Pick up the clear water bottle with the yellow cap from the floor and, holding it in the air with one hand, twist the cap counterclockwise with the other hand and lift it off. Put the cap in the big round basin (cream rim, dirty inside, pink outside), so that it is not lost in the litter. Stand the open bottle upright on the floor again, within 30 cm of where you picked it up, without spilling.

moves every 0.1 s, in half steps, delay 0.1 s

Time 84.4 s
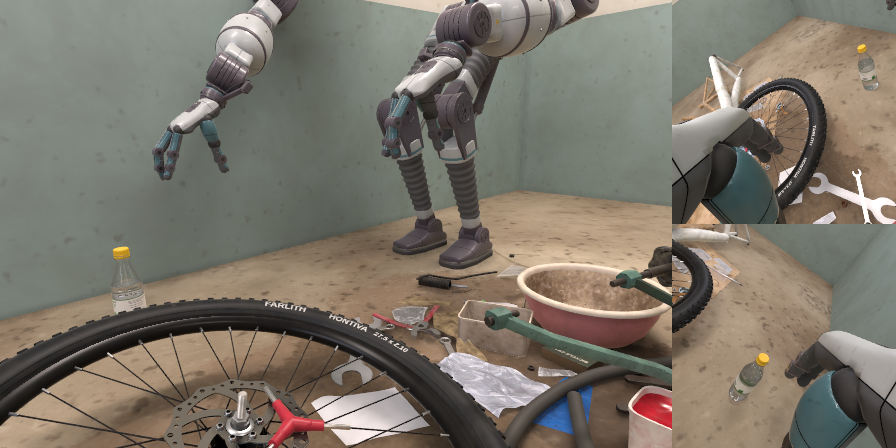C513 R414525515500600500422500437119t521486652i530630654m506630655e456407625 L539513470500600500577500563119t521513652i530370654m506370654e647432554

hold
R488498488492504497500t500503501i500497501m500496500 L489500501500510500500t500497501i500503501m500504500
R469496470479512492500t500507501i500493501m500493500 L472502502500526500500t500493501i500507501m500507500
R456494461471516489500t500510501i500490501m500490500 L462502500500536500500t500490501i500510501m500510500
R453490460468518488500t500506500i500496500m500495500 L461502500500538500500t500489500i500510500m500510500
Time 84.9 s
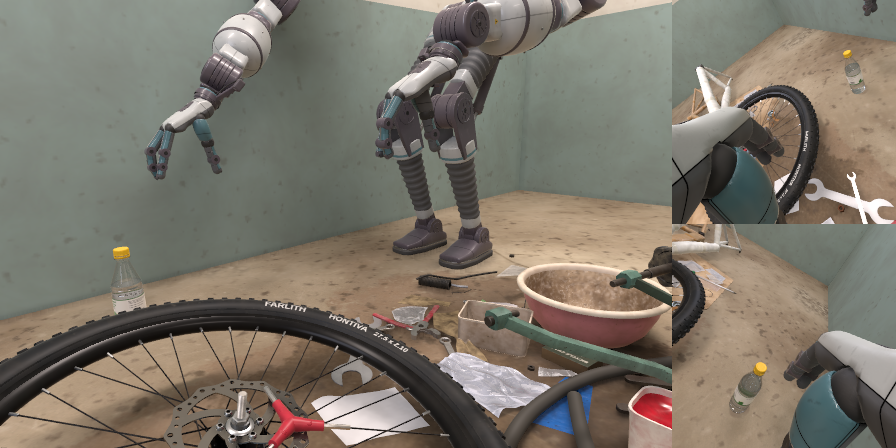C513 R410524510504599490419497441112t521492653i530623655m506625654e457407623 L535514471501600500585500553112t522508653i530377655m506375654e649431547

R451482461466518487500t500504500i500497500m500495500 L459502501501538502500t500490500i500509500m500511500
R452474463466518487500t500504501i500498500m500498500 L460502503503538501500t500490500i500510500m500511500
R452468467466518489500t500510502i500493501m500496500 L461500502503538501500t500490500i500510500m500511500
R458462471466520489500t500501500i500499500m500499500 L459500501503538501500t500489500i500510500m500511500
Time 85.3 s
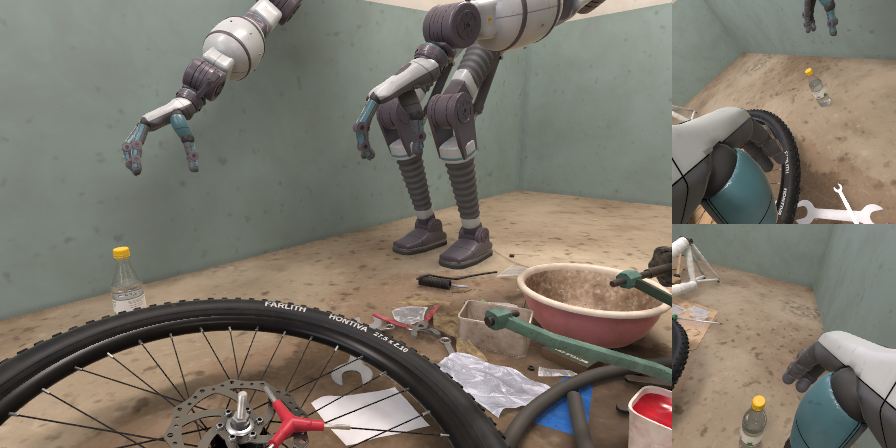C513 R400520501510593466412493454100t521499654i530618655m506619654e460409618 L527514471501600499596499528085t522495653i530390655m506389654e649427527

R461456478468520488500t500502500i500499500m500499500 L461502500503538501500t500499500i500499500m500501500e472478418
R466450483469520490500t500495499i500502499m500501500 L461500500501538502500t500490500i500505500m500503500e465482428
R472448486468522493500 L461500500501540502500t499500500i500501500e460482432
R476448491468524493500 L459500501503540501500t500497500i500503500m500505500
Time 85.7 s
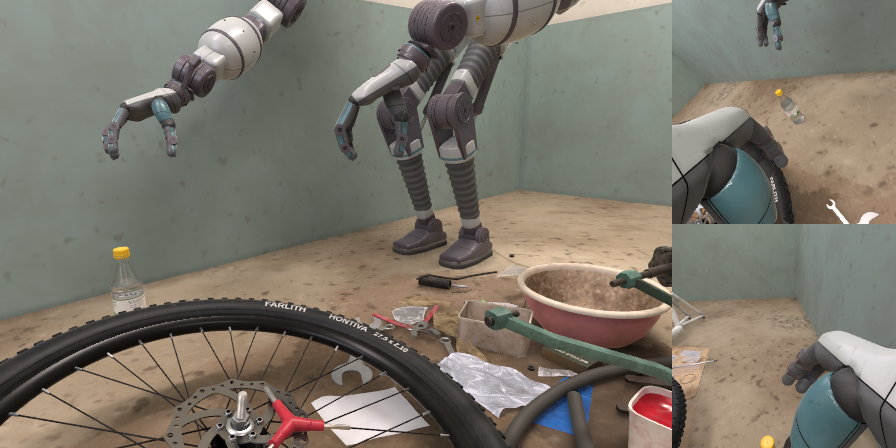C513 R392509495511582444405492469097t521500654i530617655m506618654e462410618 L518514471501600499600499500070t522486653i530396655m506396655e644422510

R478446495470524492500i500501500 L459500501503538501500t500499500m500501500
R479446498470524492500 L459502501503538501500t501485499i500509499m500504499
R484444503470524492500 L461502500500538500500t500499500i500501500m500501500
R488442503470524492500 L461500500500538500500t500500499i500501500m500501500
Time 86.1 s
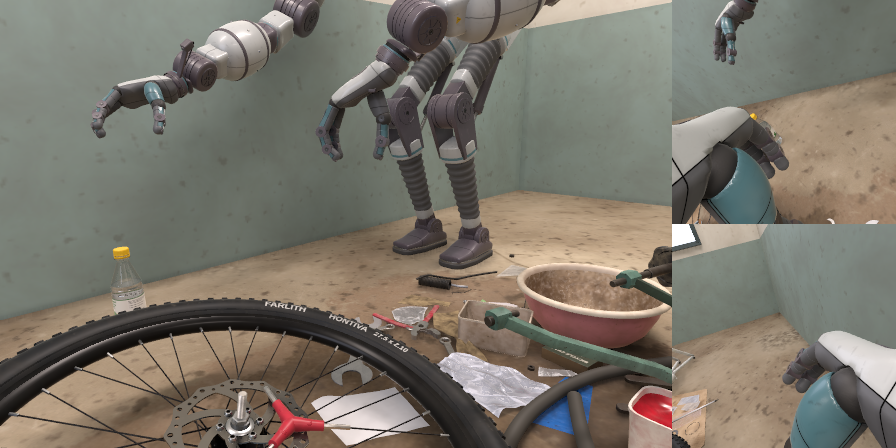C513 R387497494505567426401493488100t521498654i530618655m506619654e471418622 L510515471500600500596500471057t522478653i530401655m506400654e633420499

R489442505470526492500e569540497 L470500503502528499500t500506500
R492444506470526492500e572538489 L485498500t500503500
R493458508477518493500e558528487 L497500499500502500500
R497480503488508499500e532514488
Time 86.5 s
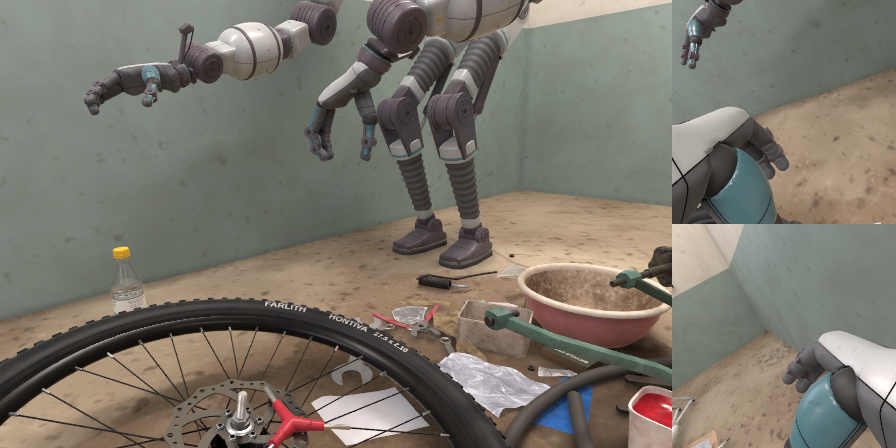C513 R384484494495550413400500506100t521498654i530618655m506619654e484426623 L505515471501600500590499456063t521483653i530400655m506400654e623419494

Re514504492
R500504500 L500500500
hold
hold
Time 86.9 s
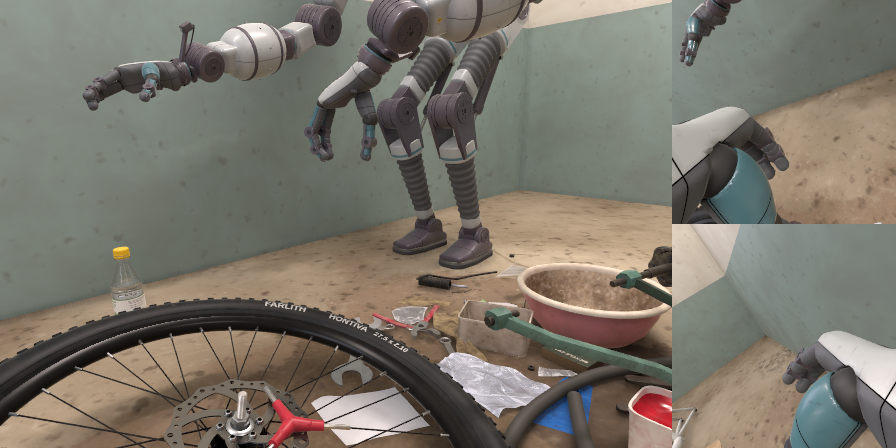C513 R384483495493547412400500508100t521498654i530618655m506619654e488428621 L505515471500600500590500456064t521484653i530400655m506400654e623419494

R502502499
R502506499
R502510499e507512497 Le504508498
R500512500e507518497
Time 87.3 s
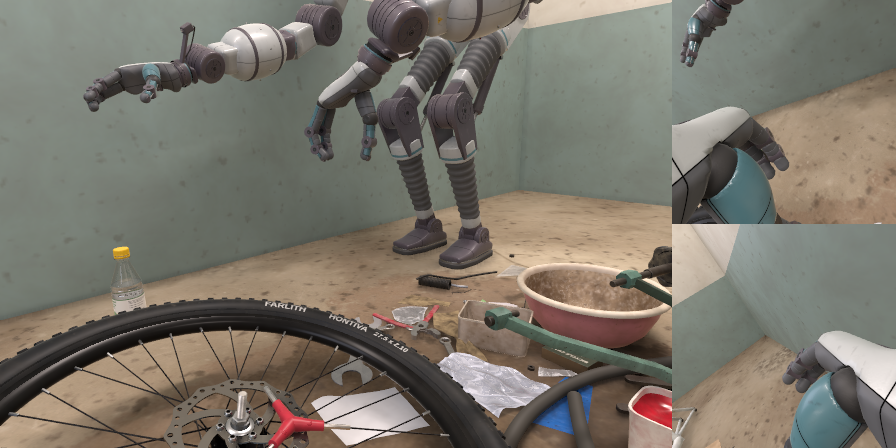C513 R384483495493547412400500508100t521498654i530618655m506619654e488428621 L505515471500600500590500456064t521484653i530400655m506400654e623419494

R500514500e505520498 L500498500
R498512501e503516497 Le506510495
R501520502e505518498 Le506512495
R501522502e505522498 Le506514495
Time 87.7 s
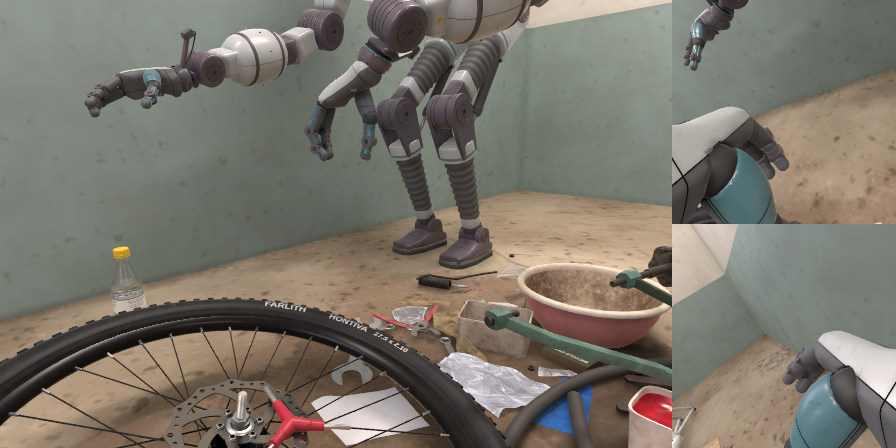C513 R384487495493547412400500508100t521498654i530618655m506619654e489431620 L505515471500600500590500456064t521484653i530400655m506400654e625422493

R500524500e504526498 Le508518494
R499524498e503528497 Le509518491
R500528500e505530496 Le509518491
R500528500e505530498 Le509520491
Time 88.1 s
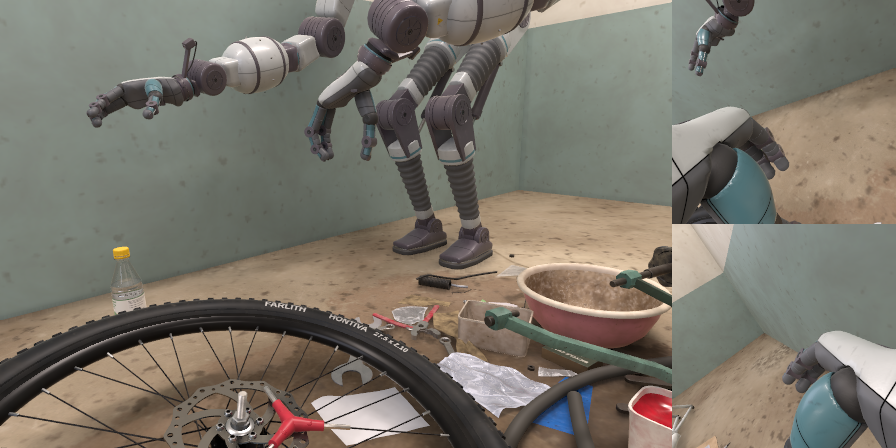C513 R384492495493547412400500508100t521498654i530618655m506619654e490437620 L505515471500600500590500456064t521484653i530400655m506400654e627425492

R500530500e504534498 Le511522491
R499532498e503536497 Le510524489
R500536500499502498500e505538496 Le510524489
R502536499e505538498 L501498497e510524489
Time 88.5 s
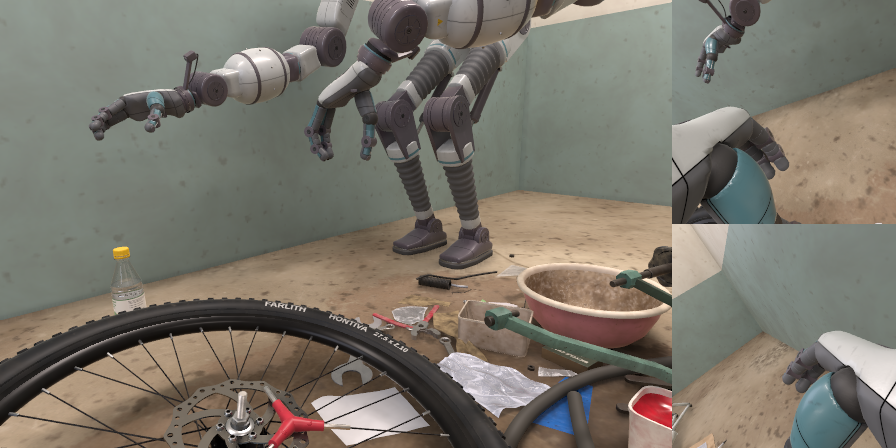C513 R384500495493547412400500508100t521498654i530618655m506619654e491444619 L505515471500600500590500456064t521484653i530400655m506400654e629430490

R502538499500500500500e504540498 Le510526489
R500540500e503542497 Le512528488
R498542501e503544497 Le511528486
R498544501e503544497 Le511528486
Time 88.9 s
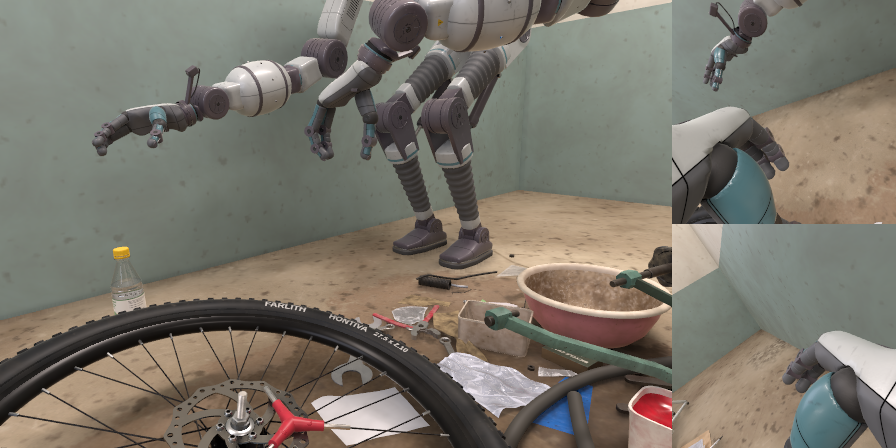C513 R384508495493547412400500508100t521498654i530618655m506619654e491452619 L505514471500600500590500456064t521484653i530400655m506400654e631436487

R500544500e503546497 Le509530487
R500546500e505546498 Le509530487
R500546500e505546496 Le509530485
R500546500e503546497 L500498500e509530485
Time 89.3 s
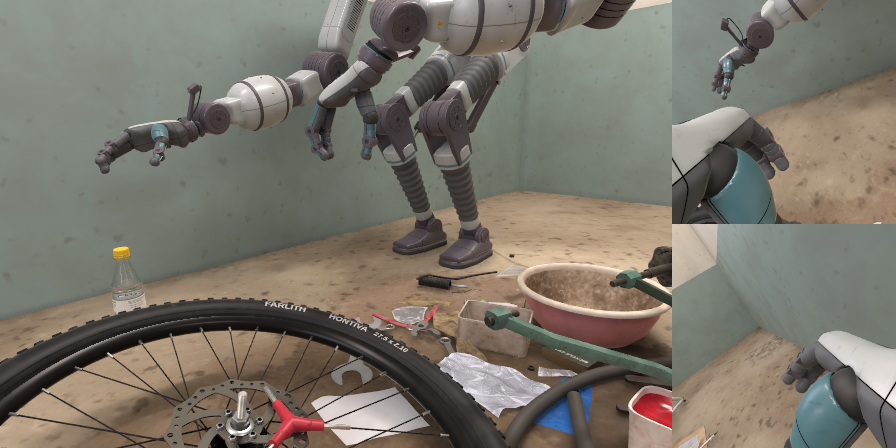C513 R384518495493547412400500508100t521498654i530618655m506619654e492462618 L505514471500600500590500456064t521484653i530400655m506400654e633442485

R500544500e504548498 Le509530485
R500542500e504550498 Le508530483
R500544500e504550498 Le506530484
R500542500e504550498 L500502500e506530484
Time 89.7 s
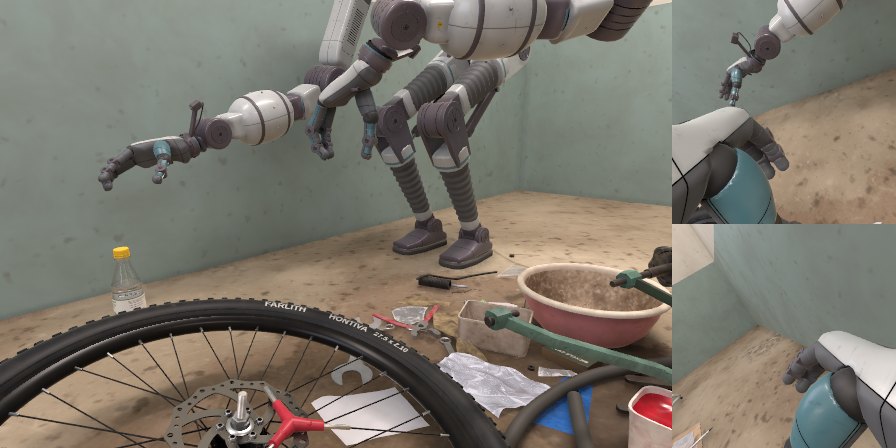C513 R384528495493547412400500508100t521498654i530618655m506619654e493473618 L505514471500600500590500456064t521484653i530400655m506400654e635448481

R500540500e504550498 Le506530484
R500540500e504550500 Le506530484
R500542500e504550498 L500500500e503532483
R500540500e506552499 Le503532483
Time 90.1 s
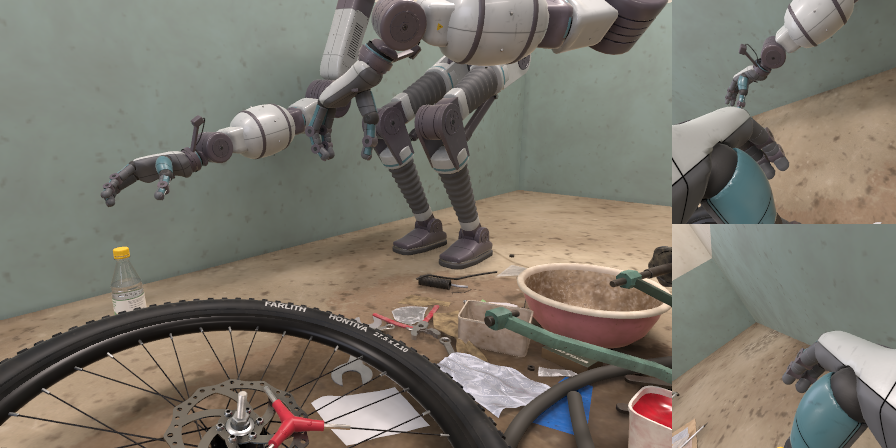C513 R384537495493547412400500508100t521498654i530618655m506619654e493483618 L505514471500600500590500456064t521484653i530400655m506400654e636455478

R500540500e506552499 Le503532483
R500540500e504552500 Le502530481
R499542498e504552498 Le502530481
R500542500e505552498 L502502499e502532481
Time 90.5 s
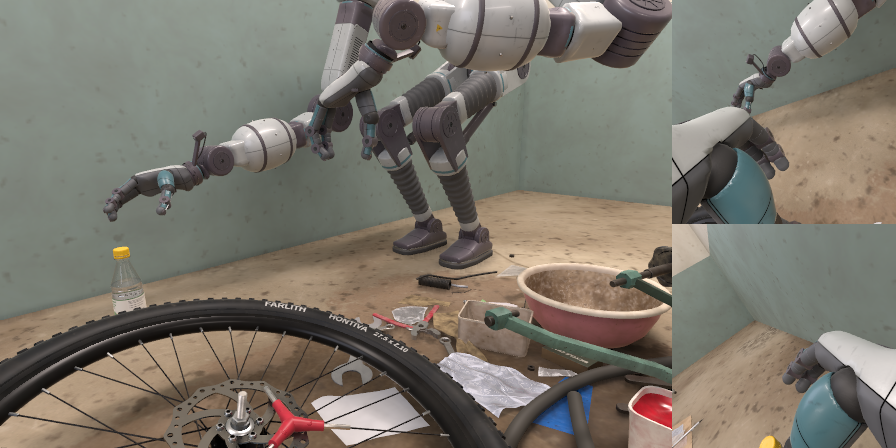C513 R384545495493547412400500508100t521498654i530618655m506619654e494494618 L505514471500600500590500456064t521484653i530400655m506400654e637462474

R500540500e506552499 Le501532482
R500540500e504550500 Le501530482
R500540500e504548498 L500500500e498528481
R498536501e505548498 Le499528483
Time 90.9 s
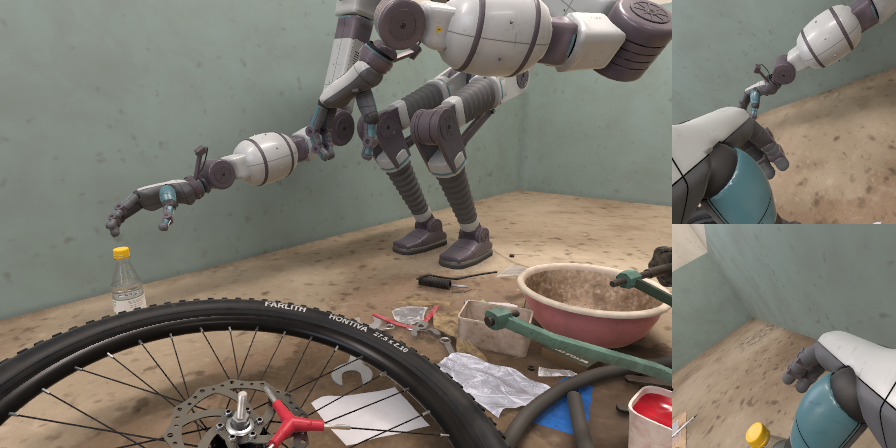C513 R384555495493547412400500508100t521498654i530618655m506619654e495506617 L505515471500600500590500456064t521484653i530400655m506400654e638468470

R498536501e505548498 Le499528483
R500536500e505546498 Le497528484
R501532497e505544498 L500502500e497526484
R499528498e505540498 Le498524486
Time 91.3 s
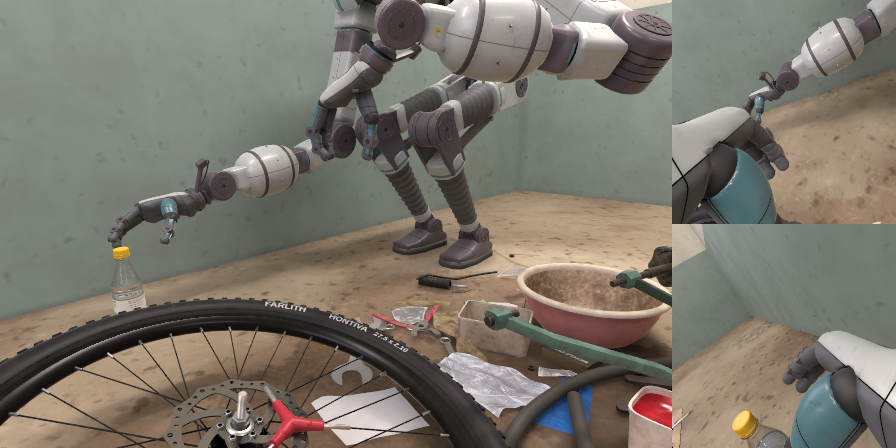C513 R384562495493547412400500508100t521498654i530618655m506619654e496516617 L505515471500600500590500456064t521484653i530400655m506400654e638474467

R500526500e503532497 Le497520488
R500526500e503524497 Le498516490
R500526500e503520497 L502502499e498512492
R500524500e501518497 Le498512492
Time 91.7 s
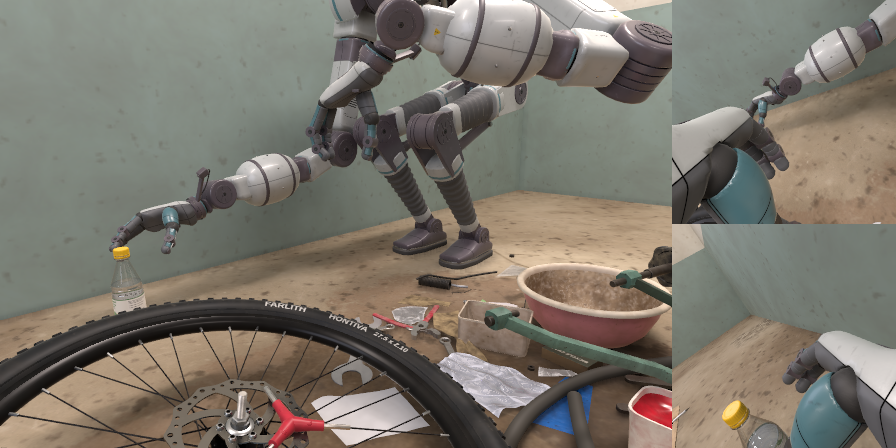C513 R384568494493547412400500508100t521498654i530618655m506619654e497523616 L505515471500600500590500456064t521484653i530400655m506400654e637479464

R500520500e501516497 Le497510493
R500518500e500514496 Le498508495
R500516500e502510495 Le498508495
R500514500e500508496
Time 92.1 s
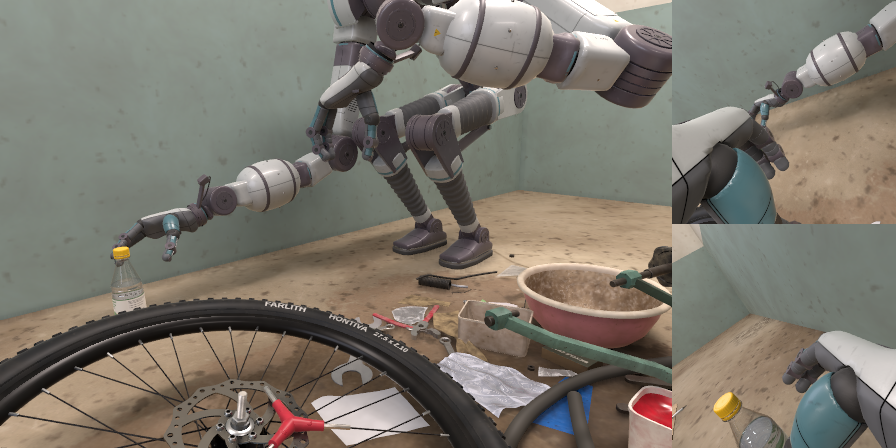C513 R384572494493547412400500508100t521498654i530618655m506619654e497526616 L505515471500600500590500456064t521484653i530400655m506400654e637481462

R500510500e501506497
R500508500e501506497
R500506500e503504497
R500504500
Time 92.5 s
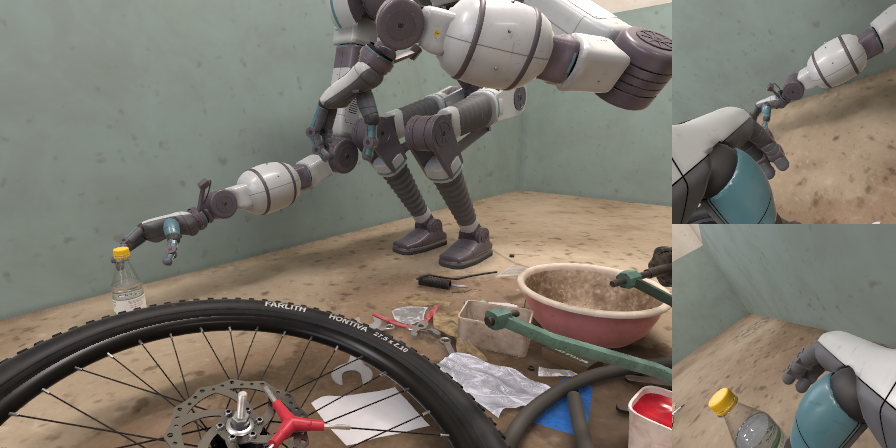C513 R384574494493547412400500508100t521498654i530618655m506619654e498528615 L505515471500600500590500456064t521484653i530400655m506400654e637482462

hold
hold
R494516472500496500500t500501500i500498500m500498500 L483502497500516500500
R492530444500494500500t500504500i500495500m500495500 L466502493500532500500
R492540429500492500500i500495500m500495500 L456504491500538500500
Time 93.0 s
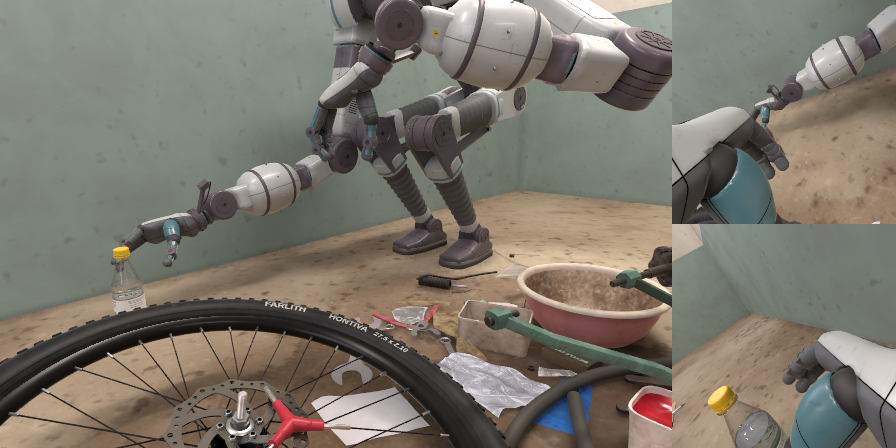C513 R384575492494547412400500507100t521498654i530618655m506618654e496528614 L504515471500600500588500452064t521484653i530400655m506400654e635482461

R496540425501490502500t500504500i500495500m500495500 L460500494500538500500
R494538430t500503500i500495500m500495500 L460500494500538500500
R498536437t500503500i500495500m500495500 L461502491500538500500
R501528445t500503500i500495500m500495500 L461502491500538500500
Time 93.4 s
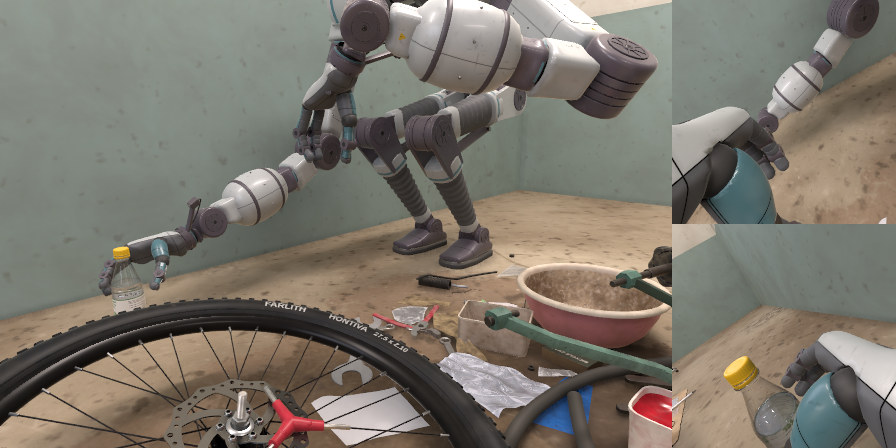C513 R382584477498547412400499502088t522503654i530611655m506612654e483522603 L495515470500600500571500429064t521484653i530400655m506400654e619485456

R499522454t500503500i500495500m500495500 L459500492500538500500
R500518462t500503500i500495500m500495500 L459500492499536498500
R500516471t500503500i500495500m500495500 L460502494499536498500
R500510485t500503500i500495500m500495500 L460502494500538500500
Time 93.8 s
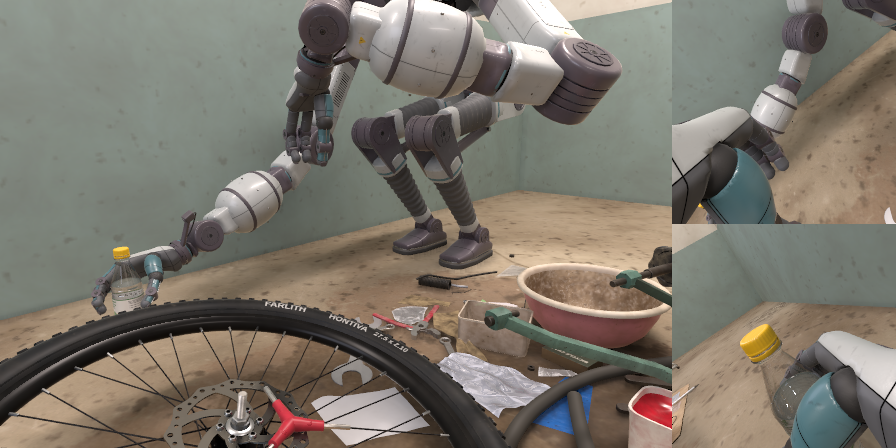C513 R382589467498547412400499501078t522506654i530605655m506605654e478517591 L486516468500600500548500412064t521484653i530400655m506400654e602487453

Rt500504500i500495500m500495500 L459502492500538500500
Ri500495500m500495500 L461502491500536500500
Rt500504500i500495500m500495500 L462502493500536500500
Rt500504500i500495500m500495500 L460502494500538500500e428472482
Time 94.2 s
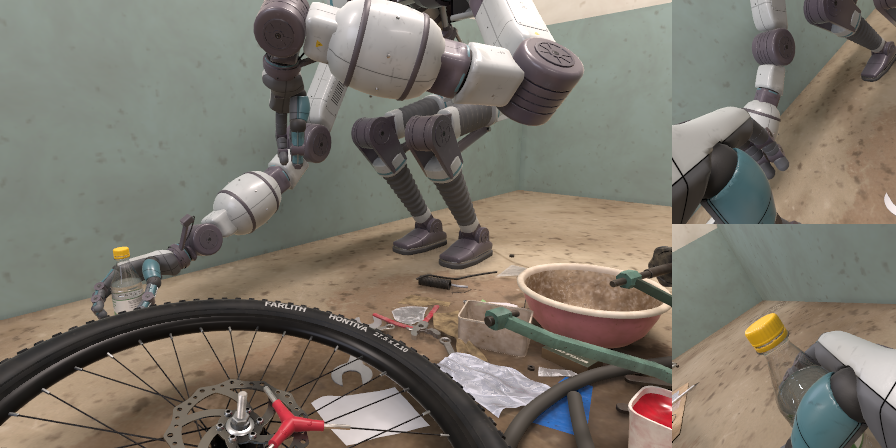C513 R382591465498547412400499502068t522510654i530598655m506599655e477516588 L478516466500600500522500402064t521484653i530400655m506400654e586486451

R500500500t500504500i500495500m500495500 L458502495499538498500e433450469
Rt500505500i500495500m500495500 L459500492497536499500e436438466
Rt500505500i500495500m500495500 L462500493498536501500e436438470
Rt500505500i500495500m500495500 L462502493500538500500e436438474
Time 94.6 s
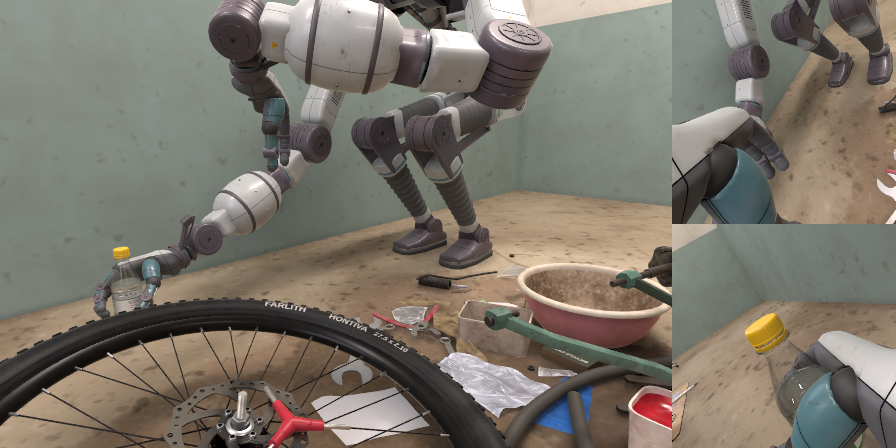C513 R382591465498547412400499502057t522515654i530592655m506593655e477516588 L469517465501600500493500400064t521484653i530400655m506400654e570477446

Rt500505500i500495500m500495500 L460502494500538500500e432438481
Rt500505500i500495500m500495500 L459502492500538500500e430438486
Rt500506500i500501500m500495500 L460502494500536500500e430438490
Rt500506500i500502500m500495500 L460502494500536500500e428438496
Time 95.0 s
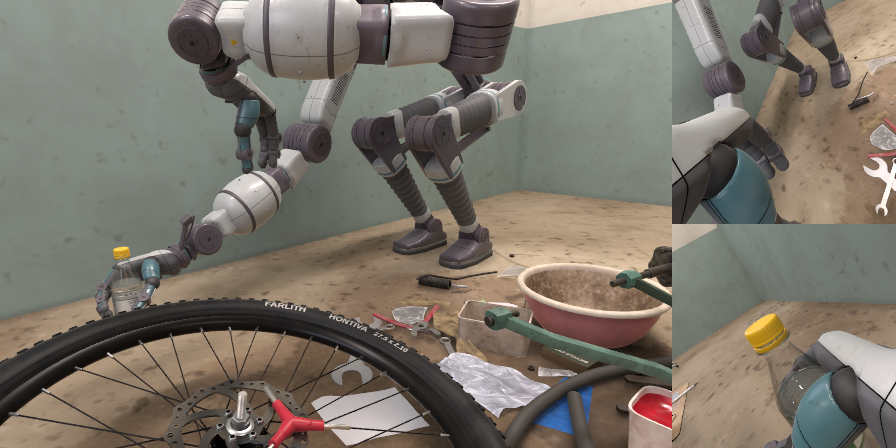C513 R382590465498547412400499502044t522521654i530586655m506586655e477516588 L460517463500600500465500406064t521484653i530400655m506400654e556464442

Rt500506500m500495500 L461502491500538500500e430450506
Rt499506500m500495500 L460502494500538500500e430450510
Rt499506500m500495500 L461504496498538501500e430444510
Rt500506500m500495500 L460502494498538501500e432440514
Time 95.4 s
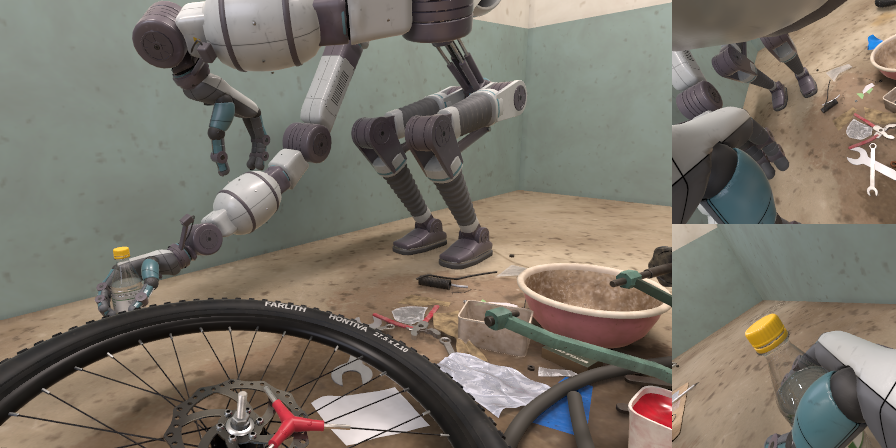C513 R382590465498547412400499502035t522528654i530588655m506580655e477516588 L452518462501600501441501420064t521484653i530400655m506400654e540452443

Rt500506500m500495500 L460502494500536500500e432444520
Rt500506500m500495500 L459502492500536500500e435452525
Rt500501500m500495500 L459502492498538501500e436456529
Rm500495500 L460502494498538501500e438466533
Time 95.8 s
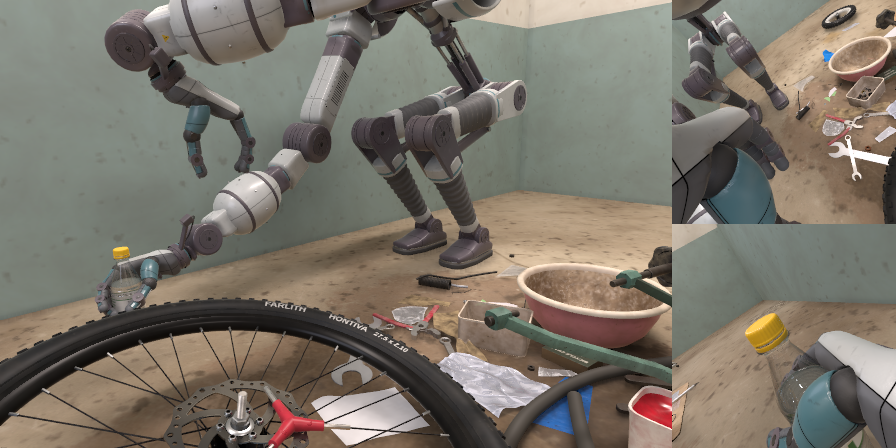C513 R382590465498547412400499502026t521535654i530589655m506574655e477516588 L443518460501600501421501439064t521484653i530400655m506400654e525440447

Rt500508498i500495499m500498499 L460502494498538501500
Rt502521494i500488497m500496497 L462504493498538501500
Rt503532489i500481495m500492495 L463504495498534501500
Rt503530489i500483495m500490495 L477502497498522501500
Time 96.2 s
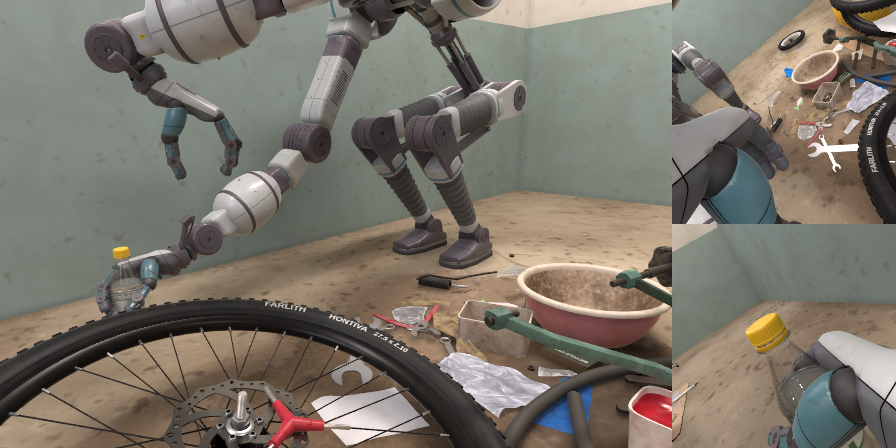C513 R382591465498547412400499502019t522539653i530585654m506571654e477516588 L435519459500600501407501464064t521484653i530400655m506400654e513436454

Rt503526491i500486497
R500500500500498500500t503523492 L500502500
Ri499489498m501491496
hold
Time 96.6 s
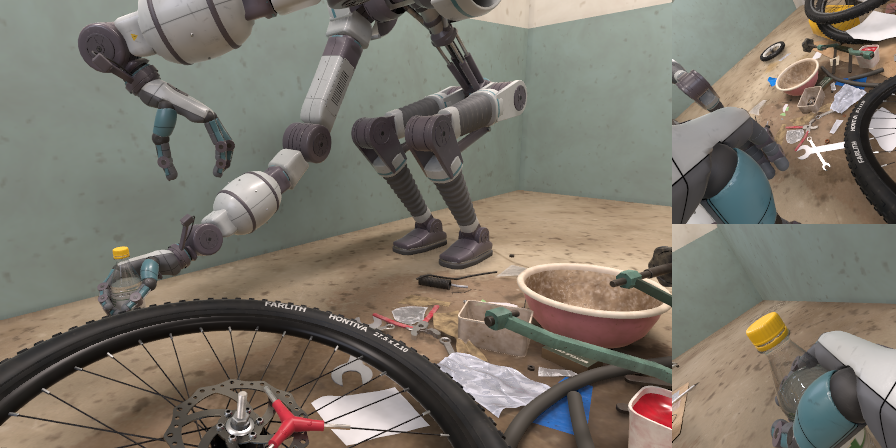C513 R382590465499547412400499501010t522544650i530580652m506569653e476516588 L432519458500600500403500474064t521484653i530400655m506400654e509435457

R502500499
hold
R500490500 L502498490500504500500
R499472498 L505492473500512500500e499478494
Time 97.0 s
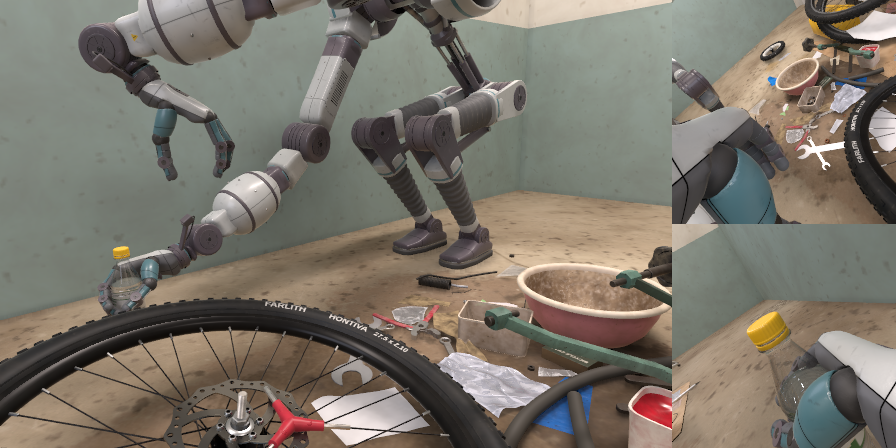C513 R383591465499547412400499501010t522544650i530580652m506569652e476516589 L432519458500600500404500474064t521484653i530400655m506400654e509435457

R503446497 L509494463500518500500e498468492
R509428496 L509502463500518500500e502476495
R523418492500494500500 L507508473500514500500e501490497
R541420484500484500500 L504506485
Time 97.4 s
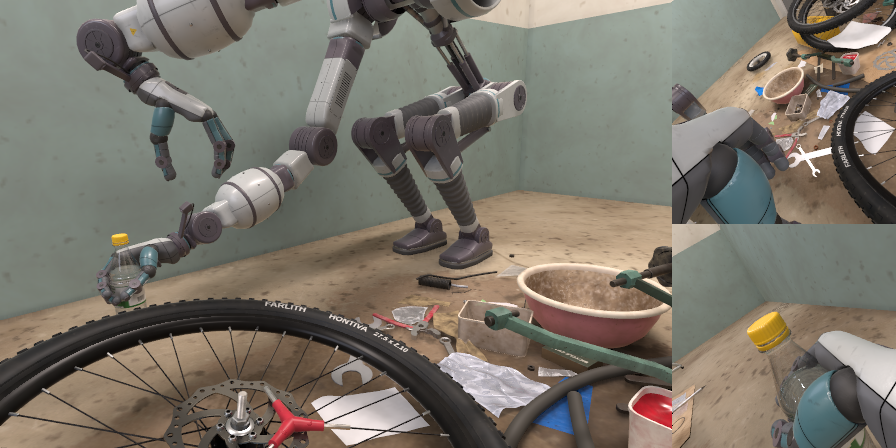C513 R384581464499547412400500501010t522544650i530580652m506569652e483519591 L433519452500600500401500485064t521484653i530400655m506400654e509431456

R563432474500480500500
R579452466500478500500
R588472462500476500500
R589484464500476500500
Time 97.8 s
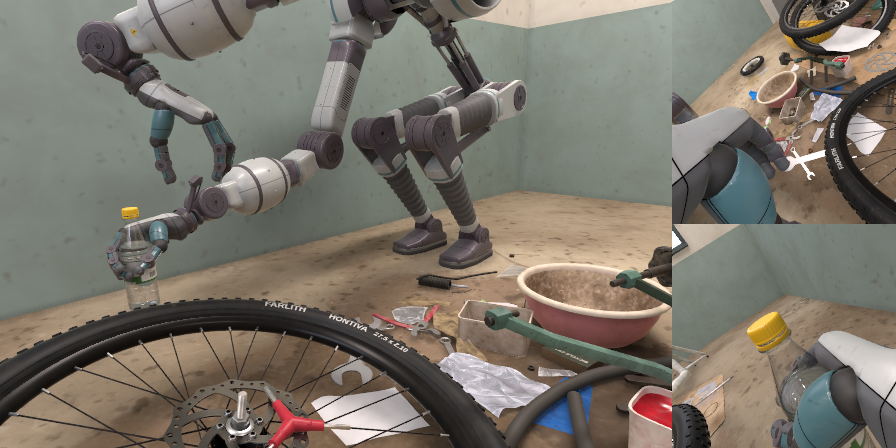C513 R397567459511547412401500488010t522544650i530580652m506569652e486522598 L434519450500600500401500487064t521484653i530400655m506400654e509431456

R593490462500476500500
R593490462500476500500
R588488462500476500500
R586490463500476500500
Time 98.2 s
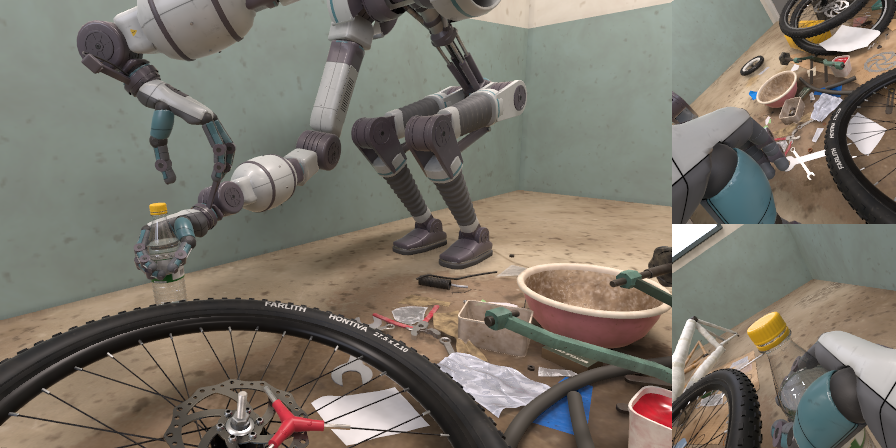C513 R417564451525547415404499472010t522544650i530580652m506569652e484523603 L434519450500600500401500487064t521484653i530400655m506400654e509431456

R581490465500478500500
R572490469502482499500
R561490474502484499500e474490496
R550494479501486502500
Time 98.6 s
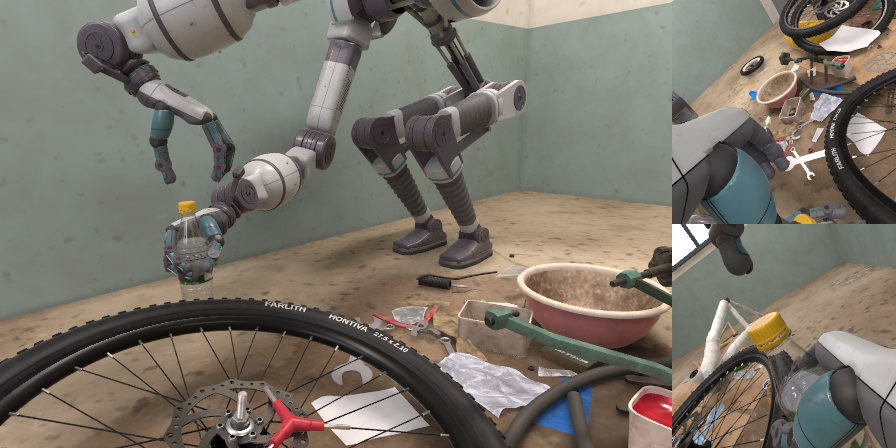C513 R435563443537547420409500458010t522544650i530580652m506569652e481522603 L434519450500600500401500487064t521484653i530400655m506400654e509431456

R534496487501490502500
hold
R499498498
hold
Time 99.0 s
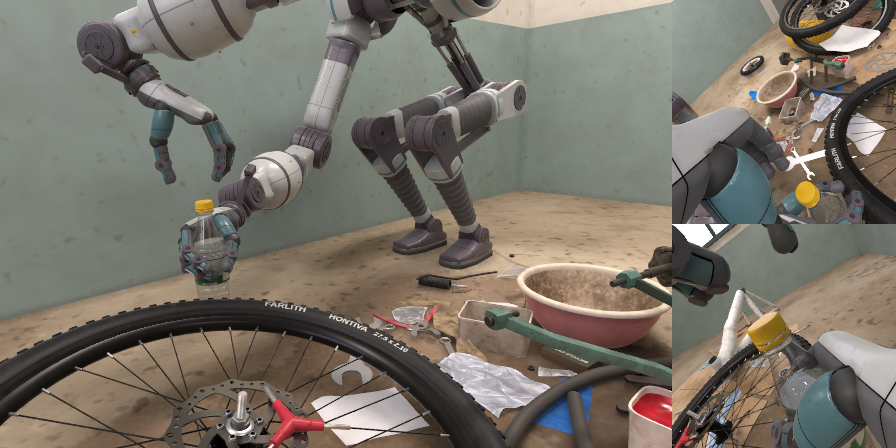C513 R444562440543547423413499451010t522544650i530580652m506569652e478520602 L434519450500600500401500487064t521484653i530400655m506400654e509431456

hold
L507516492t500496500i500504500m500503500
L514534487t500495500i500505500m500505500
L516542486t500495500i500505500
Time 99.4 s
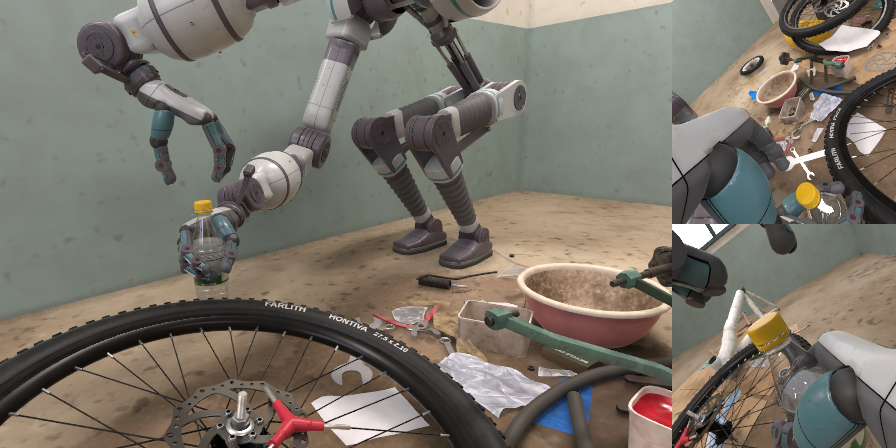C513 R443562440543547423413500451010t522544650i530580652m506569652e477520602 L434520449500600500401500487062t521483653i530401655m506400654e510431456

R501498502 L509538491t500496500i500505500m500505500
L505530496t500496500i500506500m500505500
R500498500 L502522499i500506500m500505500
L502512499t500497500i500506500m500505500
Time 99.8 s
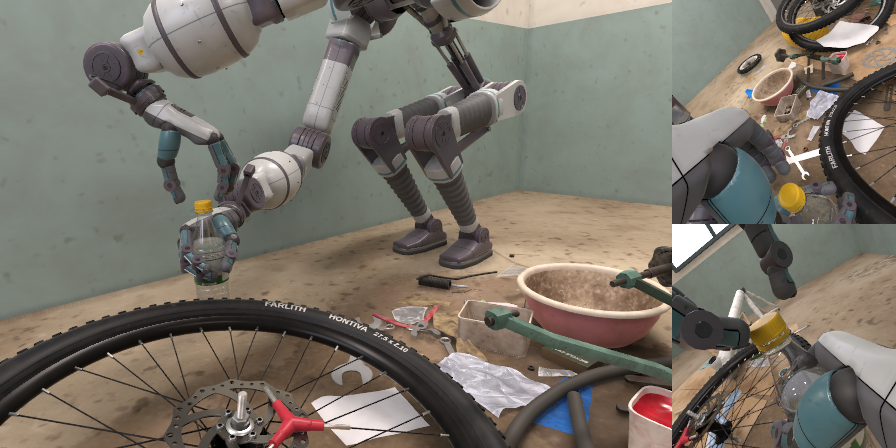C513 R443562440543547423413500451010t522544650i530580652m506569652e477520602 L436529447500600500401500487050t522478653i530408655m506407654e511436456

L500504500t500496500i500506500m500505500
Li500506500m500505500
Lt500496500i500506500m500505500
Lt500496500i500503500m500505500
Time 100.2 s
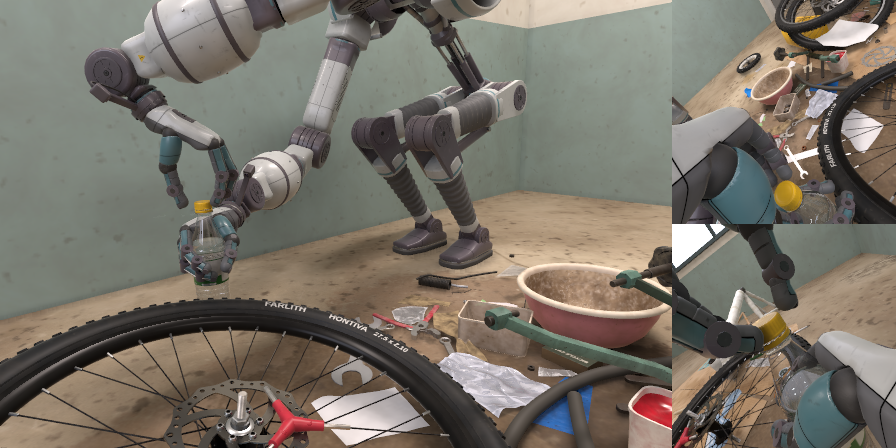C513 R443562440543547423413500451010t522544650i530580652m506569652e477520602 L437530447500600500401500487039t522474653i530415655m506413654e510437457

Lt500496500i500500499m500505500
Lt499496500m500505500
Lt499496500m500505500
Lt500495500m499500500
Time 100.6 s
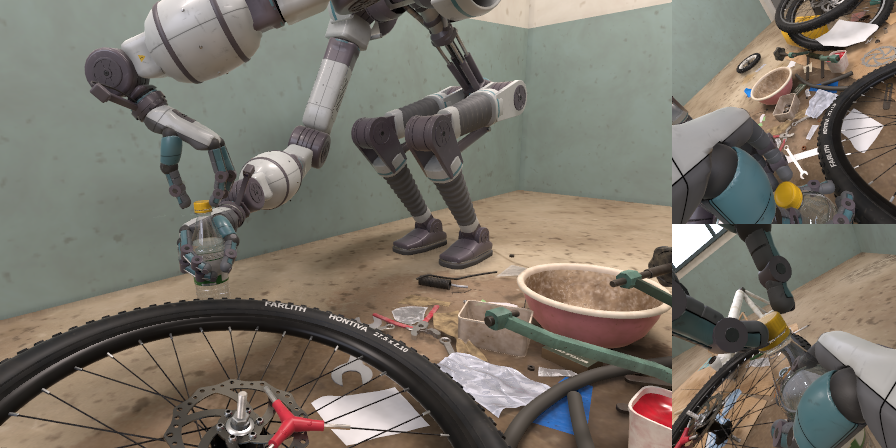C513 R443562440543547423413500451010t522544650i530580652m506569652e477520602 L437530447500600500401500487031t522469653i530416654m506419654e510437457

Lt500495500i500499500m500499500
Lt500496500
Lt500501500m500501500
Lt501489497i500507499m500505498
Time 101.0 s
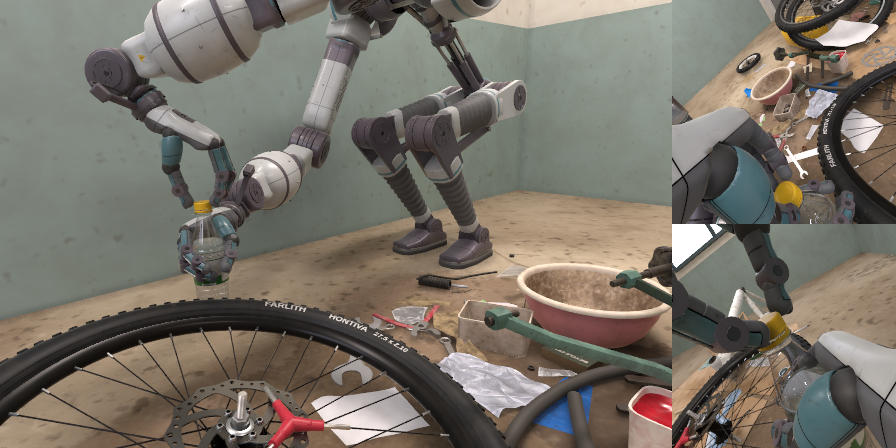C513 R443562440543547423413500451010t522544650i530580652m506569652e477520602 L437530447500600500401500487027t521464653i530415654m506419655e510437457

Lt502481494i500513497m500508497
Lt501483495i500510497
Lt502481495i499512497m500507498
Lt502478493i499514496m501508497
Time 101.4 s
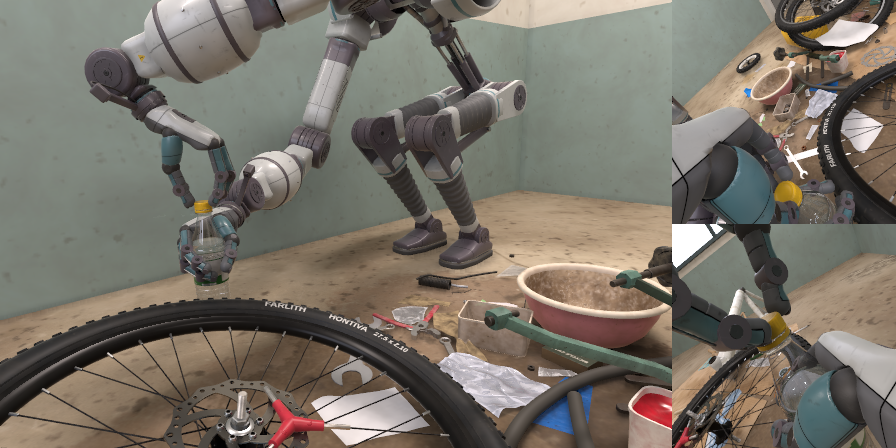C513 R443562440543547423413500451010t522544650i530580652m506569652e477520602 L437530447500600500401500487022t522462652i530418654m505421654e510437457

hold
L500500500500498500500t502477493i500515496m501509497
L500500500500484500500
L500500500500470500500e501504502
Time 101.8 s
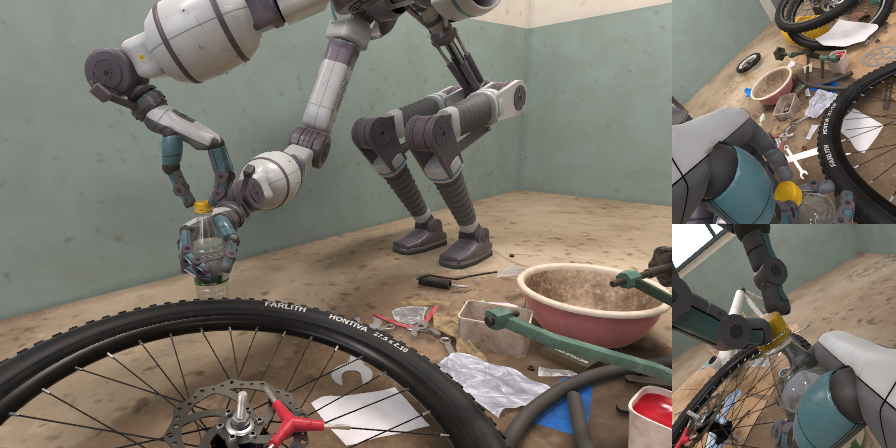C513 R443562440543547423413500451010t522544650i530580652m506569652e477520602 L436530447500600500401500487022t522461653i530418654m506421654e510437457

L500500500500462500500
Rt503522493i500488497m500491496 L500498500500460500500t505476492i499515496m500511496
L500500500500460500500t507472490i499517495m500512495
L500500500500462500500t509469488i498519494m501514495
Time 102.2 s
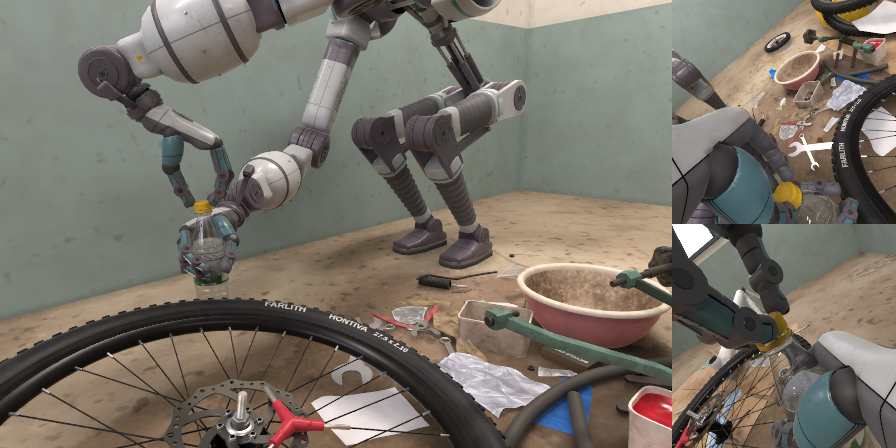C513 R443562440543546423413500451010t521544650i530580652m506569652e477520602 L437530447500600500407500462021t517461652i531419654m506420655e511439457

L501500502502466499500t510467487i498519493m501514494
L501500502502470499500t511468487m501515494e511502495
L499502503500472500500t512472489i498515494m501514494
L498500501500474500500t513476492i498512496m501513495
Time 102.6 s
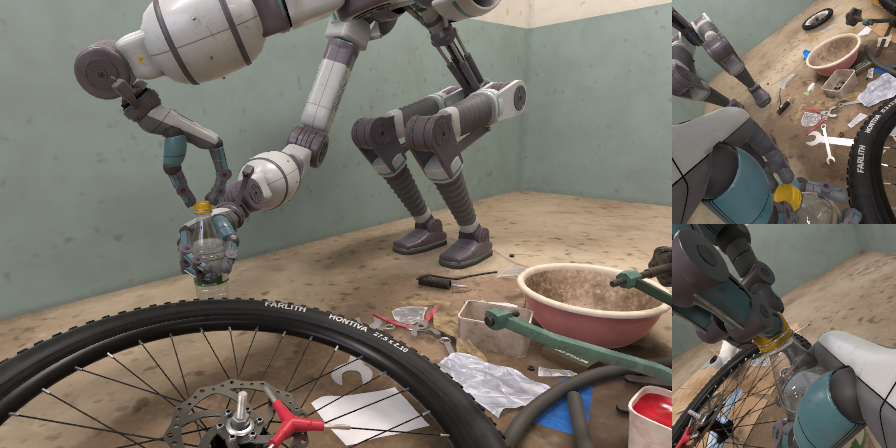C513 R443562440544546423413500451007t521545650i530578651m506568652e475520603 L437530447501600500420501440018t515459652i531422653m505420655e513441456

L499500498500478500500t513482495i499508498m501512496
L499502498500480500500t505487496i499508498m501509497
R499492498502502505500 L500504500501482502500t505486496
L500504500501484502500t505485495i499509497
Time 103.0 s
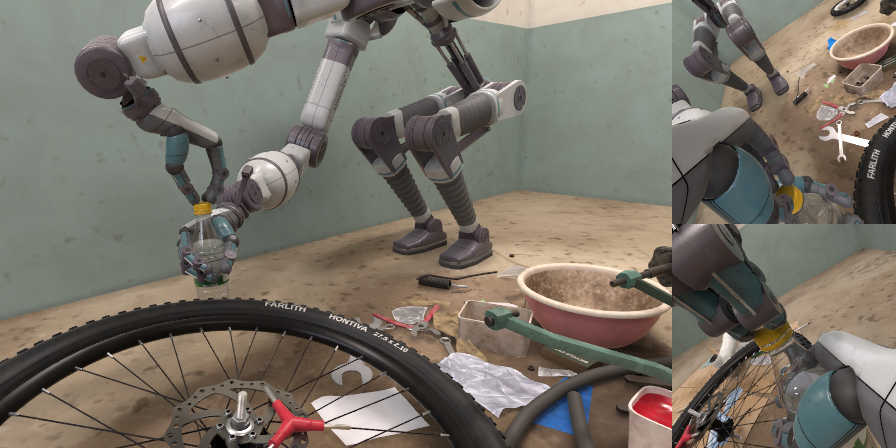C513 R443562440545546423413501450007t521545650i530578651m506567652e475519603 L437530447501600500430501428009t518453650i531425653m506422655e515441454

L500504500500484500500m500510496
R502492499 L498504501500484500500t507484494i499509497
L500504500500486500500t508483494i499510497m500511496
L500504500500488500500t508482493m501511496
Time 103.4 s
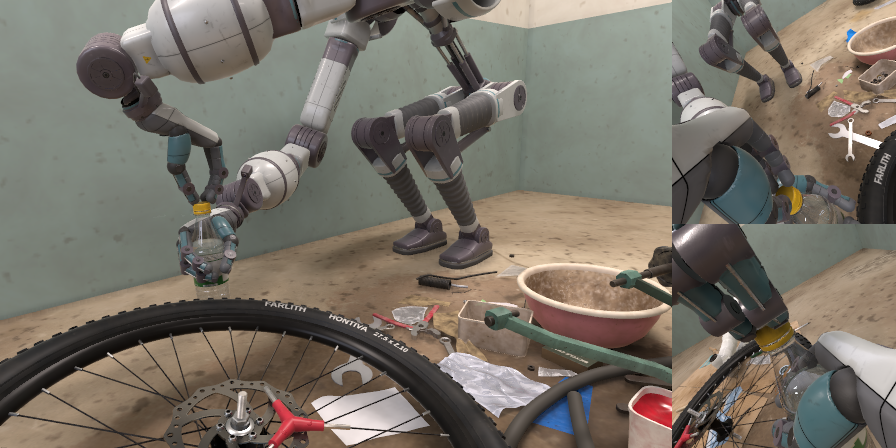C513 R443562440545546423413501450007t521545650i530578651m506567652e475519603 L437530447501600500439501421008t516452650i531426653m505422655e517442453

R501494497 L498504501501490502500
L497504499499490503500t509480493i498511496m501512496
Rt505521493
L498504501t509479491i498511495m501512495
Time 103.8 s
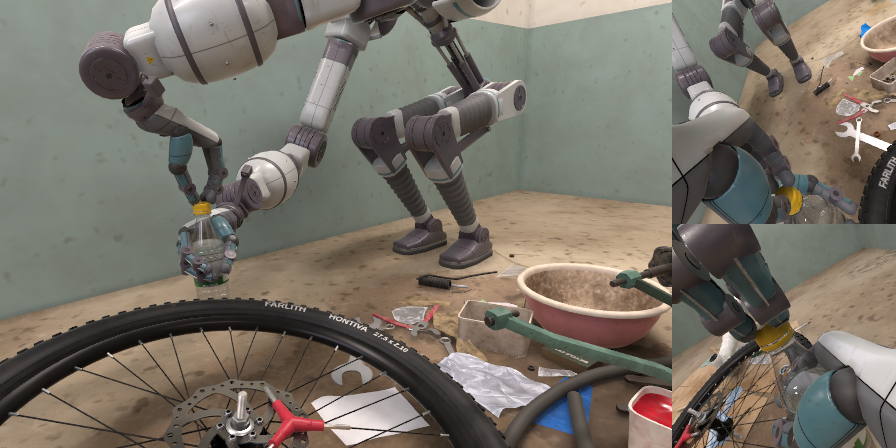C513 R443563440545546424413501450007t521545650i530578651m506567652e474519603 L437530447501600500445501417008t515452650i531427653m506422655e519443452

L498504501500498500500
Lt510477490i498513495m501513495
hold
Lt510477491
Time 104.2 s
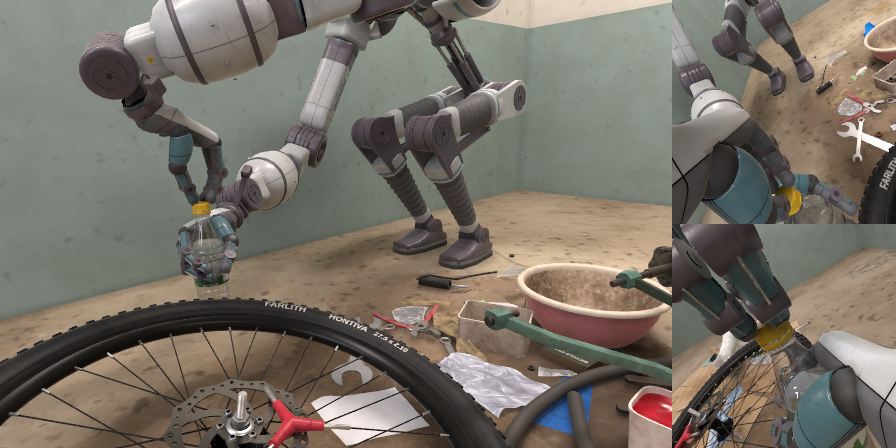C513 R443563440545546424413501450007t522545650i530578651m506567651e474519603 L437530447501600501446501416008t514452650i531427653m505421654e519443452

Lt509490497i499504498m501505498
Lt507514503i499487502m500490500
Lt505531503i500475502m500481500
Lt505535503i499475502m500481500
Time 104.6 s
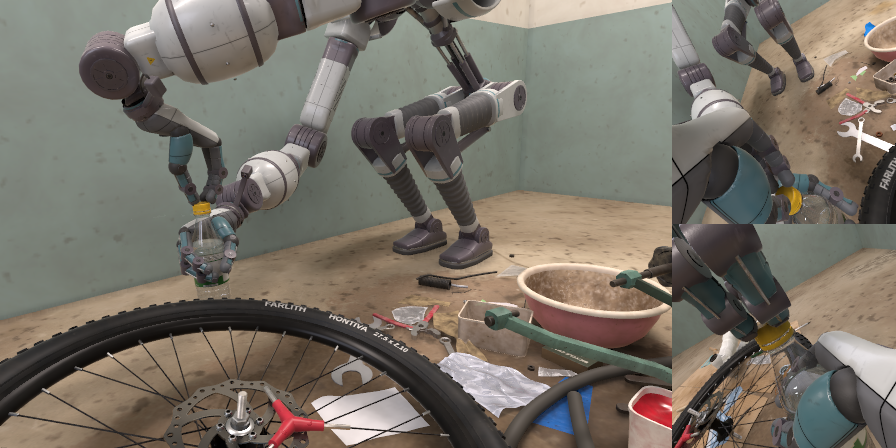C513 R443563440545546423413501450007t522545650i530578651m506567651e474519603 L437530447501600501446501416010t517452650i530425653m506420654e519443452

Lt502530501i500483500m500487500
Rt502521494 Lt501509500i500494500
Lt500500499i500499500
Lt500496500
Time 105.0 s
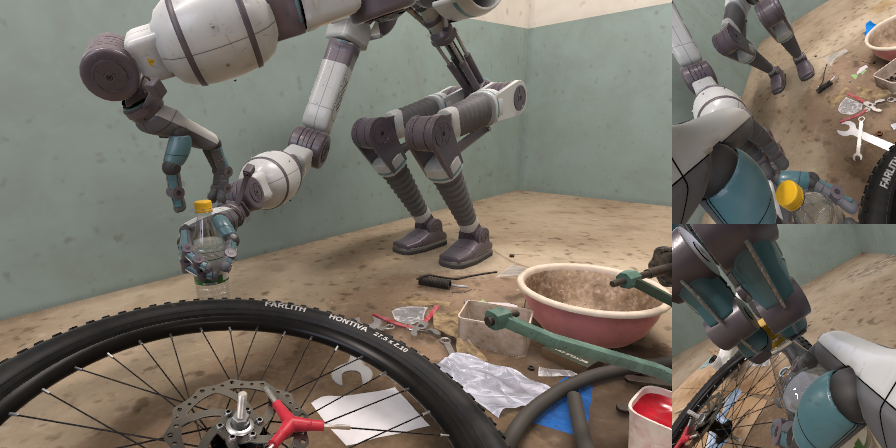C513 R443562440543547423413500451007t522545650i530577651m506566651e477520602 L437530447501600500446501416068t522488653i530399655m506400654e519443452

hold
L500496500
L498476501e501480493
L493452503
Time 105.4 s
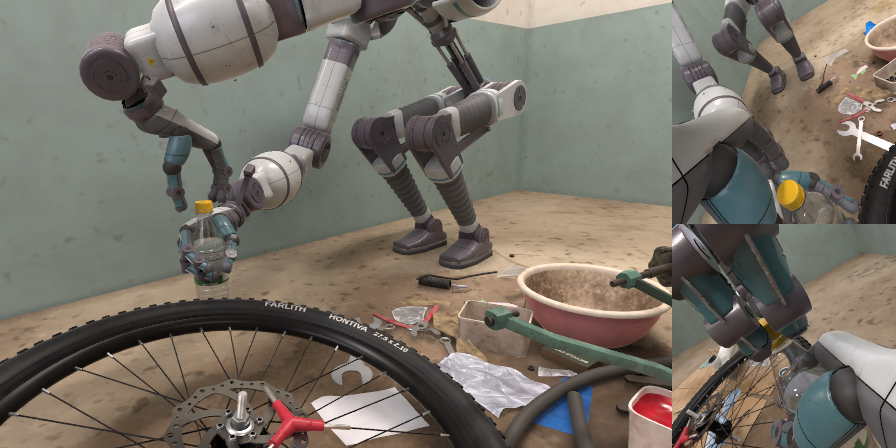C513 R443562440543547423413500451007t522544651i530577651m506566651e477520602 L437530447501600500446501416064t522484653i530399655m506400654e519443452

L487440506
L484446507500506500500
L489466505500532500500
L496488502500560500500e461480525
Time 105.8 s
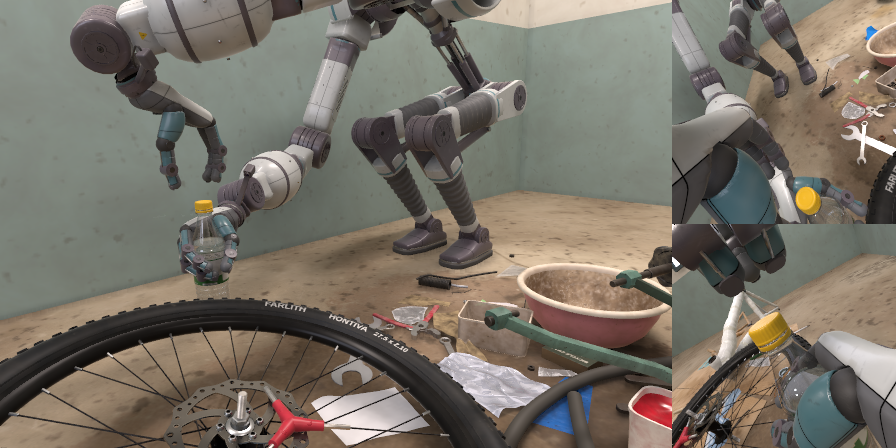C513 R443562440543547423413499451007t522544651i530577651m506566651e477520602 L434519448500600500445500417064t522484653i530399655m506400654e518437450

L498500501500576500500e460480527
L500500500500578500500
L501500502499578498500e480480514
L500500500497574499500
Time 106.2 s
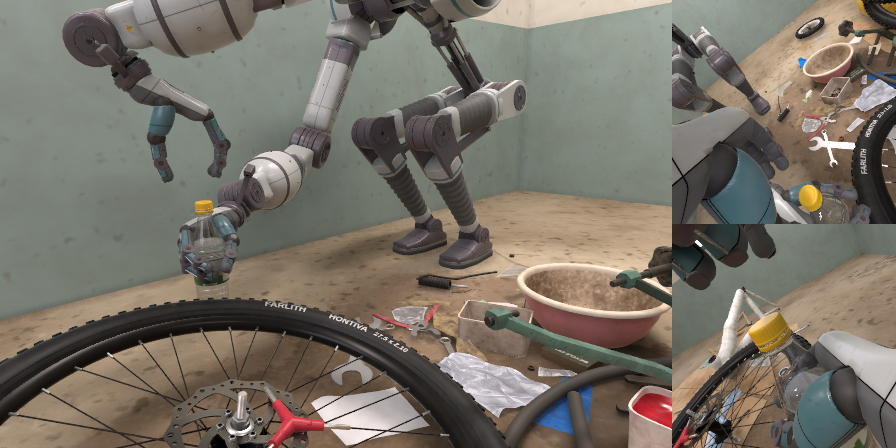C513 R443562440543547423413499451007t522544651i530577651m506566651e477520602 L434518448500600501411500454064t522484653i530399655m506400654e511433455

L501500502497546499500
L502500499500516500500
R500498500
hold
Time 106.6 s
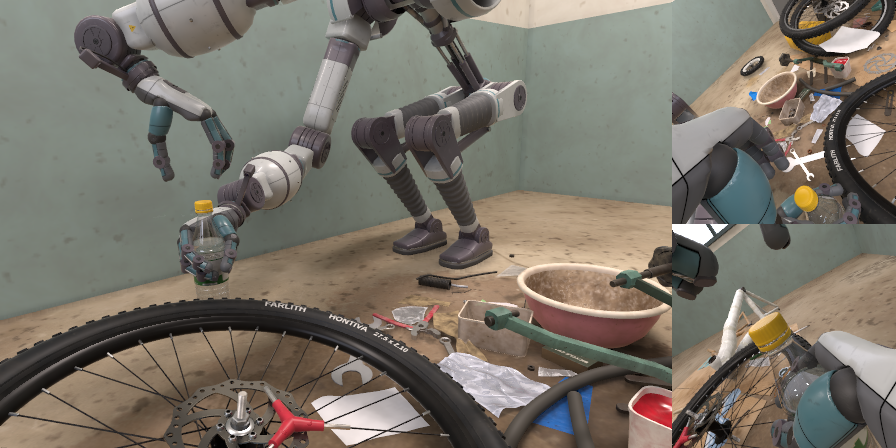C513 R443562440543547423413499451007t522544651i530577651m506566651e477520602 L434518448500600500401500487064t522484653i530399655m506400654e510431455

L500504500t500498500i500502500m500502500
R500498500 L507522497t500495500i500505500m500505500
L514542496i500505500e506516499
L515548495t500496500i500505500m500505500e503518501
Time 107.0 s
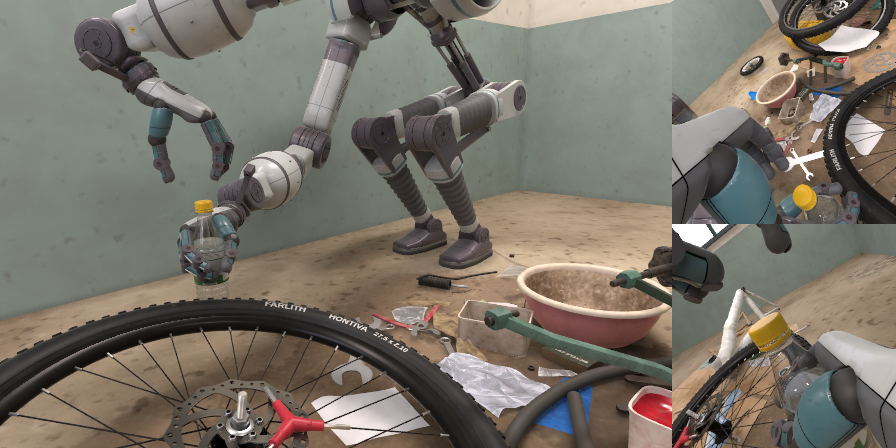C513 R443562440543547423413499451007t522544651i530577651m506566651e477520602 L434520448500600500401500487060t522482653i530401655m506402654e510432455

L510542498t500496500i500505500m500505500
L505534498i500505500m500505500
L502526499t499496500i500505500m500505500
Lt499496500i500505500m500505500
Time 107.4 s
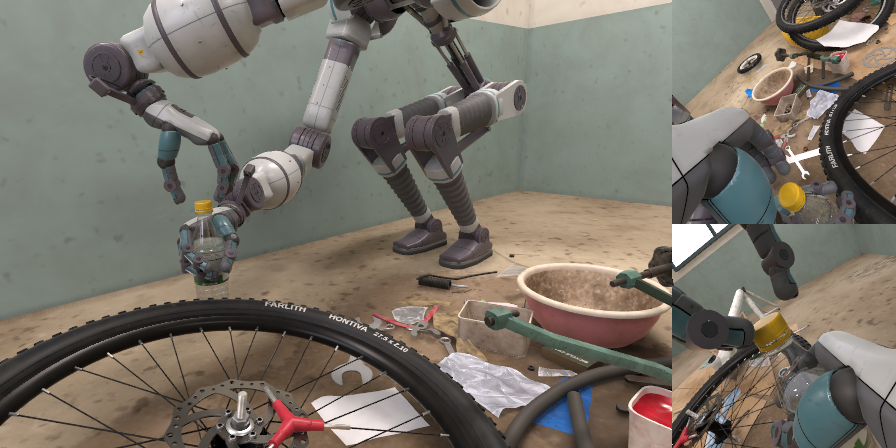C513 R443562440543547423413499451007t522544651i530577651m506566651e477520602 L436529447500600501401500487049t522477653i530408655m506408654e510436456

Lt500496500i500505500m500505500
L500498500t500496500i500505500m500505500
Lt500496500i500505500m500505500
Lt500496500i500502500m500505500
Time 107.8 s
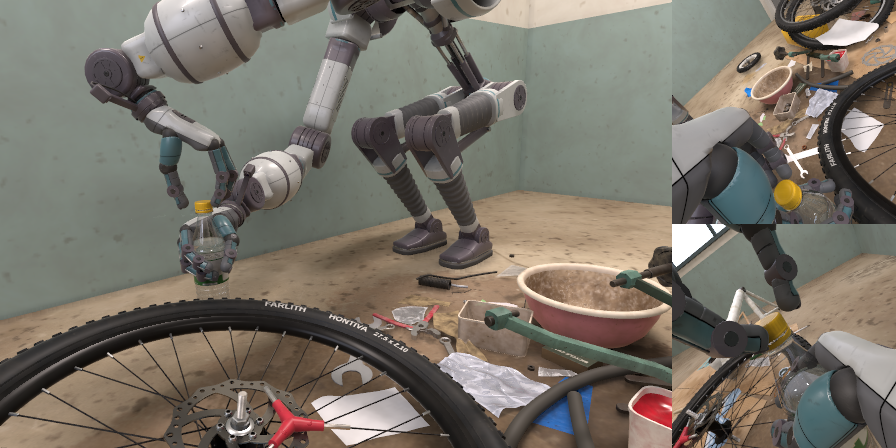C513 R443562440543547423413499451007t522544651i530577651m506566651e477520602 L436531447500600500401500487038t521473653i530414655m506415654e510437457

Lt500495500i500500499m500505500
Rt503522493i499491499 L500500500t500495500i500499500m500505500
Lt500495500m500500499
Lt500495500m500499500
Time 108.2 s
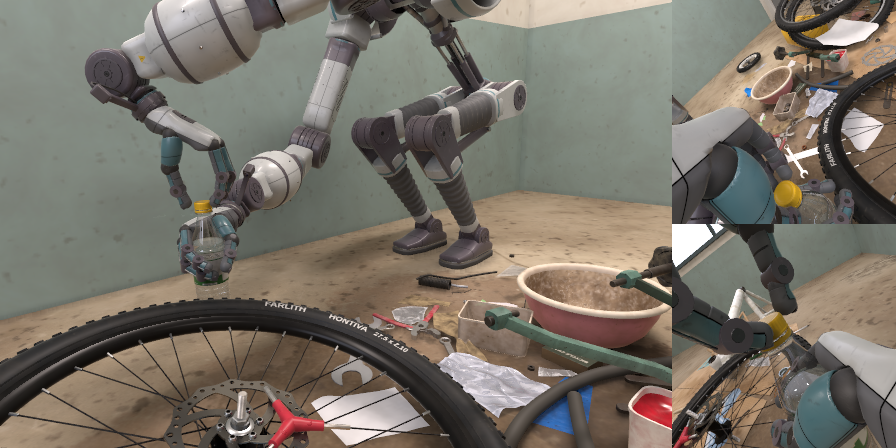C513 R443562440543547423413500451007t522544651i530578651m506566651e477520602 L436531447500600500401500487030t522468653i530415654m506420655e510437457

Lt500495500
Lt500495500
Lt500496499i500505499m500502499
Lt501487496i500511497m500506498
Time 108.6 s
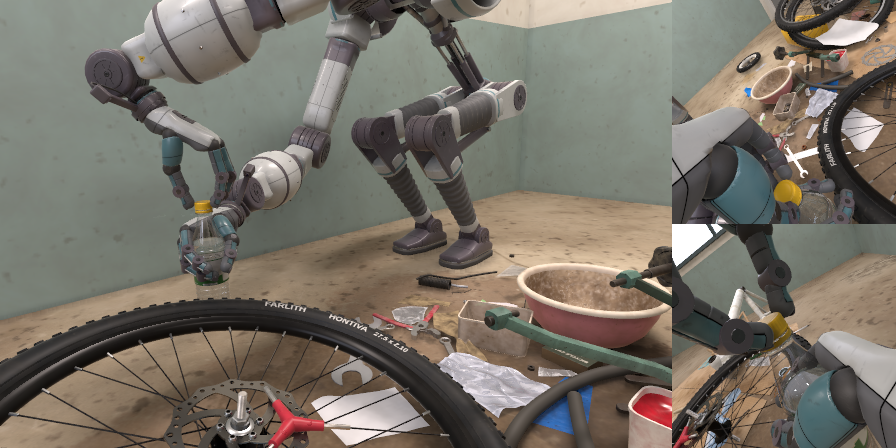C513 R443562440543547423413500451008t522544651i529579652m506566651e477520602 L436531447500600500401500487026t522463654i530414655m506418655e510437457

Lt502478492i500517495m501509496
Lt502477492m501509497
Lt502477492i499516496
hold
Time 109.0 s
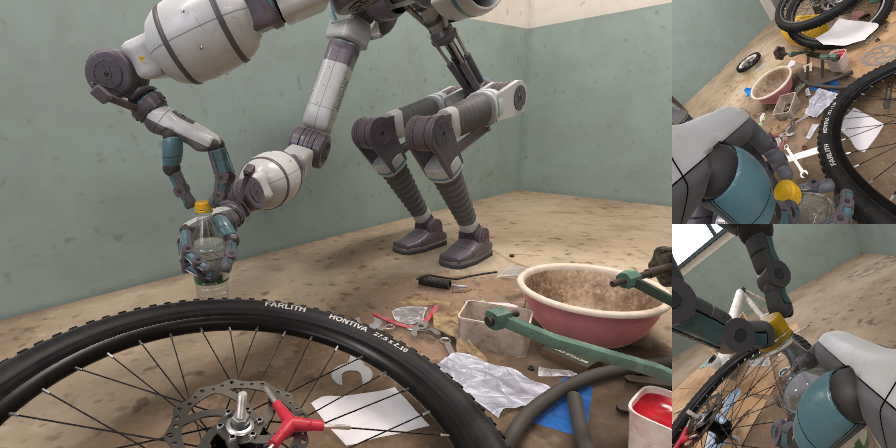C513 R443562440543547423413499451008t522544651i529579652m506566651e477520602 L436531447500600500401500487022t522461653i531417654m506420654e510437457

Lm500509497
L500498500500498500500
L500498500500486500500
L500500500500470500500
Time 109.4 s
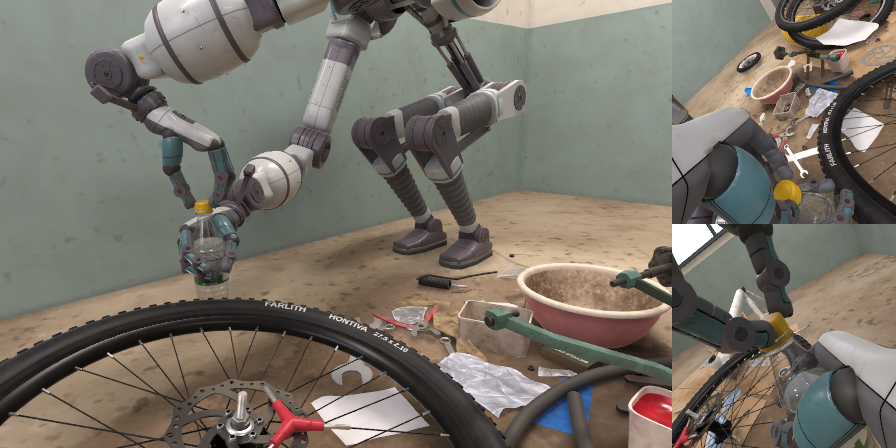C513 R443562440543547423413499451008t522544651i529579652m506566651e477520602 L436531447500600500401500487021t522461653i530417655m505420654e510437457

L500500500500462500500t503476492i499517495
Rt502522493i500488497 L500498500500460500500t505472490i499519494m501511496
L500498500500460500500t507469488i499520493m501513495e507506497
L500500500500460500500t509467487i499521493
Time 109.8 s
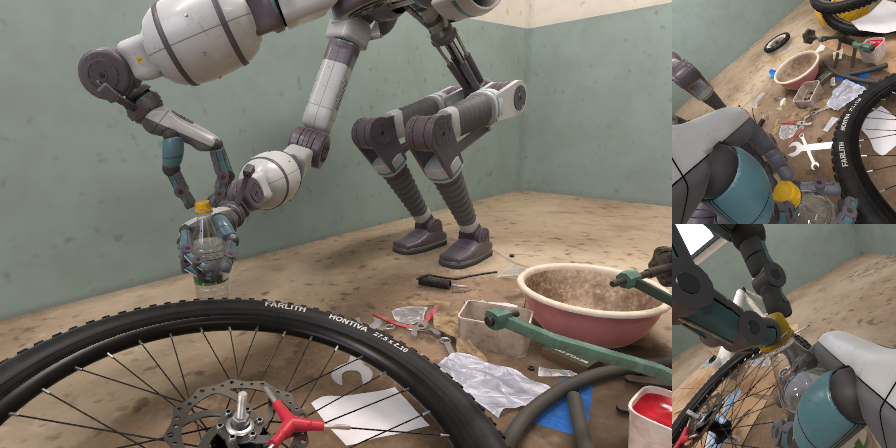C513 R443562440543547423413499451008t521544650i530579652m506566651e477520602 L436531447500600500407500463021t518461652i531418654m505419655e511440457

L498498501500464500500t511467487
L498498501500470500500t513467487m501514494
L498498501500474500500
L498498501501474502500t515467487m501515494
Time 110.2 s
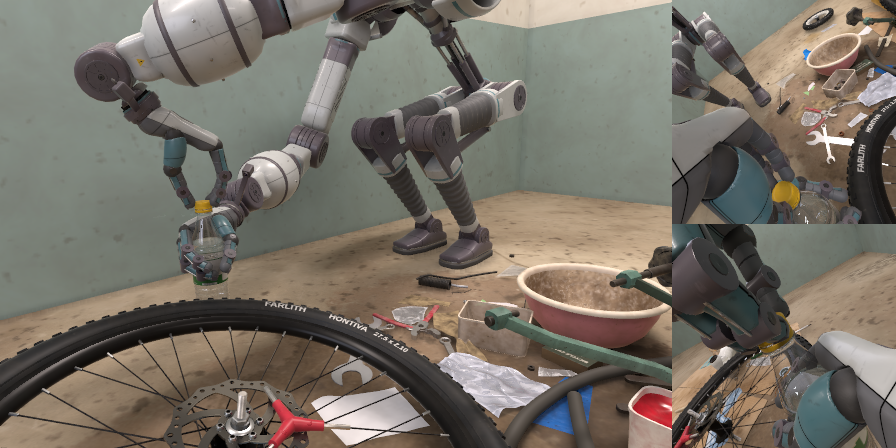C513 R443562440544547423413500450007t520545650i530578652m506567651e475520603 L437531447501600500420501440020t514460652i532420654m505419655e513442456

L498498501501476502500
L498498501500478500500t517467487
Rt505522493i499491498 L498498501500482500500e510494493
L498498501501484502500t519467487
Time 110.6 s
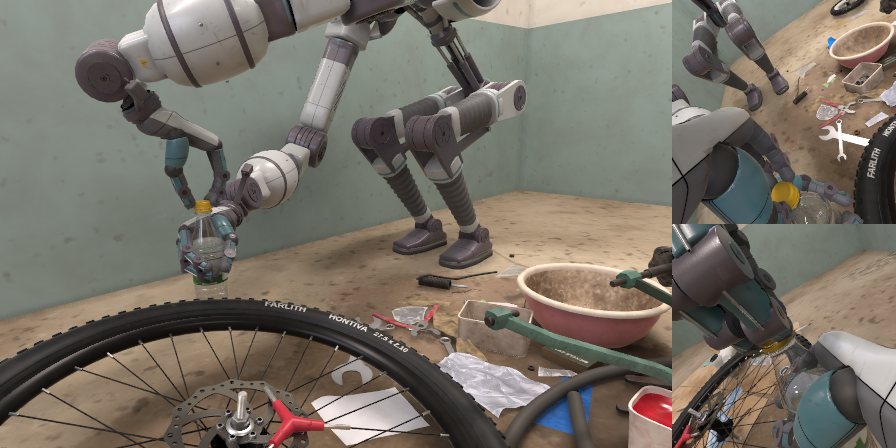C513 R443562440545547424414500450007t520545650i530577652m506566651e474519603 L437531447501600500430501428020t514460652i532421654m506418655e515443455

L498496501499484503500
L498498501501484502500
L498498501500484500500
L500498500500486500500
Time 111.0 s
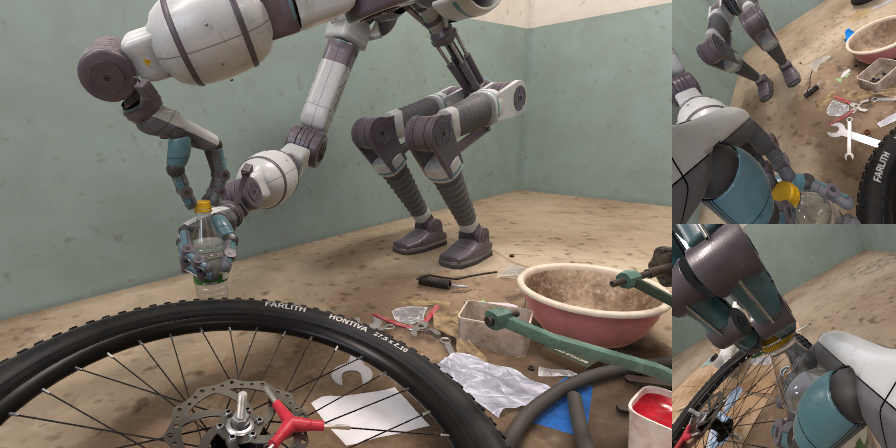C513 R443562440545547424414500450007t521545650i529577652m506566651e475519603 L437531447500600500438501422020t518460652i532420654m506419654e516442453

L500498500500488500500
L502498499501490502500t504470488i497521493m501508496
L500500500t499477492i498518494m501504498
hold
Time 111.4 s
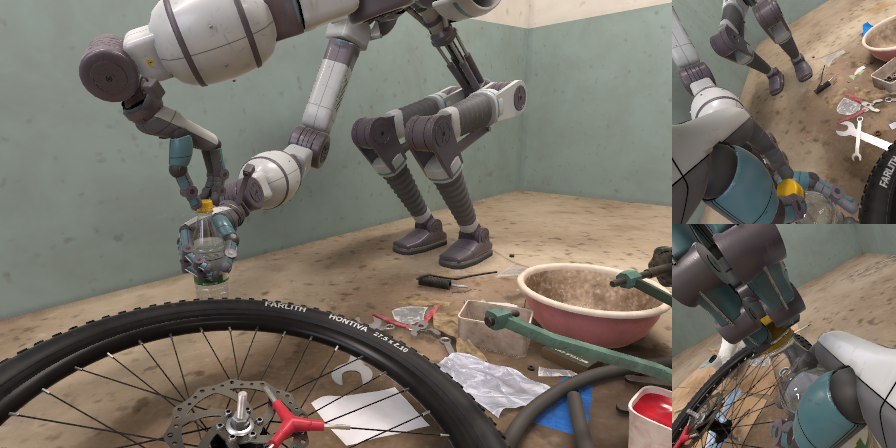C513 R443562440543547423413500451007t522545650i529577652m506566651e477520602 L437531447501600500445501416018t532460653i530417655m506425653e518443452

L498498501t496478493i499518495
hold
Rm500495498 Lt495478492
hold
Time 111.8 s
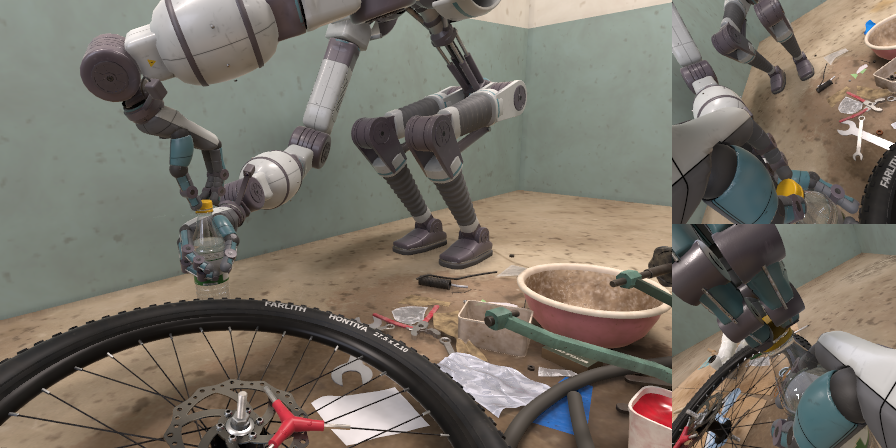C513 R443562440543547423413500451006t522545650i529577652m506566651e477520602 L437531447500600500446501416019t531460653i529416655m506424653e519443452

hold
Lt495479493
hold
Lt494479493
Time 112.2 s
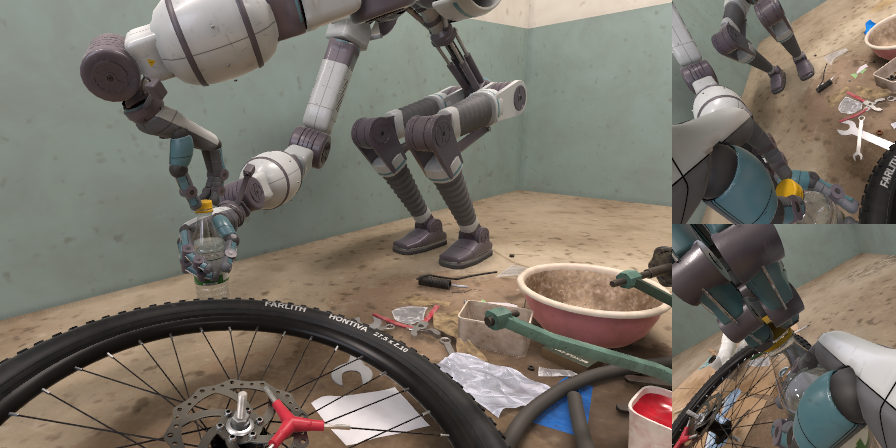C513 R443562440543547423413500451007t522545650i529577652m506566651e477520602 L437531447500600500446500416020t529460653i529416655m506423653e519443452

hold
Lt494478492i500518495
L498498501500476500500t495477491i500519494m501507497
L499498503500432500500t496473489i500521493m501509496e558506463
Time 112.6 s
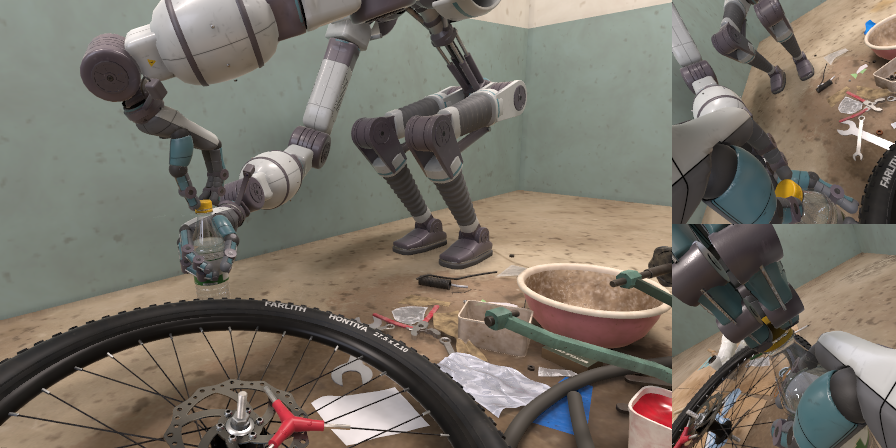C513 R443562440543547423413500451007t522545650i529577652m506566651e477520602 L437531447500600500446500416021t526460653i529416655m506422654e519443452

L500498500500402500500t497474490
Rt502522493i500490498m501495498 L500496500500392500500t499476492i499517495m501508497e615510439
R504500498 L501496502501390502500t501472490i499519494m501510496
L500496500502392504500t502469488i499521493m501511496e627496446
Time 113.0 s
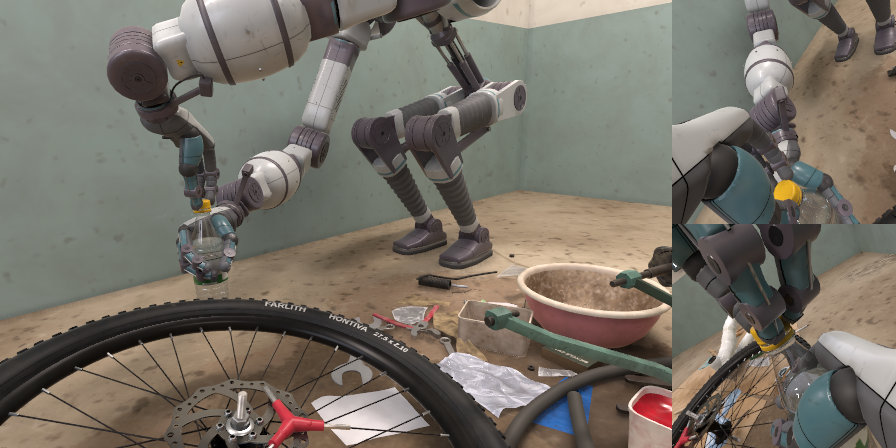C513 R443562440544547423413500451007t522545650i529577652m506566651e476520603 L436531447502600499505499400021t522461653i531418654m506421654e535445442

R504498498 L500496500502400504500t502467487i498522493
L498494501502412504500e585468465
L499496503502422504500e554434469
L500498500499434503500e526412475
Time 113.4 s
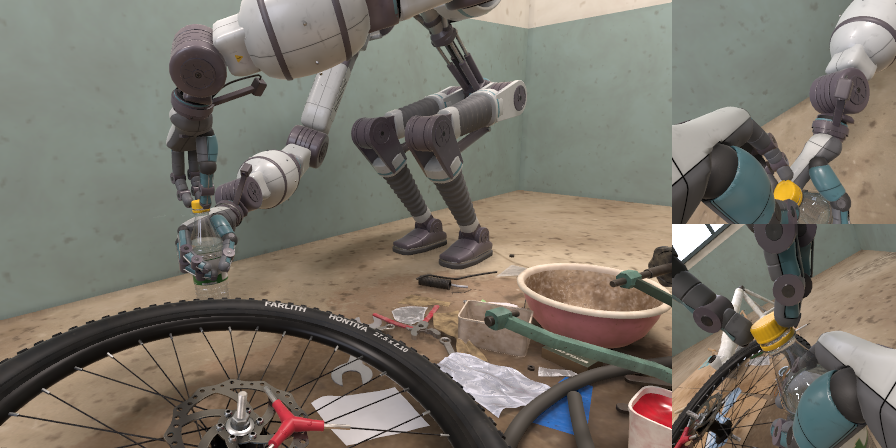C513 R442562440544547423413501451007t522545650i529578652m506566651e475520602 L436531447502600500571499430021t522461653i530418654m506421654e557441433

L500498500499452503500e504424485
L500498500501464502500
L499500498501470502500
L499500498500470500500e490454498
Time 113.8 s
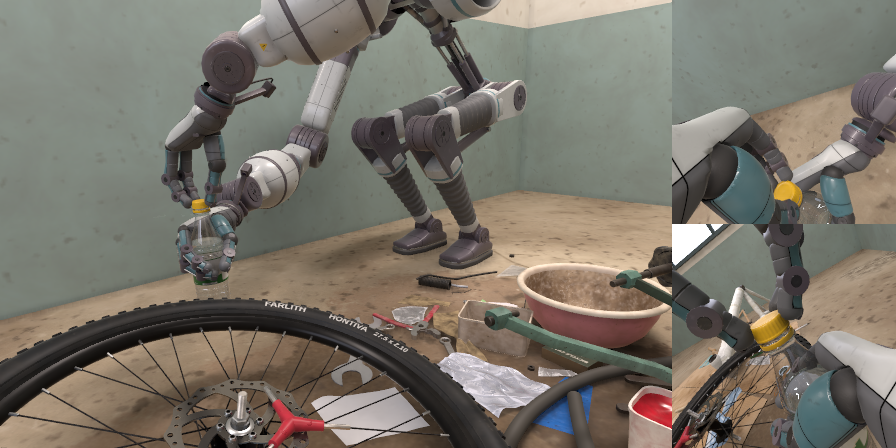C513 R443562440544547424413501450007t522545650i529578652m506566651e475520602 L437530447501600500593499463021t522461653i530418654m506421654e560426429

R504498498 L497500499498470501500e472438502
L497498499498470501500e465432505
L501498497499468498500
Rt501522493m500496498 L499500498499468498500
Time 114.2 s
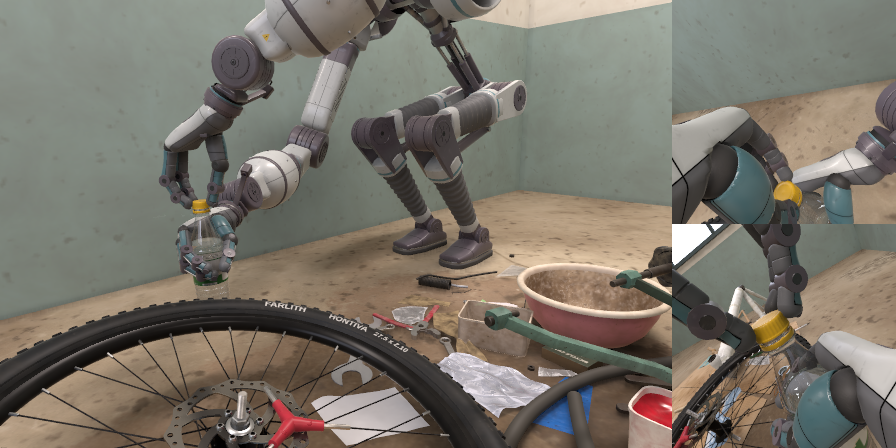C513 R443562440544547424413501451007t522545650i529578652m506566651e476520602 L437530448500600501599500484021t521461653i530418654m506421654e556414429

L497500497498468501500e510514498
L497500497498466501500
L498498495497464499500
L498500496497466499500
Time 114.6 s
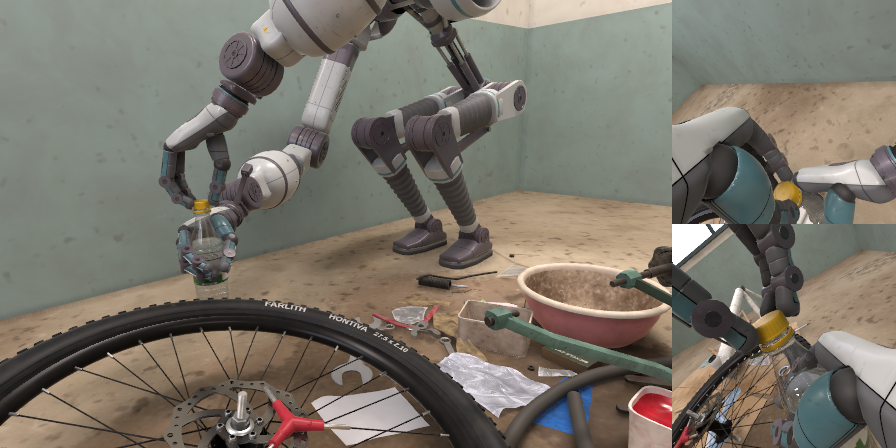C513 R443562440544547423413501451007t522545650i529578652m506566651e476520602 L437530448500600501600500508021t521461653i530419654m506421654e557415429

L496500495497464499500e509534500
L496498495497446499500e502540504
L496498495496424500500e486546508
L498498496496408500500e463542515
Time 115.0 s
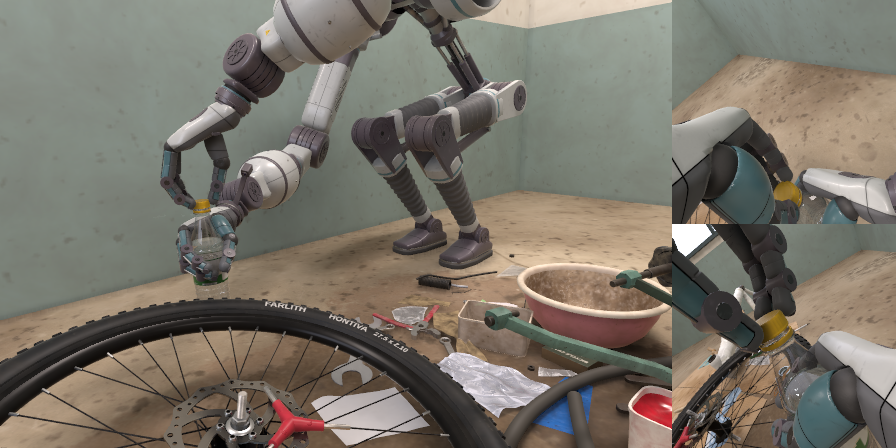C513 R443562440544547424413501451007t522545650i529578652m506566651e476520602 L437530448501600502592499538021t521461653i530419654m506421654e560423429

L498498495497396499500
L496498495497390497500e420542532
L497498497497390497500e406538541
L497498497496390495500
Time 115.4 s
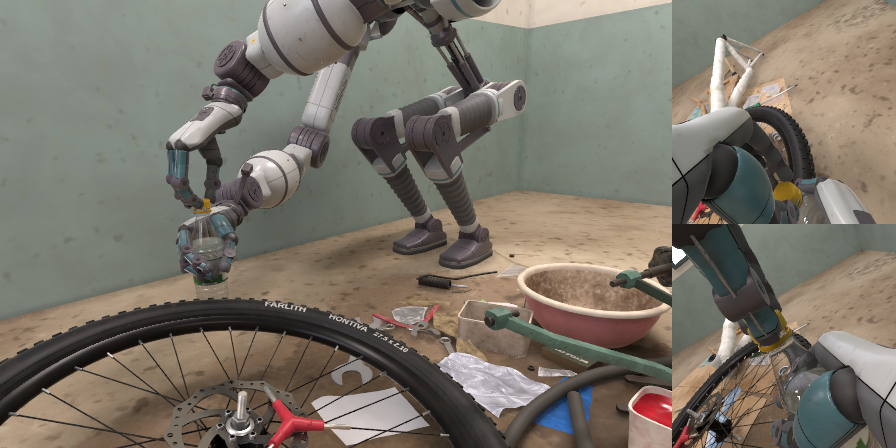C513 R443562440544548424413501451007t521545650i529578652m506566651e476520602 L437530448499600503543498590021t521461653i530419654m506421654e549432433

L498498496496388495500t505466486i500520493m501513494e410546552
L499498498496388495500
L499498498498390495500e423546557
L502496499498410495500
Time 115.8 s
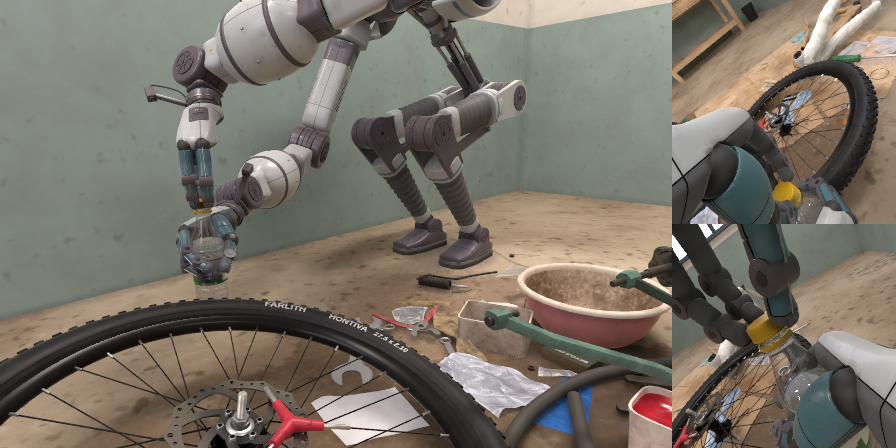C513 R443562440544548424413501451006t521545650i529578652m506566651e477520602 L436530447498600501463498593021t519461653i531419654m506420654e532442443

L500488500498452495500
L502486499
L502490499t507467487
Lt507469488i498519494
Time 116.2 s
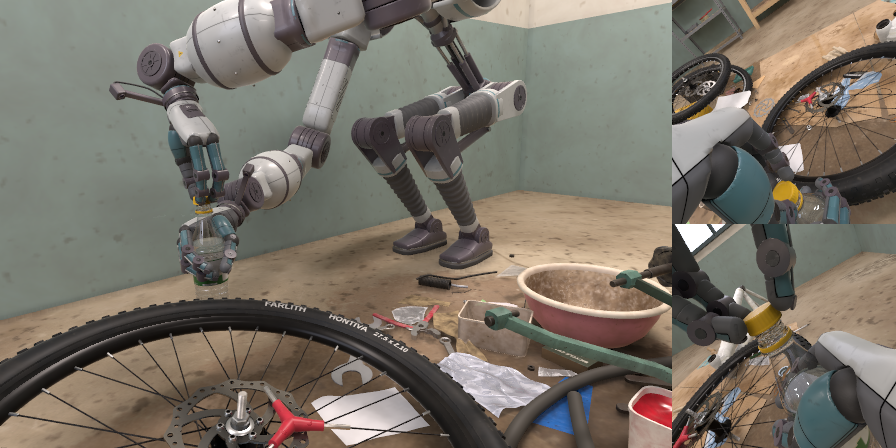C513 R443562440543548423413500451007t520545650i529578652m506566651e477520602 L436528447500600500429500570021t520461653i531419654m506419654e524446449

Lt506476492i498514496m500511496
L500500500t505477492i498513496m500510496
hold
L503496501t502477492i499515495m501509497
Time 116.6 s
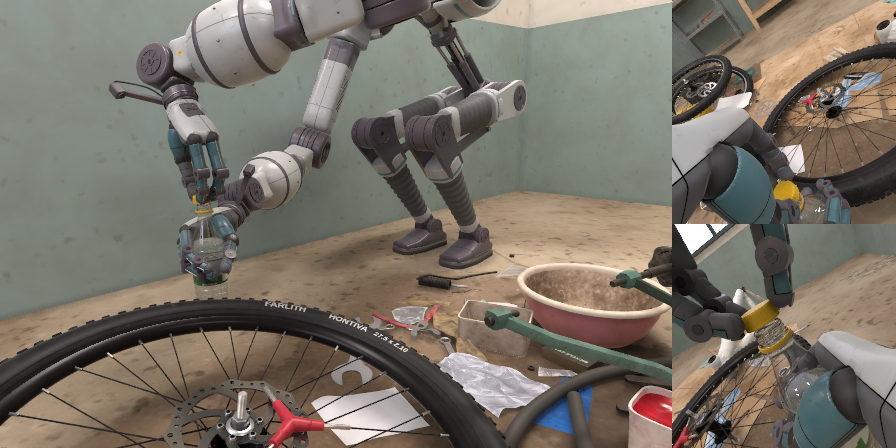C513 R443562440543547423413500451007t520545650i529578652m506566651e477520602 L436528447500600500429500570021t523461653i530418655m505420654e524446449

L514476502500502500500e515482484
L529452502500508500500e527454468
L560452506500516500500t501476492i499517495e551442453
Rt504522493i500489497m500497499 L591472511502522499500t501472490i499519494m501510496e582458445
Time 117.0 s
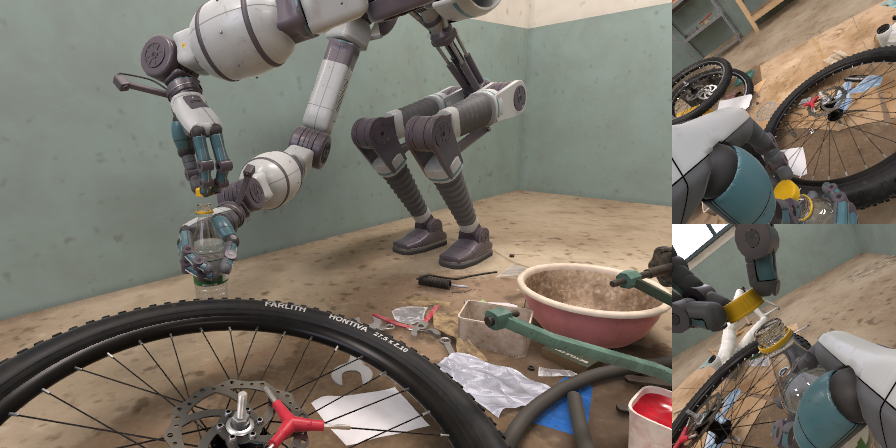C513 R443562440543547423413500451007t520545650i529578652m506566651e477520602 L439523448500600500431500572021t524461653i530417654m505421654e527442446

L607492513502526499500t501469488i499522493m501511496e601480447
L610504514502526499500t501468487i499523492m501512495e598486455
L610512514502526499500e599488461
L610516514502528499500e600492468
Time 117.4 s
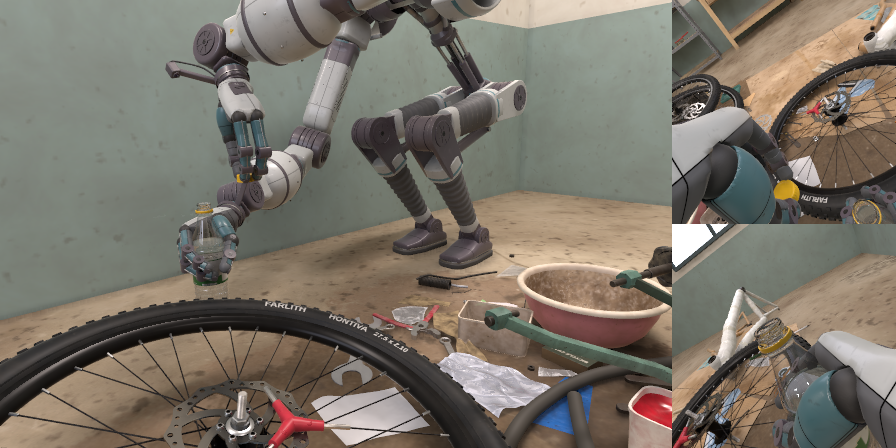C513 R443562440543547423413500451006t520545650i530577651m506566651e477520602 L460520450499600499445500584021t523460653i530417654m505421654e546435435

L609518512501528497500e599490472
L607518513501526497500e602494478
R493498503 L607516513502526499500e603494484
R485500507500504500500 L607518513502526499500e606492487
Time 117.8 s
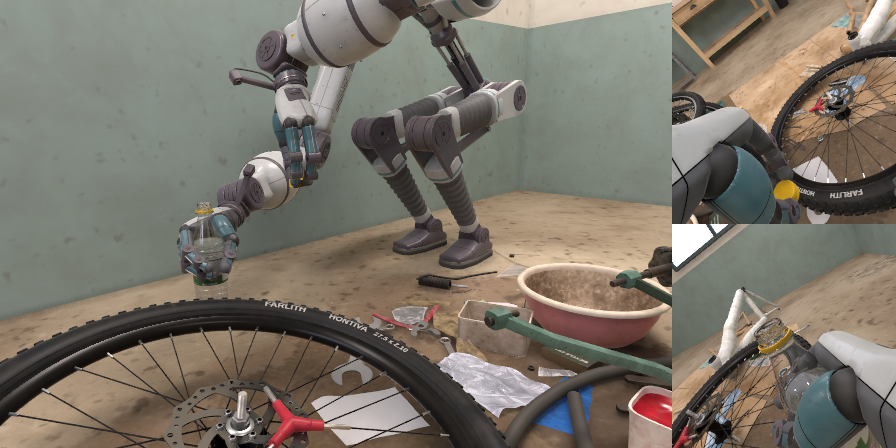C513 R443562440543547423413500451006t520545650i530577651m506566651e477520602 L483523453500600499463500593021t523460653i530418654m505421654e568433429

R476500511500506500500 L607518513502526499500e608486490
R473500512503506501500 L607518513502526499500e608486497
R465500514503508501500 L608516514500524500500e614496505
R462502517501510502500 L606518515500524500500e621498510
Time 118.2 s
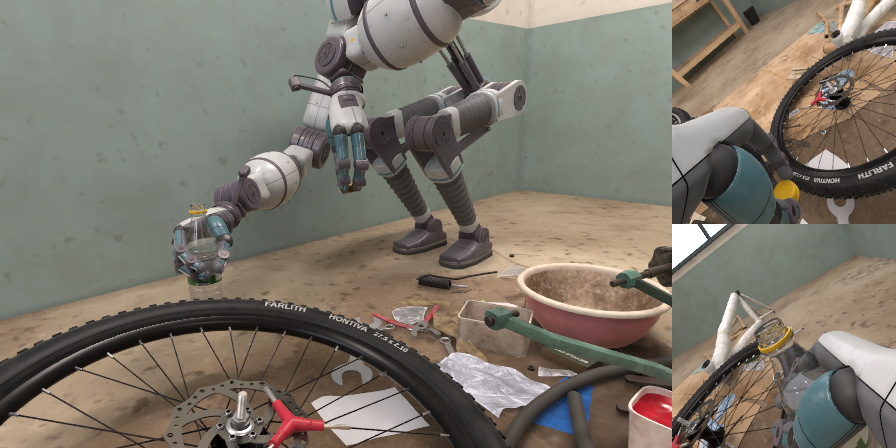C513 R438562442541547422411500454006t520545650i530577651m506566651e478521603 L506527456500600500483500599021t523460653i530418654m505421654e591431427

R455504521501510502500 L607518513502524499500
R448502521501510502500 L606518511502522499500
R448502521500512500500 L605518514500522500500
R448502521500512500500 L605518513500524500500
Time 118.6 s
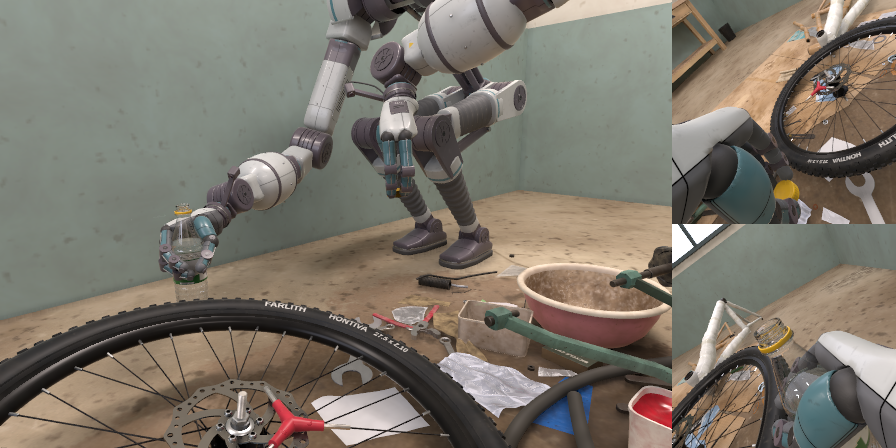C513 R429563446535547419408500460006t520545650i530577651m506566651e478521604 L530531459501600500501500600021t523460653i530417654m505421654e618430431

R449504523503512501500 L607516513501524502500t500468487
R445504525503514501500t505522493 L607516513501522502500
R449504523501514502500 L606518511501522502500
R448504521501512502500 L604518512500524500500
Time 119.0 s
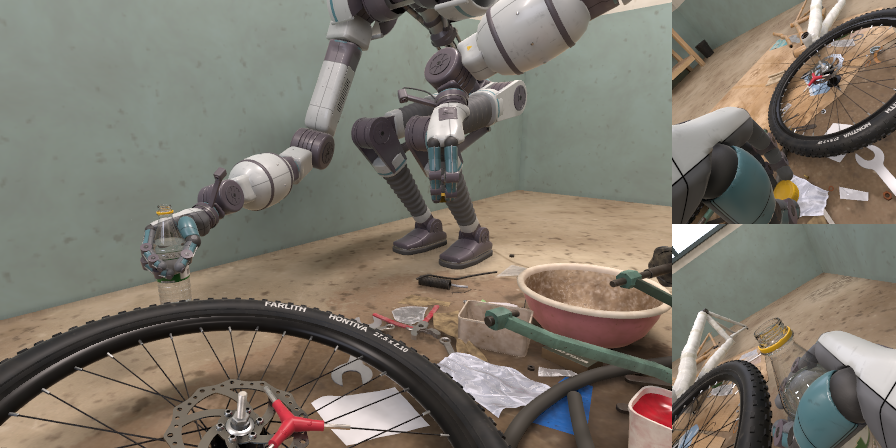C513 R417564451528547416405500469006t521545650i530577651m506566651e480522604 L553535461500600500519500598021t522460653i530418654m505421654e646424441

R447502520501512502500 L605518514500524500500
R446502522501512502500e511502491 L607518513501522502500e606444588
R448504521502512499500e503500492 L608518510501518502500e596444590
R448504521502514499500 L606518511501514502500
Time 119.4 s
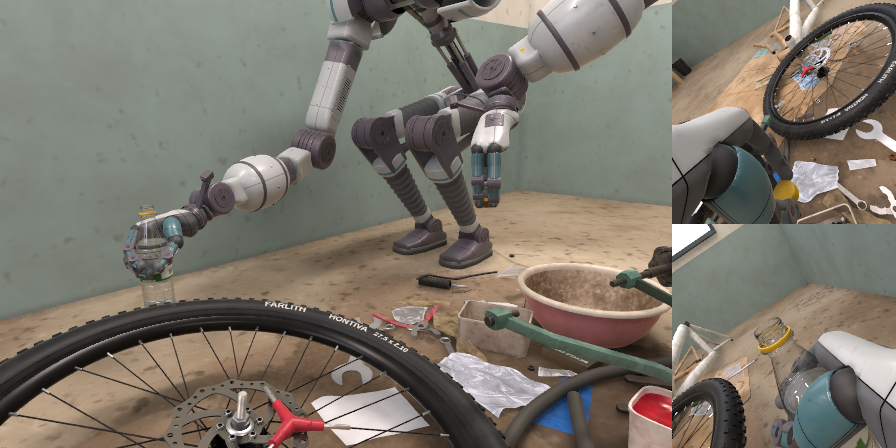C513 R405565455520547414403499477006t521545650i530577651m506566651e480522603 L576539464501600500536500593021t522460653i530418654m505421654e670413458

R446506522501514502500 L607520513e548440557
R453512522503512501500 L604522512e519442527
R454516519503512501500 L602532512e496456502
R459520516503510501500 L600542512e479472479
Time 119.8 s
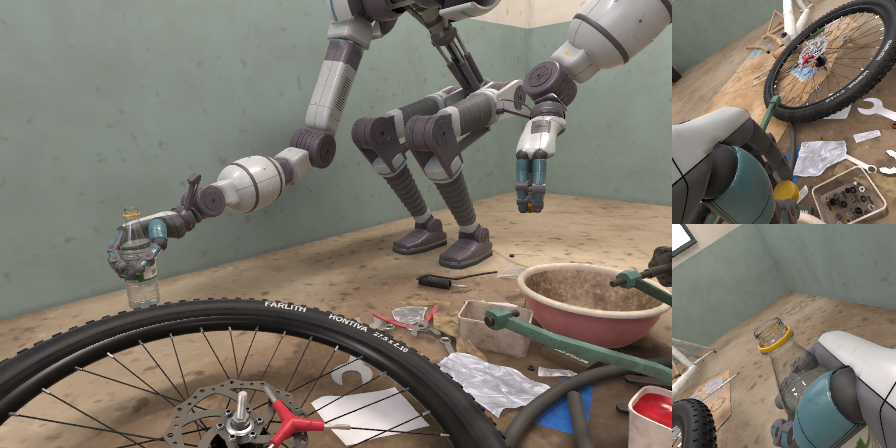C513 R394567460512547412401500486006t521545650i530577651m506566651e480521601 L599543467500600500542500591021t522460653i530418654m505421654e681401470

R465524516501508502500 L592554509e466496460
R470526511501506502500 L582566511e460526450
R479528507 L568582509e455558446
R485528505 L556592507t500470488i499521493e452582447
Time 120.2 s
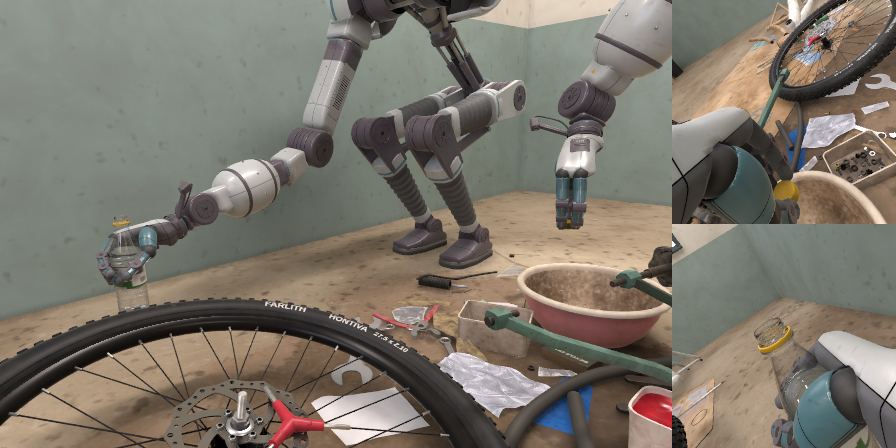C513 R386573463507547412400499492006t521545650i530577651m506566651e477520599 L619554469500600500542500591021t522460653i530418654m505421654e674400464

R489530505 L540600506e452594452
R495524502502500499500 L528604503t501468487i499522493
R499520503 L514606502
R500516500 L505606502
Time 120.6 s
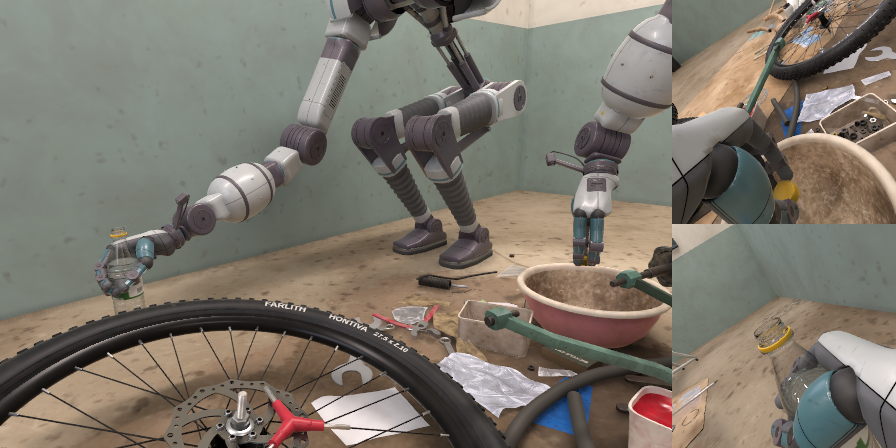C513 R383579464506547412400499492006t521545650i530577651m506566651e473517598 L628575471500600500542500591021t521460653i530418654m505421654e664419453

R498510501 L500598500e464596492
L497588499e472584502
L501572502e482570508
R500498500 L500560500
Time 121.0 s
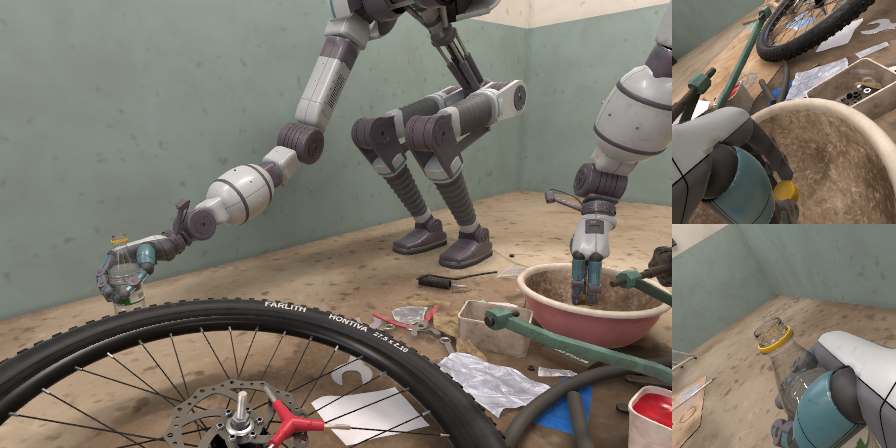C513 R383582464507547412400500492006t521545650i530577651m506566651e471516597 L629597471500600500542500591021t521460653i530418654m505421654e656440451

L502546499
L497536499
L500520500
L500506500
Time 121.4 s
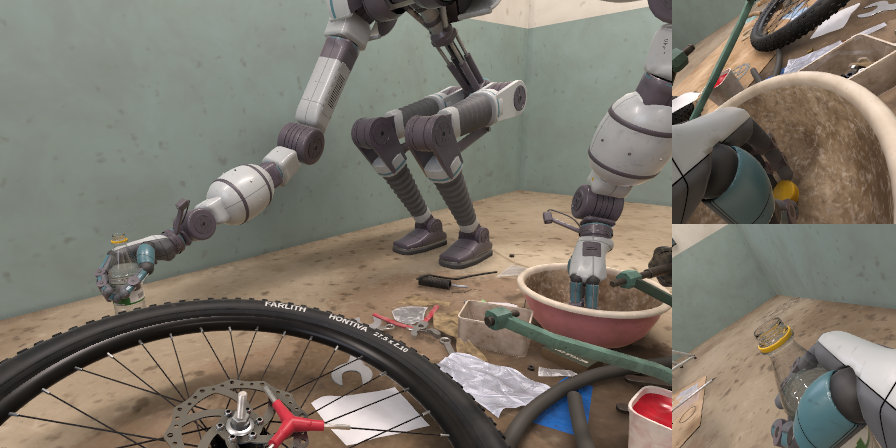C513 R383582464507547412400500492006t521545650i530577651m506566651e471517597 L629608471500600500542500591021t521460653i530418654m505421654e653451453

hold
hold
Lt502474491i499518495m501510496
Lt500490497i499507498m501504498
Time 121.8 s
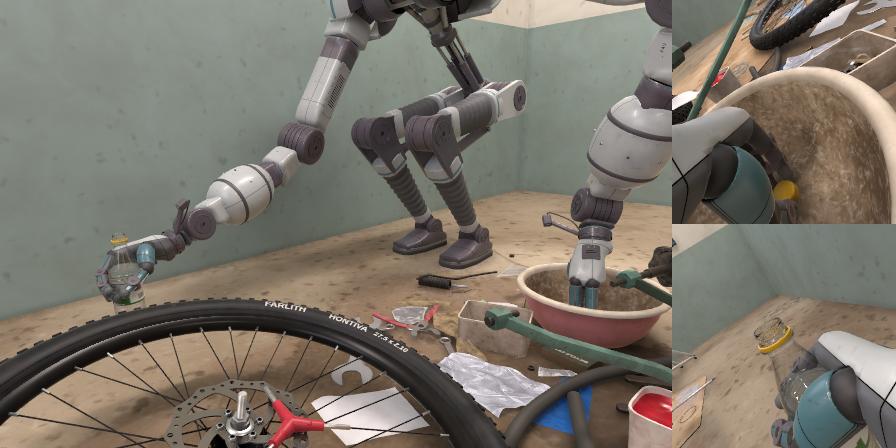C513 R383582464507547412400500492006t521545650i530577651m506566651e471517597 L629609471500600500542500591021t521460653i530418654m505421654e653451453

Lt500501500i500499500m500499500
hold
Li500499500
Lt500500499m500499500
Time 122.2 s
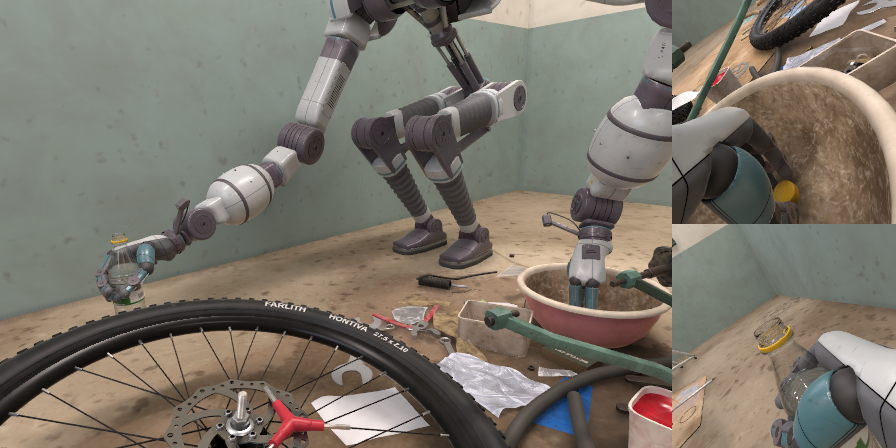C513 R383582464507547412400500492006t521545650i530577651m506566651e471517597 L629609471500600500542500591025t521463653i530416655m505419654e653451453

Lt500502500i500498500m500498500
Lt500508500i500493500m500493500
Lt500513500i500489500m501489500
Lt500510500i500493500m501493500
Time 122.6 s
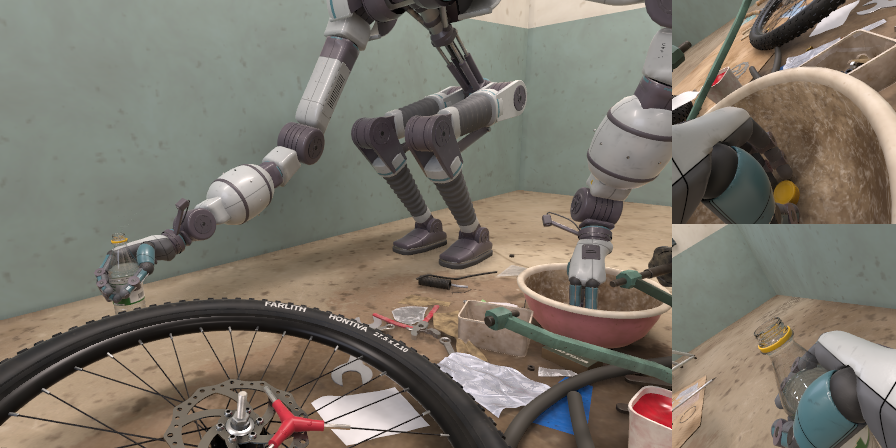C513 R383582464507547412400500492006t521545650i530577651m506566651e471517597 L629609471500600500542500591031t521465653i530413655m505416654e653451453

Li499498500
Li499502500
R500500500 L500496500i500503500
R500512500 L500474500i500502500
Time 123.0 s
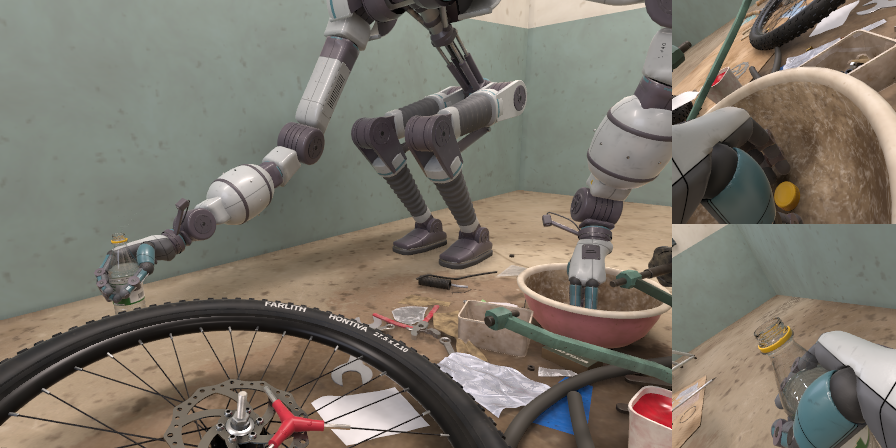C513 R383582464507547412400500492006t521545650i530577651m506566651e471517597 L629609471500600500542500591047t521475653i530407655m506409654e653451453

R500524500 L500448500
R498530501 L499426498
R498530501 L499414498
R498522501 L499406498
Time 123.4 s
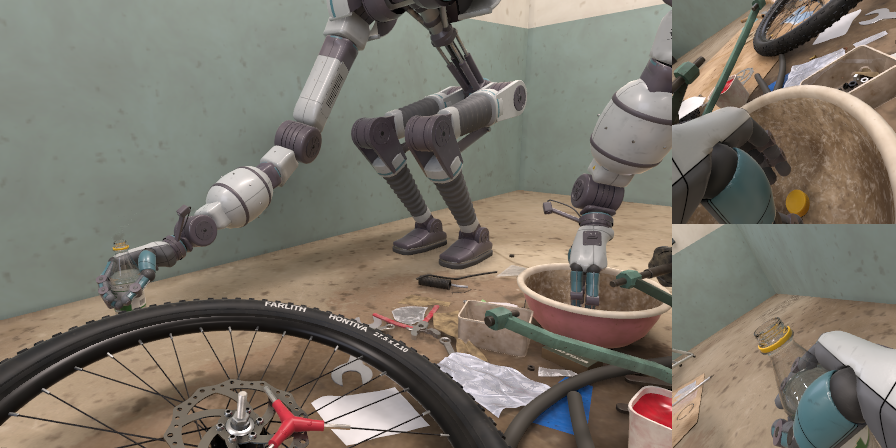C513 R383586464507547412400500492006t521545650i530577651m506566651e469515596 L629599471501600500542500591047t521476653i530409655m506409654e656442452

R501516502 L500406500
R498506501 L500412500
L500418500
R500500500 L500428500
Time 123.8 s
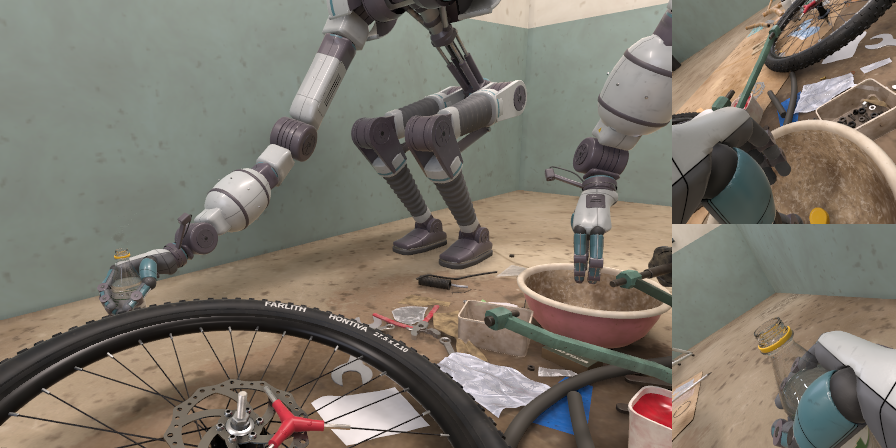C513 R383590464507547412400499492006t522545650i530577651m506566651e466513594 L629579471501600500542500591047t521476653i530409655m506409654e663423453

L500440500
L500464500
hold
hold
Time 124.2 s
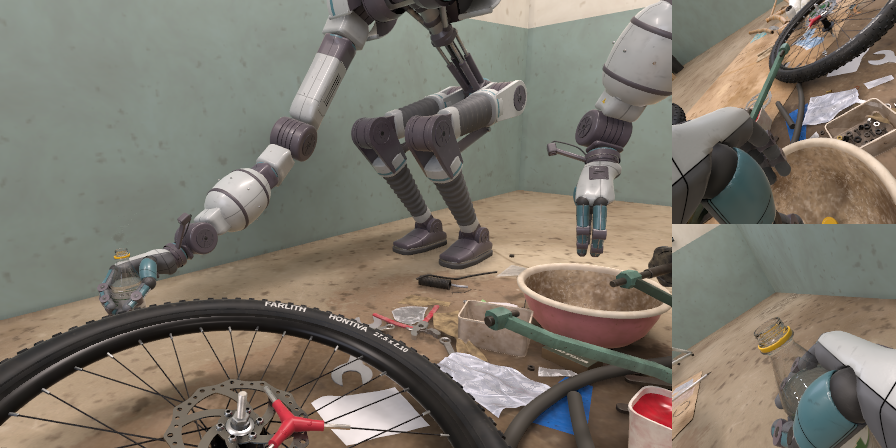C513 R383590464507547412400500492006t522545650i530577651m506566651e466513594 L629566471501600500542500591047t521476653i530409655m506409654e666410455

hold
hold
hold
L502500499
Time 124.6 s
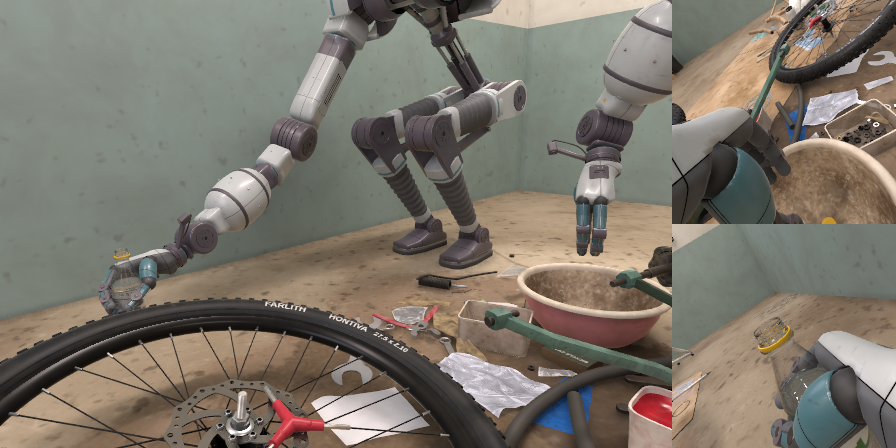C513 R383590464507547412400500492006t522545650i530577651m506566651e466513594 L629566471500600500542500591047t521476653i530409655m506409654e666410455

hold
hold
hold
R499502498500500500500t502513497i500495499m500498500
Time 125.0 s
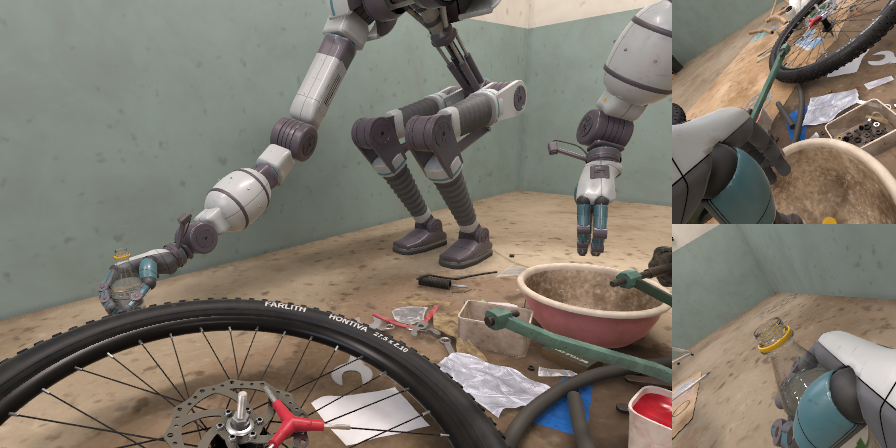C513 R383590464507547412400500492006t522545650i530577651m506566651e466513594 L629566471500600500542500591047t521476653i530409655m506409654e666410455

Rt500501500i500499500m500499500
R500502500t500499500i500501500m500501500 L500502500
hold
Rt500502499i500501500m500501500
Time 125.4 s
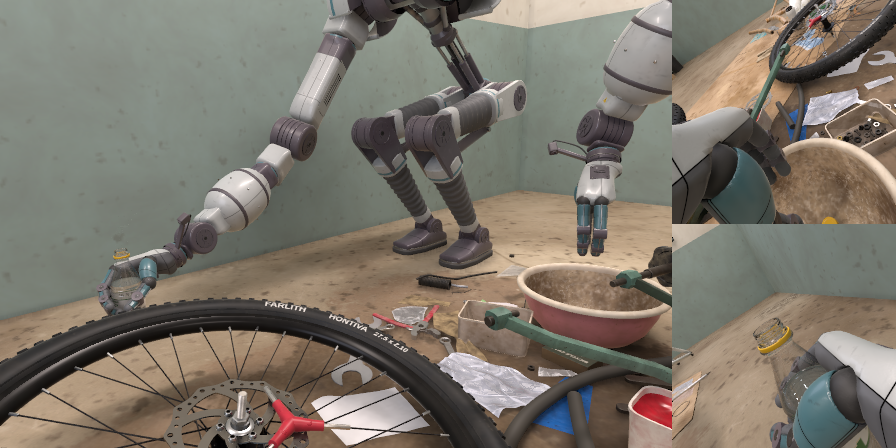C513 R383590464507547412400499492012t521541651i530579651m506567652e466513593 L629566471500600500542500591047t521476653i530409655m506409654e666410455

Rt500501499m500502500
Rt500498500i500504500m500505500
Rt500490501i500513502m500516501
Rt500482502i500520503m500518502
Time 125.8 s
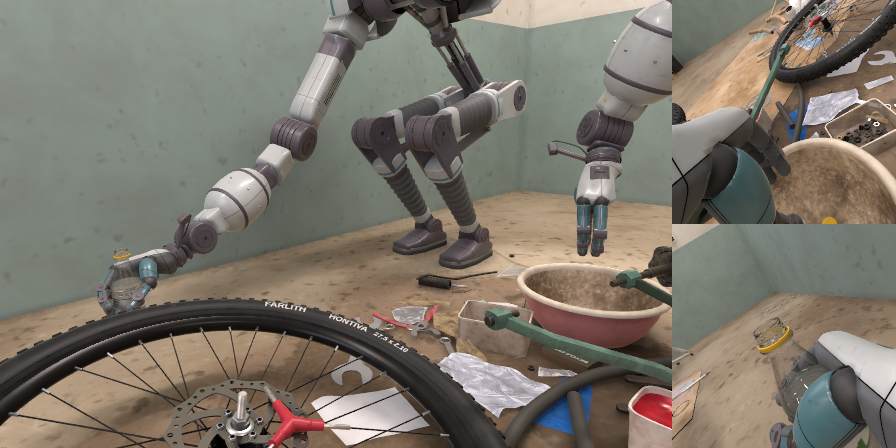C513 R383590464507547412400500492017t521539651i530582652m506571652e466513593 L629566471500600500542500591047t521476653i530409655m506409654e666410455

Rt500481502i499525502m500519502
Rt500485501m500517501
Rt500489501i500510500m500515501
Rt500490500i500506500m500513500
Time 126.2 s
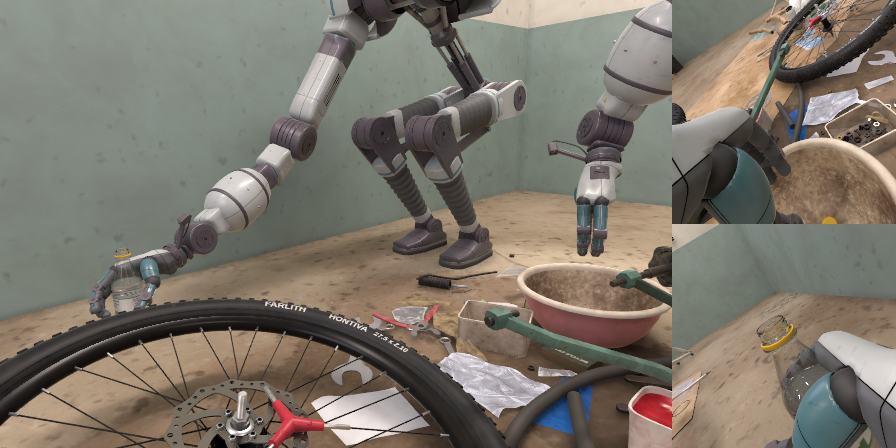C513 R383590464507547412400500492063t521519653i529608654m506596654e466513593 L629566471500600500542500591047t521476653i530409655m506409654e666410455

Rt500489500i501507500m500511500
Rt500489500i500509500m500511500
Rt500489500i500510500m500511500
Rt500489500i500507501m500511500
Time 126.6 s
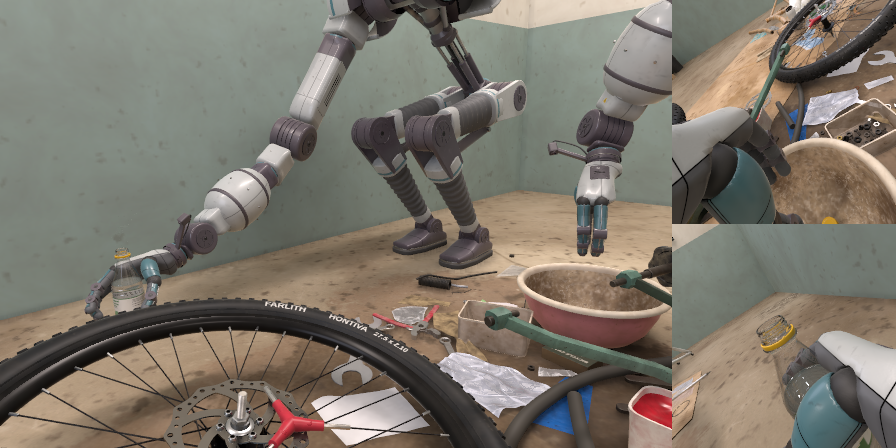C513 R383590464507547412400500492089t521505653i530618655m506611654e466513593 L629566471500600500542500591047t521476653i530409655m506409654e666410455

R500500500t500491500i500507500m500508500
Rt500495500i500503500
hold
R500498504i500498500
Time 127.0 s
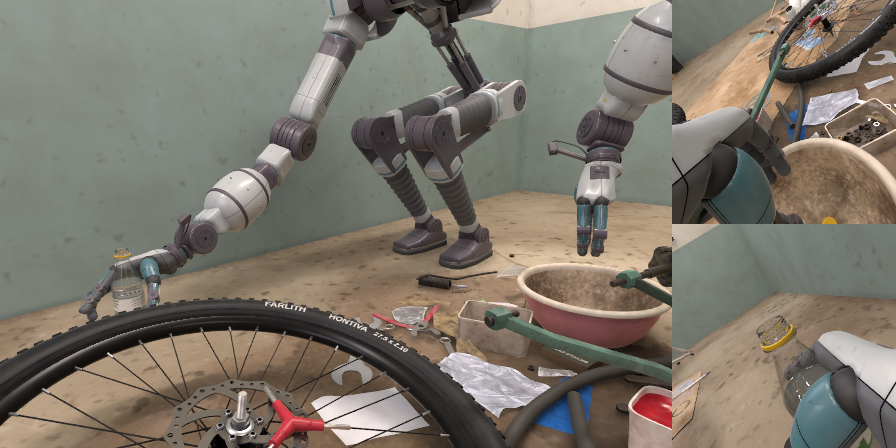C513 R383590464507547412400500492108t521495653i530627655m506620654e466513593 L629566471500600500542500591047t521476653i530409655m506409654e666410455

R499492516i500497500
R498484529
R497476541i500498500
R496470554i500498500
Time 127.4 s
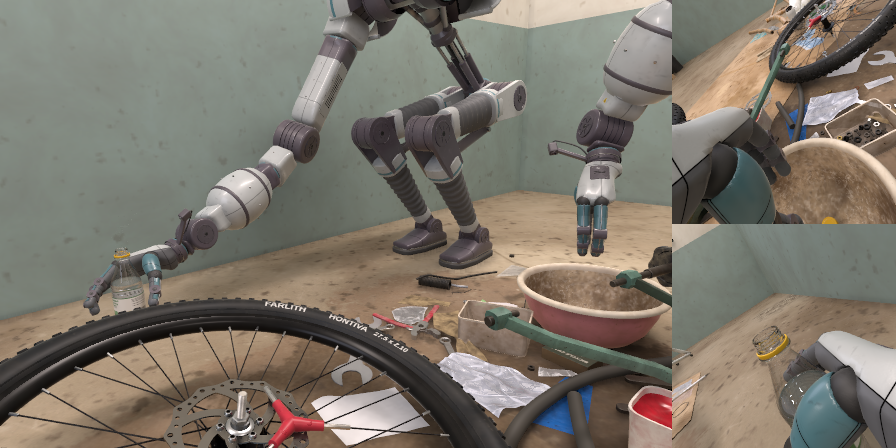C513 R383588469507548412400500492106t521495653i530623655m506620654e468515598 L629566471500600500542500591047t521476653i530409655m506409654e666410455

R496464568498504501500i500498500
R498462572497508499500
R498464567497514499500
R496468559498516501500
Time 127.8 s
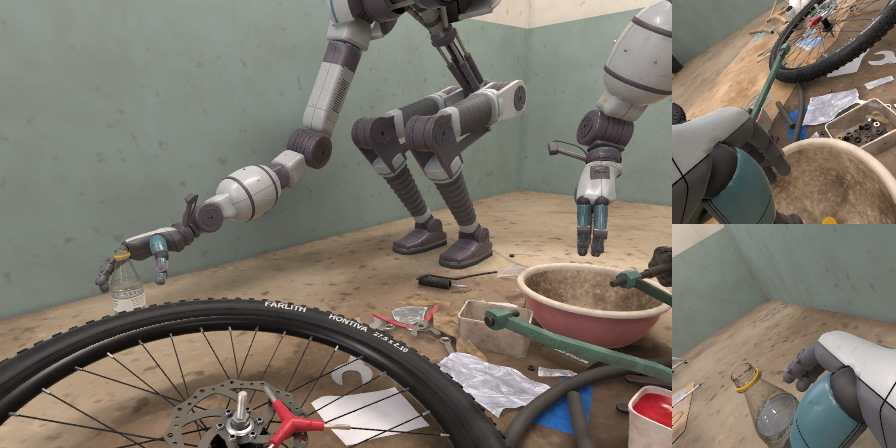C513 R382580483503547412400500496105t521495653i530621655m506620654e476522612 L629566471500600500542500591047t521476653i530409655m506409654e666410455

R499474551500516500500 L500500500
R500480538500512500500
R501492517
hold
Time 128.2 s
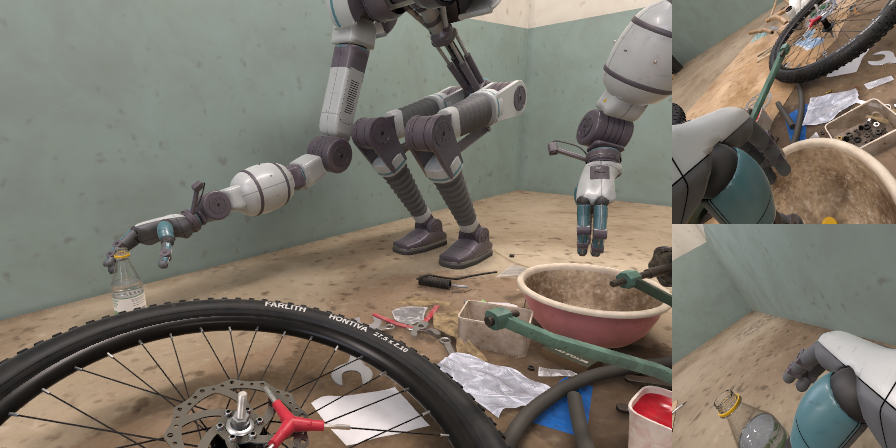C513 R381575493495547412400500506105t521495653i530621655m506620654e492527614 L629566471500600500542500591047t521476653i530409655m506409654e666410455

hold
hold
hold
hold
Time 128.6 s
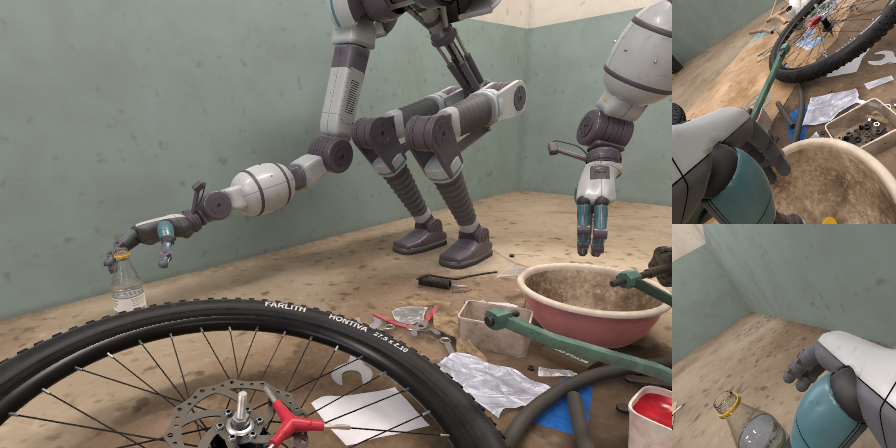C513 R381575493494547412400500506105t521495653i530621655m506620654e493527614 L629566471500600500542500591047t521476653i530409655m506409654e666410455

hold
hold
hold
hold
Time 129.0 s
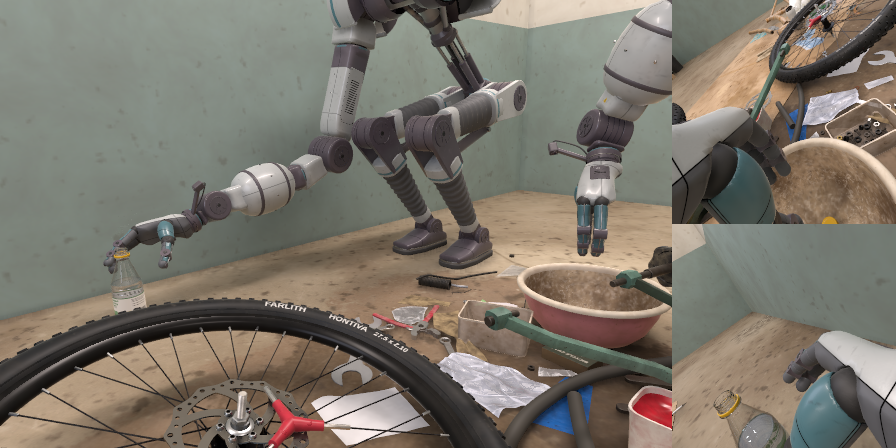C513 R381575493494547412400500506105t521495653i530621655m506620654e493527614 L629566471500600500542500591047t521476653i530409655m506409654e666410455

hold
hold
hold
hold
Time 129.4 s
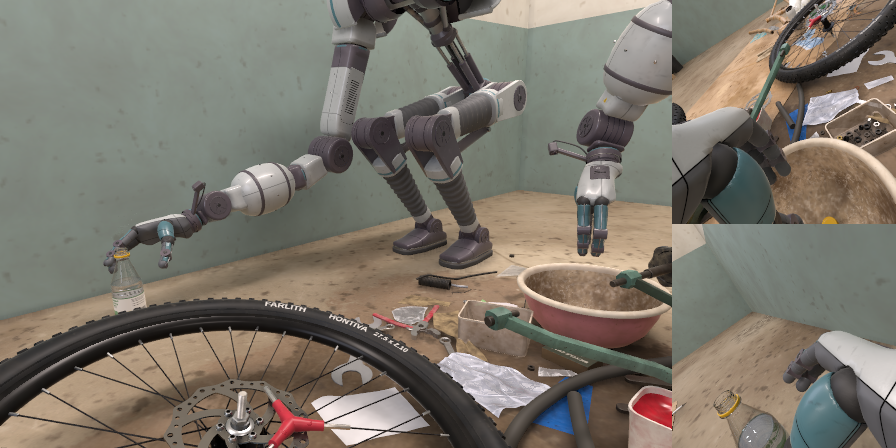C513 R381575493494547412400500506105t521495653i530621655m506620654e493527614 L629566471500600500542500591047t521476653i530409655m506409654e666410455

done
